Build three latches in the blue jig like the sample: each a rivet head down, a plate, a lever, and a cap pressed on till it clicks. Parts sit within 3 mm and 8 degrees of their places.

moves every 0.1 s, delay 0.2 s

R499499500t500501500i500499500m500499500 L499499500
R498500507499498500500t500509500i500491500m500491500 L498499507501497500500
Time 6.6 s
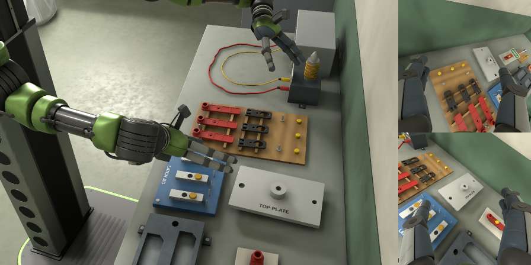C544 R508684421580556523547466418126t500425646i512574647m488574647e393644430 L562682507546556431433470432126t500575645i512426647m488426647e465635544

R496502519498495499500t500512500i500488500m500488500 L498499519503492500500
R493506537497490499500t500511500i500489500m500489500 L497499531505486500500
R490508553496486498500t500510499i500490499m500490499 L498498539506481499500
R488510563494482498500t500511500i500489500m500489500 L497498543507478499500
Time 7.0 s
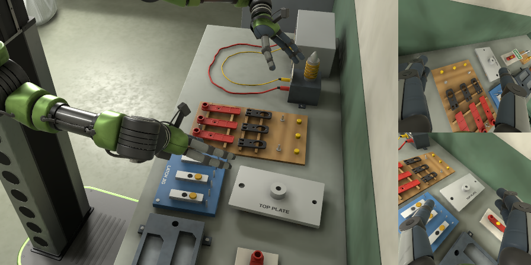C544 R507685426579556526551465421109t500436646i512562647m488562647e392644431 L562682512550558436438472427126t500575645i512426647m488426647e462637545

R487510568494480497500t500511500i500489500m500489500 L498498543508477499500
R488511569493478497500t500512500i500488500m500488500 L498499543508476499500
R488511570493477498500t500511500i500489500m500489500 L498499541508476499500
R488511570493477498500t500511500i500489500m500489500 L498499540508476499500
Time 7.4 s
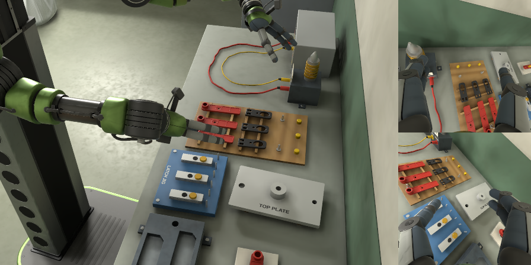C544 R504689448574556538565458436084t500449646i512550647m488550647e389644433 L562681527564562455458479412126t500575645i512426647m488426647e450640544

R488511570493477498500t500511500i500488500m500488500 L498499540508477499500
R487512569493477497500t500512500i500488500m500488500 L499499541508477499500
R488512569493477497500t500512500i500488500m500488500 L499499541508477499500
R488516568493478497500t500512500i500488500m500488500 L499499543508476499500
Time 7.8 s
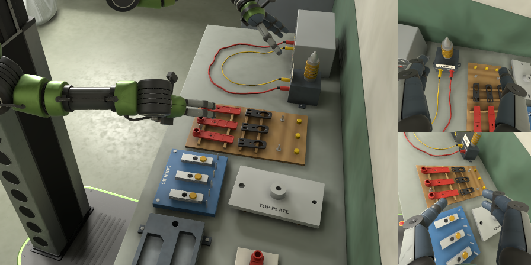C544 R500693471564558551577452458057t500462646i512536647m488536647e391644433 L562682541574564479483488402126t500575645i512426647m488426647e442643543

R489523565494479498500t500513500i500488500m500488500 L499498544508476499500
R491529553495483499500 L499499543507479500500
R493533536496487499500t500513496i500490497m500490497 L499498541506483500500
R495528519497492499500t500504500i500496500m500496500 L499499531504488500500
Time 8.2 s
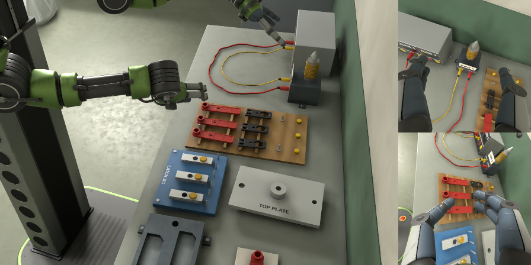C544 R496700492552560560583447481029t500477646i512523647m488523647e398644435 L562682555576565504509496400126t500575645i512426647m488426647e436644541

R497517508t500511496i500491497m500491497 L498499518
R498507502500498500500t500521490i500483494m500483494 L498499507
Rt500504499i500497499m500497499
Rt500492504i500505503m500505503
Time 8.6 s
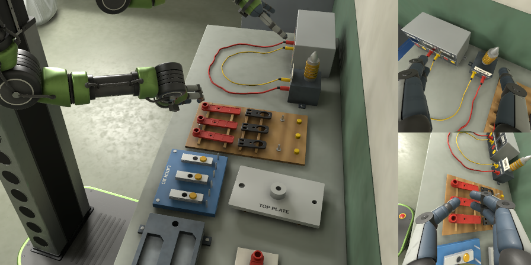C544 R495707498548561562583446488006t500490642i512513644m488513644e402643436 L562682564575565514519500402126t500575645i512426647m488426647e436644541

hold
hold
hold
R498499499 L498498499
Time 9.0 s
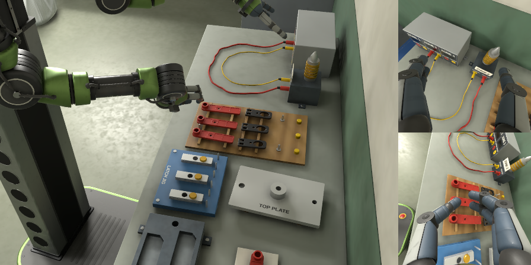C544 R495707498548561563584447488017t500483645i512517647m488517647e402643437 L562682564575565515519500402126t500575645i512426647m488426647e436644541

Rt500499500
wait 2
R499501499
R499509499
R500519500
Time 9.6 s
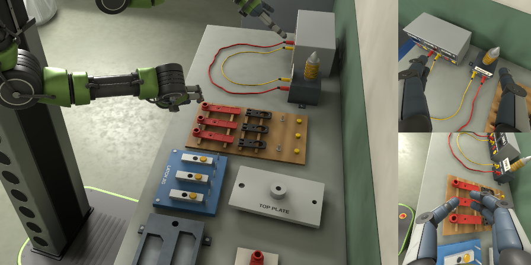C544 R495707497548561563584447488019t500481646i512517647m488517647e402643436 L561681564575565515519500402126t500575645i512426647m488426647e436644541

R501533500
R501542500500501500500
R500543499
R499537499
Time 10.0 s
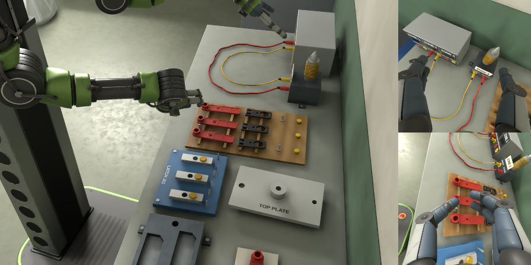C544 R495714498548561563584447488019t500481646i512517647m488517647e405643437 L561681564575565515519500402126t500575645i512426647m488426647e436644541

R498524498
hold
R498503499
hold
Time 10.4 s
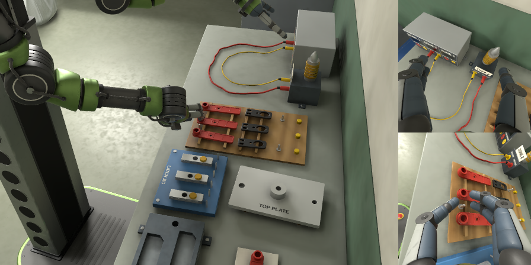C544 R495725497548561563584447488019t500481646i512517647m488517647e409642439 L562681564575565515519500402126t500575645i512426647m488426647e436644541

hold
R506508500
R512516501 L499499499
R512518501
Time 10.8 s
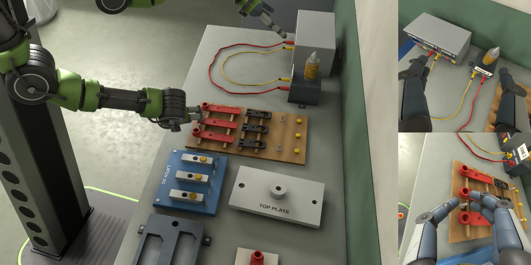C544 R495726497548561562584447488019t500481646i512517647m488517647e410642439 L561681564575565515519500402126t500575645i512426647m488426647e436644541

R507514500
R502508499
hold
hold
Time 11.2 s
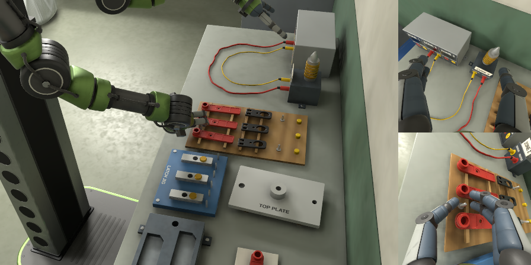C544 R499732498548561563584447488019t500481646i512517647m488517647e418639441 L562682564575565515519500402126t500575645i512426647m488426647e436644541

hold
hold
hold
Rt500505500i500494500m500494500
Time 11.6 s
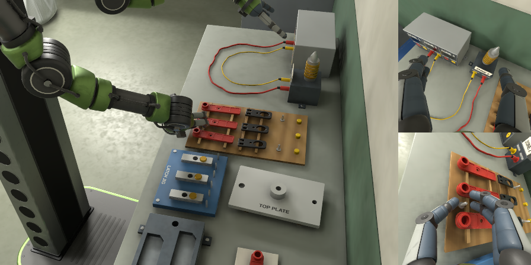C544 R499732498548561562584447488019t500481646i512517647m488517647e418639441 L561681564575565515519500402126t500575645i512426647m488426647e436644541

hold
Rt500505500
Rt500505500i500494500m500494500
Rt500505500i500494500m500494500
Rt500505500i500494500m500494500
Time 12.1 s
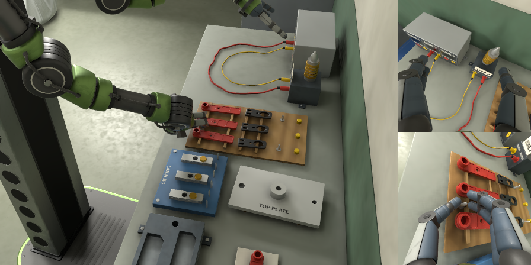C544 R499732498548561562584447488008t500486646i512512647m488512647e418639441 L562681564575565515519500402126t500575645i512426647m488426647e436644541

Rt500505500i500494500m500494500
Rt500501499i500498499m500498499
Rt500503498i500498498m500496497
Rm500496497
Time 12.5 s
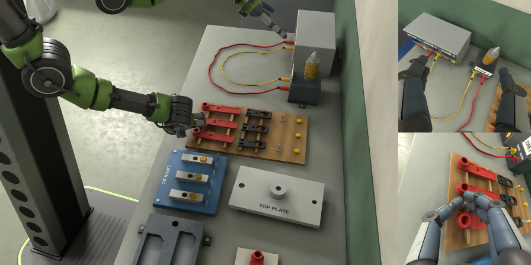C544 R499732498548561562584447488000t500491646i512506647m488508648e418639441 L562681564575565515519500402126t500575645i512426647m488426647e436644541

Rt500505498i500498499m500494498
Rt500504499i500498500m500495499
hold
hold
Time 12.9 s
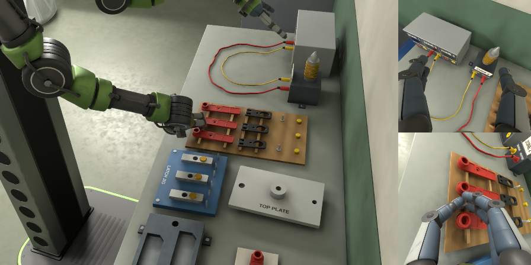C544 R499732498548561562584447488000t500491645i512504645m488508647e418639441 L562681564575565515519500402126t500575645i512426647m488426647e436644541

hold
R498487499
R498474496499501500500
R496461486499508499500
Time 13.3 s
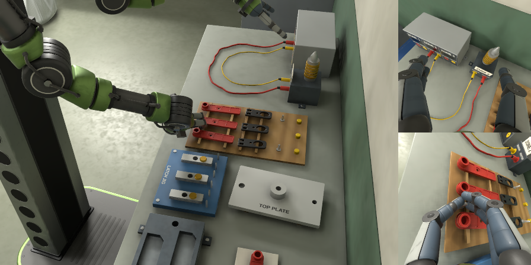C544 R499731498548561562584447488000t500491645i512503646m488508647e418640441 L562681564575565515519500402126t500575645i512426647m488426647e436644541

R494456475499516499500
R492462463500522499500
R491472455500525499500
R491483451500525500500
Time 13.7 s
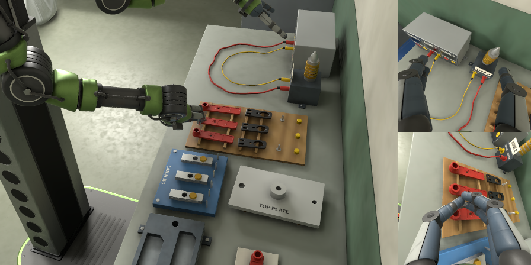C544 R498719491556562554581446478000t500491645i512503646m488508647e403643436 L562681564575565515519500402126t500575645i512426647m488426647e436644541

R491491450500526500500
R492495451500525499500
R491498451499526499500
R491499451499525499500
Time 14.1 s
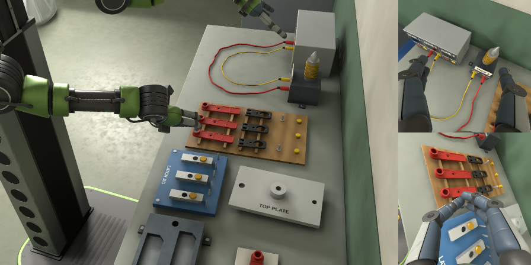C544 R496715475569562536572446456000t500492645i512503646m488506647e389644433 L561681564575565515519500402126t500575645i512426647m488426647e436644541

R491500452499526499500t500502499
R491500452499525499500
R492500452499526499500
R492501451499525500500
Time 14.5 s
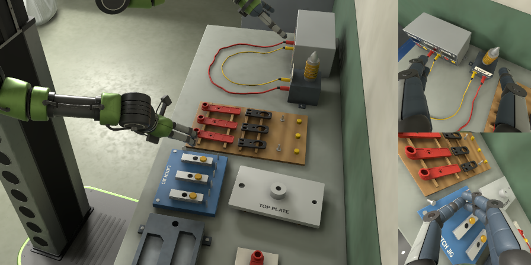C544 R494715459577562515556445438000t500493645i512503646m488504646e379644432 L561681564575565515519500402126t500575645i512426647m488426647e436644541

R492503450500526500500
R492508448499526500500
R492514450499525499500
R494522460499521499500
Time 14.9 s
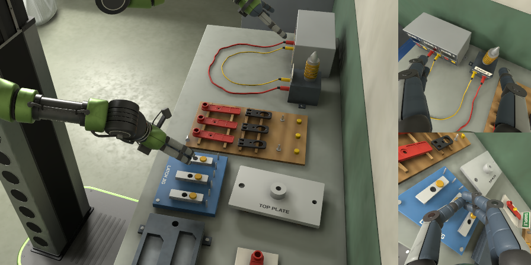C544 R492716442578562492536445425000t500493645i512503646m488504646e373643433 L561681564575565515519500402126t500575645i512426647m488426647e436644541

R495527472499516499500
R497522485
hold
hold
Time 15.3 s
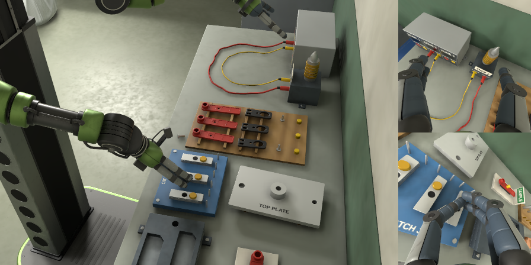C544 R491723430575561476520444420000t500493645i512503646m488504646e374643433 L561681564575565515519500402126t500575645i512426647m488426647e436644541

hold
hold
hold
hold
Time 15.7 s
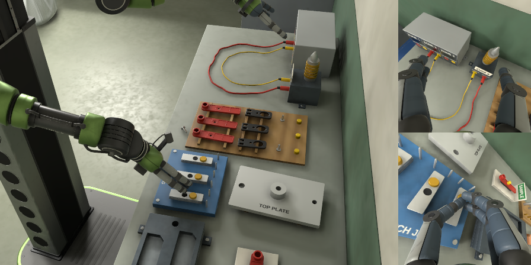C544 R491724430575561475519444420000t500493645i512503646m488504646e374643433 L561681564575565515519500402126t500575645i512426647m488426647e436644541

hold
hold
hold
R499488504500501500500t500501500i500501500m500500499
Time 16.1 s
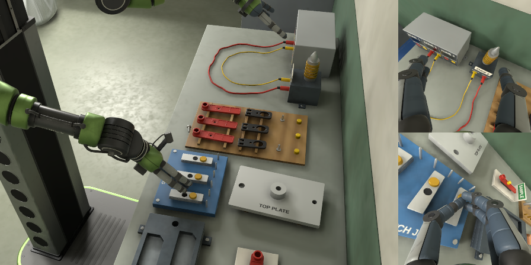C544 R491724430575561475519444420000t500493645i512503646m488504646e374643433 L561681564575565515519500402126t500575645i512426647m488426647e436644541

R499478512501501499500t500494501i500508501m500507501
R500472530503504497500t500486501i500516501m500516501
R501475548506508493500t500483501i500518501m500518501
R502483563508511490500
R502491570509513488500
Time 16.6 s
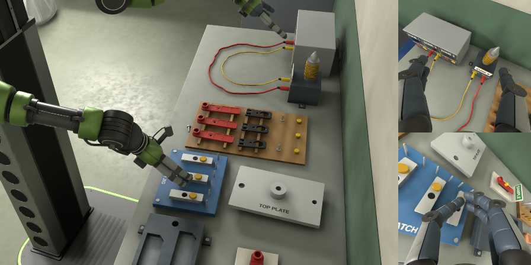C544 R491718435575561474516445418010t500485646i512513647m488513647e371643431 L562681564575565515519500402126t500575645i512426647m488426647e436644541

R502496570510513488500
R502499568510513489500
R501500566510512489500
R501500566510511489500
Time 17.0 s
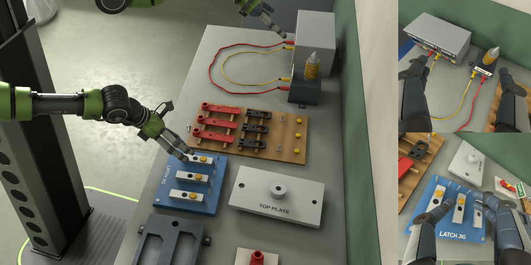C544 R492715457578554468497451413029t500476646i512523647m488523647e376643426 L561681564575565515519500402126t500575645i512426647m488426647e436644541

R501499563509510490500
R501499556508508492500
R501498544506506494500
R500499526
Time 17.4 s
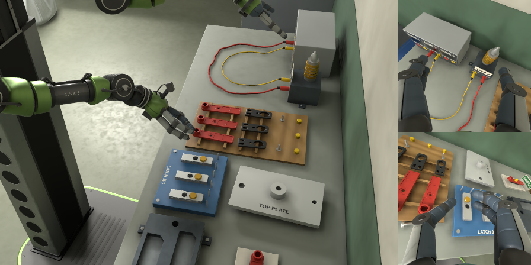C544 R492715478579548463481461410030t500476646i512523647m488523647e388644431 L562681564575565515519500402126t500575645i512426647m488426647e436644541

hold
hold
hold
hold
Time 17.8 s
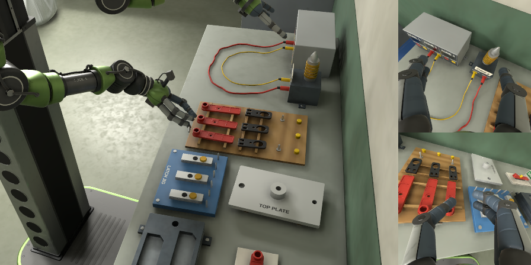C544 R493715487580546461476466409030t500476646i512523647m488523647e391644435 L562681564575565515519500402126t500575645i512426647m488426647e436644541

hold
hold
hold
hold
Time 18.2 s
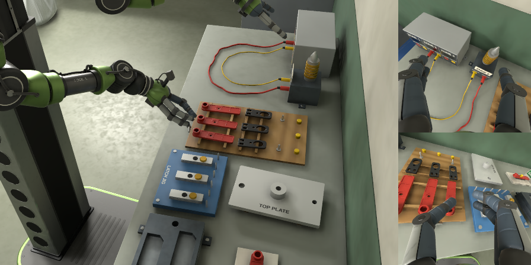C544 R493715486580546462476466409030t500476646i512523647m488523647e391644435 L561681564575565515519500402126t500575645i512426647m488426647e436644541

Re499503499 L499498499e500503500
Le500506500
hold
Re497510497 Le500510500
Re496512496 Le500512500
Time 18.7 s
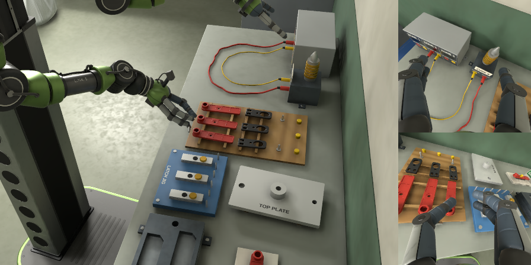C544 R493715486580546462476466409030t500476646i512523647m488523647e391646435 L562681564575565515519500402126t500575645i512426647m488426647e436645541

R499499500e495516495 L498499500e500516500
R499498500e495517495 Le501517500
Re495518495 Le501518500
Re495520495 L499498499e502520501
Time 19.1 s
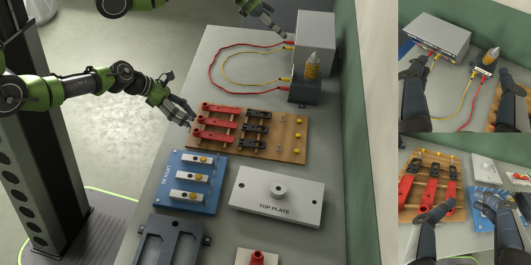C544 R493715487580547462476466409030t500476646i512523647m488523647e389650433 L562681564575565515519500402126t500575645i512426647m488426647e436649541

Re495522495 Le502521501
Re495523495 L499498499e503523501
Re495525495 Le503524501
Re495526495 Le504526502
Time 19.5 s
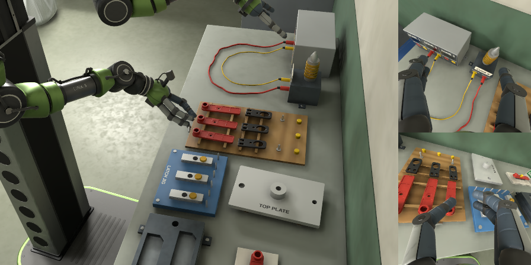C544 R493715486580547462476466409030t500476646i512523647m488523647e388657431 L562681564575565515519500402126t500575645i512426647m488426647e436656542

Re496527495 Le505527502
Re496528496 Le506527502
Re497528497 Le507527503
Re497528497 Le507527503
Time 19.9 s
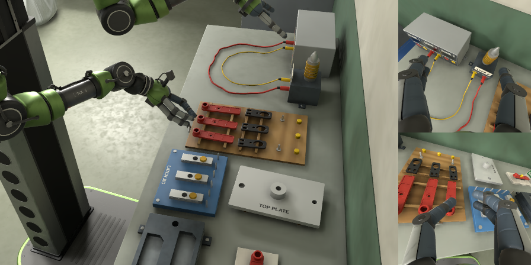C544 R493715486580547462476466409030t500476646i512523647m488523647e386665430 L561681564575565515519500402126t500575645i512426647m488426647e438664542

Re498528498 Le508527503
Re498528498 Le508526503
Re499528499 Le509526503
Re499528499 Le510526504
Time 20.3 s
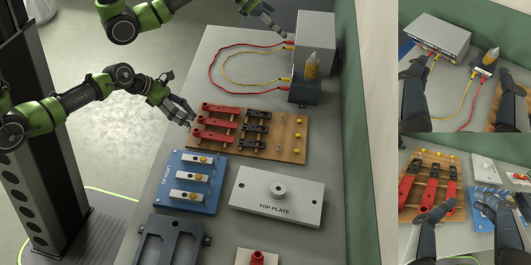C544 R493714487580547462476466409030t500476646i512523647m488523647e385675429 L562681564575565515519500402126t500575645i512426647m488426647e440673543

Re500528500 Le511526504
Re500528500 Le511525504
Re501527501 Le511525504
Re501527502 Le512524505
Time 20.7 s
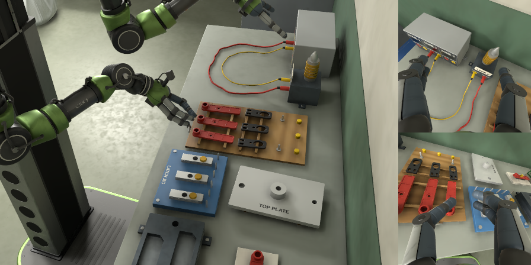C544 R493714486580547462476466409030t500476646i512523647m488523647e385684429 L561681564575565515519500402126t500575645i512426647m488426647e443682544

Re502527502 Le512524505
Re502527503 Le513524505
Re503528503 Le514523505
Re503528504 Le514523505
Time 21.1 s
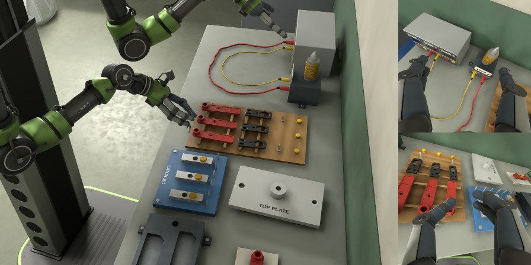C544 R493714486580547462476466409030t500476646i512523647m488523647e386693429 L562681564575565515519500402126t500575645i512426647m488426647e447689546

Re504528504 Le515523506
Re505528505 Le515522506
Re505526505 Le514520505
Re504522505 Le513517505
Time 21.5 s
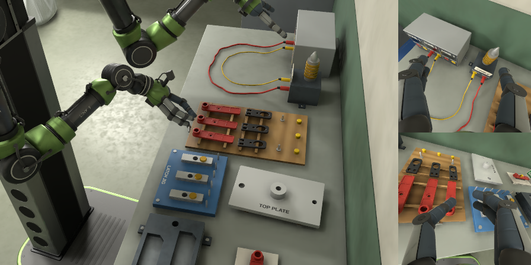C544 R493714486580547462476466409030t500476646i512523647m488523647e387702430 L561681564575565515519500402126t500575645i512426647m488426647e452697548

Re504518504 Le511514504
Re503515504 Le509512503
Re503513503 L498500499e507510503
Le506508502
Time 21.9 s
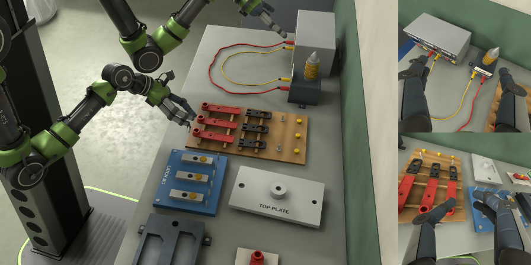C544 R493714486580547462476466409030t500476646i512523647m488523647e388708431 L562681564575565515519500402126t500575645i512426647m488426647e456702549

R499500500
R499501500e502506502 L499500500e504505501
hold
hold
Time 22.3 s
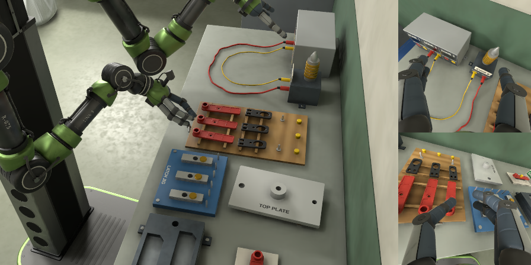C544 R493714486580547462476466409030t500476646i512523647m488523647e389711432 L561681564575565515519500402126t500575645i512426647m488426647e458704550

hold
hold
R499503508504500498500 L498498504500501500500
R499506517508500497500 L497497509500502500500
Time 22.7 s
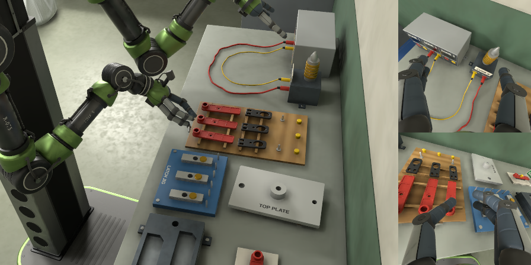C544 R493715487580547462476466409030t500476646i512523647m488523647e389712432 L561681564575565515519500402126t500575645i512426647m488426647e458705550

R500510527513501494500 L497494517500504500500
R501513532516502493500 L496492524500505499500
R501517535518502492500 L496491528500506499500
R500520534518501492500 L496492529500506500500
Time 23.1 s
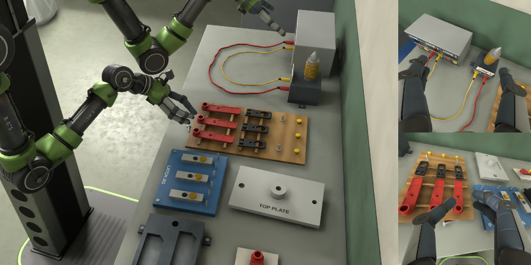C544 R493717494582547466473478406030t500476646i512523647m488523647e389712433 L561680568575565512516500401126t500575645i512426647m488426647e459704553

R500522528515500493500 L496493525500505500500
R499522520511500495500 L496494519500504500500
R499517511 L497496511
hold
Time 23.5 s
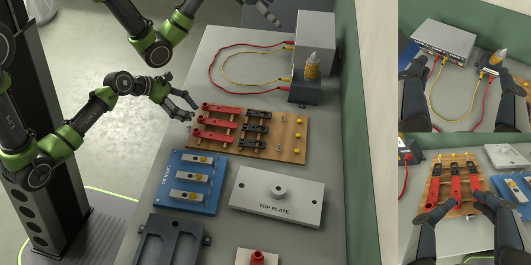C544 R494724504585546473471497404030t500476646i512523647m488523647e390712434 L560678577576564507510499400126t500575645i512426647m488426647e462701559

hold
hold
hold
hold
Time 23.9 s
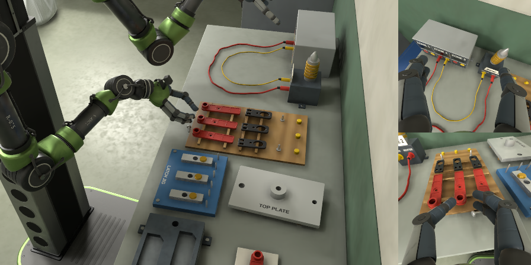C544 R493727505585546474471499404030t500476646i512523647m488523647e390712434 L560678578576564506509499400126t500575645i512426647m488426647e462701560

R499501501501500499500
R498503502
R498505503
R498506503
R498506504
R498506503
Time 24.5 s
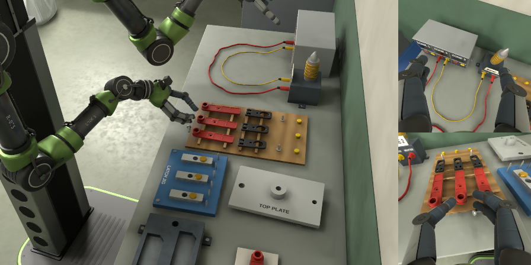C544 R493728506585545474471500404030t500476646i512523647m488523647e390712434 L560678578576564506509499400126t500575645i512426647m488426647e462701560

R498506502
R498506501
R499506500
R499505499
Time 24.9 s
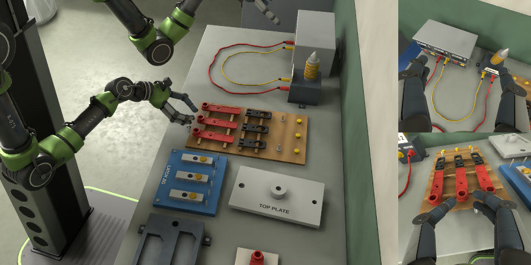C544 R493730507585545474471500404030t500476646i512523647m488523647e390712434 L560678578576564506509499400126t500575645i512426647m488426647e462701560

R499504499
R499504499
R499505499
R499499499
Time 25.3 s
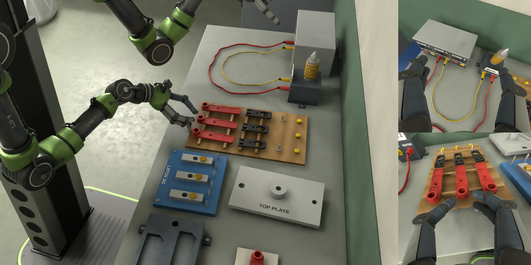C544 R493732507585545474471500404030t500476646i512523647m488523647e390712434 L560678578576564506509499400126t500575645i512426647m488426647e462701560

hold
Rm500503501
R499499499
Rm500503500
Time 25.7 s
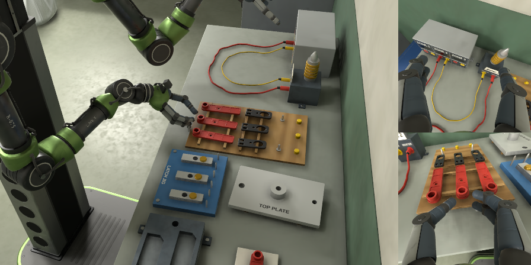C544 R493732507585545474471500404029t500476646i512523647m488522646e390712434 L560678578576564506509499400126t500575645i512426647m488426647e462701560

hold
hold
R498501501500501500500
R498502503
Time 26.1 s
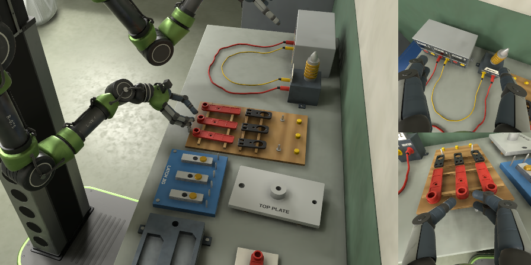C544 R493732507585545474471500404030t500476646i512523647m488523646e390712434 L560678578576564506509499400126t500575645i512426647m488426647e462701560

R498502505
R499502505
R499503505m500500501
R499504505
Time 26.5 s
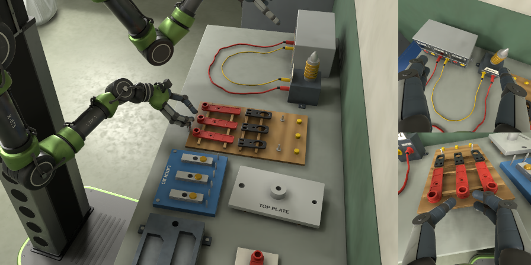C544 R493732508585545474470500404030t500476646i512523647m488524646e391712435 L560678578576564506509499400126t500575645i512426647m488426647e462701560

R499504504
R499501504
R499498504m500499500
R499495504
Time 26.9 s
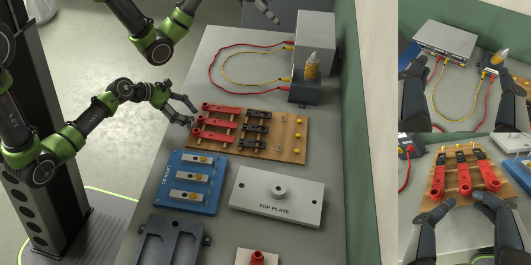C544 R493733510585545473470500405030t500476646i512523647m488524647e391712436 L560678578576564506509499400126t500575645i512426647m488426647e462701560

R499493503
R499490503
R499489502
R499488502
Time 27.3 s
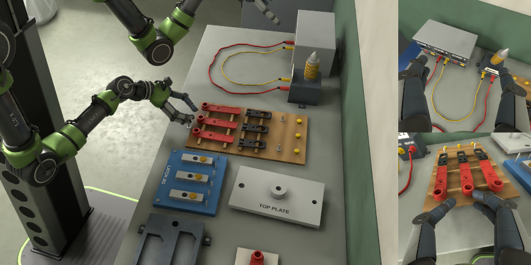C544 R493732511585545474470500404030t500476646i512523647m488523647e392712437 L560678578576564506509499400126t500575645i512426647m488426647e462701560

R499487501497498502500
R498487500494495504500
R498489497489492507500
R497491496486490509500
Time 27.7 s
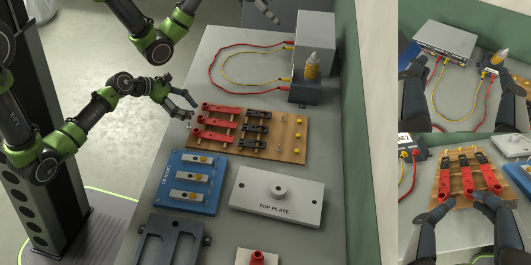C544 R493728512585546474471498404030t500476646i512523647m488523647e393711438 L560678578576564506509499400126t500575645i512426647m488426647e462701560

R497494495484489511500
R496495495483488511500
R496497495483488512500
R496498496483487512500
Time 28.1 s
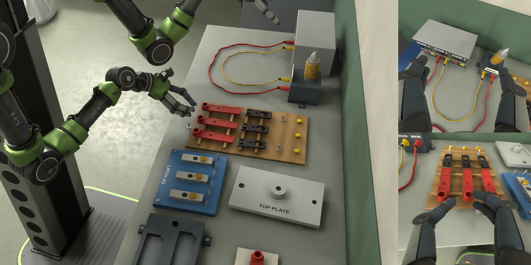C544 R492725511583550475483481403030t500476646i512523647m488523647e394711439 L560678578576564506509499400126t500575645i512426647m488426647e462701560

R496498496483487512500
R495499495483487512500
R495499494483488511500
R496499494484489511500
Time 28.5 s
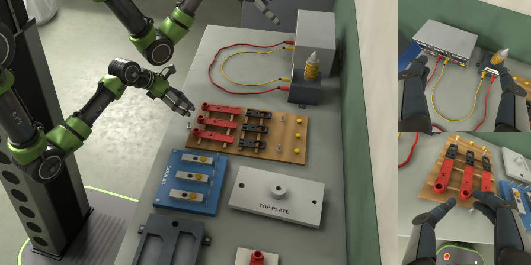C544 R491725509579556477500461408030t500476646i512523647m488523647e396711441 L560678578576564506509499400126t500575645i512426647m488426647e462701560

R496500496489492508500
hold
hold
R499499499
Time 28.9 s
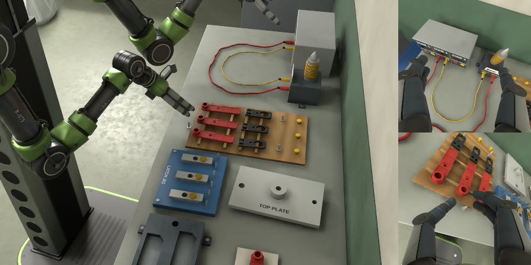C544 R490725508576561476516448416030t500476646i512523647m488523647e398711444 L560678578576564506509499400126t500575645i512426647m488426647e462701560

hold
hold
R502505490499500500500t500502499i500498499m500498499
R503510483t500505499i500496499m500496499
R503517482t500504500i500496500m500496500
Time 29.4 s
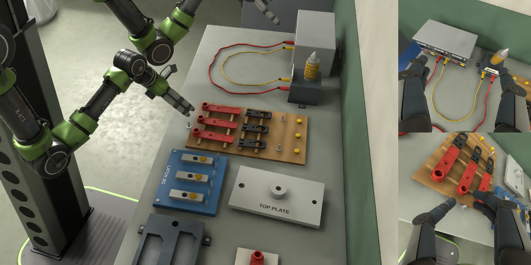C544 R490725508575561476517447417030t500476646i512523647m488523647e398711444 L560678578576564506509499400126t500575645i512426647m488426647e462701560

R501519489t500502500i500499500m500498500
R500519495t500502499i500498499m500498499
R499516499t500501500i500499500m500499500
R499510500t500503499i500497499m500498499
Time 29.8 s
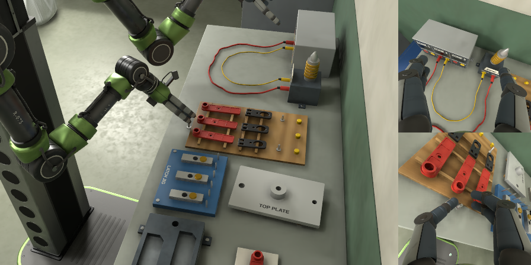C544 R491731503575561476517446417022t500480645i512520647m488519647e396711441 L560678578576564506509499400126t500575645i512426647m488426647e462701560

Ri500498500m500498500
R499502500500500500500t500500501i500499501m500499501
R499500499t500501500i500499500m500499500
Rt500498501i500501501m500501501
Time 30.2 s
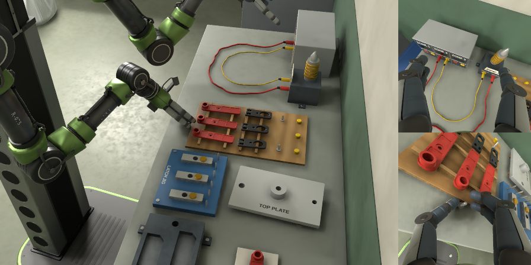C544 R491734503575561476517446417018t500482644i512517646m488517646e396711440 L560678578576564506509499400126t500575645i512426647m488426647e462701560

Rt500500501i500501500
Rt500504500i500496500m500496500
Rt500505500i500495500m500495500
Rt500506500m500494500
Rt500505500i500495500m500495500
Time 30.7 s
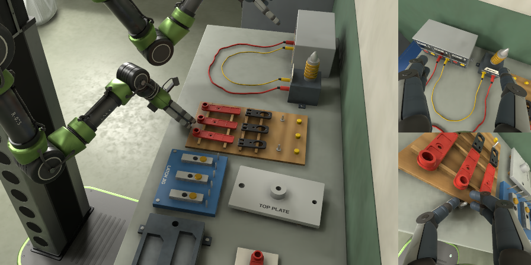C544 R491734503575561476517446417013t500484645i512515647m488515647e396711440 L560678578576564506509499400126t500575645i512426647m488426647e462701560

Rt500505500i500495500m500494500
Rt500505500i500495500m500494500
Rt500505500i500495500m500494500
Rt500501500i500495500m500499500
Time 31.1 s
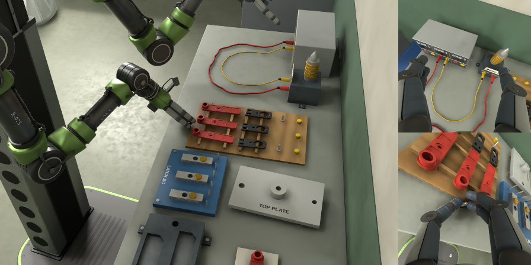C544 R491734503575561476517446417002t500490646i512510647m488509647e396711440 L560678578576564506509499400126t500575645i512426647m488426647e462701560

Rt500502499i500499500m500497499
Rt500503498i500499499m500496498
Rt500505498i500499499m500494498
hold
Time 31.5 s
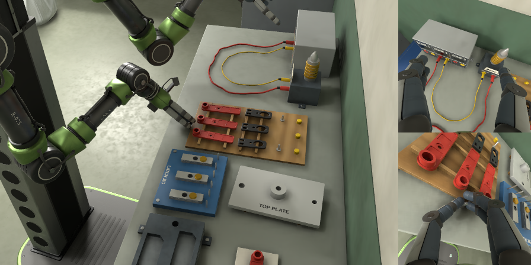C544 R491734503575561476517446417000t500491646i512506647m488509647e396711440 L560678578576564506509499400126t500575645i512426647m488426647e462701560

hold
R499488499
R499475497
R499459489
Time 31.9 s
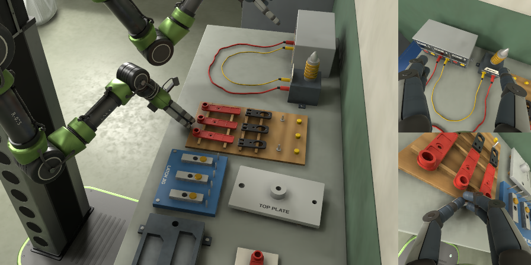C544 R491734503575561475517446417000t500492645i512506646m488508648e396711440 L560678578576564506509499400126t500575645i512426647m488426647e462701560

R498452477499500500500
R498456461
R497465448
R497479438499500500500
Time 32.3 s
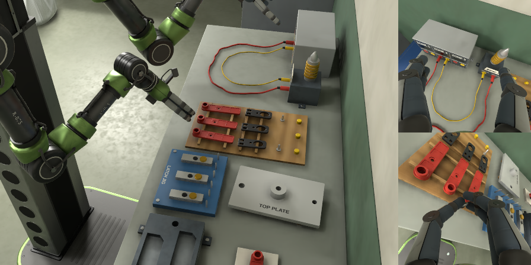C544 R491720497575561476517446418000t500492645i512506646m488508648e396711440 L560678578576564506509499400126t500575645i512426647m488426647e462701560

R497488433
R497495431
R497498431498501500500
R497499431
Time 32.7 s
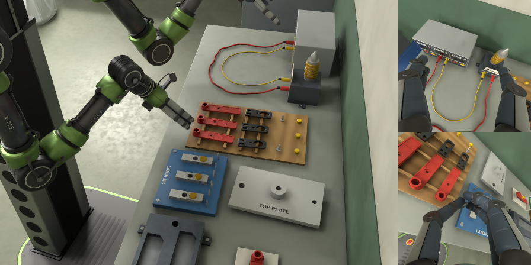C544 R491715476575561476518446418000t500492645i512506646m488508648e389712433 L560678578576564506509499400126t500575645i512426647m488426647e462701560

R497499431498500500500
R497500430
R496503431
R496509433
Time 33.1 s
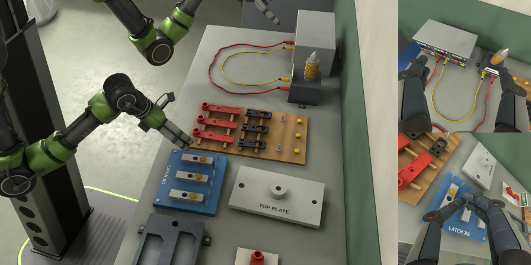C544 R491715454575561475518444419000t500492645i512506646m488508648e380711430 L560678578576564506509499400126t500575645i512426647m488426647e462701560

R496516438499501500500
R497523453
R498527469
R498521484
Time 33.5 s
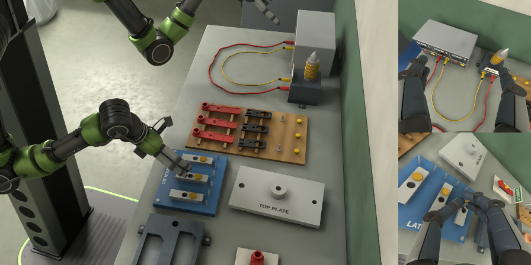C544 R490719434575561475518444419000t500492645i512506646m488508648e373710432 L560678578576564506509499400126t500575645i512426647m488426647e462701560

R499512493499500500500
hold
hold
R499499500
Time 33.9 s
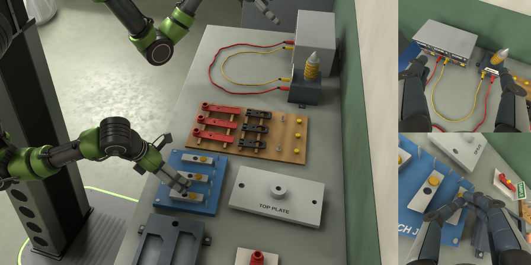C544 R490725430575561474518443420000t500492645i512506646m488508648e370710433 L560678578576564506509499400126t500575645i512426647m488426647e462701560

hold
Rt500503499m500494497
R499500501500500499500
R500502501
R500503501
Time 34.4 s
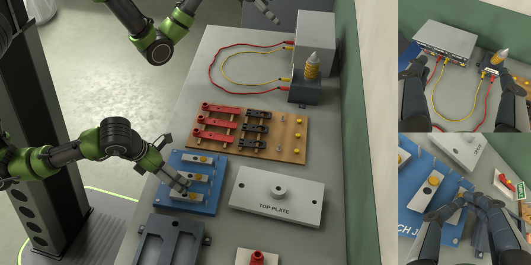C544 R490724430575561474518443420000t500492645i512506646m488508647e370710433 L560678578576564506509499400126t500575645i512426647m488426647e462701560

R499504500
R499505500
R499506500
R499506500
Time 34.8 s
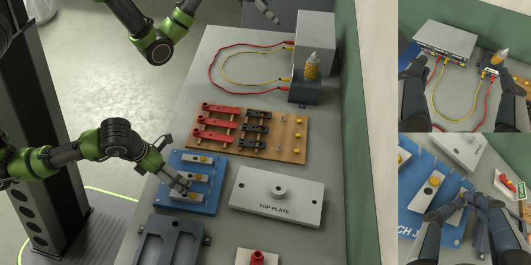C544 R490726430575560474518443420000t500492646i512506646m488508647e370710433 L560678578576564506509499400126t500575645i512426647m488426647e462701560

R499506499
R499505499
R499504499
hold
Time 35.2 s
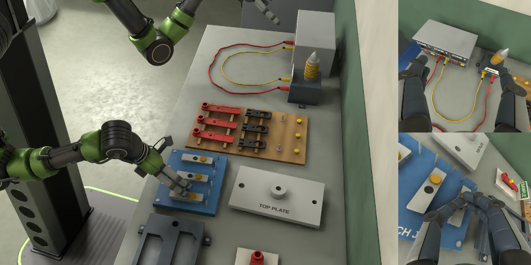C544 R491728430575560474518443420000t500492646i512506646m488508647e369710433 L560678578576564506509499400126t500575645i512426647m488426647e462701560

hold
R499500500
hold
hold
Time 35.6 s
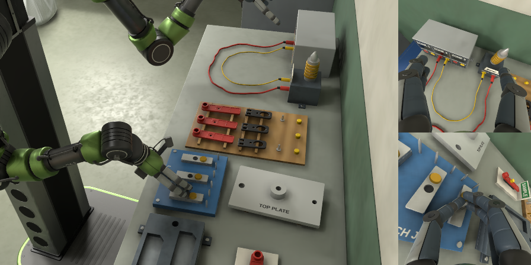C544 R491728430575560474518443420000t500492645i512506646m488508647e369710433 L560678578576564506509499400126t500575645i512426647m488426647e462701560

Rt500501500m500497499
Rt500499500m500499500
R499499499t500498500i500502500m500502500
Rt500497500i500503500m500503500
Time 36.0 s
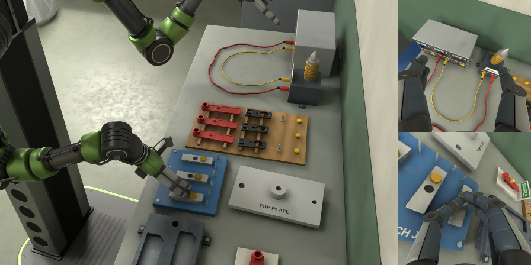C544 R490728430575560474518443420000t500492646i512506646m488508647e369710433 L560678578576564506509499400126t500575645i512426647m488426647e462701560

Rt500496500i500505500m500504500
Rt500492500i500509501m500507500
Rt500491500i500509501m500507500
Rt500490500
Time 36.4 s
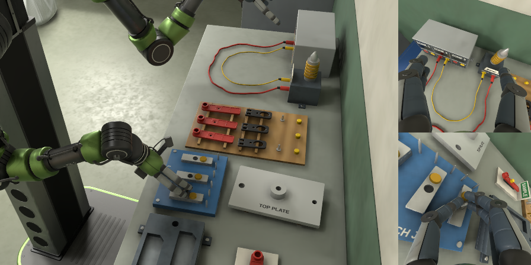C544 R491728430575560474518443420006t500488645i512510646m488512647e369710433 L560678578576564506509499400126t500575645i512426647m488426647e462701560

Rt500491500i500504500
Rt500491501
Rt500498501
Rt500502500m500500499
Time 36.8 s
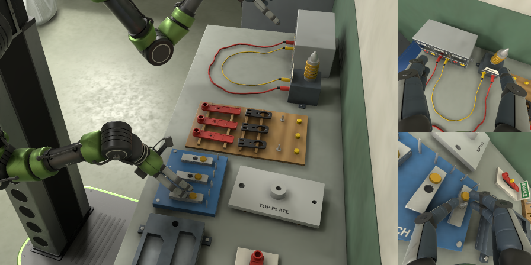C544 R490728430575560474518443420021t500478645i512517647m488518647e369710433 L560678578576564506509499400126t500575645i512426647m488426647e462701560

Rt500504500
R499499500
R500492500
R501480502
R511469508
R525463518501500501500
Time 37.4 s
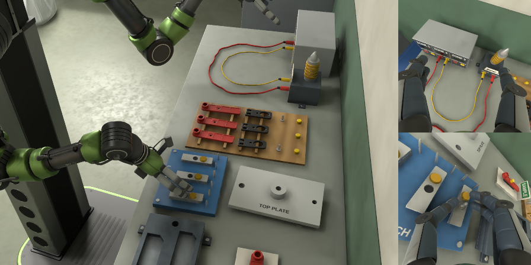C544 R491727430575560474518443420019t500481645i512517647m488517646e370710433 L560678578576564506509499400126t500575645i512426647m488426647e462701560

R540467528
R551477535
R557487539501500501500
R559493541502500502500
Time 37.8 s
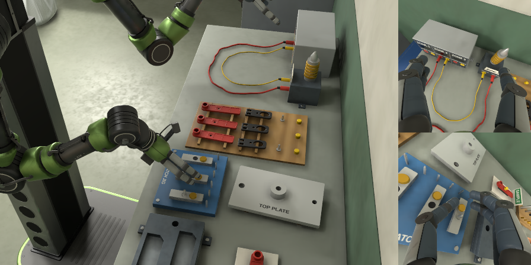C544 R499717436575561474518444419019t500481645i512517647m488517646e387712432 L560678578576564506509499400126t500575645i512426647m488426647e462701560

R559496542
R558498542502500502500
R558499542
R559499542502500501500
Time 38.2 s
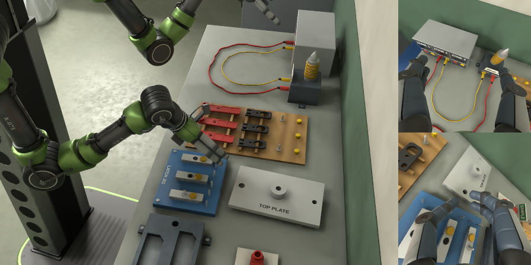C544 R519715450573563475519445419019t500481645i512517647m488517646e408710436 L560678578576564506509499400126t500575645i512426647m488426647e462701560

R559499541502500501500
R559500542502500501500
R558506541502500501500
R555514539502500501500
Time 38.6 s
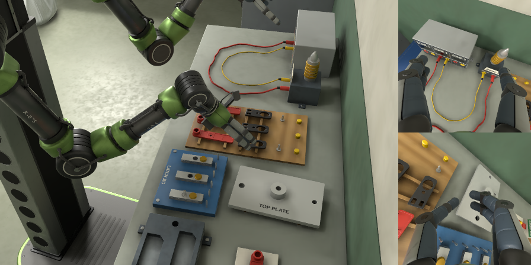C544 R538715464572565475519447418019t500481645i512517647m488517646e427703443 L560678578576564506509499400126t500575645i512426647m488426647e462701560

R546524532
R531531522
R516529511501499500500
R506519504
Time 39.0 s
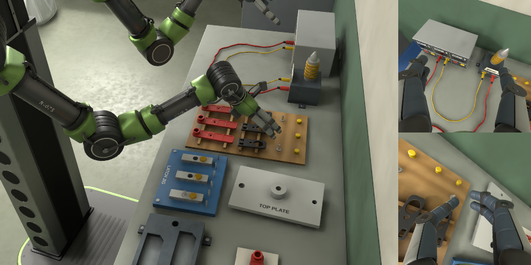C544 R556720477571566476520448417019t500481645i512517647m488517646e441694450 L560678578576564506509499400126t500575645i512426647m488426647e462701560

hold
R499502499
hold
hold
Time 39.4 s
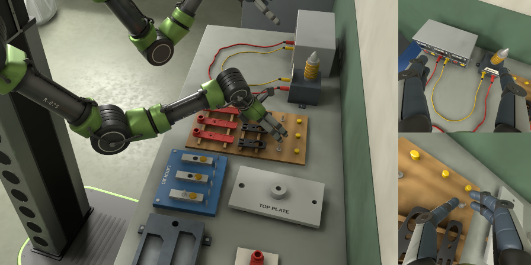C544 R559726479571566477520449417019t500481645i512517647m488517646e441694450 L560678578576564506509499400126t500575645i512426647m488426647e462701560

hold
R500508494
R501516490
R501519490
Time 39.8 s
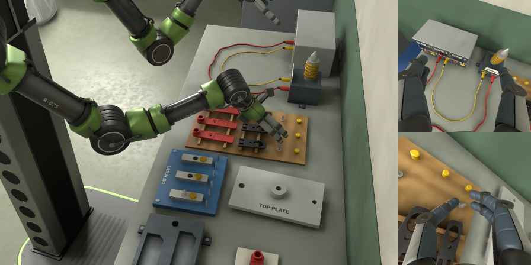C544 R559726478571566477521449416019t500481645i512517647m488517646e441694450 L560678578576564506509499400126t500575645i512426647m488426647e462701560

R501514494
R500507497
R499503499
hold
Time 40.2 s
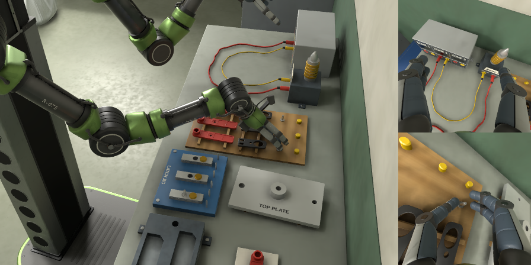C544 R559732476571567477521449416019t500481645i512517647m488517646e441694449 L560678578576564506509499400126t500575645i512426647m488426647e462701560

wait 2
Rt500504500i500495500m500496500
hold
Rt500504500i500495500m500496500
Rt500504500i500495500m500496500
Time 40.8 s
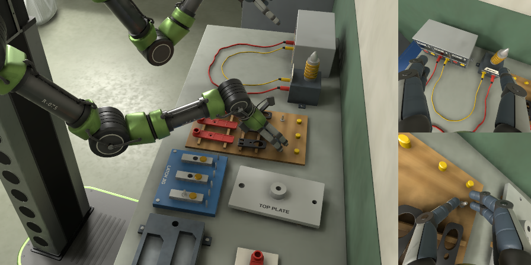C544 R559732476571567477521449416013t500484645i512514647m488515646e441694449 L560678578576564506509499400126t500575645i512426647m488426647e462701560

Rt500504500i500495500m500496500
Rt500504500i500495500m500496500
Rt500504500i500495500m500496500
Rt500504500i500495500m500496500
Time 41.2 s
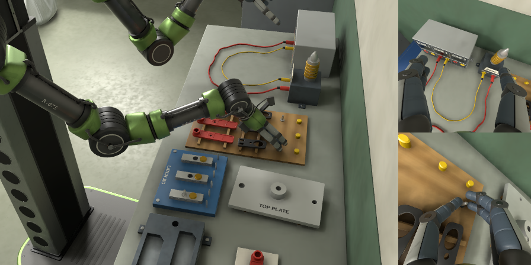C544 R559732476571567477521449417004t500489645i512509647m488511646e441694449 L560678578576564506509499400126t500575645i512426647m488426647e462701560

Rt500504500m500495500
Rt500501500i500499500m500499500
Rt500502499i500498499m500498499
Ri500499499m500498498
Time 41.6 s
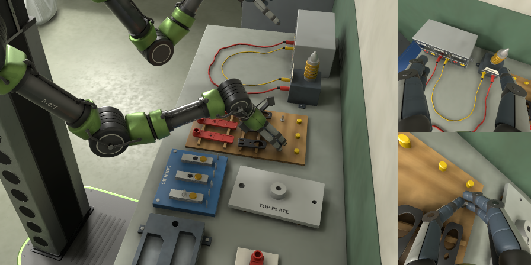C544 R559732476571567477521449417000t500491646i512505647m488509647e441694449 L560678578576564506509499400126t500575645i512426647m488426647e462701560

Rt500504498i500497499m500496498
hold
hold
R498488499t500503499m500496499
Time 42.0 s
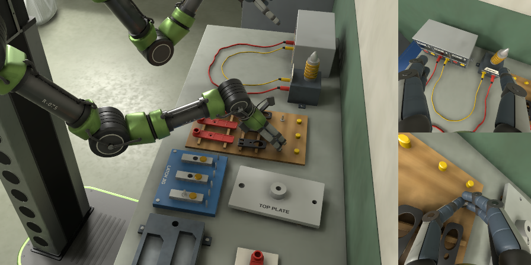C544 R559732476571567477521449417000t500492645i512503646m488509646e441694449 L560678578576564506509499400126t500575645i512426647m488426647e462701560

R496475498
R487461495
R476455490500500501500
R461460483
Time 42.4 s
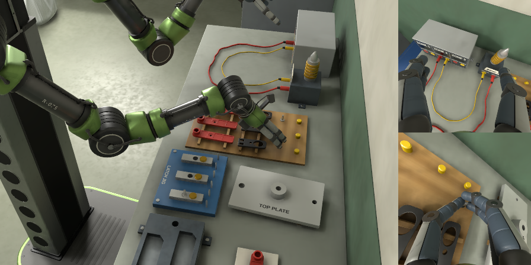C544 R558726476571566477521449416000t500492645i512503646m488509647e441695449 L560678578576564506509499400126t500575645i512426647m488426647e462701560

R450470478499500501500
R442482474
R438491473
R437496472498501500500
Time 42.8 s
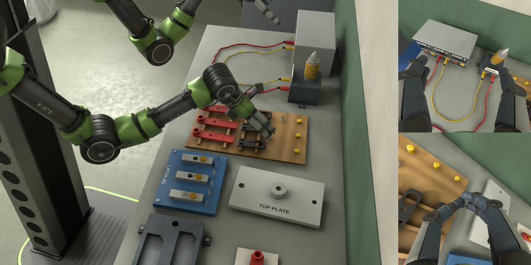C544 R545715470571567477521449417000t500492645i512503646m488509647e432701445 L560678578576564506509499400126t500575645i512426647m488426647e462701560

R436499472
R436500471498500500500
R436501472
R437502472
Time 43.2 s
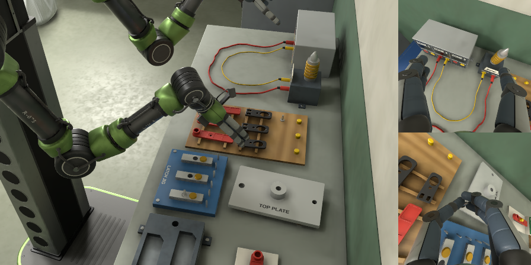C544 R525714461571566476521448417000t500492645i512503646m488509647e415708440 L560678578576564506509499400126t500575645i512426647m488426647e462701560

R437505472499500501500
R439512473
R444519476
R458526482499500500500
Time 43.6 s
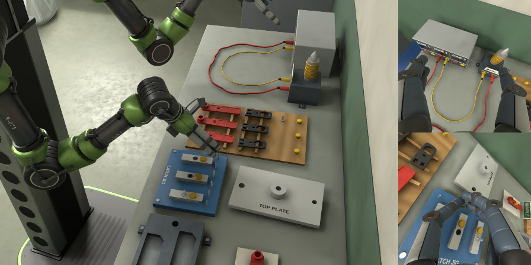C544 R505716451571567476522447418000t500492645i512503646m488509647e395712434 L560678578576564506509499400126t500575645i512426647m488426647e462701560

R474529488
R487522494
hold
R498504499
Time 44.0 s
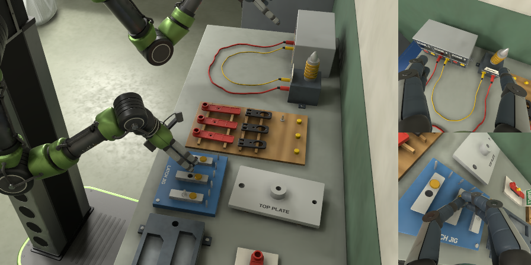C544 R494724447571566475522446419000t500492645i512503646m488509647e380711431 L560678578576564506509499400126t500575645i512426647m488426647e462701560

hold
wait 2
R499500500
R500500501
R500501501
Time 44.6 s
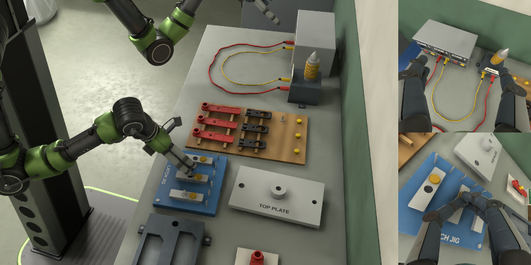C544 R494725446570566475522446419000t500492645i512503646m488509647e379711431 L560678578576564506509499400126t500575645i512426647m488426647e462701560

R500503500
R499504500
R499505499
R498505500
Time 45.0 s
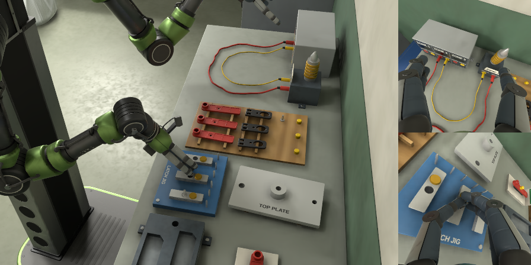C544 R494726447570566475522446419000t500492645i512503646m488509647e379711431 L560678578576564506509499400126t500575645i512426647m488426647e462701560

R499506499
R499505500
hold
hold
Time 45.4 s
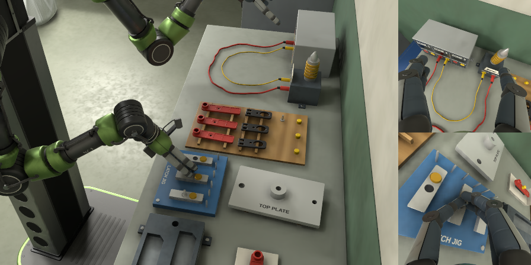C544 R494728447570566475522446419000t500492645i512503646m488509647e379711431 L560678578576564506509499400126t500575645i512426647m488426647e462701560

hold
Rt500502500
Rt500501500i500499500m500499500
Rt500499500i500501500m500501500
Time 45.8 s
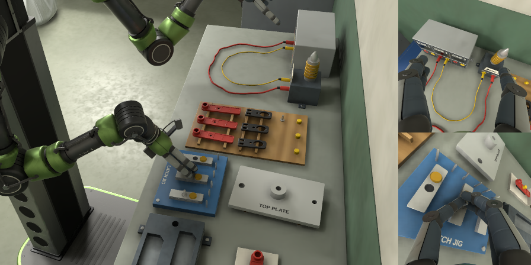C544 R494729447570566475522446419000t500492645i512503646m488509647e379711431 L560678578576564506509499400126t500575645i512426647m488426647e462701560

R499499499t500498500i500502500m500502500
Rt500496500i500504500m500503500
Rt500495500i500505500m500504500
Rt500489500i500512500m500508500
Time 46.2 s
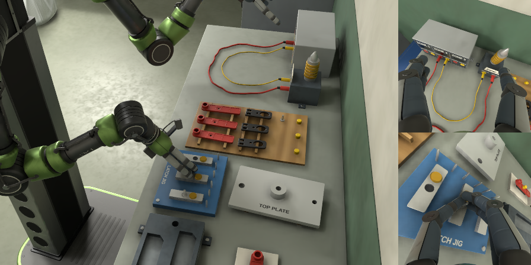C544 R494728447570566475522446419000t500491645i512504646m488511647e379711431 L560678578576564506509499400126t500575645i512426647m488426647e462701560

Rt500488500i500511500m500506499
Rt500487501m500504500
Rt500488502i500505501
Rt500495501
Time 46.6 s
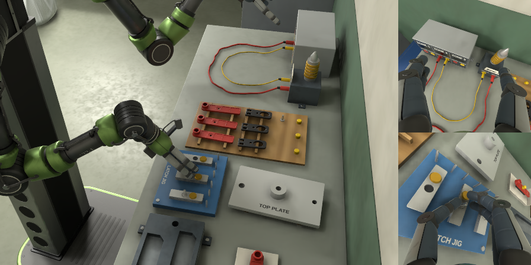C544 R494728447571566475522446419017t500482644i512515646m488517646e379711431 L560678578576564506509499400126t500575645i512426647m488426647e462701560

Rt500503500
Rt500505500
hold
R499496500t500502500
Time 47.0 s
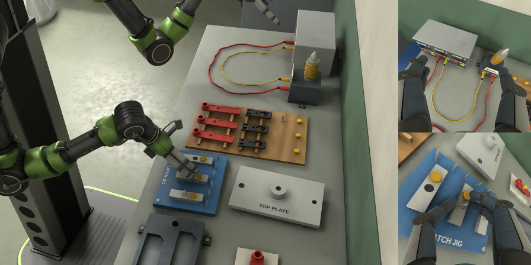C544 R494728447570566475522446419021t500479645i512517647m488518647e379711431 L560678578576564506509499400126t500575645i512426647m488426647e462701560

R500486501
R504474504t500501500
R516466515
R530464527
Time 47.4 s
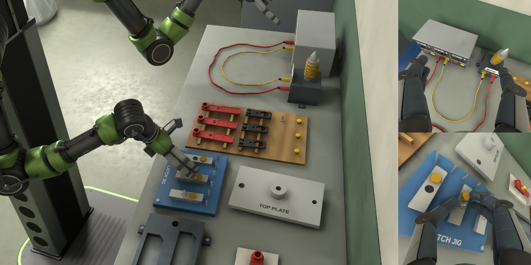C544 R494725447570566475522446419019t500481646i512517647m488518647e380711431 L560678578576564506509499400126t500575645i512426647m488426647e462701560

R543472539
R550482545501501500500
R553491548
R554495549
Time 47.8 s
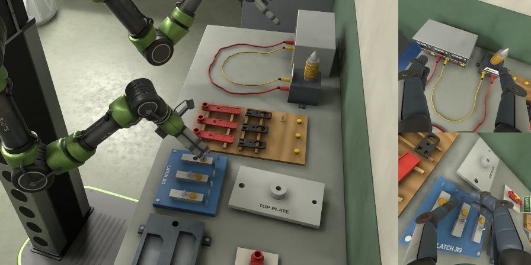C544 R506716458570566475522446418019t500481646i512517647m488518647e399711436 L560678578576564506509499400126t500575645i512426647m488426647e462701560

R554497549501500499500
R554498549
R554499549
R554499549502499499500
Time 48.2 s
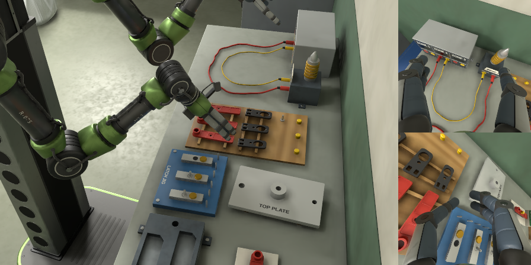C544 R524715474570566474521447418019t500481646i512517647m488518647e417707444 L560678578576564506509499400126t500575645i512426647m488426647e462701560

R554499549
R554499549
R554500548
R554503548501500499500
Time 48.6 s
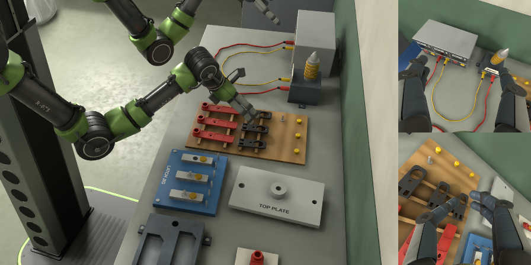C544 R542715491571566475521448417019t500481646i512517647m488518647e433698454 L560678578576564506509499400126t500575645i512426647m488426647e462701560

R552511547
R548519544
R535528532
R522531519502499500500
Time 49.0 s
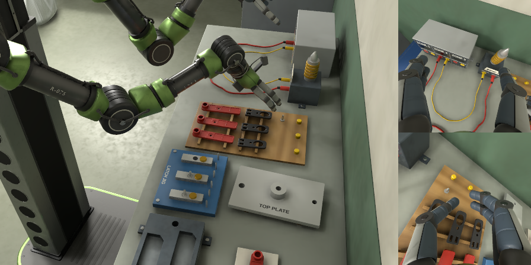C544 R560718507571566475520448417019t500481646i512517647m488518647e448683465 L560678578576564506509499400126t500575645i512426647m488426647e462701560

R509525508
hold
hold
hold
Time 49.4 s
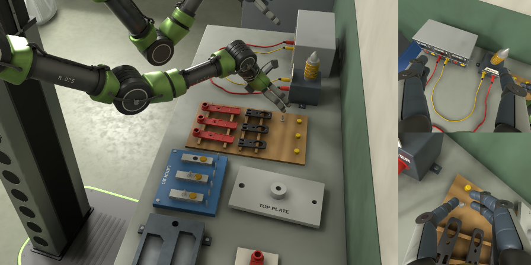C544 R566726512571567476521449417019t500481646i512517647m488518647e454676469 L560678578576564506509499400126t500575645i512426647m488426647e462701560

hold
hold
R501508493
R503515489
R502518489
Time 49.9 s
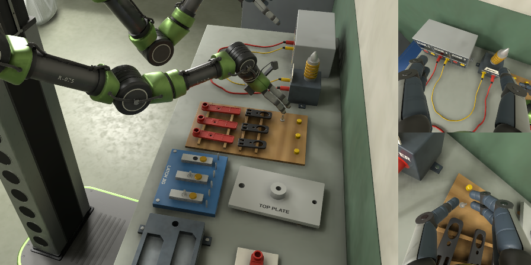C544 R566726512571567477521449416019t500481646i512517647m488518647e454676468 L560678578576564506509499400126t500575645i512426647m488426647e462701560

R501514493
hold
hold
hold
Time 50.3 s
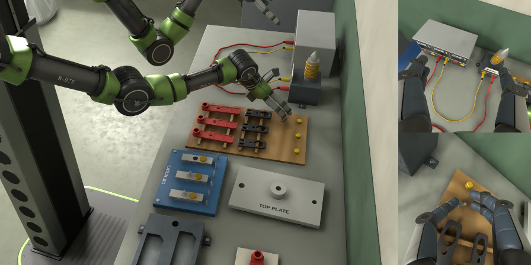C544 R567732509571567477521449416019t500481646i512517647m488518647e455676467 L560678578576564506509499400126t500575645i512426647m488426647e462701560

hold
R498500500499500500500t500504500i500495500m500495500
Rt500505500m500494500
Rt500505500i500494500m500494500
Rt500505500i500494500m500494500
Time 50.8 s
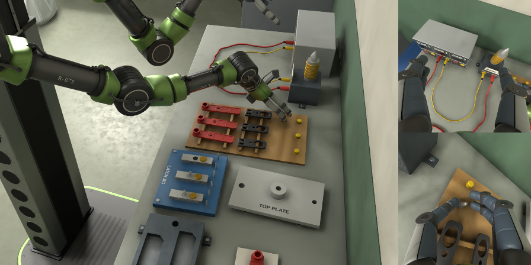C544 R567732509571567477521449417015t500483645i512516647m488516647e455675468 L560678578576564506509499400126t500575645i512426647m488426647e462701560

Rt500505500i500494500m500494500
Rt500505500i500494500m500494500
Rt500505500i500494499m500494499
Rt500501499i500498499m500498499
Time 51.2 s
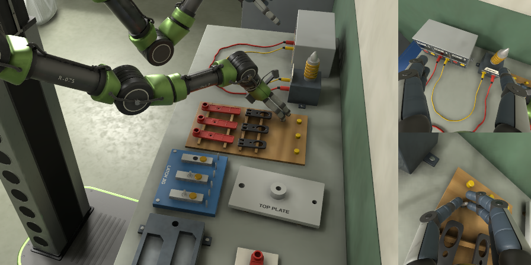C544 R567733509571567476521448417002t500489646i512509647m488509647e455675468 L560678578576564506509499400126t500575645i512426647m488426647e462701560

Rt500503498i500498499m500496498
hold
Rt500504499i500498500m500495499
Rm500495498
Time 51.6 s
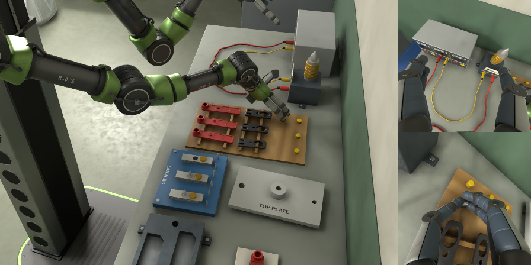C544 R567733509571567476521448417000t500491645i512505646m488508647e455675468 L560678578576564506509499400126t500575645i512426647m488426647e462701560

hold
hold
hold
hold
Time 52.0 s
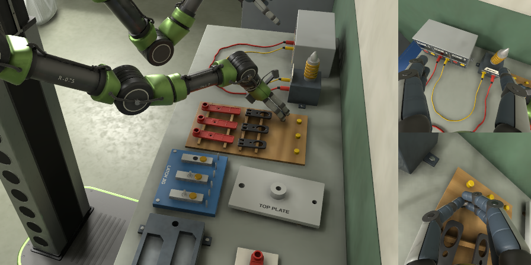C544 R567733509571567476521448417000t500491645i512504646m488508647e455675468 L560678578576564506509499400126t500575645i512426647m488426647e462701560

R498498499
hold
hold
hold
R497485499
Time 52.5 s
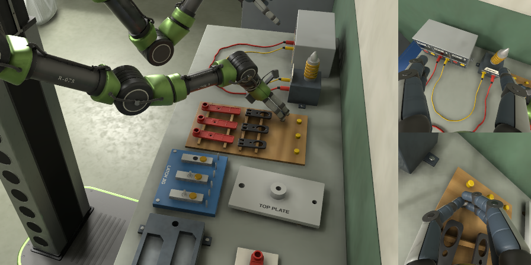C544 R567732509571567476521448417000t500491646i512503646m488508647e454675468 L560678578576564506509499400126t500575645i512426647m488426647e462701560

R495471497
R485457490
R471453481
R456460471499500500500
R445471464
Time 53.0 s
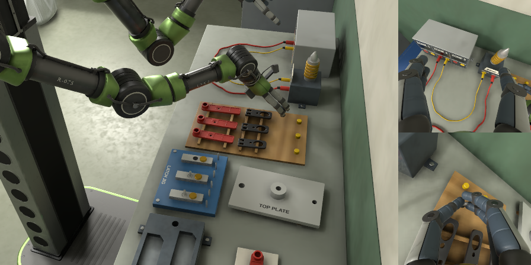C544 R564724508571567477521449417000t500491646i512503646m488508647e450681465 L560678578576564506509499400126t500575645i512426647m488426647e462701560

R438484460
R436493458499500500500
R435498458498500500500
R435500457
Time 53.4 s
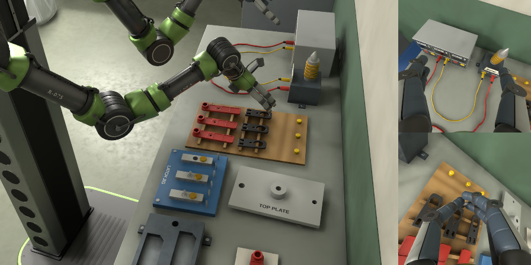C544 R548714497571566477521448417000t500491645i512503646m488508647e436696456 L560678578576564506509499400126t500575645i512426647m488426647e462701560

R435500457
R435500457
R435501458499500501500
R436503458498500501500
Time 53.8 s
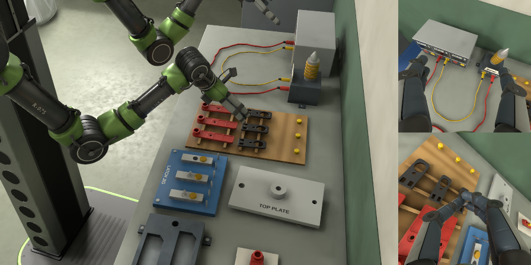C544 R527714483571566476521447418000t500491646i512503646m488508647e418706447 L560678578576564506509499400126t500575645i512426647m488426647e462701560

R438510459
R442518462
R455528471
R470531481
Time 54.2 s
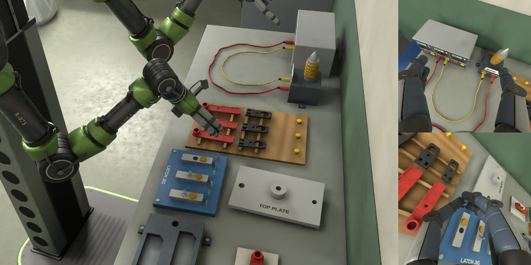C544 R507716469571566476522446419000t500491646i512503646m488508647e399711437 L560678578576564506509499400126t500575645i512426647m488426647e462701560

R485525490
R493514496
hold
hold
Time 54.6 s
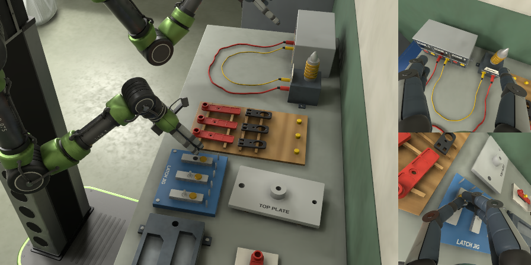C544 R497725463571566475522446419000t500491646i512503646m488508647e388712432 L560678578576564506509499400126t500575645i512426647m488426647e462701560

hold
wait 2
R500500500499500500500
R500501500
R500503500
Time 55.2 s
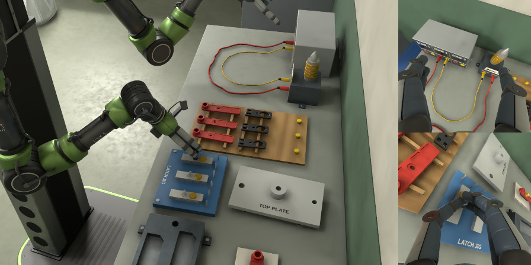C544 R497725463571566475522446419000t500491646i512503646m488508647e388712432 L560678578576564506509499400126t500575645i512426647m488426647e462701560

R499505500
R499505499
R499505499
R499505499
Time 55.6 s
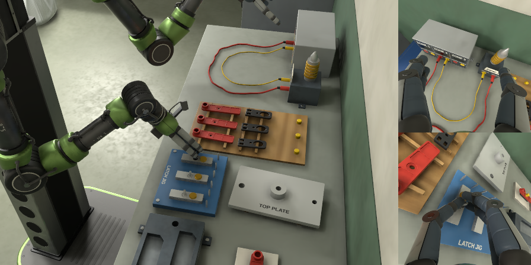C544 R497727463570566474522445419000t500491646i512503646m488508647e388712432 L560678578576564506509499400126t500575645i512426647m488426647e462701560

R499505499
hold
hold
hold
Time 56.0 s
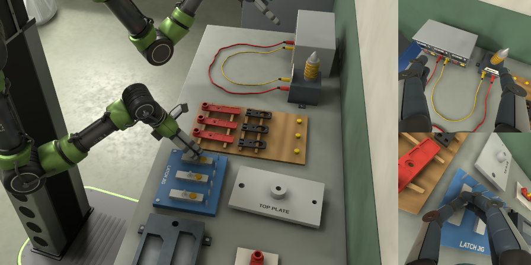C544 R497728463571566474522445419000t500491645i512503646m488507647e387712432 L560678578576564506509499400126t500575645i512426647m488426647e462701560

hold
hold
hold
R499501500
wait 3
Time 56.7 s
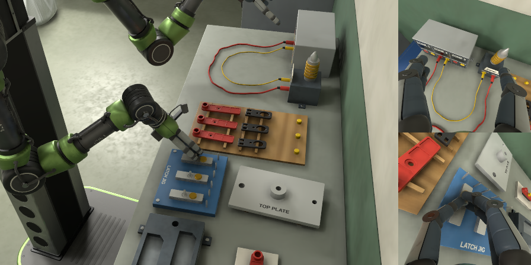C544 R497729463571566474522445419000t500492645i512503646m488508647e387712432 L560678578576564506509499400126t500575645i512426647m488426647e462701560

Rt500501499m500498499
Rt500499500m500499500
Rt500498500i500502500m500501500
R499500499t500496501i500503500m500502500
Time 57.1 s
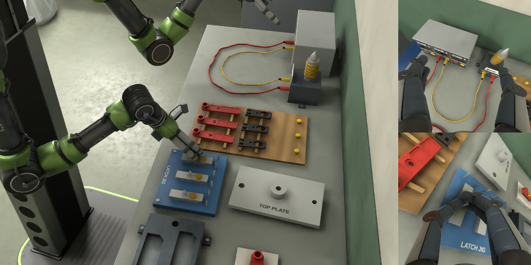C544 R497729463571566474522445419000t500492645i512504646m488509647e387712432 L560678578576564506509499400126t500575645i512426647m488426647e462701560

Rt500495500i500505500m500504499
Rt500490501i500511500m500507499
Rt500479501i500518501m500516499
Rt500468500i500523500m500520499
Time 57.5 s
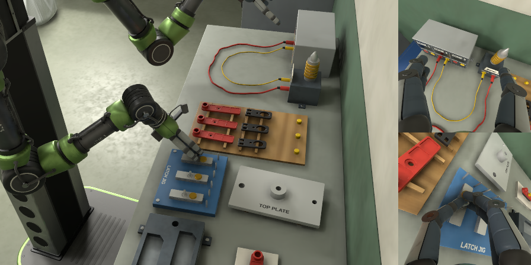C544 R497729463571566474522445419001t500491644i512507646m488512647e387712432 L560678578576564506509499400126t500575645i512426647m488426647e462701560

Rt500466500i500518500m500515500
R498503500500500501500t500466500
Rt500490501
hold
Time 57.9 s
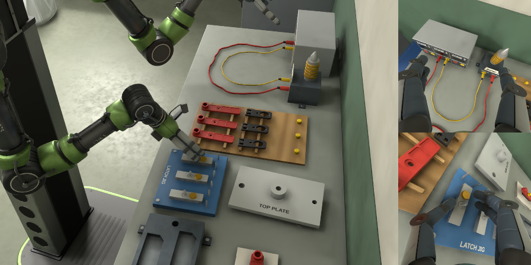C544 R497728463571566474522445419044t500467643i512529646m488530646e387712432 L560678578576564506509499400126t500575645i512426647m488426647e462701560

Rt500496503
Rt500495503
Rt500495503
R500502498
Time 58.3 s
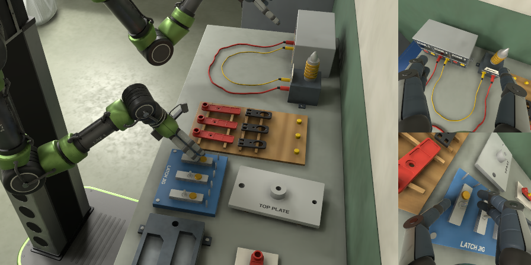C544 R497728463571566475522446419048t500466644i512531646m488531647e387712432 L560678578576564506509499400126t500575645i512426647m488426647e462701560

R501495499t500495502
R503483500
R510472509501501499500
R522463522504503496500t500501500
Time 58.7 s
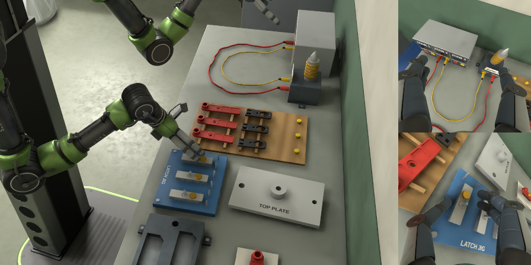C544 R497728463570567475522446419049t500465646i512531646m488531647e388712432 L560678578576564506509499400126t500575645i512426647m488426647e462701560

R533467534507505495500t500504499
R542476544509506494500t500505499
R547486549510507493500t500504499
R550493551511507492500
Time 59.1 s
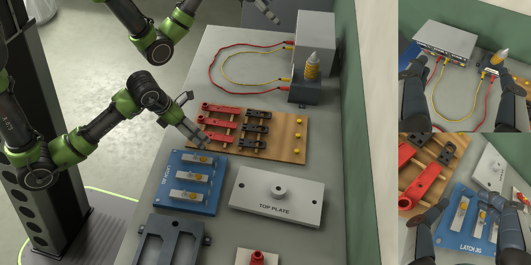C544 R505717471572565475518449416049t500464646i512531646m488531647e400711438 L560678578576564506509499400126t500575645i512426647m488426647e462701560

R550497551511507492500
R550499551511506492500
R550500552512506492500
R550502552512506492500
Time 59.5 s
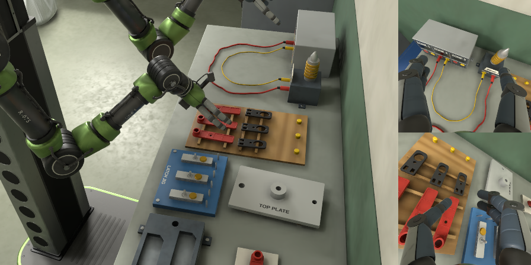C544 R521715487574562476506458410047t500467646i512531646m488531647e414707447 L560678578576564506509499400126t500575645i512426647m488426647e462701560

R549509550511506492500
R547519548511506492500
R538528538509505493500
R525534526507504495500
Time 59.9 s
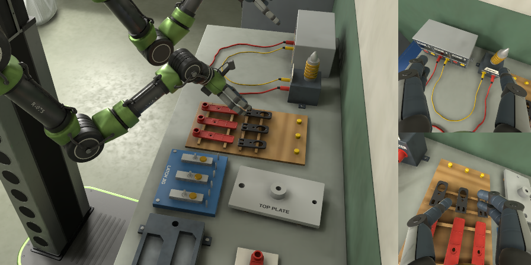C544 R538717504578559478496469405047t500467646i512531646m488531647e425701456 L560678578576564506509499400126t500575645i512426647m488426647e462701560

R512531513505502497500
R504520504503501498500
hold
hold
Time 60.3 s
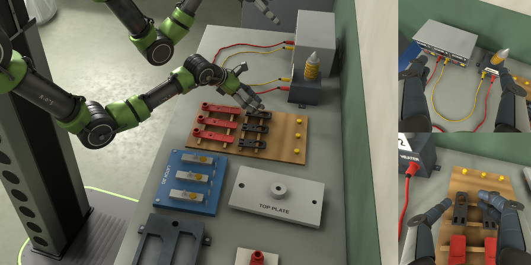C544 R547726513580557478490477403047t500467646i512531646m488531647e429698460 L560678578576564506509499400126t500575645i512426647m488426647e462701560

hold
hold
R499508500t500505500i500496500m500496500
R499515501t500512500i500488500m500488500
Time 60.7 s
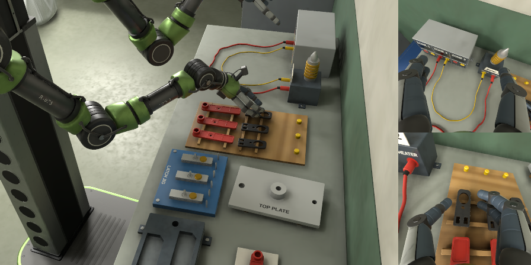C544 R547728513580556479490477403047t500467646i512531646m488531647e429699460 L560678578576564506509499400126t500575645i512426647m488426647e462701560

R499518501t500512500m500488500
R499514500t500502500i500499500m500499500
Rt500505498i500497499m500496499
R498504499t500509497i500495499m500492498
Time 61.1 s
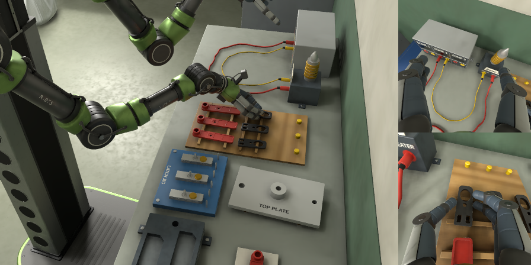C544 R547733514580556479490477403028t500477646i512522646m488523647e429698460 L560678578576564506509499400126t500575645i512426647m488426647e462701560

Rt500513496i500490498m500489497
Ri500492498m500489497
Ri500494498m500488496
Rm500486496
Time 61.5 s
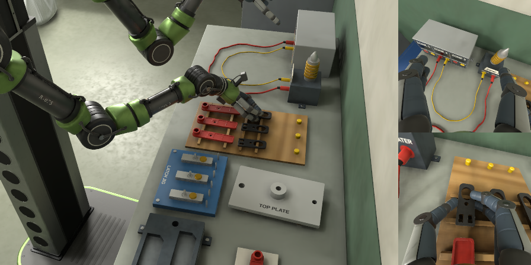C544 R547734514580556479490477403021t500481644i512516645m488523647e429699460 L560678578576564506509499400126t500575645i512426647m488426647e462701560

hold
hold
R499487499t500514495i500496499m500482495
R497473497i500495498m500481494
R492457489500500499500t500515495
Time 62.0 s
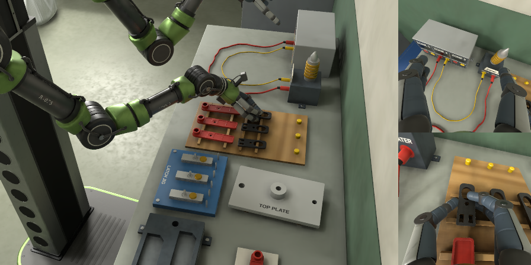C544 R547733514580556479490477403019t500481644i512512644m488524647e429699460 L560678578576564506509499400126t500575645i512426647m488426647e462701560

R484451478i500497499m500479493
R474456463
R467467452499500500500
R462480445
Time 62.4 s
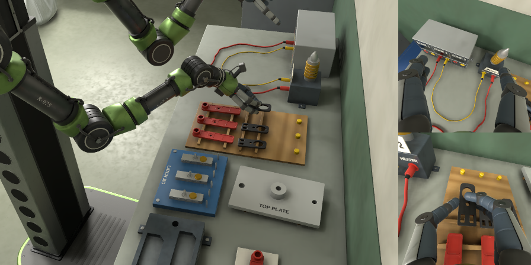C544 R543720508580556479491477403016t500483644i512508642m488525647e425701456 L560678578576564506509499400126t500575645i512426647m488426647e462701560

R459490442
R458496441t500512496
R458499440499501500500
R458500440
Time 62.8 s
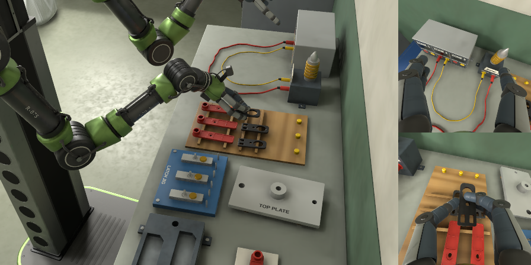C544 R531715490580556479491477403016t500483644i512507642m488525647e412708445 L560678578576564506509499400126t500575645i512426647m488426647e462701560

R458500440t500511496i500501501
R458499440499500500500
R458499440498500500500t500510496i500502501m500480493
R458499440m500481494
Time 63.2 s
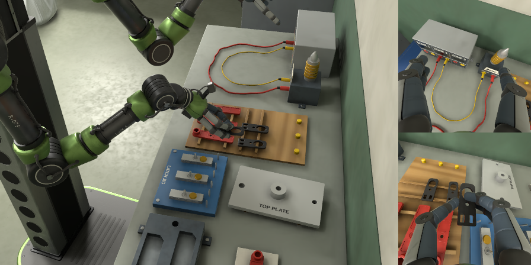C544 R518715470580556479491476403016t500483644i512508643m488524647e396711436 L560678578576564506509499400126t500575645i512426647m488426647e462701560

R458500440t500509497
R458501440t500510497
R459503441t500511496m500480493
R460509443499501500500t500512496i500499500m500479493
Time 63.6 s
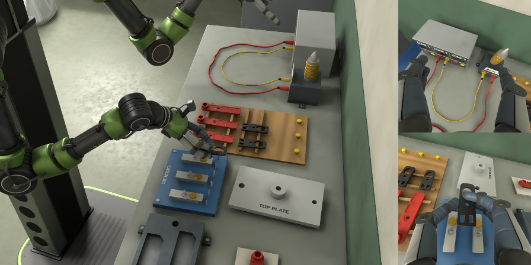C544 R504715450580556478491475404017t500482644i512509643m488524647e379711431 L560678578576564506509499400126t500575645i512426647m488426647e462701560

R463516447
R471525459
R480529473t500511496m500481494
R490523487i500501500m500482494
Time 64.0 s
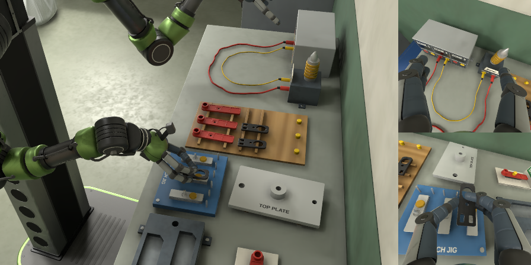C544 R493719433580556478491475404017t500482645i512509643m488524647e364708435 L560678578576564506509499400126t500575645i512426647m488426647e462701560

Rt500510497
R498505498
Rt500509497m500481494
Rt500510497
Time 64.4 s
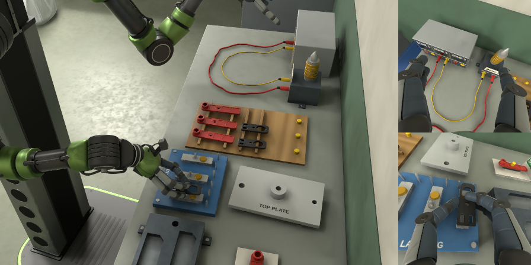C544 R490725430580555477491474404017t500482645i512509643m488524647e360707436 L560678578576564506509499400126t500575645i512426647m488426647e462701560

hold
R499499500500500501500
R500499500501500502500
R500501500502500503500t500509497i500501501m500483495
R500503500
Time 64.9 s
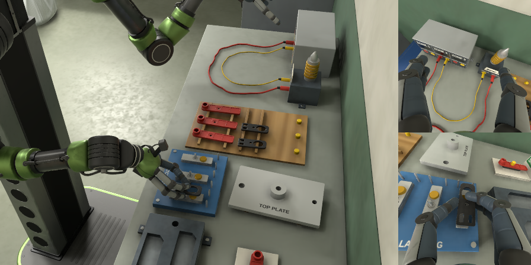C544 R490725430580556477491474404018t500482645i512509643m488524647e361707436 L560678578576564506509499400126t500575645i512426647m488426647e462701560

R499505500
R499506500t500508497i500501500m500484495
R499506500m500485495
R499507500t500507498i500501500
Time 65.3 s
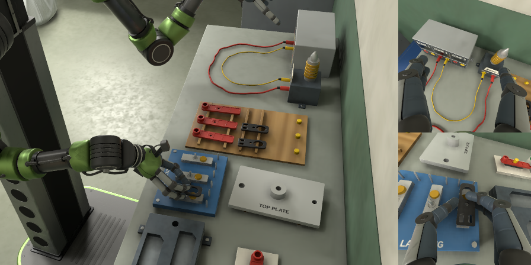C544 R491726430578558478491475403018t500482645i512510644m488524647e361708436 L560678578576564506509499400126t500575645i512426647m488426647e462701560

R499507500t500508497m500483494
R499507499t500510496i500499499m500482494
R499506499t500511496i500498499m500482494
R499506499t500513496i500497499m500481494
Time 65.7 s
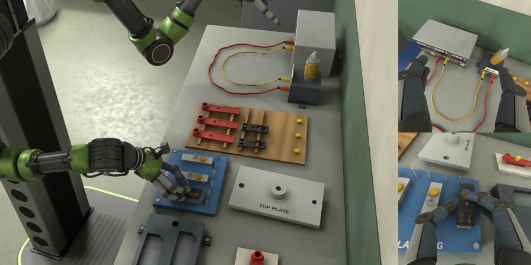C544 R491729430578558478491475403019t500481645i512511644m488523647e361707436 L560678578576564506509499400126t500575645i512426647m488426647e462701560

R498505500t500515495i500497499m500479493
Ri500497499
Rt500513495i500499500m500481494
Rt500511496m500482494
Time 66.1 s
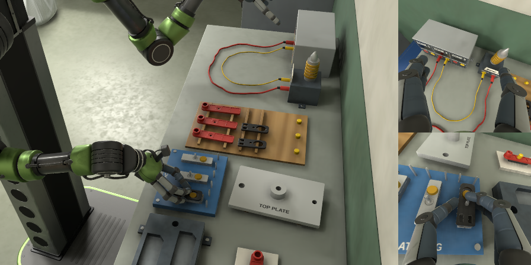C544 R491731430578558478491475403017t500482645i512508643m488524647e361707436 L560678578576564506509499400126t500575645i512426647m488426647e462701560

Rt500510497i500501501m500483495
R499500499t500508498i500502501
Rm500484495
Rt500507497m500485495
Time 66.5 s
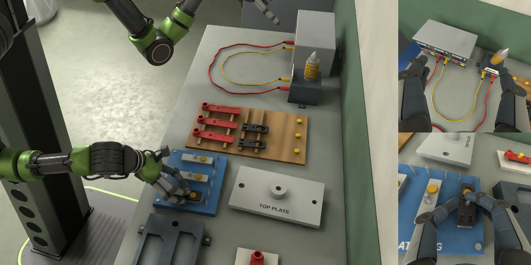C544 R490731430578558478491475403017t500482645i512509643m488524647e361707437 L560678578576564506509499400126t500575645i512426647m488426647e462701560

Rt500505498i500501500m500489497
Rt500502499i500500499m500496499
R499499500t500499500i500501500m500501500
R499498500t500498500i500502500m500502500
R499496500t500497500i500503501m500503500
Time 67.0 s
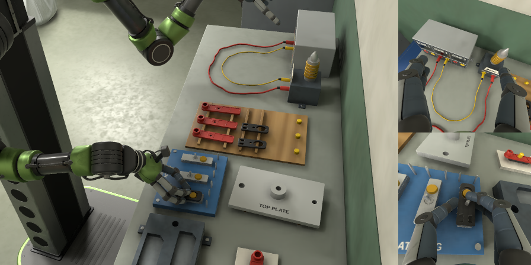C544 R490731430578558478491475403019t500481645i512510643m488524647e361707437 L560678578576564506509499400126t500575645i512426647m488426647e462701560

R500487500t500496500i500505501m500504500
R501476503t500489500i500516502m500510499
R509464512i500517502m500506499
R518459523500499500500i500514502m500502499
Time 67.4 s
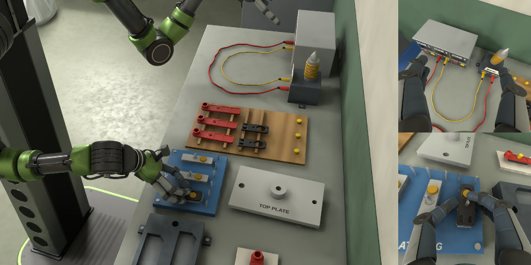C544 R491729430578558478491475403027t500477645i512514644m488528647e361708436 L560678578576564506509499400126t500575645i512426647m488426647e462701560

R529464535501499500500i500508501m500499500
R535474544
R539485550501499501500i500502500
R541492552
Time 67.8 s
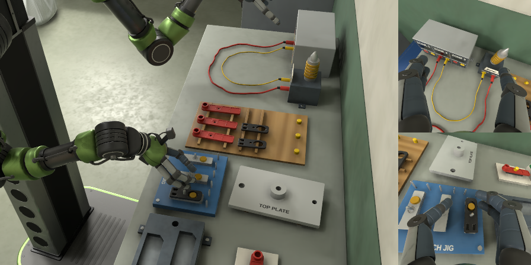C544 R497717438578558479492476403045t500468645i512530646m488532646e373710432 L560678578576564506509499400126t500575645i512426647m488426647e462701560

R542497553501499501500i500501500
R542498553
R542499553
R541499553501499500500
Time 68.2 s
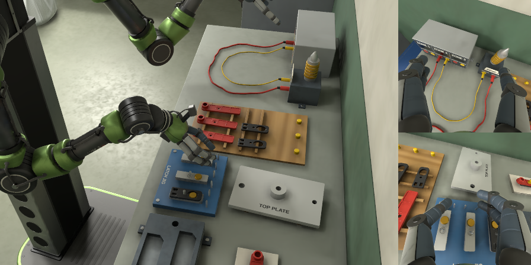C544 R511715455578560479493476403046t500468645i512531646m488532647e391712433 L560678578576564506509499400126t500575645i512426647m488426647e462701560

R541499553502499500500
R541499553502498501500
R542501553
R541505552
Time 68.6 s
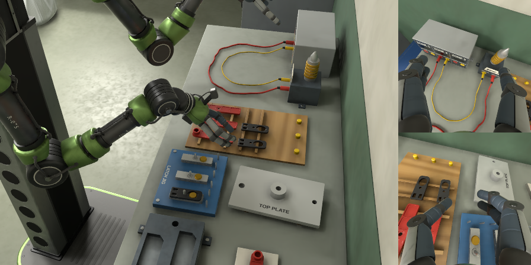C544 R524715473577560480493477403046t500468645i512531646m488532647e407710440 L560678578576564506509499400126t500575645i512426647m488426647e462701560

R538514549
R534524543501499500500
R524531531
R513532518
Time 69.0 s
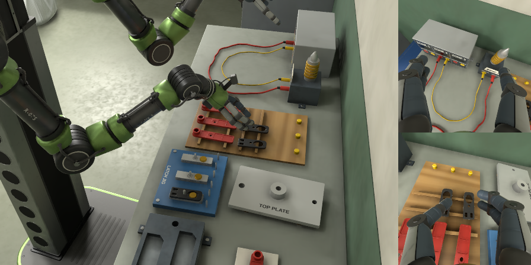C544 R538718490577561481494478403046t500468645i512531646m488532647e421705448 L560678578576564506509499400126t500575645i512426647m488426647e462701560

R504523507
R500513501
hold
hold
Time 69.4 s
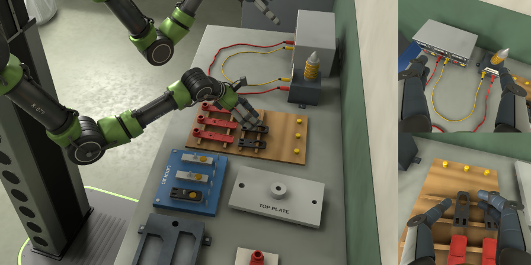C544 R543727496577561482495478403046t500468645i512531646m488532647e423704450 L560678578576564506509499400126t500575645i512426647m488426647e462701560

hold
hold
R499508500500500501500t500508500i500492500m500491500
R499515501t500512500i500488500m500488500
R499518501t500512500i500488500m500488500
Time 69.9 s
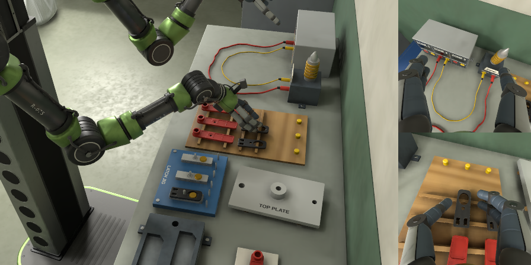C544 R543728496577561483495478402046t500468645i512531646m488532647e423704450 L560678578576564506509499400126t500575645i512426647m488426647e462701560

R499514500t500502500i500498500m500498500
Rt500506498i500496499m500495498
R498505499t500509497i500494498m500490497
Rt500508498i500494499m500492498
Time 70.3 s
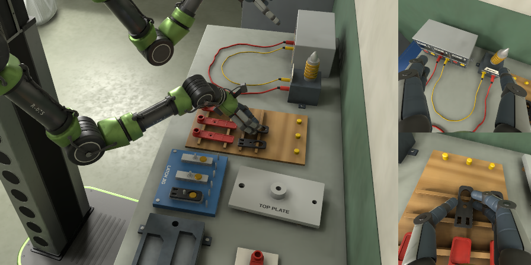C544 R543733497577562482495478403027t500477646i512521646m488523647e423704450 L560678578576564506509499400126t500575645i512426647m488426647e462701560

Rt500503499i500499500m500494499
Rt500503499m500493498
Rt500504499i500501500m500492498
Rt500506498i500499499m500491497
Rt500507498i500497499m500490497
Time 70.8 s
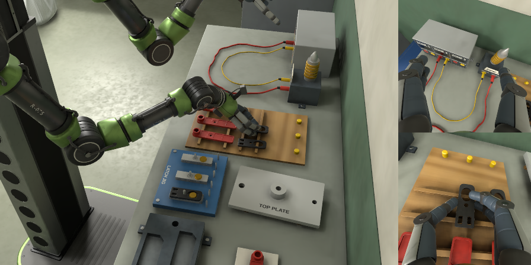C544 R543734497577562482495478403023t500480645i512516645m488523647e423704450 L560678578576564506509499400126t500575645i512426647m488426647e462701560

Rt500508497i500497499m500489497
Rt500509497i500497499m500488497
R499492499t500513495i500494498m500484495
R499480499t500514495i500494498m500483494
R493464493t500512496i500496499m500484495
R484452484t500506499i500503501m500487496
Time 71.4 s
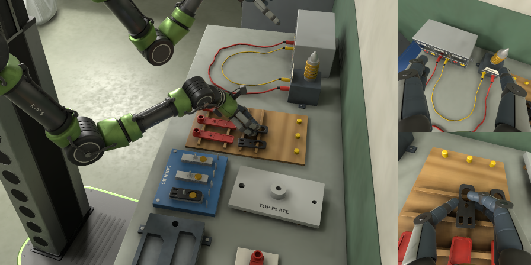C544 R543732496576562482495478403018t500481644i512511643m488523647e423704450 L560678578576564506509499400126t500575645i512426647m488426647e462701560

R471453471t500503500i500505502m500488497
R460462460t500504499m500487496
R453476452499501500500t500508498i500501500m500487496
R449487448t500510496i500498499m500486495
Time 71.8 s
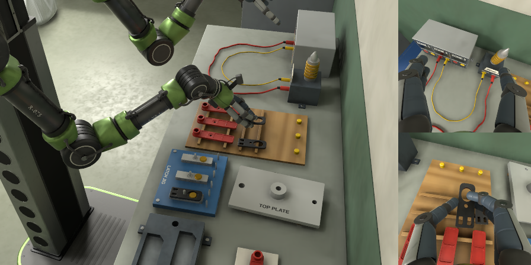C544 R536718489577562483496478402021t500480645i512514644m488523647e418706446 L560678578576564506509499400126t500575645i512426647m488426647e462701560

R447495446498501499500t500512496i500496499m500485496
R446498446t500513495i500495499m500483495
R446500445t500514495i500495499m500481494
R446501446499501500500i500497499m500480493
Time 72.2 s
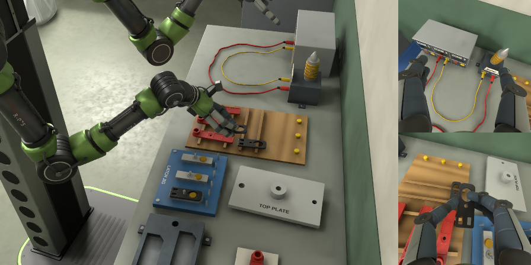C544 R520715472577561482495477403018t500482644i512511644m488524647e401711437 L560678578576564506509499400126t500575645i512426647m488426647e462701560

R447505446t500514495i500497499m500478493
R448512448498501500500
R456521456
R468528468
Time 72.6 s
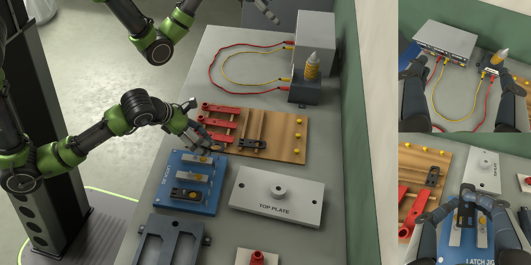C544 R503716454577561481494476403016t500483644i512507643m488524647e381711431 L560678578576564506509499400126t500575645i512426647m488426647e462701560

R481527481t500509497i500502501m500482494
R491519491t500504499i500506502m500486496
Rt500501501i500508503m500488497
R499503499500501500500m500486496
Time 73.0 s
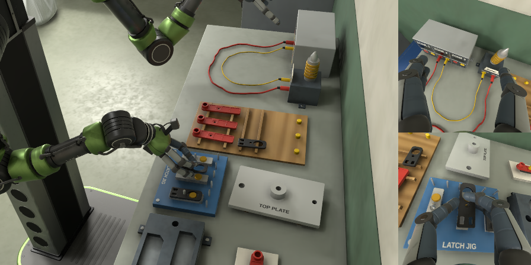C544 R495724446577561480494475403017t500482644i512508643m488524648e368709430 L560678578576564506509499400126t500575645i512426647m488426647e462701560

R499500500t500503499m500487496
Rt500505498m500490497
Ri500502500m500492497
Ri500501500
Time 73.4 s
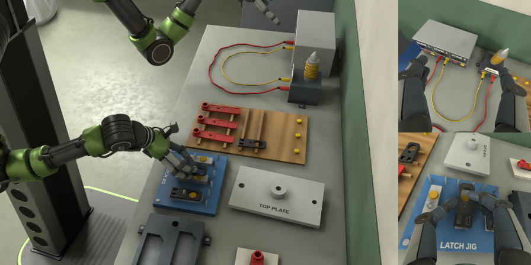C544 R495725446577561479494475403022t500479646i512514645m488522647e368709430 L560678578576564506509499400126t500575645i512426647m488426647e462701560

Rt500507498i500499500m500490497
Rt500508498m500489497
R499498500
hold
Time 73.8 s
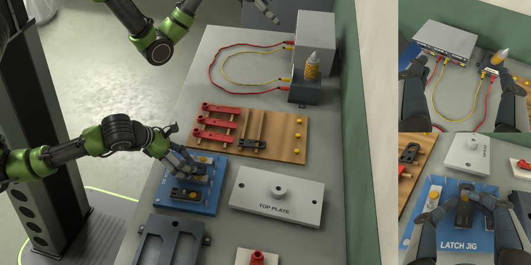C544 R495725446577561479493475403022t500479645i512514645m488522647e368709430 L560678578576564506509499400126t500575645i512426647m488426647e462701560

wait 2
R499500499
Rt500506498
Ri500501500m500489497
R499500499503499504500
R499501499506499508500
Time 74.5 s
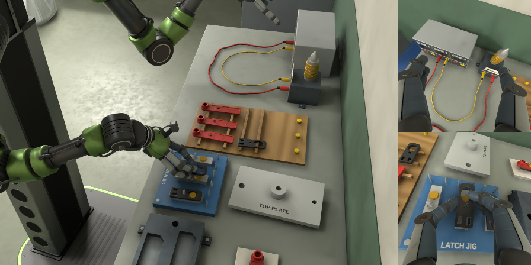C544 R495725446577561479493475403021t500480645i512514645m488523647e368709430 L560678578576564506509499400126t500575645i512426647m488426647e462701560

R500502498506499508500
R500505499
R499506499t500507498i500499500
R498506500m500488497
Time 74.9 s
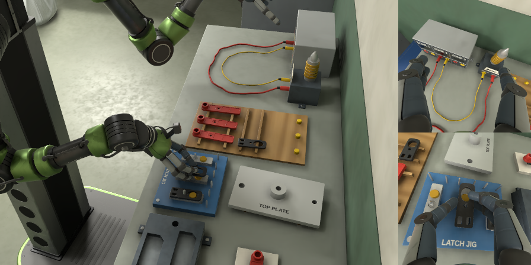C544 R495726446572567483496480402022t500480645i512515645m488523647e371710431 L560678578576564506509499400126t500575645i512426647m488426647e462701560

R498506500
R499506500
R499506499
R499506499
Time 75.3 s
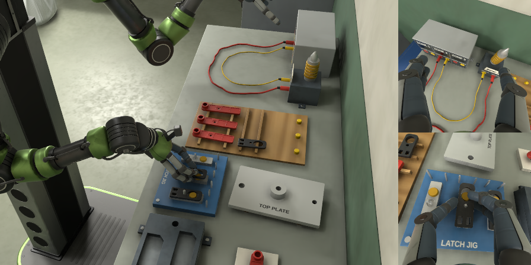C544 R495728446572568484496480402021t500480645i512514645m488522647e371710431 L560678578576564506509499400126t500575645i512426647m488426647e462701560

R499506499t500506499i500501500m500489497
R499505500
Rt500505499
R499502500m500490497
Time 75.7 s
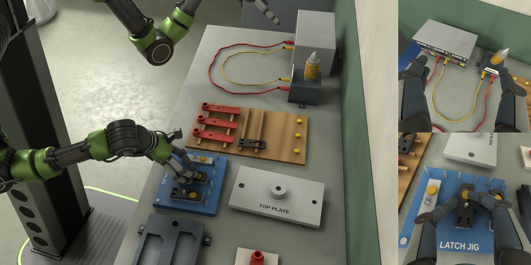C544 R495730446572568484496480402022t500479646i512514645m488522647e370710431 L560678578576564506509499400126t500575645i512426647m488426647e462701560

Ri500501500
R499501499
Rt500506498i500500499m500489497
Rt500507497i500499499m500488496
Rt500504499i500499500m500494499
R499500499t500500501i500500501m500500501
R499499499t500498500i500502501m500502500
Rt500497500i500504501m500503500
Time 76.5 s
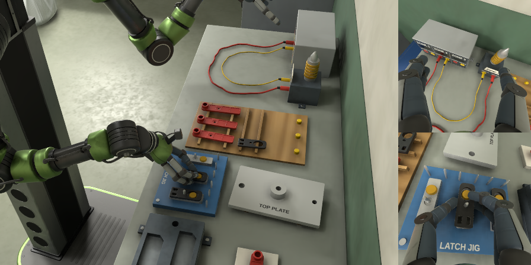C544 R495731446572568484496480402022t500479646i512514645m488523647e370710431 L560678578576564506509499400126t500575645i512426647m488426647e462701560

R500492500t500496499i500505500m500503499
R500480501t500492500i500510500m500507499
R508467506t500490500i500513501m500507500
R520459515500499499500t500493500m500505500
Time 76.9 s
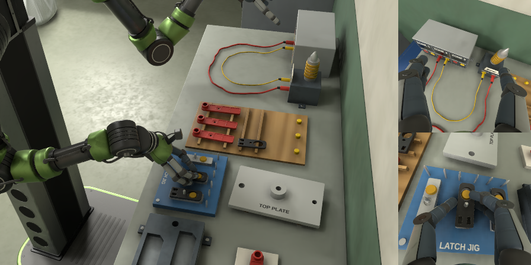C544 R495730446572568484496480402029t500476646i512518646m488526647e371710431 L560678578576564506509499400126t500575645i512426647m488426647e462701560

R534462525500499498500i500508501
R545471534500499497500
R552482539499499497500
R555491542499499497500
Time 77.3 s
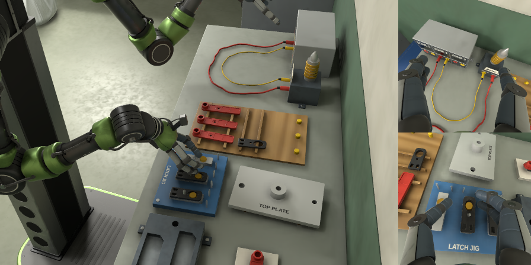C544 R502718451573567484497480402046t500468646i512530647m488532647e385712432 L560678578576564506509499400126t500575645i512426647m488426647e462701560

R556497542499499497500
R556501542500498497500
R555508541500498497500
R552518539500498497500
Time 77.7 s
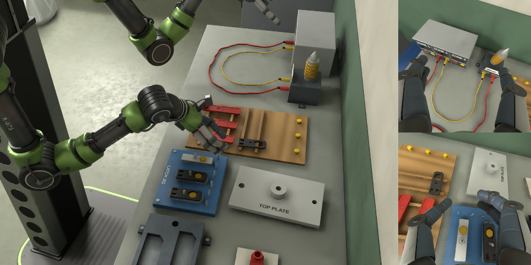C544 R520715465575564484497479402047t500468646i512531647m488532647e404710437 L560678578576564506509499400126t500575645i512426647m488426647e462701560

R542528532
R527534521500499498500
R513531510
R504520503
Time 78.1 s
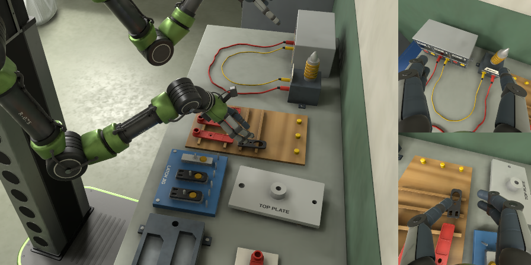C544 R537721477577563485498479402047t500468646i512531647m488532647e416707442 L560678578576564506509499400126t500575645i512426647m488426647e462701560

hold
hold
hold
R499500499
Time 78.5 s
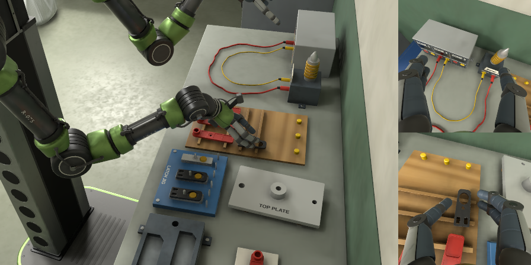C544 R539728479577562485498479402047t500468646i512531647m488532647e416707442 L560678578576564506509499400126t500575645i512426647m488426647e462701560

R499501499t500504500i500496500m500495500
R499508499t500512500i500488500m500487500
R500515500500499500500t500512500i500488500
R500518500t500503499i500498499m500497499
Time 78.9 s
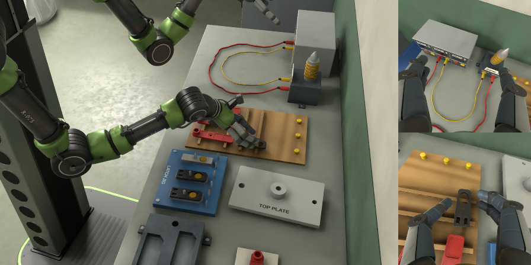C544 R539728479577562485498479402039t500471646i512528647m488528647e416707442 L560678578576564506509499400126t500575645i512426647m488426647e462701560

R500514500t500507498i500494499m500494498
Rt500502499i500499499m500497499
Rt500507499i500494499m500493499
R498501499t500508498i500494499m500490498
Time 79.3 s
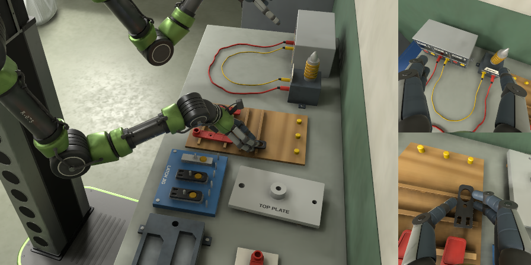C544 R540733479577562486499479402026t500478645i512520646m488522647e415707442 L560678578576564506509499400126t500575645i512426647m488426647e462701560

Rt500510497i500493498m500488497
R499501499t500510497i500494498m500487496
Rt500510497m500486496
hold
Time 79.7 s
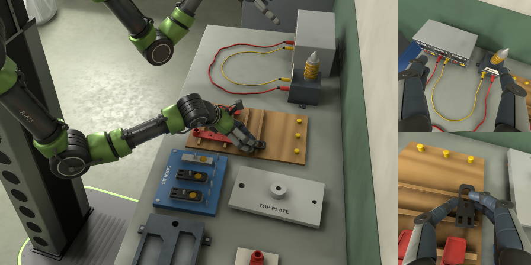C544 R539733479577562486499479402021t500480645i512514644m488523647e415708442 L560678578576564506509499400126t500575645i512426647m488426647e462701560

hold
R498487499t500514495i500496499m500482494
R496474498t500515494i500495498m500481493
R485458494499501499500t500513495i500497499m500482494
R472451489t500506498i500503501m500485496
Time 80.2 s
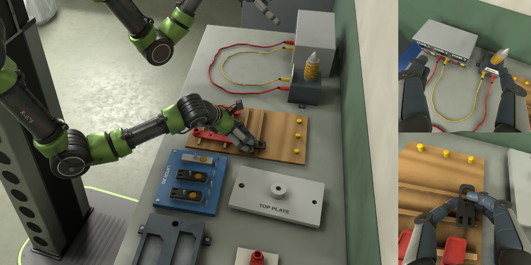C544 R539732479577562486499479402018t500481644i512510643m488523647e415708442 L560678578576564506509499400126t500575645i512426647m488426647e462701560

R455457483498502499500t500503499i500506502m500486496
R443468478498503500500t500505499i500504502m500484496
R435483475498503500500t500509497i500500501m500484495
R432494473498503500500t500512496i500497499m500484494
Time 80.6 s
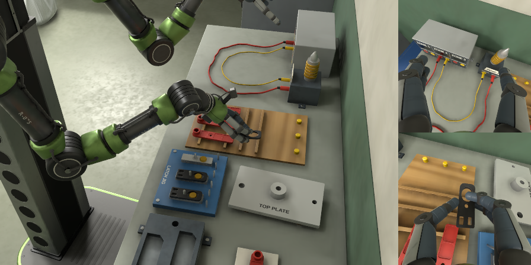C544 R530718476578561484498477403020t500480644i512512644m488523647e408710439 L560678578576564506509499400126t500575645i512426647m488426647e462701560

R432506473498503500500t500514495i500496498m500483494
R435516475497503500500t500515495i500495498m500481494
R450525481t500515495m500480493
R467529487m500479493
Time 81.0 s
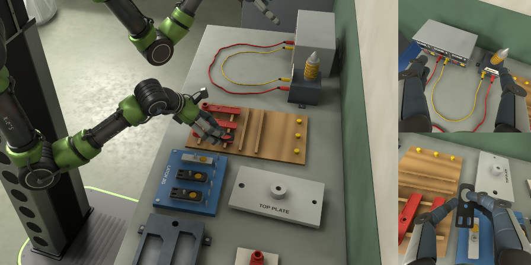C544 R509716467577561480495475403018t500481644i512510643m488523647e387712432 L560678578576564506509499400126t500575645i512426647m488426647e462701560

R483523493t500508497i500503501m500482494
Rt500502500i500507503m500488497
R497505499500501500500
Ri500505502m500487496
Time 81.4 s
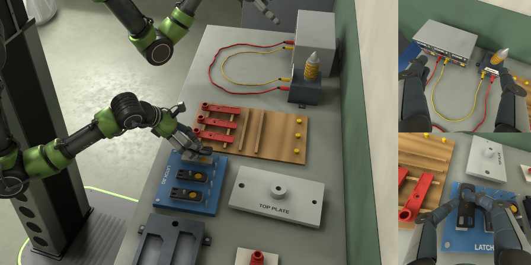C544 R498725463577560478493474404017t500482644i512508643m488524648e377711428 L560678578576564506509499400126t500575645i512426647m488426647e462701560

hold
R499499499500500500500m500489496
R500499499502500503500i500501500m500490497
R501499498506499508500t500506498
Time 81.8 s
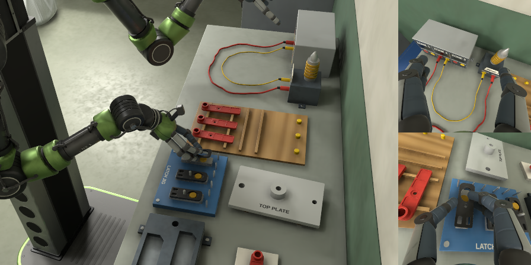C544 R498725463577560478493474404022t500479646i512514645m488522647e377711428 L560678578576564506509499400126t500575645i512426647m488426647e462701560

R501500498508499509500t500507498
R500502499m500490497
R499504499503500503500i500499500m500489497
R498505500
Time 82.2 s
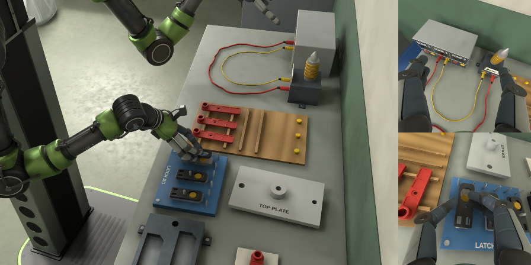C544 R498726462572567482495479402022t500479646i512515645m488522647e379711430 L560678578576564506509499400126t500575645i512426647m488426647e462701560

R499505499
R499506500
R499506499
R499506499
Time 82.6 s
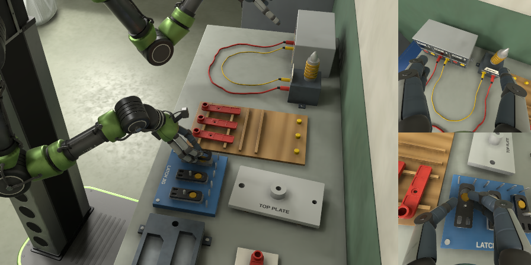C544 R498727462571568483495480402022t500479646i512514645m488522647e379711430 L560678578576564506509499400126t500575645i512426647m488426647e462701560

R499506499
R499506500
hold
R498503500
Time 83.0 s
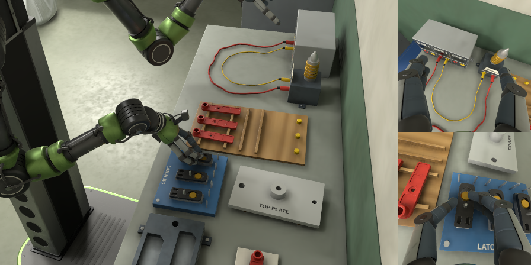C544 R498730462571568483495480402022t500479646i512514645m488522647e379711429 L560678578576564506509499400126t500575645i512426647m488426647e462701560

hold
hold
R499500499
hold
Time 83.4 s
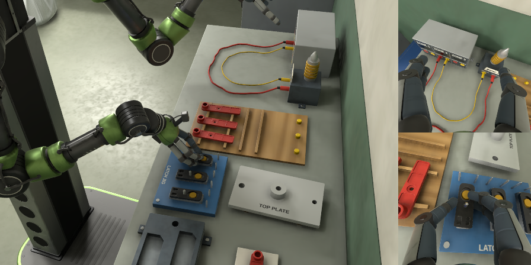C544 R498730462571568483495480402022t500479646i512514645m488522647e378711429 L560678578576564506509499400126t500575645i512426647m488426647e462701560

Rt500505499m500492498
Rt500502500m500497500
R499499499t500499500i500501500m500501500
Rt500498500i500502500m500502500
Rt500496499i500504500m500503499
R499499500t500495499i500505500m500504499
Rt500491500i500513501m500508500
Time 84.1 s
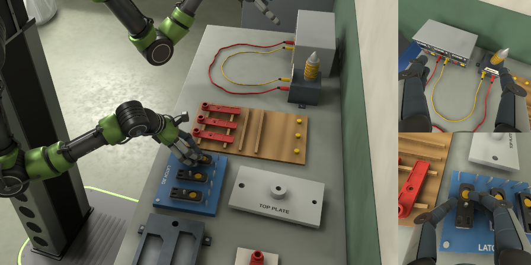C544 R498730462571568483495480402025t500477646i512515645m488524647e378711429 L560678578576564506509499400126t500575645i512426647m488426647e462701560

Rt500493500i500512501m500506500
Ri500510501m500503500
hold
Ri500503500
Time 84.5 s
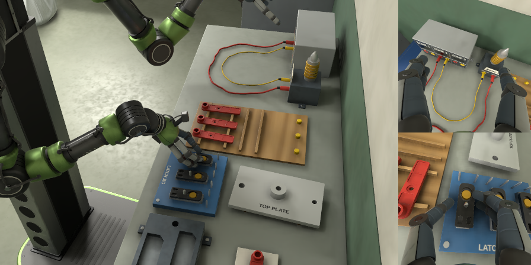C544 R498730463571568483495480402042t500469645i512526646m488530647e378711429 L560678578576564506509499400126t500575645i512426647m488426647e462701560

Ri500502500
R499497499
R499488500
R500476503
R504465514
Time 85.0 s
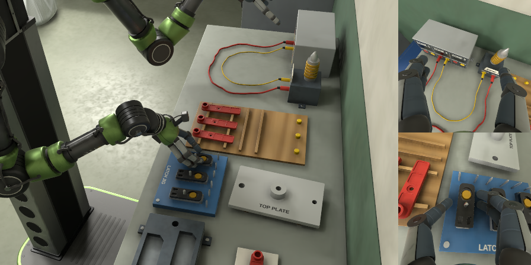C544 R498730462571568483495480402045t500468645i512530646m488530647e379711429 L560678578576564506509499400126t500575645i512426647m488426647e462701560

R508460527500500499500
R513465542499499498500
R516475552
R518486559499499498500
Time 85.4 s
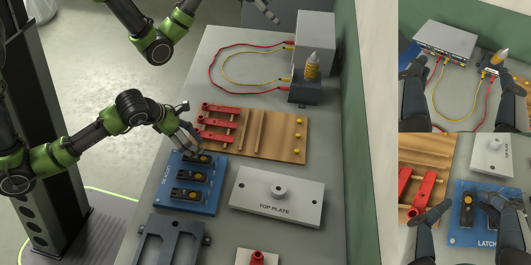C544 R500720468571568483495480402045t500468645i512530646m488530647e387712432 L560678578576564506509499400126t500575645i512426647m488426647e462701560

R518493562499499498500
R519497563499499497500
R519499563499499497500
R519502563499499497500
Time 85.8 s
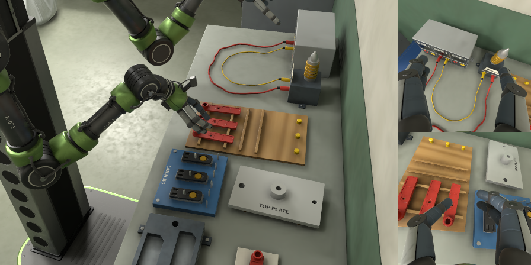C544 R506715487573566482496478402045t500468645i512530646m488530647e400711440 L560678578576564506509499400126t500575645i512426647m488426647e462701560

R518506563499499497500
R517515559
R515524552499499498500
R510531536
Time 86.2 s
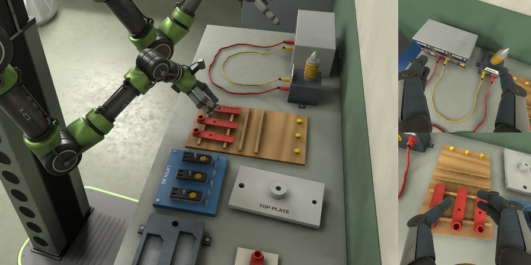C544 R513716508575563481495477403045t500468645i512530646m488530647e409708450 L560678578576564506509499400126t500575645i512426647m488426647e462701560

R505532521500499498500
R501523508500499499500
hold
hold
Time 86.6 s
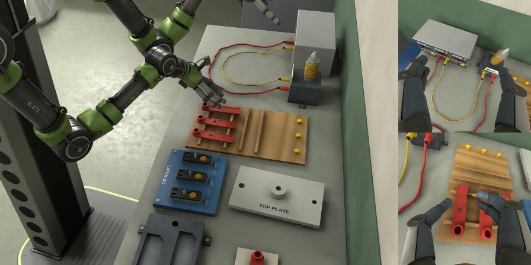C544 R516726519576562481495476403045t500468645i512530646m488530647e412706455 L560678578576564506509499400126t500575645i512426647m488426647e462701560

hold
hold
hold
R500508499t500508500i500492500m500491500
R500515499500500499500t500512500i500489500m500487500
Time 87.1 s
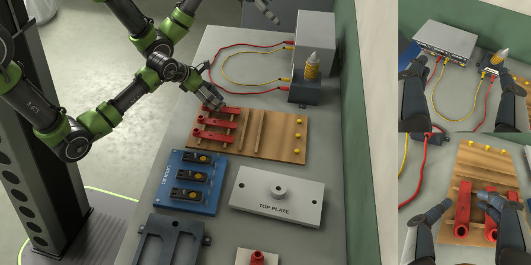C544 R516728520576562481496476403045t500468645i512530646m488530647e412706454 L560678578576564506509499400126t500575645i512426647m488426647e462701560

R499518499t500512500i500489500m500488500
R499514500t500502500i500499500m500498499
R498508500t500505498i500496499m500495498
Rt500509497i500493498m500491497
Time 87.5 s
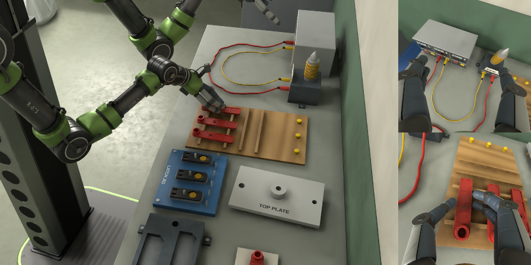C544 R516732520577561481496476403024t500479645i512521646m488520647e411707454 L560678578576564506509499400126t500575645i512426647m488426647e462701560

R499501499t500508498i500494499m500492498
Rt500503500i500498500m500494499
hold
Rt500504499m500492498
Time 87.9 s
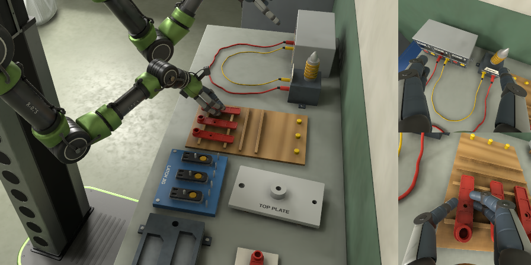C544 R516733520577561481496476403022t500480645i512516645m488521647e411707454 L560678578576564506509499400126t500575645i512426647m488426647e462701560

Rt500505498i500499500
Rt500507497i500498499m500491497
Rt500508497i500497499m500490497
Rt500508497i500497499m500489497
R499493499t500513495i500494498m500484495
R499480498t500514495i500494498
R497465491t500512496
R493452479t500505499i500502501m500487496
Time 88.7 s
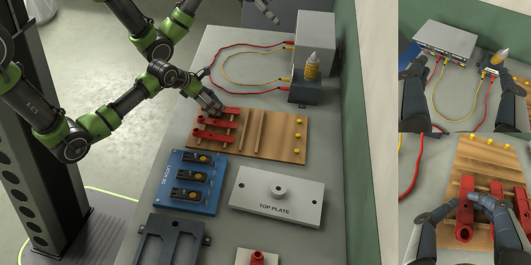C544 R516732520577562481496476403017t500482644i512511644m488522647e411707454 L560678578576564506509499400126t500575645i512426647m488426647e462701560

R488453462t500503500i500505502m500488497
R483463446
R480477435501500499500t500506498i500502500m500487496
R479488430t500510496i500498499m500487495
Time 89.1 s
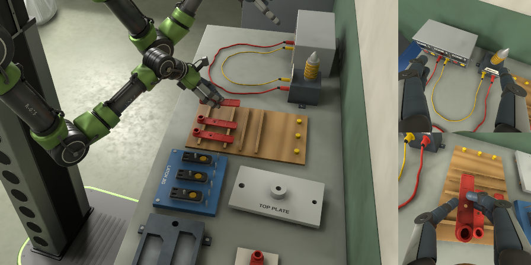C544 R514718510577562482496476403019t500480645i512513645m488521647e408708449 L560678578576564506509499400126t500575645i512426647m488426647e462701560

R478495428t500512496i500497499m500486495
R478498428t500513495i500496498m500484494
R478499428t500513495i500495498m500482494
R478499428500501499500t500514494m500480493
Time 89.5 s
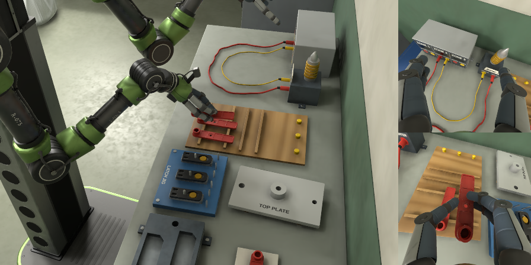C544 R507715487577561483496477403017t500482644i512511644m488522647e396711437 L560678578576564506509499400126t500575645i512426647m488426647e462701560

R478499428t500514495i500497499
R478499428m500479493
R478500428
R478501428t500511496i500500501m500480493
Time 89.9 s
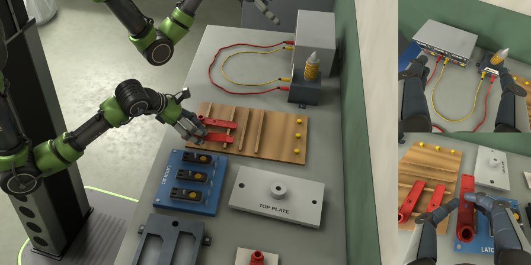C544 R501715463577561483496478403015t500483644i512507642m488522647e382711430 L560678578576564506509499400126t500575645i512426647m488426647e462701560

R479505429500501499500t500512495i500499500m500478492
R479512431
R482521442
R487528459t500512496
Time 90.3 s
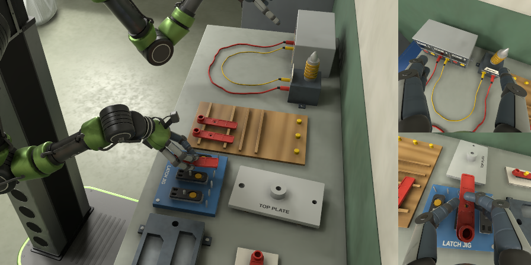C544 R494716440578561483496478403014t500483644i512507642m488523647e370710433 L560678578576564506509499400126t500575645i512426647m488426647e462701560

R492527476t500510497i500501501m500479493
R495519489t500505499i500505502m500483494
R498508495500501500500t500502500i500507503m500486496
Ri500506502
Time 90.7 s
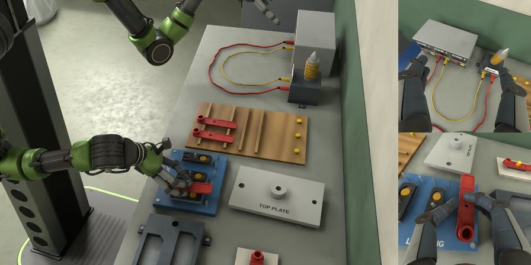C544 R491725429578560483495478403015t500482644i512508643m488522647e365708437 L560678578576564506509499400126t500575645i512426647m488426647e462701560

R499500499t500505499m500488496
hold
hold
R499501500499500503500
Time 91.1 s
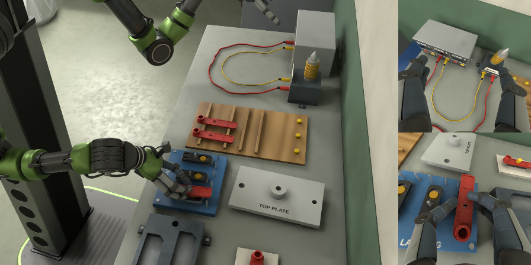C544 R491725429578560482495478403020t500479646i512513645m488520647e364708437 L560678578576564506509499400126t500575645i512426647m488426647e462701560

R499502501498500505500t500508497m500490497
R499503500
R499504500
R499506500500500501500
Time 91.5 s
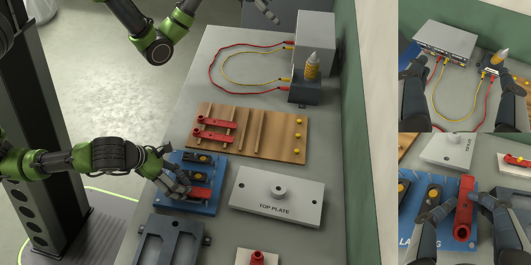C544 R491726429575563481496476403020t500480645i512513645m488521647e366709437 L560678578576564506509499400126t500575645i512426647m488426647e462701560

R499506500
R499507500
R498506499
R498504499
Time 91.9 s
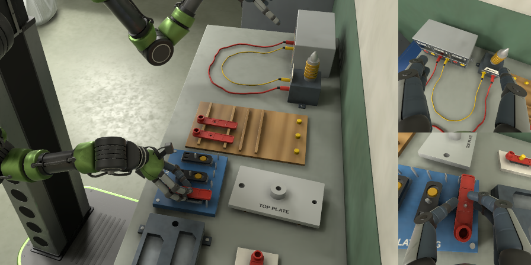C544 R491728429575564481496476403019t500480645i512513645m488521647e366709437 L560678578576564506509499400126t500575645i512426647m488426647e462701560

hold
R499499499t500508497i500498499m500486495
Rt500509497i500497499m500485495
hold
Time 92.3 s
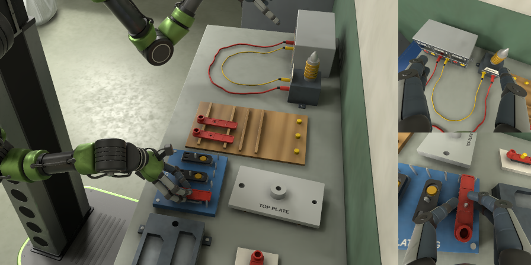C544 R491729429575563481496476403019t500481645i512513645m488521647e366709437 L560678578576564506509499400126t500575645i512426647m488426647e462701560

hold
R499500500
hold
Rt500508498m500486496
R499499499t500504499m500494498
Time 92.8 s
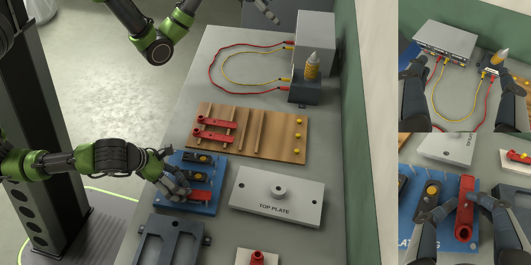C544 R491729429575564481496476403018t500481645i512511644m488521647e366709437 L560678578576564506509499400126t500575645i512426647m488426647e462701560

Rt500499500m500501500
R499498499t500498500i500502500m500502500
R499497500t500497500i500504500m500503500
R499489501t500496500i500505501m500504500
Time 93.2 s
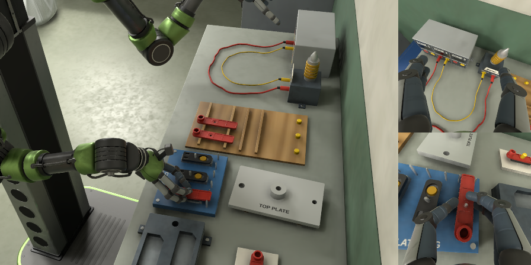C544 R491729429575564481496476403020t500480645i512511644m488523647e366709437 L560678578576564506509499400126t500575645i512426647m488426647e462701560

R500479503t500490500i500514501m500508499
R503469514i500515502m500506499
R508464529i500513501
R513468546500500501500i500508501
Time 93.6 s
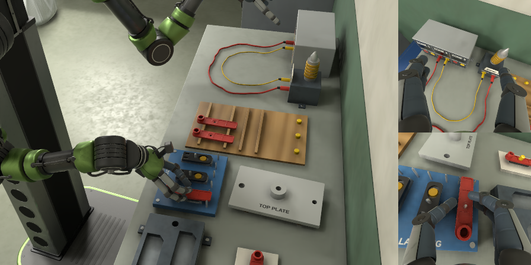C544 R491725430575564481496476403033t500473645i512519645m488528647e367709436 L560678578576564506509499400126t500575645i512426647m488426647e462701560

R517477557
R519487563501500501500
R519494566
R519497567501500501500
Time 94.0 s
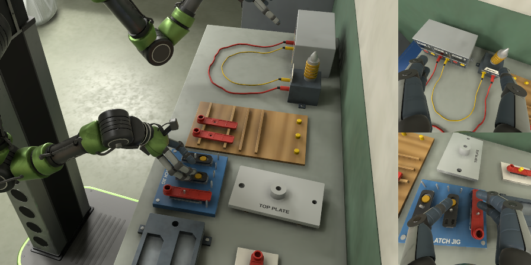C544 R496715444574564480496476403044t500469645i512529646m488531646e376711431 L560678578576564506509499400126t500575645i512426647m488426647e462701560

R519498567
R519499567501501501500
R519499567
R518501567501500501500
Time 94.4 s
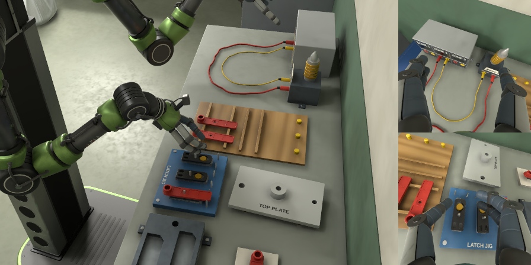C544 R502714466573565480495476403044t500469645i512530646m488531646e390712433 L560678578576564506509499400126t500575645i512426647m488426647e462701560

R518503566501500501500
R518511563
R517521559
R512529545
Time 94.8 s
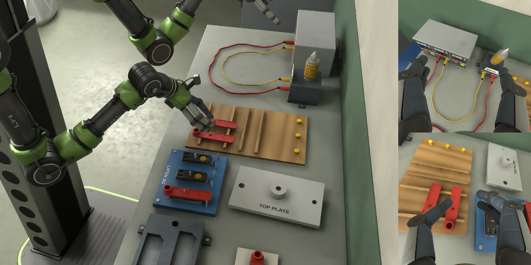C544 R509715488572566480494476403044t500469645i512530646m488531646e402710442 L560678578576564506509499400126t500575645i512426647m488426647e462701560

R507533529
R502527513501500500500
R500516504
hold
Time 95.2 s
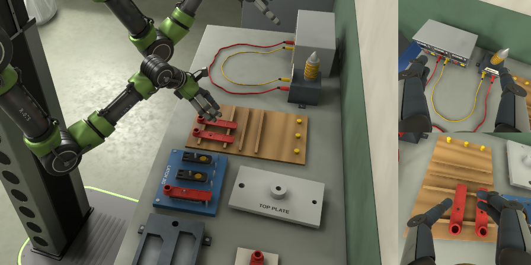C544 R513725503572567480494477403044t500469645i512530646m488531646e406709446 L560678578576564506509499400126t500575645i512426647m488426647e462701560

hold
hold
R499508500500501501500t500501500i500499500m500499500
R500516500500502501500t500509500i500491500m500490500
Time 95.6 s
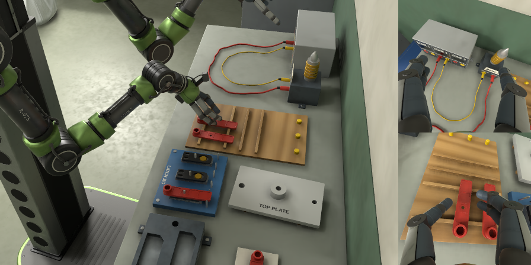C544 R513727503572567480494477403044t500469645i512530646m488531646e406709446 L560678578576564506509499400126t500575645i512426647m488426647e462701560

R499519500t500511500i500489500m500488500
R499515500t500511500i500489500m500488500
R499508500t500502500i500498500m500498500
R499504499t500505498i500497499m500496498
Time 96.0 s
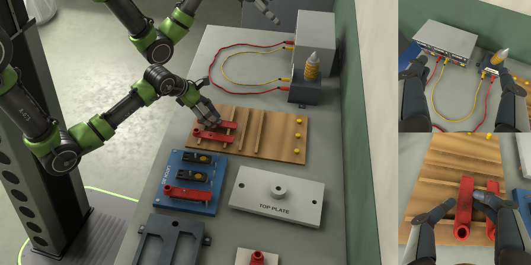C544 R513732503571567479493477403026t500478645i512521646m488521647e406709446 L560678578576564506509499400126t500575645i512426647m488426647e462701560

Rt500509497i500495498m500492497
Rt500510496i500493498m500491497
Rt500510497i500494498m500490497
Ri500496499
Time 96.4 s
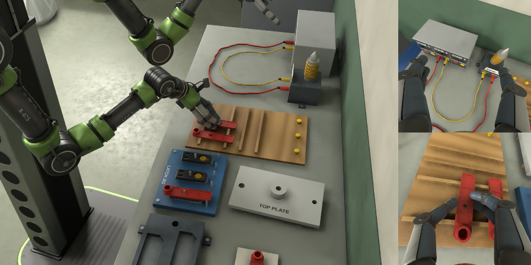C544 R513734503571567479493477403021t500480644i512516645m488521646e405709446 L560678578576564506509499400126t500575645i512426647m488426647e462701560

Rt500508498m500489497
Rm500488497
Ri500499500
hold
R499493499t500513496i500496499m500483495
R498482499t500514495i500495498
R497468494t500514495i500495498m500481494
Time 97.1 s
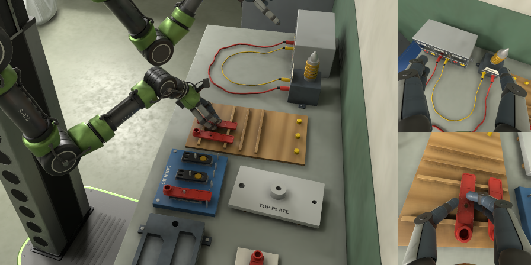C544 R513734503571567479493477403018t500482644i512511644m488522646e405709446 L560678578576564506509499400126t500575645i512426647m488426647e462701560

R494457485i500496499m500479493
R490455471
R485461456500499499500
R481473445
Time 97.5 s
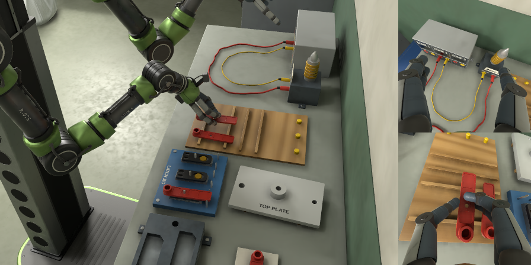C544 R512724501571567479493477403014t500483644i512506642m488523647e406709445 L560678578576564506509499400126t500575645i512426647m488426647e462701560

R479484438
R478492436500499500500
R478496435
R478499436500499499500
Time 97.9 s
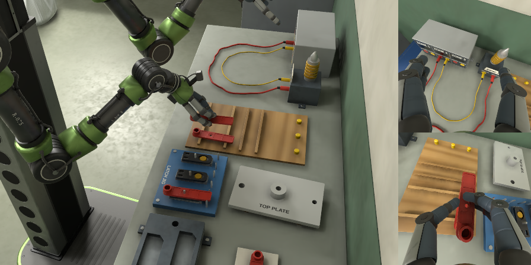C544 R507715483572567480494478403013t500483644i512505642m488523647e397711437 L560678578576564506509499400126t500575645i512426647m488426647e462701560

R478502436
R478507437500499499500
R479514439
R482522450
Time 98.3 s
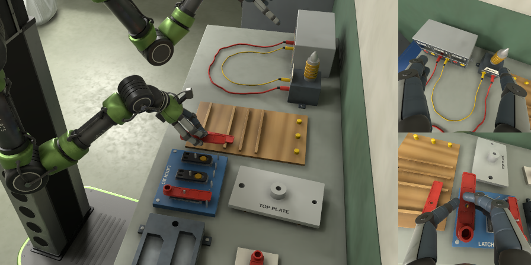C544 R500715462572567481495478403013t500483644i512505642m488523647e383712431 L560678578576564506509499400126t500575645i512426647m488426647e462701560

R487528466
R492526481
R496517492500500500500
Rt500512496m500478492
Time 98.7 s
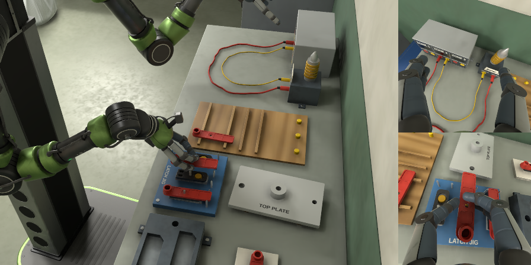C544 R495722447572567482496478402013t500483644i512505642m488523647e372710431 L560678578576564506509499400126t500575645i512426647m488426647e462701560

R499502499
hold
hold
hold
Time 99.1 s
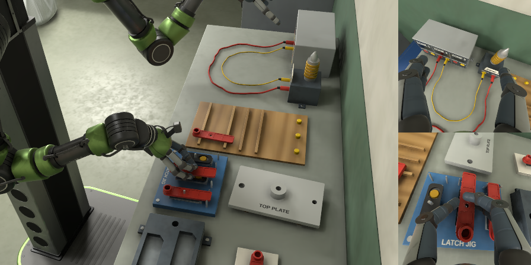C544 R495725446573567482496478402013t500483644i512505642m488523647e371710431 L560678578576564506509499400126t500575645i512426647m488426647e462701560

R499500501497501502500t500511496i500501500
R500501502495501505500
R500502503495501505500t500510497m500479493
R500504501
R499505500
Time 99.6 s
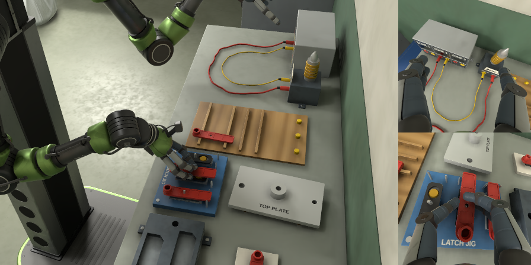C544 R495726446570568479496474403014t500483644i512506642m488523647e374711431 L560678578576564506509499400126t500575645i512426647m488426647e462701560

R498506499
R498506500
R499506500i500501501m500481493
R499506500t500510496i500502501
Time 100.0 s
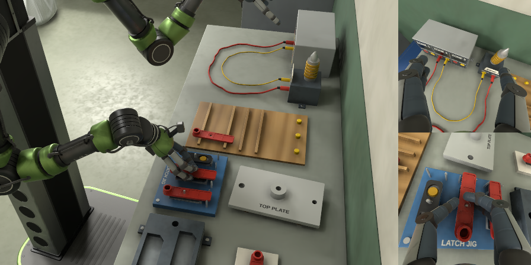C544 R495728446569569478496473404015t500482645i512506642m488522647e374711431 L560678578576564506509499400126t500575645i512426647m488426647e462701560

R499505500m500482494
Rt500508497i500502501m500484495
R499499499t500509497i500501500m500483494
R499499499t500510497i500499500m500481493
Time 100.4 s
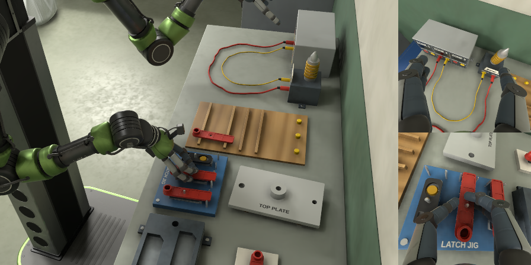C544 R495729447569569478496473404015t500483645i512508643m488523647e374710430 L560678578576564506509499400126t500575645i512426647m488426647e462701560

Ri500499500
hold
hold
hold
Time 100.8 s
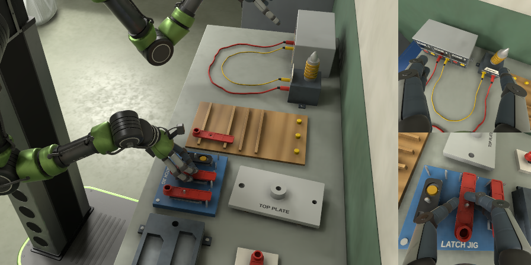C544 R495729447569569478496473404015t500482645i512507643m488522647e374710431 L560678578576564506509499400126t500575645i512426647m488426647e462701560

R499499500t500509497m500484495
R499498500t500504499m500493498
Rt500499500i500501500m500501500
R499496500t500498500i500502500m500502500
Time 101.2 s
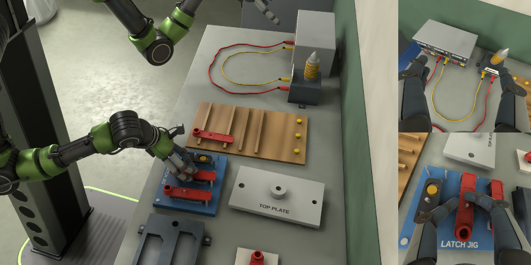C544 R495729447569569478496473404016t500482645i512507643m488522647e374710431 L560678578576564506509499400126t500575645i512426647m488426647e462701560

R499486501t500497500i500504500m500503500
R501475505t500496500i500505501m500503500
R506465518500501499500t500490500i500516502m500509500
R512463534501501499500t500490500i500518502m500507499
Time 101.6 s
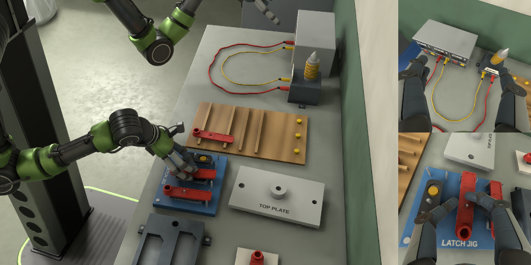C544 R495725447569569478496473404022t500479645i512510643m488526647e375711431 L560678578576564506509499400126t500575645i512426647m488426647e462701560

R517470549501502498500i500516502m500503499
R521481559502502498500
R522492564502502498500i500505501m500499500
R522501565502502498500
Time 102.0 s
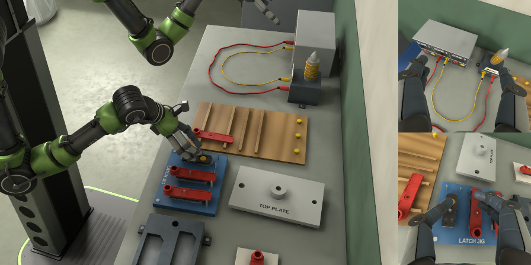C544 R500715460570568477494474404043t500469645i512528646m488531646e387712432 L560678578576564506509499400126t500575645i512426647m488426647e462701560

R521513563502501498500
R519523556502501498500
R513532541
R507533524
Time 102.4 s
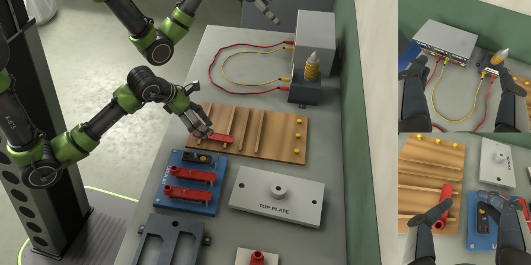C544 R507718481570567477491476403044t500469645i512530646m488531646e398711438 L560678578576564506509499400126t500575645i512426647m488426647e462701560

R502525510501500499500
hold
hold
hold
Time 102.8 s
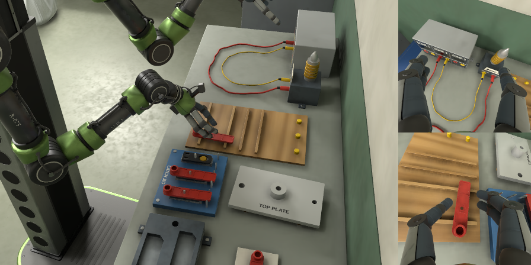C544 R509727488571567477491476403044t500469645i512530646m488531646e398711439 L560678578576564506509499400126t500575645i512426647m488426647e462701560

hold
R499508500t500504500i500496500m500496500
R499516501t500512500i500489500m500488500
R499519501i500489500
R499515500t500504500i500496500m500496500
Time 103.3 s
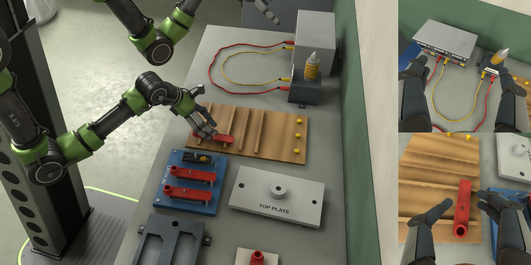C544 R509728488571567477491477403041t500471645i512529646m488529646e398711438 L560678578576564506509499400126t500575645i512426647m488426647e462701560

R499509500t500504499i500497499m500497499
Rt500507497i500495498m500494498
Rt500510497i500493498m500491498
Rt500506498i500495499m500493498
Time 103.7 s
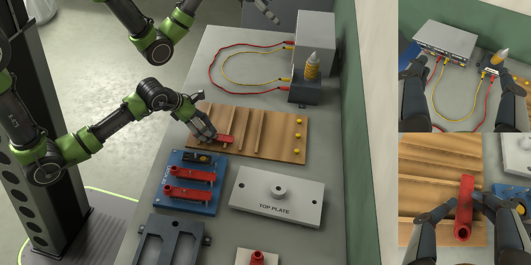C544 R510733488571567477491477403025t500479645i512521646m488522646e397711438 L560678578576564506509499400126t500575645i512426647m488426647e462701560

R499500499t500503500i500499501m500494499
Rt500501500i500502501
hold
Rt500503499i500501500
Rt500505498i500499499m500493498
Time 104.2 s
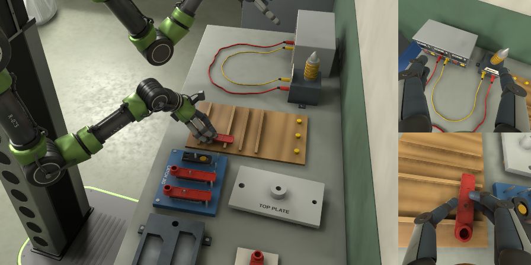C544 R510733488571567477491477403022t500480645i512517645m488522647e397711438 L560678578576564506509499400126t500575645i512426647m488426647e462701560

Rt500506498i500498499m500492498
R499494499t500511496i500494498m500488496
R499483498t500514495i500492498m500485495
R496469493t500511496i500495498m500486495
R492457485501499500500t500506499i500500501m500488497
R486457472501498500500t500503500i500504502m500489498
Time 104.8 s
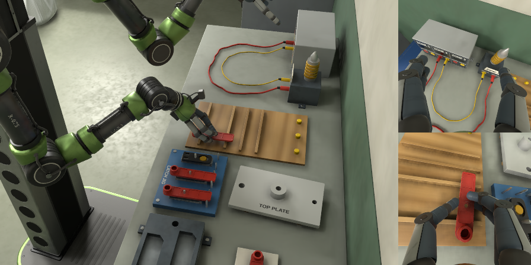C544 R509730487571567477491477403016t500483644i512510643m488523647e398711438 L560678578576564506509499400126t500575645i512426647m488426647e462701560

R480466458500497499500m500489497
R475483448500497499500t500506498i500502500
R473499444500497498500t500509497i500499499m500489496
R476513451t500510496i500497499m500487496
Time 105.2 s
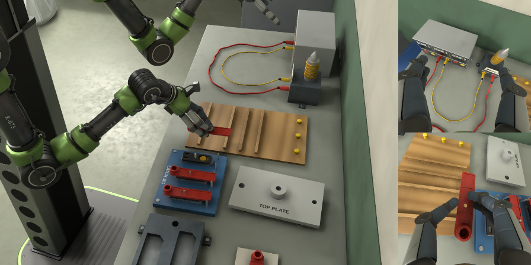C544 R504718476572566480494477403020t500481645i512514645m488522647e392712434 L560678578576564506509499400126t500575645i512426647m488426647e462701560

R483522465500499499500t500512495i500496498m500486495
R490523480t500506498i500501500m500489497
Rt500504499i500503501m500490497
Rm500489497
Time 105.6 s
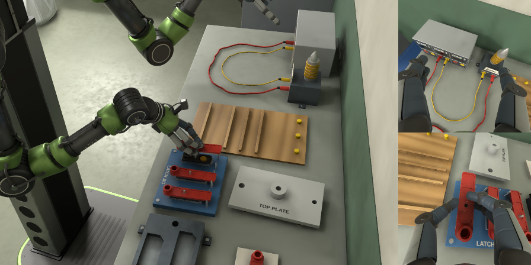C544 R498723463573566482495478403017t500482644i512511643m488523647e380711429 L560678578576564506509499400126t500575645i512426647m488426647e462701560

hold
hold
hold
R499500500499500502500
R500500501499500505500
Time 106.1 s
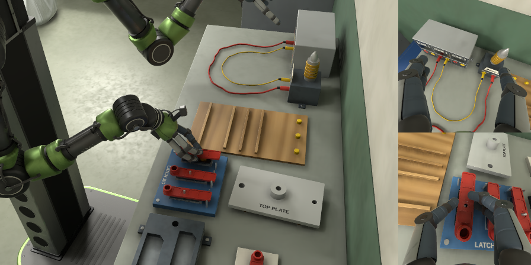C544 R498725462573566481495478403020t500481645i512514645m488522647e378711429 L560678578576564506509499400126t500575645i512426647m488426647e462701560

R500501501498500506500
R500502501
R499504500
R498505500
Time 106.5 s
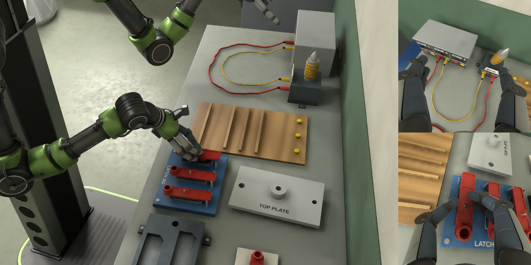C544 R498726463570569480496476403020t500481645i512514645m488522647e382711430 L560678578576564506509499400126t500575645i512426647m488426647e462701560

R498505499
R499506499
R499506499
R499506500
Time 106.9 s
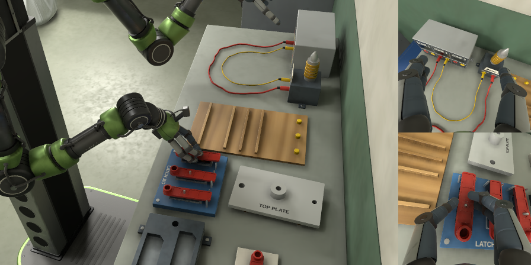C544 R498728463569569480497475403020t500481645i512514645m488522647e381711430 L560678578576564506509499400126t500575645i512426647m488426647e462701560

R499504500
hold
R499499499t500507498i500498500m500488496
Rt500508497i500497499m500487495
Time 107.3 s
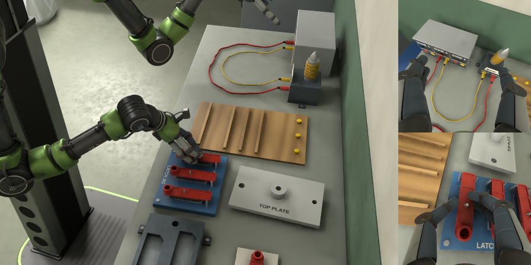C544 R498729463569569480496475403020t500481645i512514645m488522647e381711430 L560678578576564506509499400126t500575645i512426647m488426647e462701560

Rt500509497m500486495
Ri500497499m500486496
hold
hold
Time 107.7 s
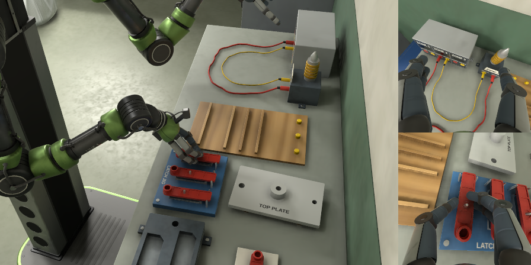C544 R498729463569569480497475403018t500481645i512511644m488522646e381711430 L560678578576564506509499400126t500575645i512426647m488426647e462701560

R499499500t500507498m500489497
R499498500t500503499i500501500m500496499
Rt500499500m500501500
R499496499t500498500i500503500m500502500
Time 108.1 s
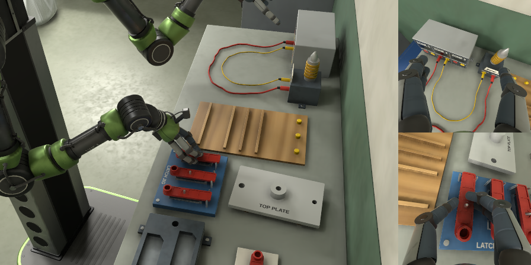C544 R498729463569569480497475403018t500481645i512510644m488522647e381711430 L560678578576564506509499400126t500575645i512426647m488426647e462701560

R500486500t500497500i500504500m500503499
R504474501500499500500m500502500
R519465507500496498500t500498500
R535463512499494497500t500498500i500507502m500499500
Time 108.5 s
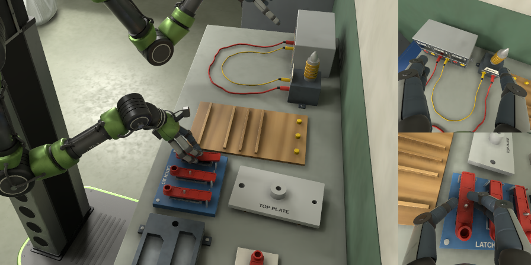C544 R499725463569569480497475403024t500479645i512514644m488525646e383711430 L560678578576564506509499400126t500575645i512426647m488426647e462701560

R551471518499491495500i500507502m500498500
R560481521498490494500t500498501i500507503
R564491522498489494500
R565495523498488493500i500503501
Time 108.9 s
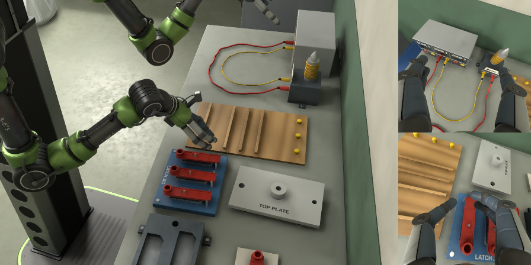C544 R513716468573566485504474403028t500477645i512520646m488524647e398711436 L560678578576564506509499400126t500575645i512426647m488426647e462701560

R565498523498488493500
R565499523498488493500
R566499523498488493500
R566500523498488493500
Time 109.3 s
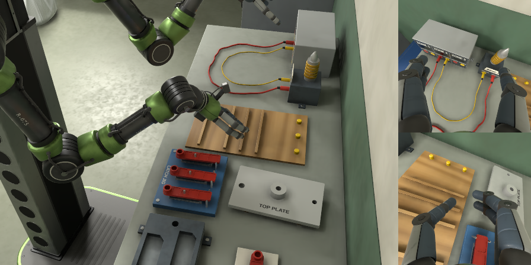C544 R535715476579560494514471405031t500475646i512523647m488524647e416708441 L560678578576564506509499400126t500575645i512426647m488426647e462701560

R566502523498488493500
R565507522498488493500
R561517521498488494500
R554527519498489494500
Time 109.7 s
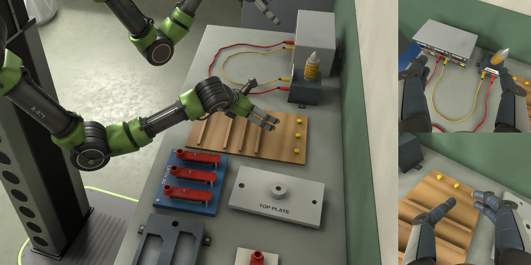C544 R557715485584554503525467409031t500475646i512523647m488524647e433700445 L560678578576564506509499400126t500575645i512426647m488426647e462701560

R538535513499491495500
R521536507499494496500
R507527502
hold
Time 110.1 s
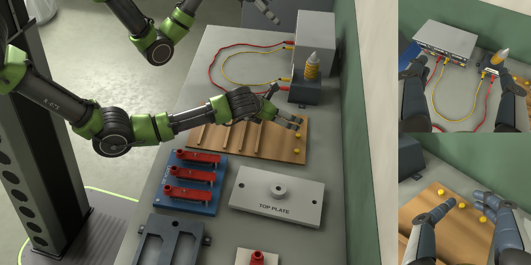C544 R572725490586550511532464412031t500475646i512523647m488524647e445692447 L560678578576564506509499400126t500575645i512426647m488426647e462701560

hold
hold
hold
hold
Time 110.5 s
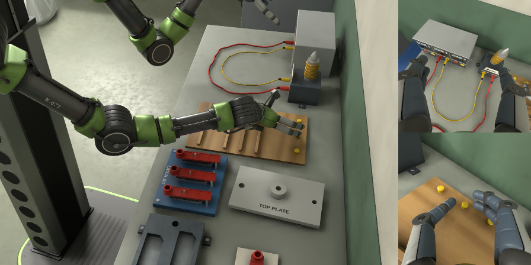C544 R572729490586549512533463413031t500475646i512523647m488524647e446691447 L560678578576564506509499400126t500575645i512426647m488426647e462701560

R505508498t500506500i500495500m500495500
R510516496
R510519496t500506500i500495500m500495500
R505515497t500506500i500495500m500495500
Rt500506500i500495500m500495500
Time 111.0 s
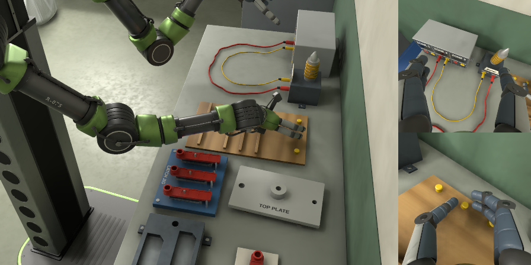C544 R575733490586549512533463413021t500481646i512519647m488520647e449689447 L560678578576564506509499400126t500575645i512426647m488426647e462701560

Rt500505500i500495500m500495500
R499504498t500505500i500494500m500495500
Rt500506500i500494500m500495500
Rt500501500i500494500m500499500
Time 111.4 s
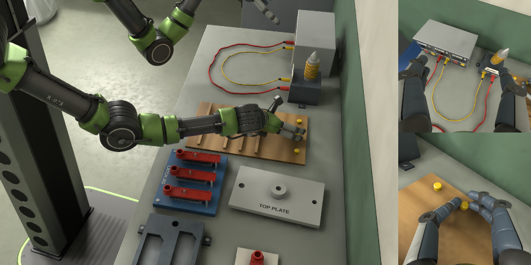C544 R575734490587548513533464413010t500486646i512513647m488515647e450688447 L559678578576564506509499400126t500575645i512426647m488426647e462701560

Ri500494500
Ri500494500
R498503498t500505499i500498499m500495499
Rt500508498i500498498m500493498
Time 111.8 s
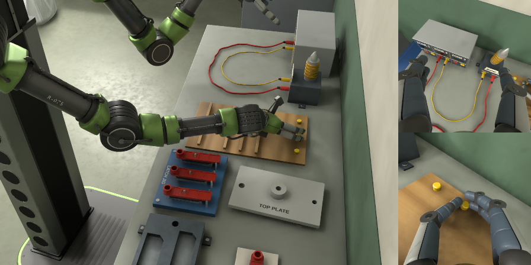C544 R576734490587548512533464413006t500487646i512507647m488515647e450688447 L560678578576564506509499400126t500575645i512426647m488426647e462701560

Rt500511496i500497497m500491497
Rt500509496
Rm500490496
hold
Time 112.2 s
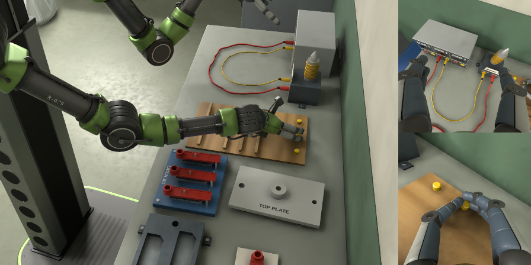C544 R576734490587548512533464413001t500491645i512503644m488515647e450688447 L560678578576564506509499400126t500575645i512426647m488426647e462701560

Rt500506498
R497495499t500504498i500501500m500491497
R497483498t500503499i500501501m500492498
R492467495500501500500t500502499i500502501m500493498
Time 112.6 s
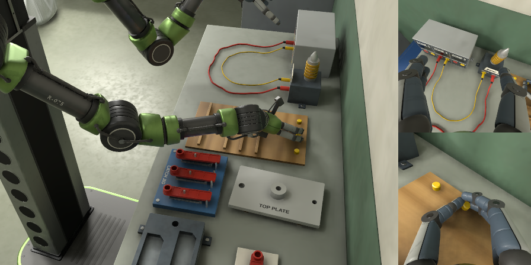C544 R576734490587549512533463413001t500491645i512503644m488515647e450688447 L560678578576564506509499400126t500575645i512426647m488426647e462701560

R483452489500502500500t500501500i500503501m500494498
R469451480499503500500
R455460471499503500500
R446474464499504500500t500503499
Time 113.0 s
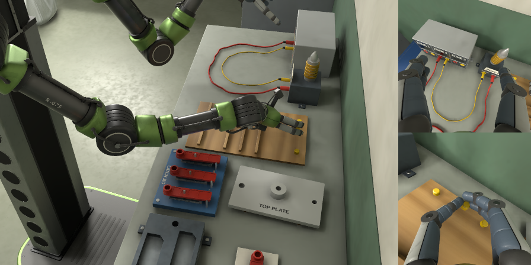C544 R572722487587549511532463412004t500489646i512506645m488515647e444693446 L560678578576564506509499400126t500575645i512426647m488426647e462701560

R441486460500504499500
R439493458500504499500
R438497459500504500500
R438499459499505500500
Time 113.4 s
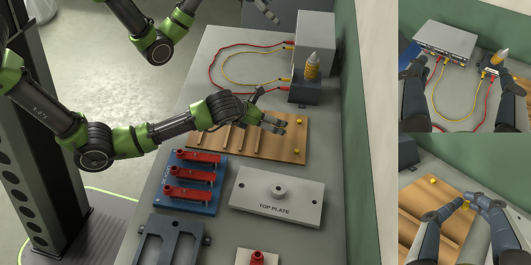C544 R554715475587549507528463411004t500489646i512506645m488515647e428703440 L560678578576564506509499400126t500575645i512426647m488426647e462701560

R438500459499505500500
R438500458499505500500m500495498
R438500458500504500500
R438500458500504500500
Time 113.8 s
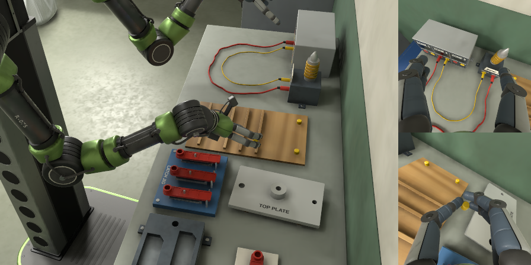C544 R534715461587549502523462410004t500489646i512506645m488515647e409710435 L560678578576564506509499400126t500575645i512426647m488426647e462701560

R438500458500504500500
R438500459499505500500
R438501459499505500500
R438504459499504500500
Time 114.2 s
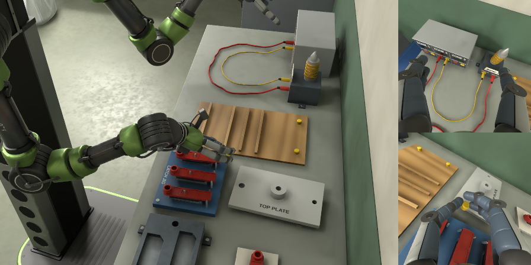C544 R515715447587549498519462410004t500489646i512506645m488515647e389712433 L560678578576564506509499400126t500575645i512426647m488426647e462701560

R440509459500504499500
R448516465500504499500
R461524474
R476523485499502500500
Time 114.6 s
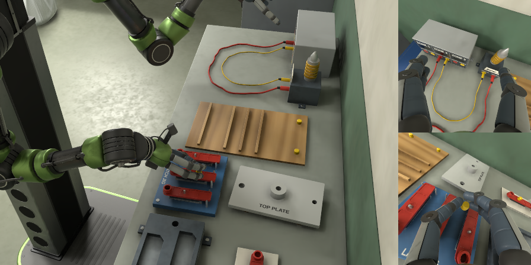C544 R496718434587548494515462409004t500489646i512506645m488515647e369709437 L560678578576564506509499400126t500575645i512426647m488426647e462701560

R488517492
hold
hold
hold
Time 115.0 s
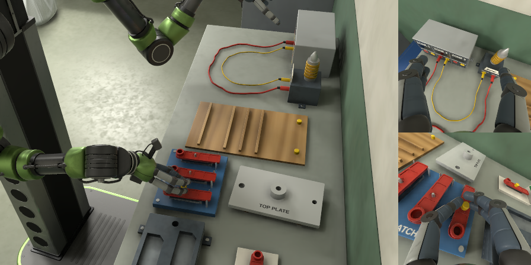C544 R490724430587548493514461409004t500489646i512506645m488515647e362708440 L560678578576564506509499400126t500575645i512426647m488426647e462701560

hold
R499499500
R500500500
hold
R500502500
R500503500
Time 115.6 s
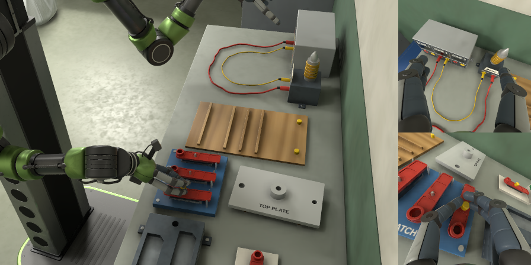C544 R490724430587548492514461409004t500489646i512506645m488515647e362708440 L560678578576564506509499400126t500575645i512426647m488426647e462701560

R500504499
R499504499
hold
hold
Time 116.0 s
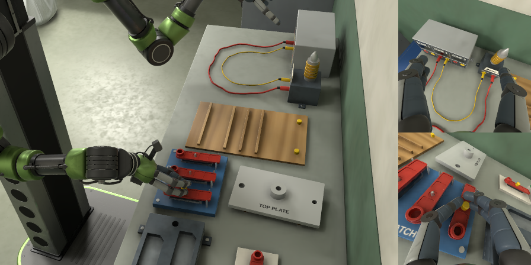C544 R490725430587548492514461409004t500489646i512506645m488515647e362708440 L560678578576564506509499400126t500575645i512426647m488426647e462701560

hold
hold
Rt500501499m500498499
R499499500t500499500m500499500
R499498500t500498500i500502500m500501500
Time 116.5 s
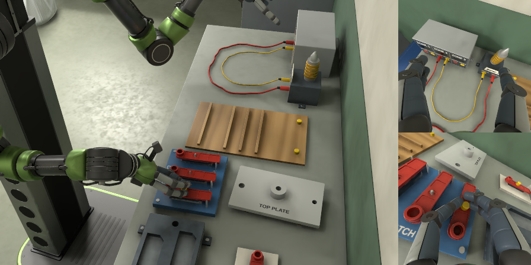C544 R490726430587548492514461409004t500489646i512506645m488515647e362708440 L560678578576564506509499400126t500575645i512426647m488426647e462701560

Rt500497500i500503500m500503500
R499498499t500496500i500505500m500504500
R499496500t500492500i500510501m500508500
R502487501t500490500i500513501m500508500
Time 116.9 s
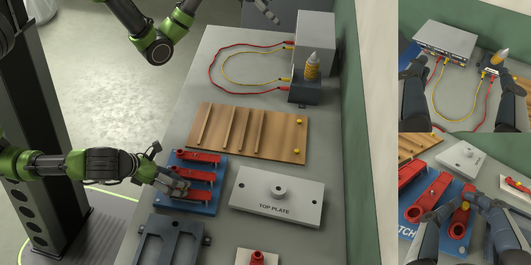C544 R490725430587549492514461409009t500486646i512508645m488517647e362708440 L560678578576564506509499400126t500575645i512426647m488426647e462701560

R508477504i500511501m500504499
R523472512500501500500
R538473521500502500500
R551481529501503500500i500502500
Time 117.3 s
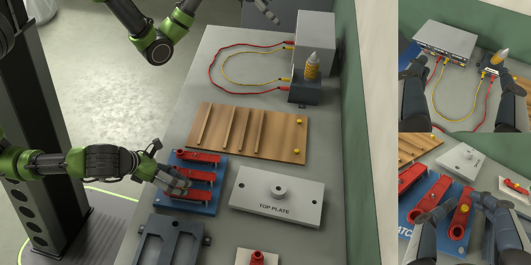C544 R492721431587548492514461409028t500477646i512520646m488523647e365709438 L560678578576564506509499400126t500575645i512426647m488426647e462701560

R557488533501503499500
R560494534501503499500
R560497535501504499500
R560498535501504500500
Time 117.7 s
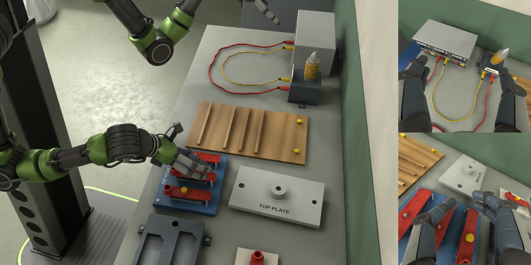C544 R508715440587549490511461408030t500476646i512523646m488523646e383712433 L560678578576564506509500400126t500575645i512426647m488426647e462701560

R560499535501504500500
R561499534501504500500
R561499534501504499500
R561499534501504499500
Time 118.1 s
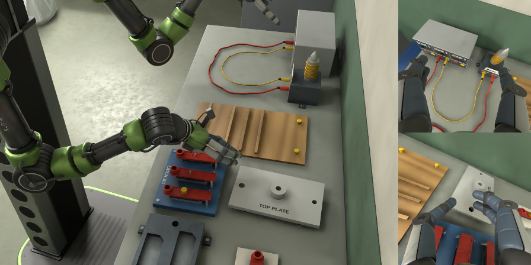C544 R528715451586549486506462408030t500476646i512523646m488523646e403711434 L560678578576564506509499400126t500575645i512426647m488426647e462701560

R560500534501504500500
R560502534501504500500
R559506533500503500500
R556517531500503500500
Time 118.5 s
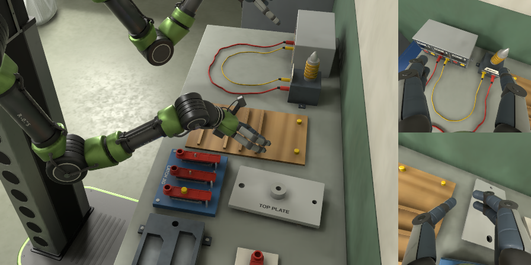C544 R548715463586548482501463407030t500476646i512523646m488523646e422705440 L560678578576564506509499400126t500575645i512426647m488426647e462701560

R549527527500503500500
R534535518
R519535510501502499500
R507526503
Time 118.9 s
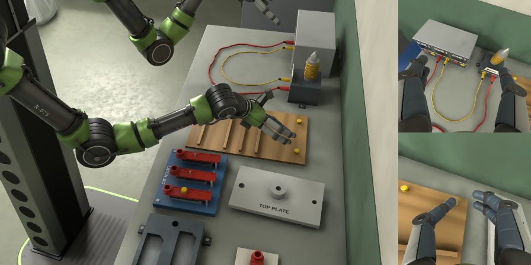C544 R567721473585549478498463407030t500476646i512523646m488523646e437697446 L560678578576564506509499400126t500575645i512426647m488426647e462701560

hold
R499505499
hold
hold
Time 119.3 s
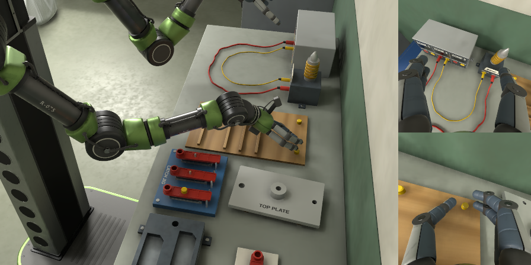C544 R570728475585548477496463407030t500476646i512523646m488523646e439696447 L560678578576564506509499400126t500575645i512426647m488426647e462701560

hold
R503507494500500501500t500505500i500495500m500496500
R506515491
R506517491t500505500m500496500
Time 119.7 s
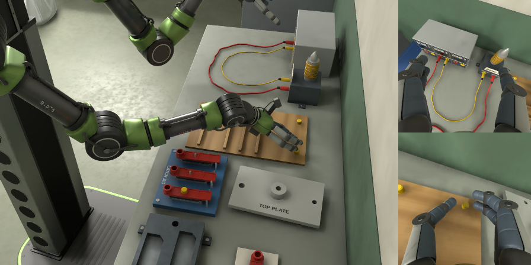C544 R570729475585548478496463407030t500476646i512523646m488523646e439696447 L560678578576564506509499400126t500575645i512426647m488426647e462701560

R503514494t500506500i500495500m500496500
R500508498t500505500i500495500m500496500
Rt500505500m500496500
Rt500505500i500495500m500496500
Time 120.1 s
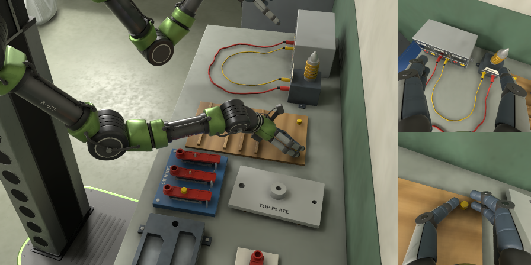C544 R572734473585549478496463407017t500483646i512517646m488518646e441695447 L560678578576564506509499400126t500575645i512426647m488426647e462701560

Rt500505500i500495500m500496500
Rt500505500i500495500m500496500
R498503497t500500499i500495500m500501500
Rt500499500i500495500
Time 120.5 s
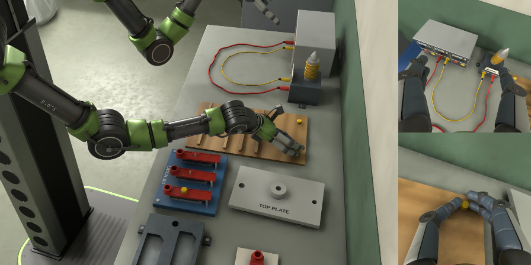C544 R572734473585548478496464407009t500487646i512512647m488515647e441695447 L560678578576564506509499400126t500575645i512426647m488426647e462701560

Ri500495500
Rt500503499i500499499m500497499
Rt500506498i500498498m500494498
Rt500509497i500497498m500492498
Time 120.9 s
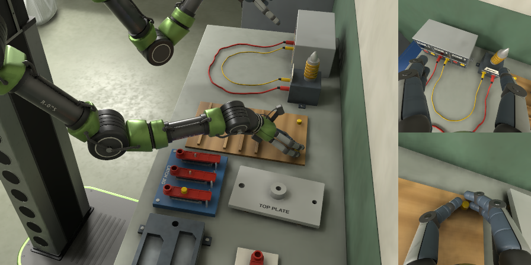C544 R572734473585548478496464407007t500487646i512506647m488516647e441695447 L560678578576564506509499400126t500575645i512426647m488426647e462701560

Rm500492498
hold
Ri500498499m500491497
R498494499t500504499i500500499m500493498
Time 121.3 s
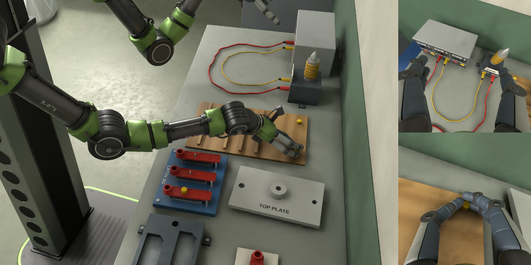C544 R572734473585548478496463407002t500490645i512504645m488515647e441695447 L560678578576564506509499400126t500575645i512426647m488426647e462701560

R497482499t500503499i500501500m500494498
R490466497500499500500t500502499i500502501
R479452493500498500500t500501500i500504502m500496499
R462451488499497500500
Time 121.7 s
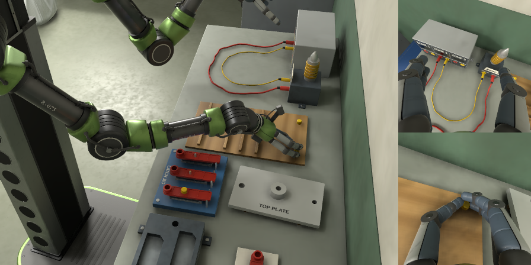C544 R572732473584549478497463407002t500490645i512503644m488515647e440695446 L560678578576564506509499400126t500575645i512426647m488426647e462701560

R447459482499496500500t500501500
R436474479499496500500
R430486476500496500500
R428494476499496500500
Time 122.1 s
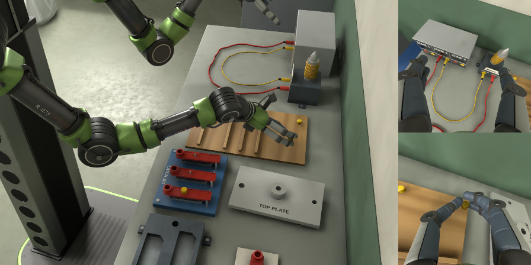C544 R560717469585549481500463407005t500489646i512506646m488515647e428703442 L560678578576564506509499400126t500575645i512426647m488426647e462701560

R427498476499495500500
R427499476499495500500
R427500476500495500500
R427500476500496500500
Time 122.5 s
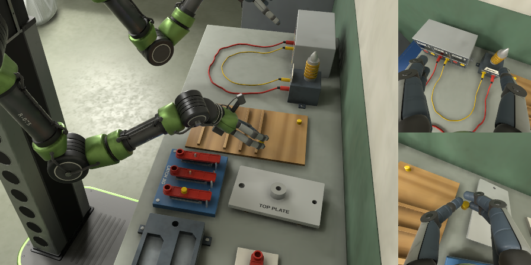C544 R537715461586549485505462408005t500489646i512507646m488515647e407710436 L560678578576564506509499400126t500575645i512426647m488426647e462701560

R426501476499496500500
R427503476499496499500
R428508477499496500500
R438516480500496500500
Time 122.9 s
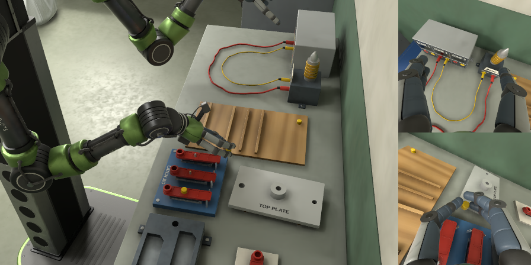C544 R514715454587549489510462408005t500489646i512507646m488515647e384712432 L560678578576564506509499400126t500575645i512426647m488426647e462701560

R454524485
R472524490
R486517495
hold
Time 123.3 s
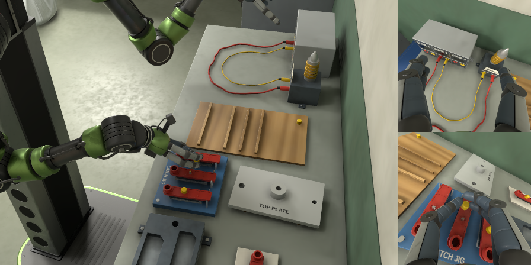C544 R495721447587549493514462409005t500489646i512507646m488515647e365709432 L560677578576564506509499400126t500575645i512426647m488426647e462701560

hold
hold
hold
hold
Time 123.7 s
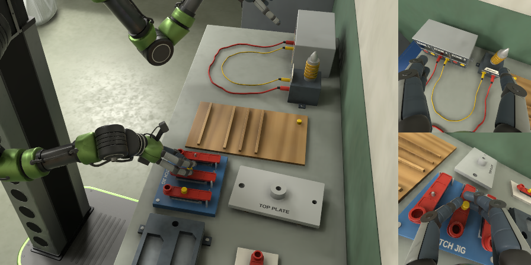C544 R493724447587549493514462409005t500489646i512507646m488515647e363708432 L560678578576564506509499400126t500575645i512426647m488426647e462701560

R499500499500500499500
R500500499
R500502499
R500503500
R499504500
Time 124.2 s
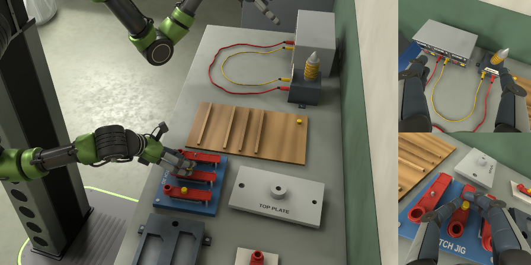C544 R493724446587548493514461409005t500489646i512507646m488515647e362708432 L560678578576564506509499400126t500575645i512426647m488426647e462701560

R499504500
hold
hold
hold
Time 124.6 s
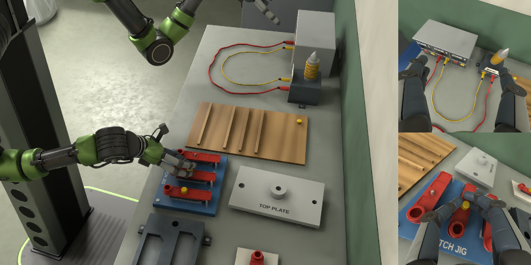C544 R493726447587548493514461409005t500489646i512507646m488515647e362708432 L560678578576564506509499400126t500575645i512426647m488426647e462701560

hold
Rt500501500m500499500
R499498499t500499500i500501500m500501500
Rt500498500i500503500m500502500
Rt500496500i500504500m500504500
Rt500495500i500505500m500505500
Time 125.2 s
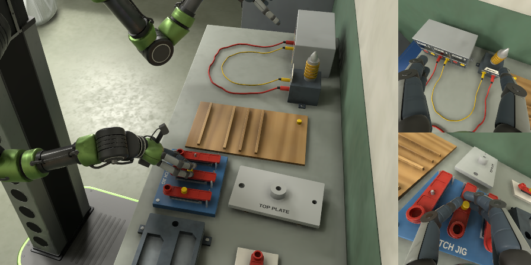C544 R493726447587548493514461409007t500488646i512507646m488516647e362708432 L560678578576564506509499400126t500575645i512426647m488426647e462701560

Rt500489500i500513501m500509500
Ri500512501m500505500
Ri500510501m500502500
Ri500505500m500499499
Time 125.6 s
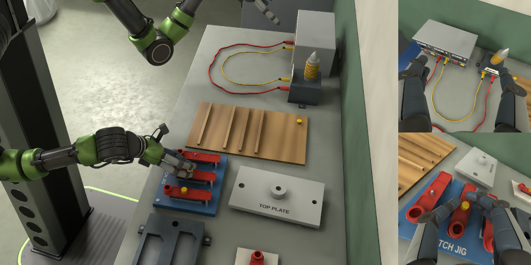C544 R493725446587548493514461409022t500480646i512515646m488523647e362708432 L560678578576564506509499400126t500575645i512426647m488426647e462701560

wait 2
R498499500
hold
R499496500
R502487501
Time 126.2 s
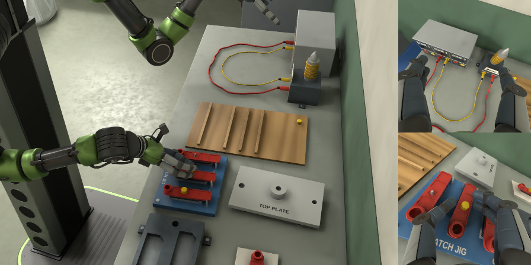C544 R493725447587548493514461409030t500476646i512523646m488523646e362708432 L560678578576564506509499400126t500575645i512426647m488426647e462701560

R507477505
R520472515500499500500
R535474525500498500500
R547480534500497500500
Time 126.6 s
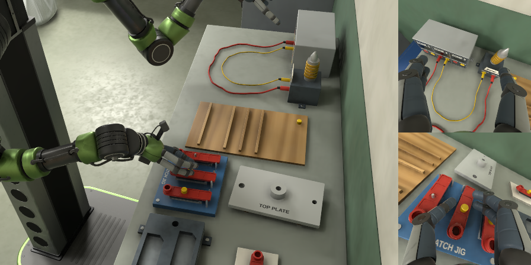C544 R495721447587548492513461409030t500476646i512523646m488523646e366709431 L560678578576564506509499400126t500575645i512426647m488426647e462701560

R553488538500496500500
R555493540500496500500
R556497540501496500500
R556498540501496500500
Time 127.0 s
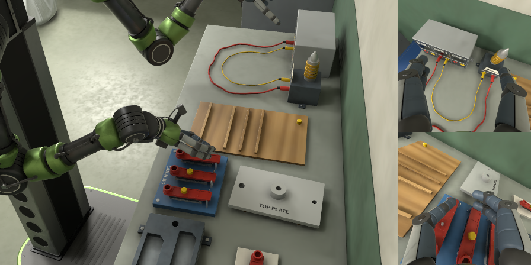C544 R510715458587548495516461409030t500476646i512523646m488523646e387712432 L560678578576564506509499400126t500575645i512426647m488426647e462701560

R556499540501495500500
R556498540501495500500
R555499541501495500500
R555499540501496500500
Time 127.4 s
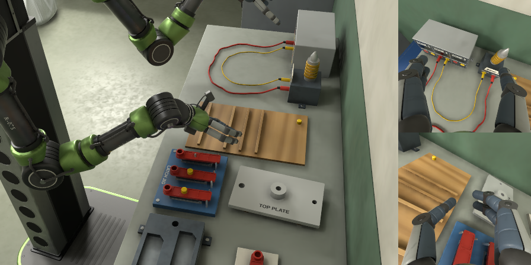C544 R529715472587548499521462410030t500476646i512523646m488523646e407710437 L560678578576564506509499400126t500575645i512426647m488426647e462701560

R555499540500496500500
R556498540500495500500
R556499540500495500500
R555501540501495500500
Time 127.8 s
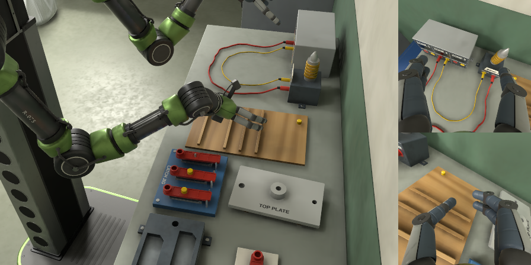C544 R547715486587549503525462411030t500476646i512523646m488523646e425704444 L560678578576564506509499400126t500575645i512426647m488426647e462701560

R554506539501496499500
R551516536501496499500
R545527532501496500500
R531534521
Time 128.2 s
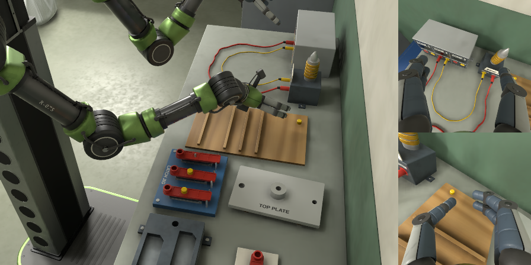C544 R566716499587549508529463412030t500476646i512523646m488523646e443692452 L560678578576564506509499400126t500575645i512426647m488426647e462701560

R517535512500498500500
R505526504
hold
hold
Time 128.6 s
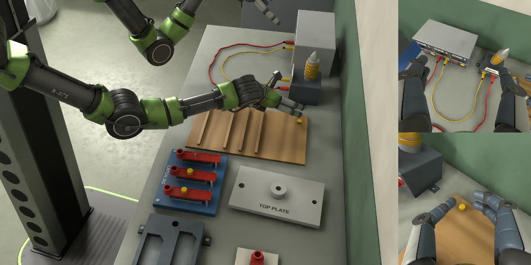C544 R576726507587549511532463413030t500476646i512523646m488523646e452683456 L560678578576564506509499400126t500575645i512426647m488426647e462701560

R499500499
hold
hold
hold
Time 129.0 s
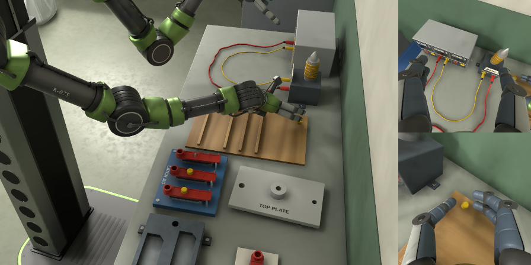C544 R576729507587548511532463413030t500476646i512523646m488523646e453683456 L560678578576564506509499400126t500575645i512426647m488426647e462701560

R504507497t500506500i500495500m500496500
R508515495501499500500
R508518494t500506500m500496500
R504515495t500506500i500495500m500496500
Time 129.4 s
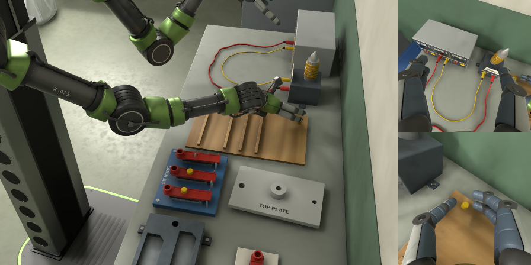C544 R578731507587548511532463413023t500479646i512520647m488520646e455681456 L560678578576564506509499400126t500575645i512426647m488426647e462701560

Rt500506500i500495500m500496500
Rt500505500i500495500m500496500
R499504497t500505500i500495500m500496500
Rt500506500i500495500m500496500
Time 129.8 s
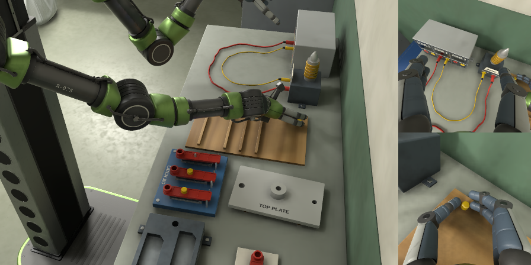C544 R579734506587548513533464413012t500485646i512514647m488516646e457678456 L559677578576564506509499400126t500575645i512426647m488426647e462701560

Rt500501500i500495500m500501500
Ri500495500
Ri500495500
Ri500495500m500499500
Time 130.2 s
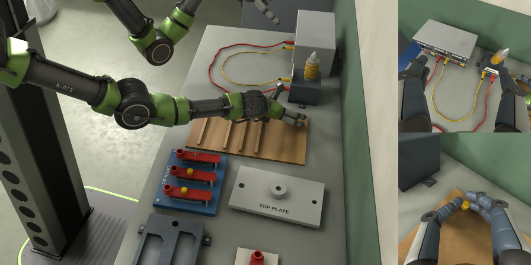C544 R579734506587548513533464413008t500488646i512509647m488516647e458677456 L560678578576564506509499400126t500575645i512426647m488426647e462701560

Rt500504499i500499499m500497499
Rt500507497i500498498m500494498
Rt500510496i500497497m500493497
Rt500508497m500493498
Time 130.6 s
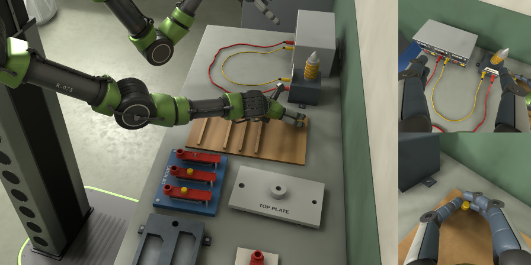C544 R579734506587548513533464413004t500489645i512505646m488516647e458677456 L560678578576564506509499400126t500575645i512426647m488426647e462701560

Rt500506498m500492498
Ri500499500
R497494499t500503499i500500501m500494498
R497482498t500502499i500501501m500495498
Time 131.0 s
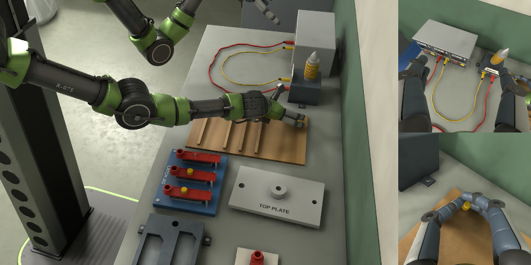C544 R579734506587548512533463413001t500491644i512503644m488516647e458677456 L560678578576564506509499400126t500575645i512426647m488426647e462701560

R491466496500501500500t500501500i500502501
R482451491500502500500t500500501i500503501m500497499
R466451484500503500500
R452459477499504500500t500501499m500496499
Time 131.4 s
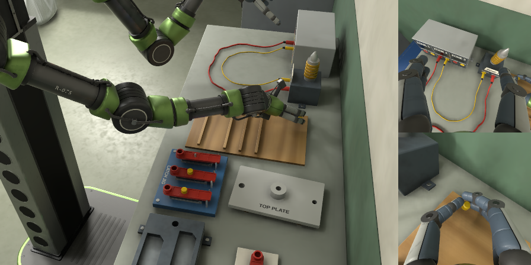C544 R578726505587549512532464413003t500490645i512505645m488516646e453683455 L560678578576564506509499400126t500575645i512426647m488426647e462701560

R441473471499505500500t500503499
R435485468499505500500
R433493467500505499500
R433498466500505499500
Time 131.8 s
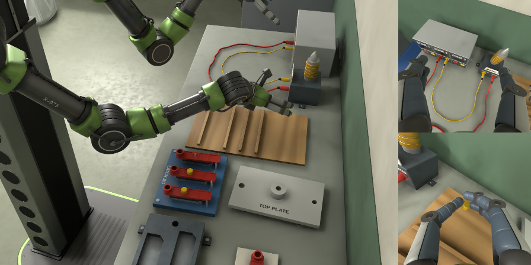C544 R561716497587549507528463412004t500490645i512506646m488516647e437697449 L560678578576564506509499400126t500575645i512426647m488426647e462701560

R433499466499505500500t500502499
R433500467499505500500
R432500467499505500500
R432500467499505500500
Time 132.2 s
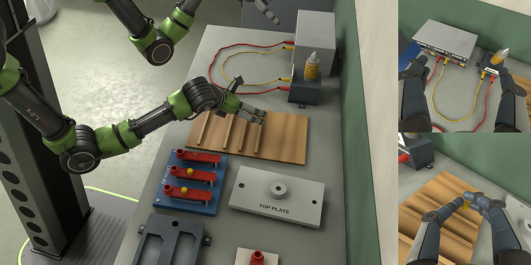C544 R540715485587549503524462410004t500490645i512506646m488516647e417707442 L560678578576564506509499400126t500575645i512426647m488426647e462701560

R432500467500505500500
R433501467500505500500
R434504467500505500500
R435509467499504500500
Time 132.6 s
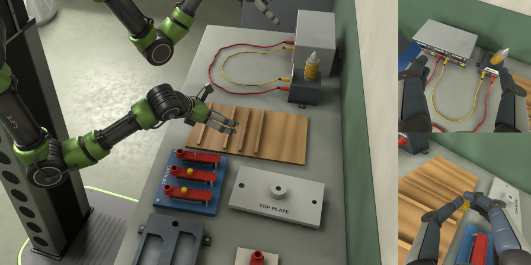C544 R518715474587549498519462409004t500490645i512506646m488516647e395711435 L560678578576564506509499400126t500575645i512426647m488426647e462701560

R444517472499504500500
R458524479
R475524488
R487516494500501499500
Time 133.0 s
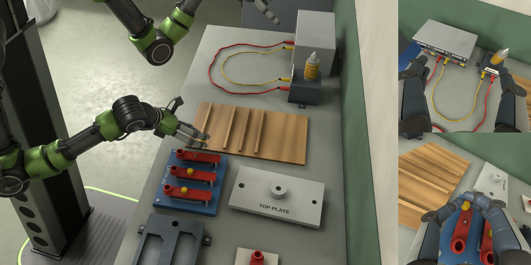C544 R499720465587549494515462409004t500490645i512506646m488516647e374711428 L560677578576564506509499400126t500575645i512426647m488426647e462701560

hold
R498502499
hold
hold
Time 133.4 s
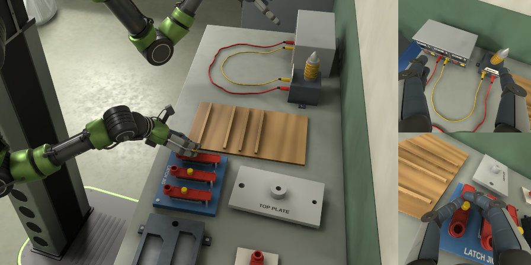C544 R496724463587548493514461409004t500490645i512506646m488516647e370710427 L560678578576564506509499400126t500575645i512426647m488426647e462701560

hold
R500500500
R501501500
R501502500
R500504499
R499505499
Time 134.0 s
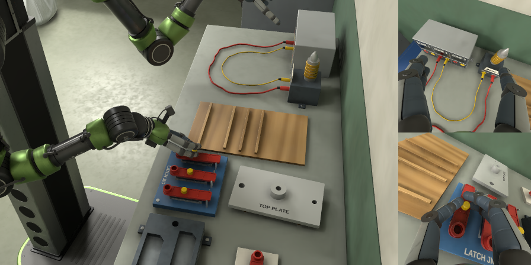C544 R497724463587548493514461409004t500490645i512506646m488516647e370710427 L560678578576564506509499400126t500575645i512426647m488426647e462701560

R499505499
hold
hold
hold
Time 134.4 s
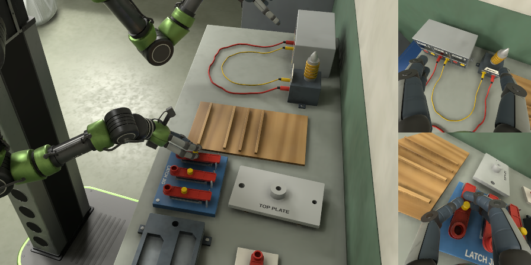C544 R497726463587548493514461409004t500490645i512506646m488516647e370710427 L560678578576564506509499400126t500575645i512426647m488426647e462701560

Rm500497499
Rt500501500m500499500
Rt500499500i500501500m500501500
Rt500497500i500503500m500502500
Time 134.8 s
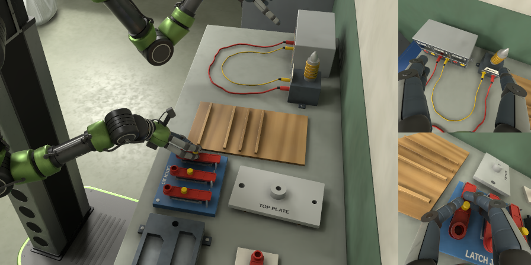C544 R497726463587548493514461409004t500490645i512506646m488516647e370710427 L560678578576564506509499400126t500575645i512426647m488426647e462701560

Rt500496500i500504500m500503500
Rt500495500i500505500m500505500
Rt500495500i500508501m500503500
Rm500499500
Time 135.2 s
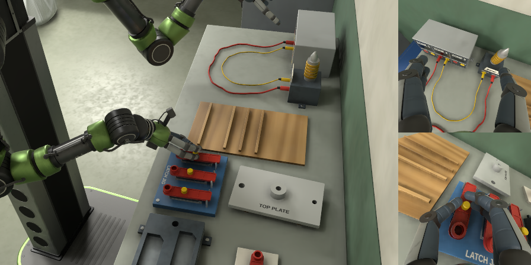C544 R497726463587548493514461409011t500486645i512509646m488519647e370710427 L560678578576564506509499400126t500575645i512426647m488426647e462701560

Ri500505501m500496500
Rt500499500
R499498500
Ri500501500
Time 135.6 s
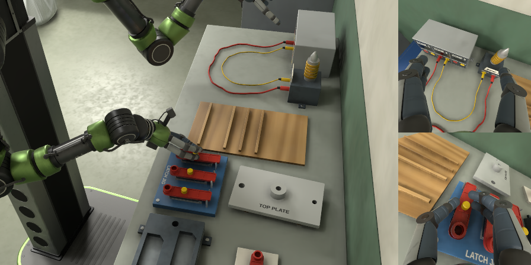C544 R497726463587548493514461409017t500482645i512516647m488518647e370710427 L560678578576564506509499400126t500575645i512426647m488426647e462701560

R499496500
R499492499502502500500
R499486500505505501500
R499485500510509501500
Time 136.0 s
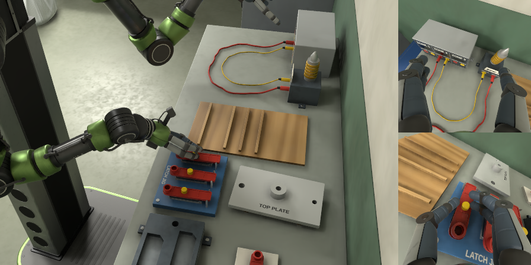C544 R497725463587548493514462409017t500482645i512517647m488517647e370710427 L560678578576564506509499400126t500575645i512426647m488426647e462701560

R499486501514512502500
R499488501516515502500
R499489501517516502500
R499490502518516501500
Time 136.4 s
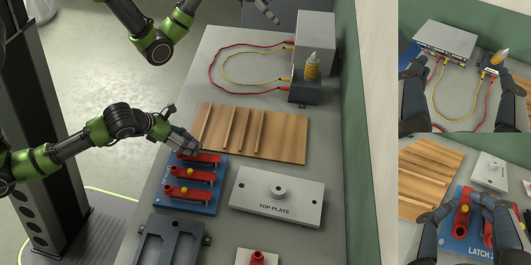C544 R497721464585552489503474403017t500482645i512517647m488517647e371710427 L560678578576564506509499400126t500575645i512426647m488426647e462701560

R499492504518515501500
R499498505515513501500
R499505506512511501500
R499507504
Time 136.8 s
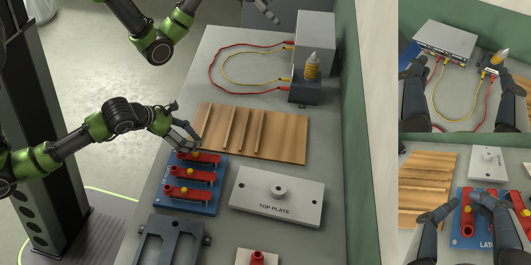C544 R497718465582556485486493401017t500482645i512517647m488517647e372710426 L560678578576564506509499400126t500575645i512426647m488426647e462701560

R499505502504504500500
hold
hold
hold
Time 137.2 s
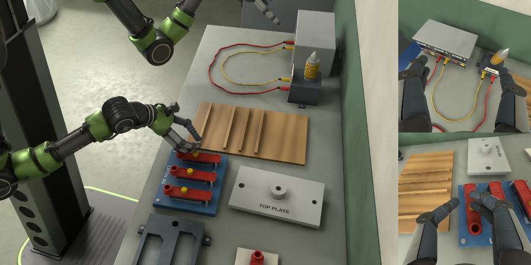C544 R497720466580557483480500402017t500482645i512517647m488517647e372710425 L560678578576564506509499400126t500575645i512426647m488426647e462701560

hold
R499501499
R500504498
R500507498
R499510499
R499511500
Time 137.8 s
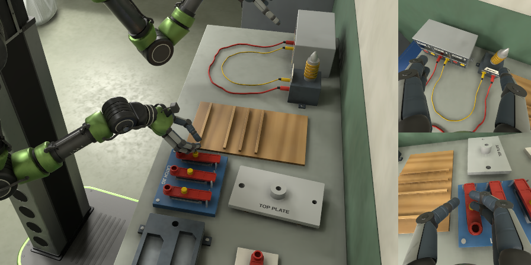C544 R497721466580557483480500402017t500482645i512517647m488517647e371710425 L560678578576564506509499400126t500575645i512426647m488426647e462701560

R498513500
hold
Rm500501501
hold
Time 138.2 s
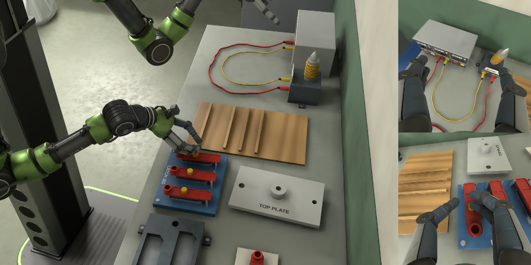C544 R497722465581556483480500402017t500482645i512517647m488516646e371710425 L559677578576564506509499400126t500575645i512426647m488426647e462701560

hold
R498504500
R498496499
R497488493m500502502
R496481485
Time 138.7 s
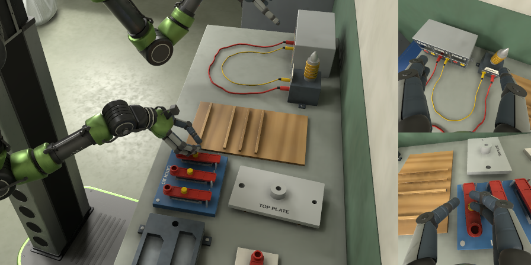C544 R497722465581556483480499402017t500482645i512517647m488516646e371710425 L560678578576564506509499400126t500575645i512426647m488426647e462701560

R492481470m500501501
R489489458m500499500
R489501457m500499499
R491509466
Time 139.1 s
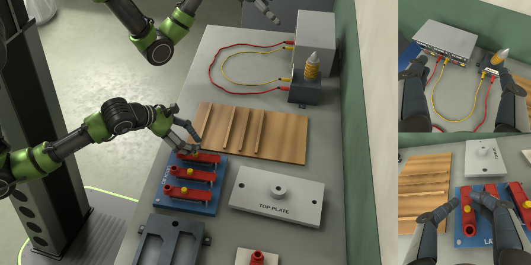C544 R496717460580558483480500402018t500482645i512517647m488518647e368709426 L560678578576564506509499400126t500575645i512426647m488426647e462701560

R495513480
R497512490
R498511496
R499510499
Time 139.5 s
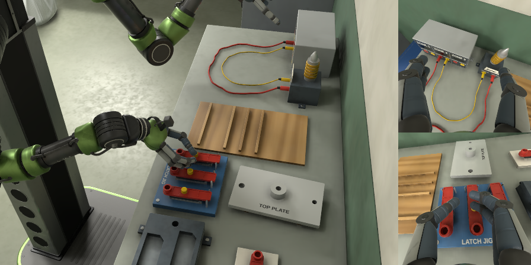C544 R494720449580557484480500402017t500482645i512517647m488517646e362708429 L560678578576564506509499400126t500575645i512426647m488426647e462701560

R499511500
R498512500
R498513500
Rm500501502
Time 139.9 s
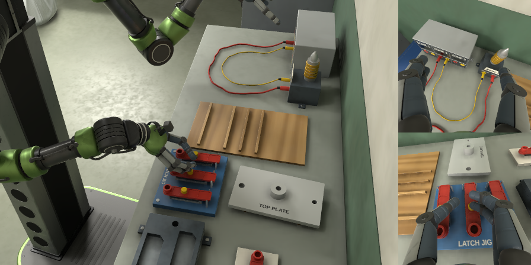C544 R494722449581556483480500402017t500482645i512517647m488516646e362708429 L560677578576564506509499400126t500575645i512426647m488426647e462701560

hold
hold
Rm500502503
R499508500
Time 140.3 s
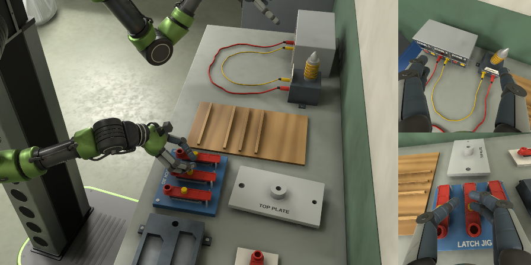C544 R494722449581556482480499402017t500482645i512517647m488516645e361707428 L559677578576564506509499400126t500575645i512426647m488426647e462701560

R499502500
R499494498
R498486492
R495481481m500503502
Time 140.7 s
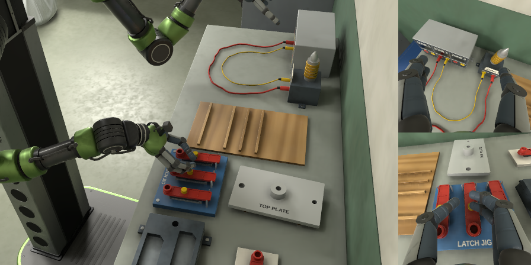C544 R494722449581556483480499402017t500482645i512517647m488516646e362708429 L560678578576564506509499400126t500575645i512426647m488426647e462701560

R491483465m500501500
R488492457m500499499
R490503459
R493511470m500499499
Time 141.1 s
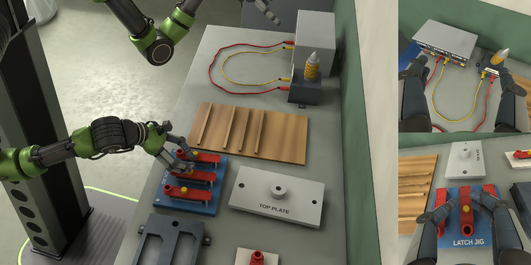C544 R493717442580558483480500402018t500482645i512517647m488518648e360707433 L560678578576564506509499400126t500575645i512426647m488426647e462701560

R496513483
R498512493500500500500
R498511498
R498511499
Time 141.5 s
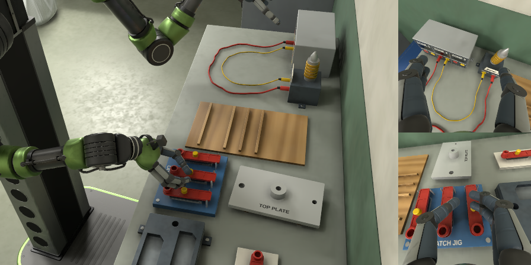C544 R491720433580558484480500402017t500482645i512517647m488517647e359707437 L560678578576564506509499400126t500575645i512426647m488426647e462701560

R498511499
R498513500
hold
Rm500503501
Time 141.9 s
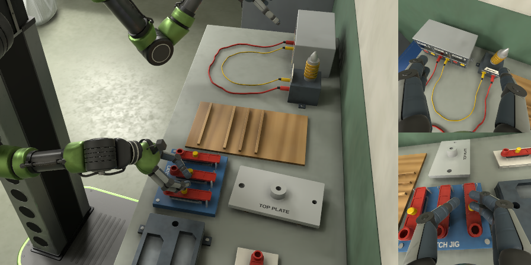C544 R491722432581556483480499402017t500482645i512517647m488515646e358706438 L560677578576564506509499400126t500575645i512426647m488426647e462701560

Rm500503502
hold
hold
R498500500t500493500i500507500m500511503
R498489501t500484500i500516500m500522502
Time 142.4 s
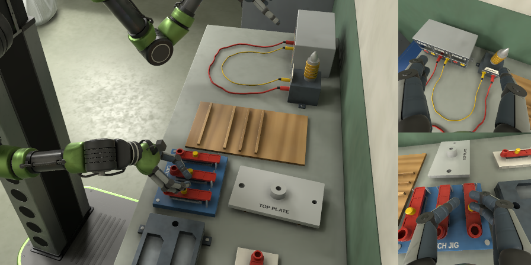C544 R491722432581556483480499402017t500482645i512517647m488516645e358706437 L560678578576564506509499400126t500575645i512426647m488426647e462701560

R499472503t500477500i500523500m500535501
R499456507t500475500i500526500m500540498
R498447512m500519499
R497449517m500504500
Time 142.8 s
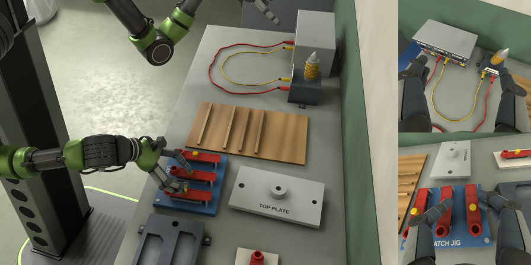C544 R491716433580557484480500402063t500461646i512537647m488545647e360707437 L560678578576564506509499400126t500575645i512426647m488426647e462701560

R497457518m500495501
R498467516m500495500
R498479511
hold
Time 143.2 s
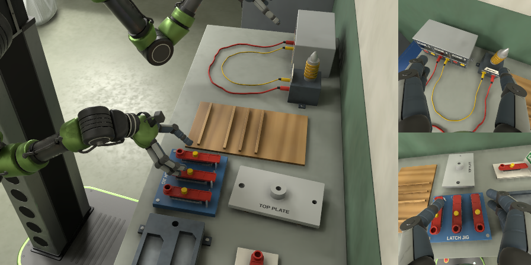C544 R490701439580558484480500402080t500452646i512548647m488550647e365709434 L560678578576564506509499400126t500575645i512426647m488426647e462701560

hold
R499499500
hold
hold
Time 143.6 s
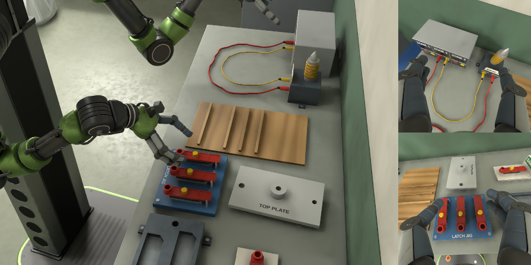C544 R490698440580558484480500402079t500451646i512548647m488548646e367709433 L560678578576564506509499400126t500575645i512426647m488426647e462701560

hold
hold
hold
hold
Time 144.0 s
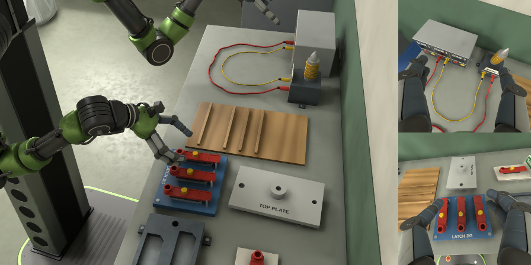C544 R490698440580558484480500402079t500451646i512548647m488548646e367709433 L560678578576564506509499400126t500575645i512426647m488426647e462701560

hold
hold
hold
hold
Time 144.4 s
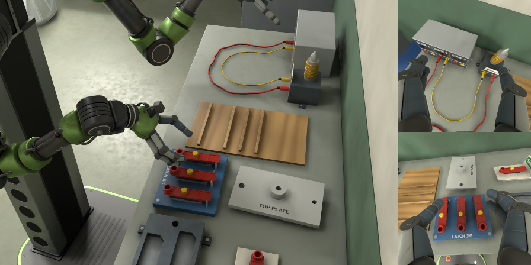C544 R490698440580558484480500402079t500451646i512548647m488548646e367709433 L560678578576564506509499400126t500575645i512426647m488426647e462701560

done
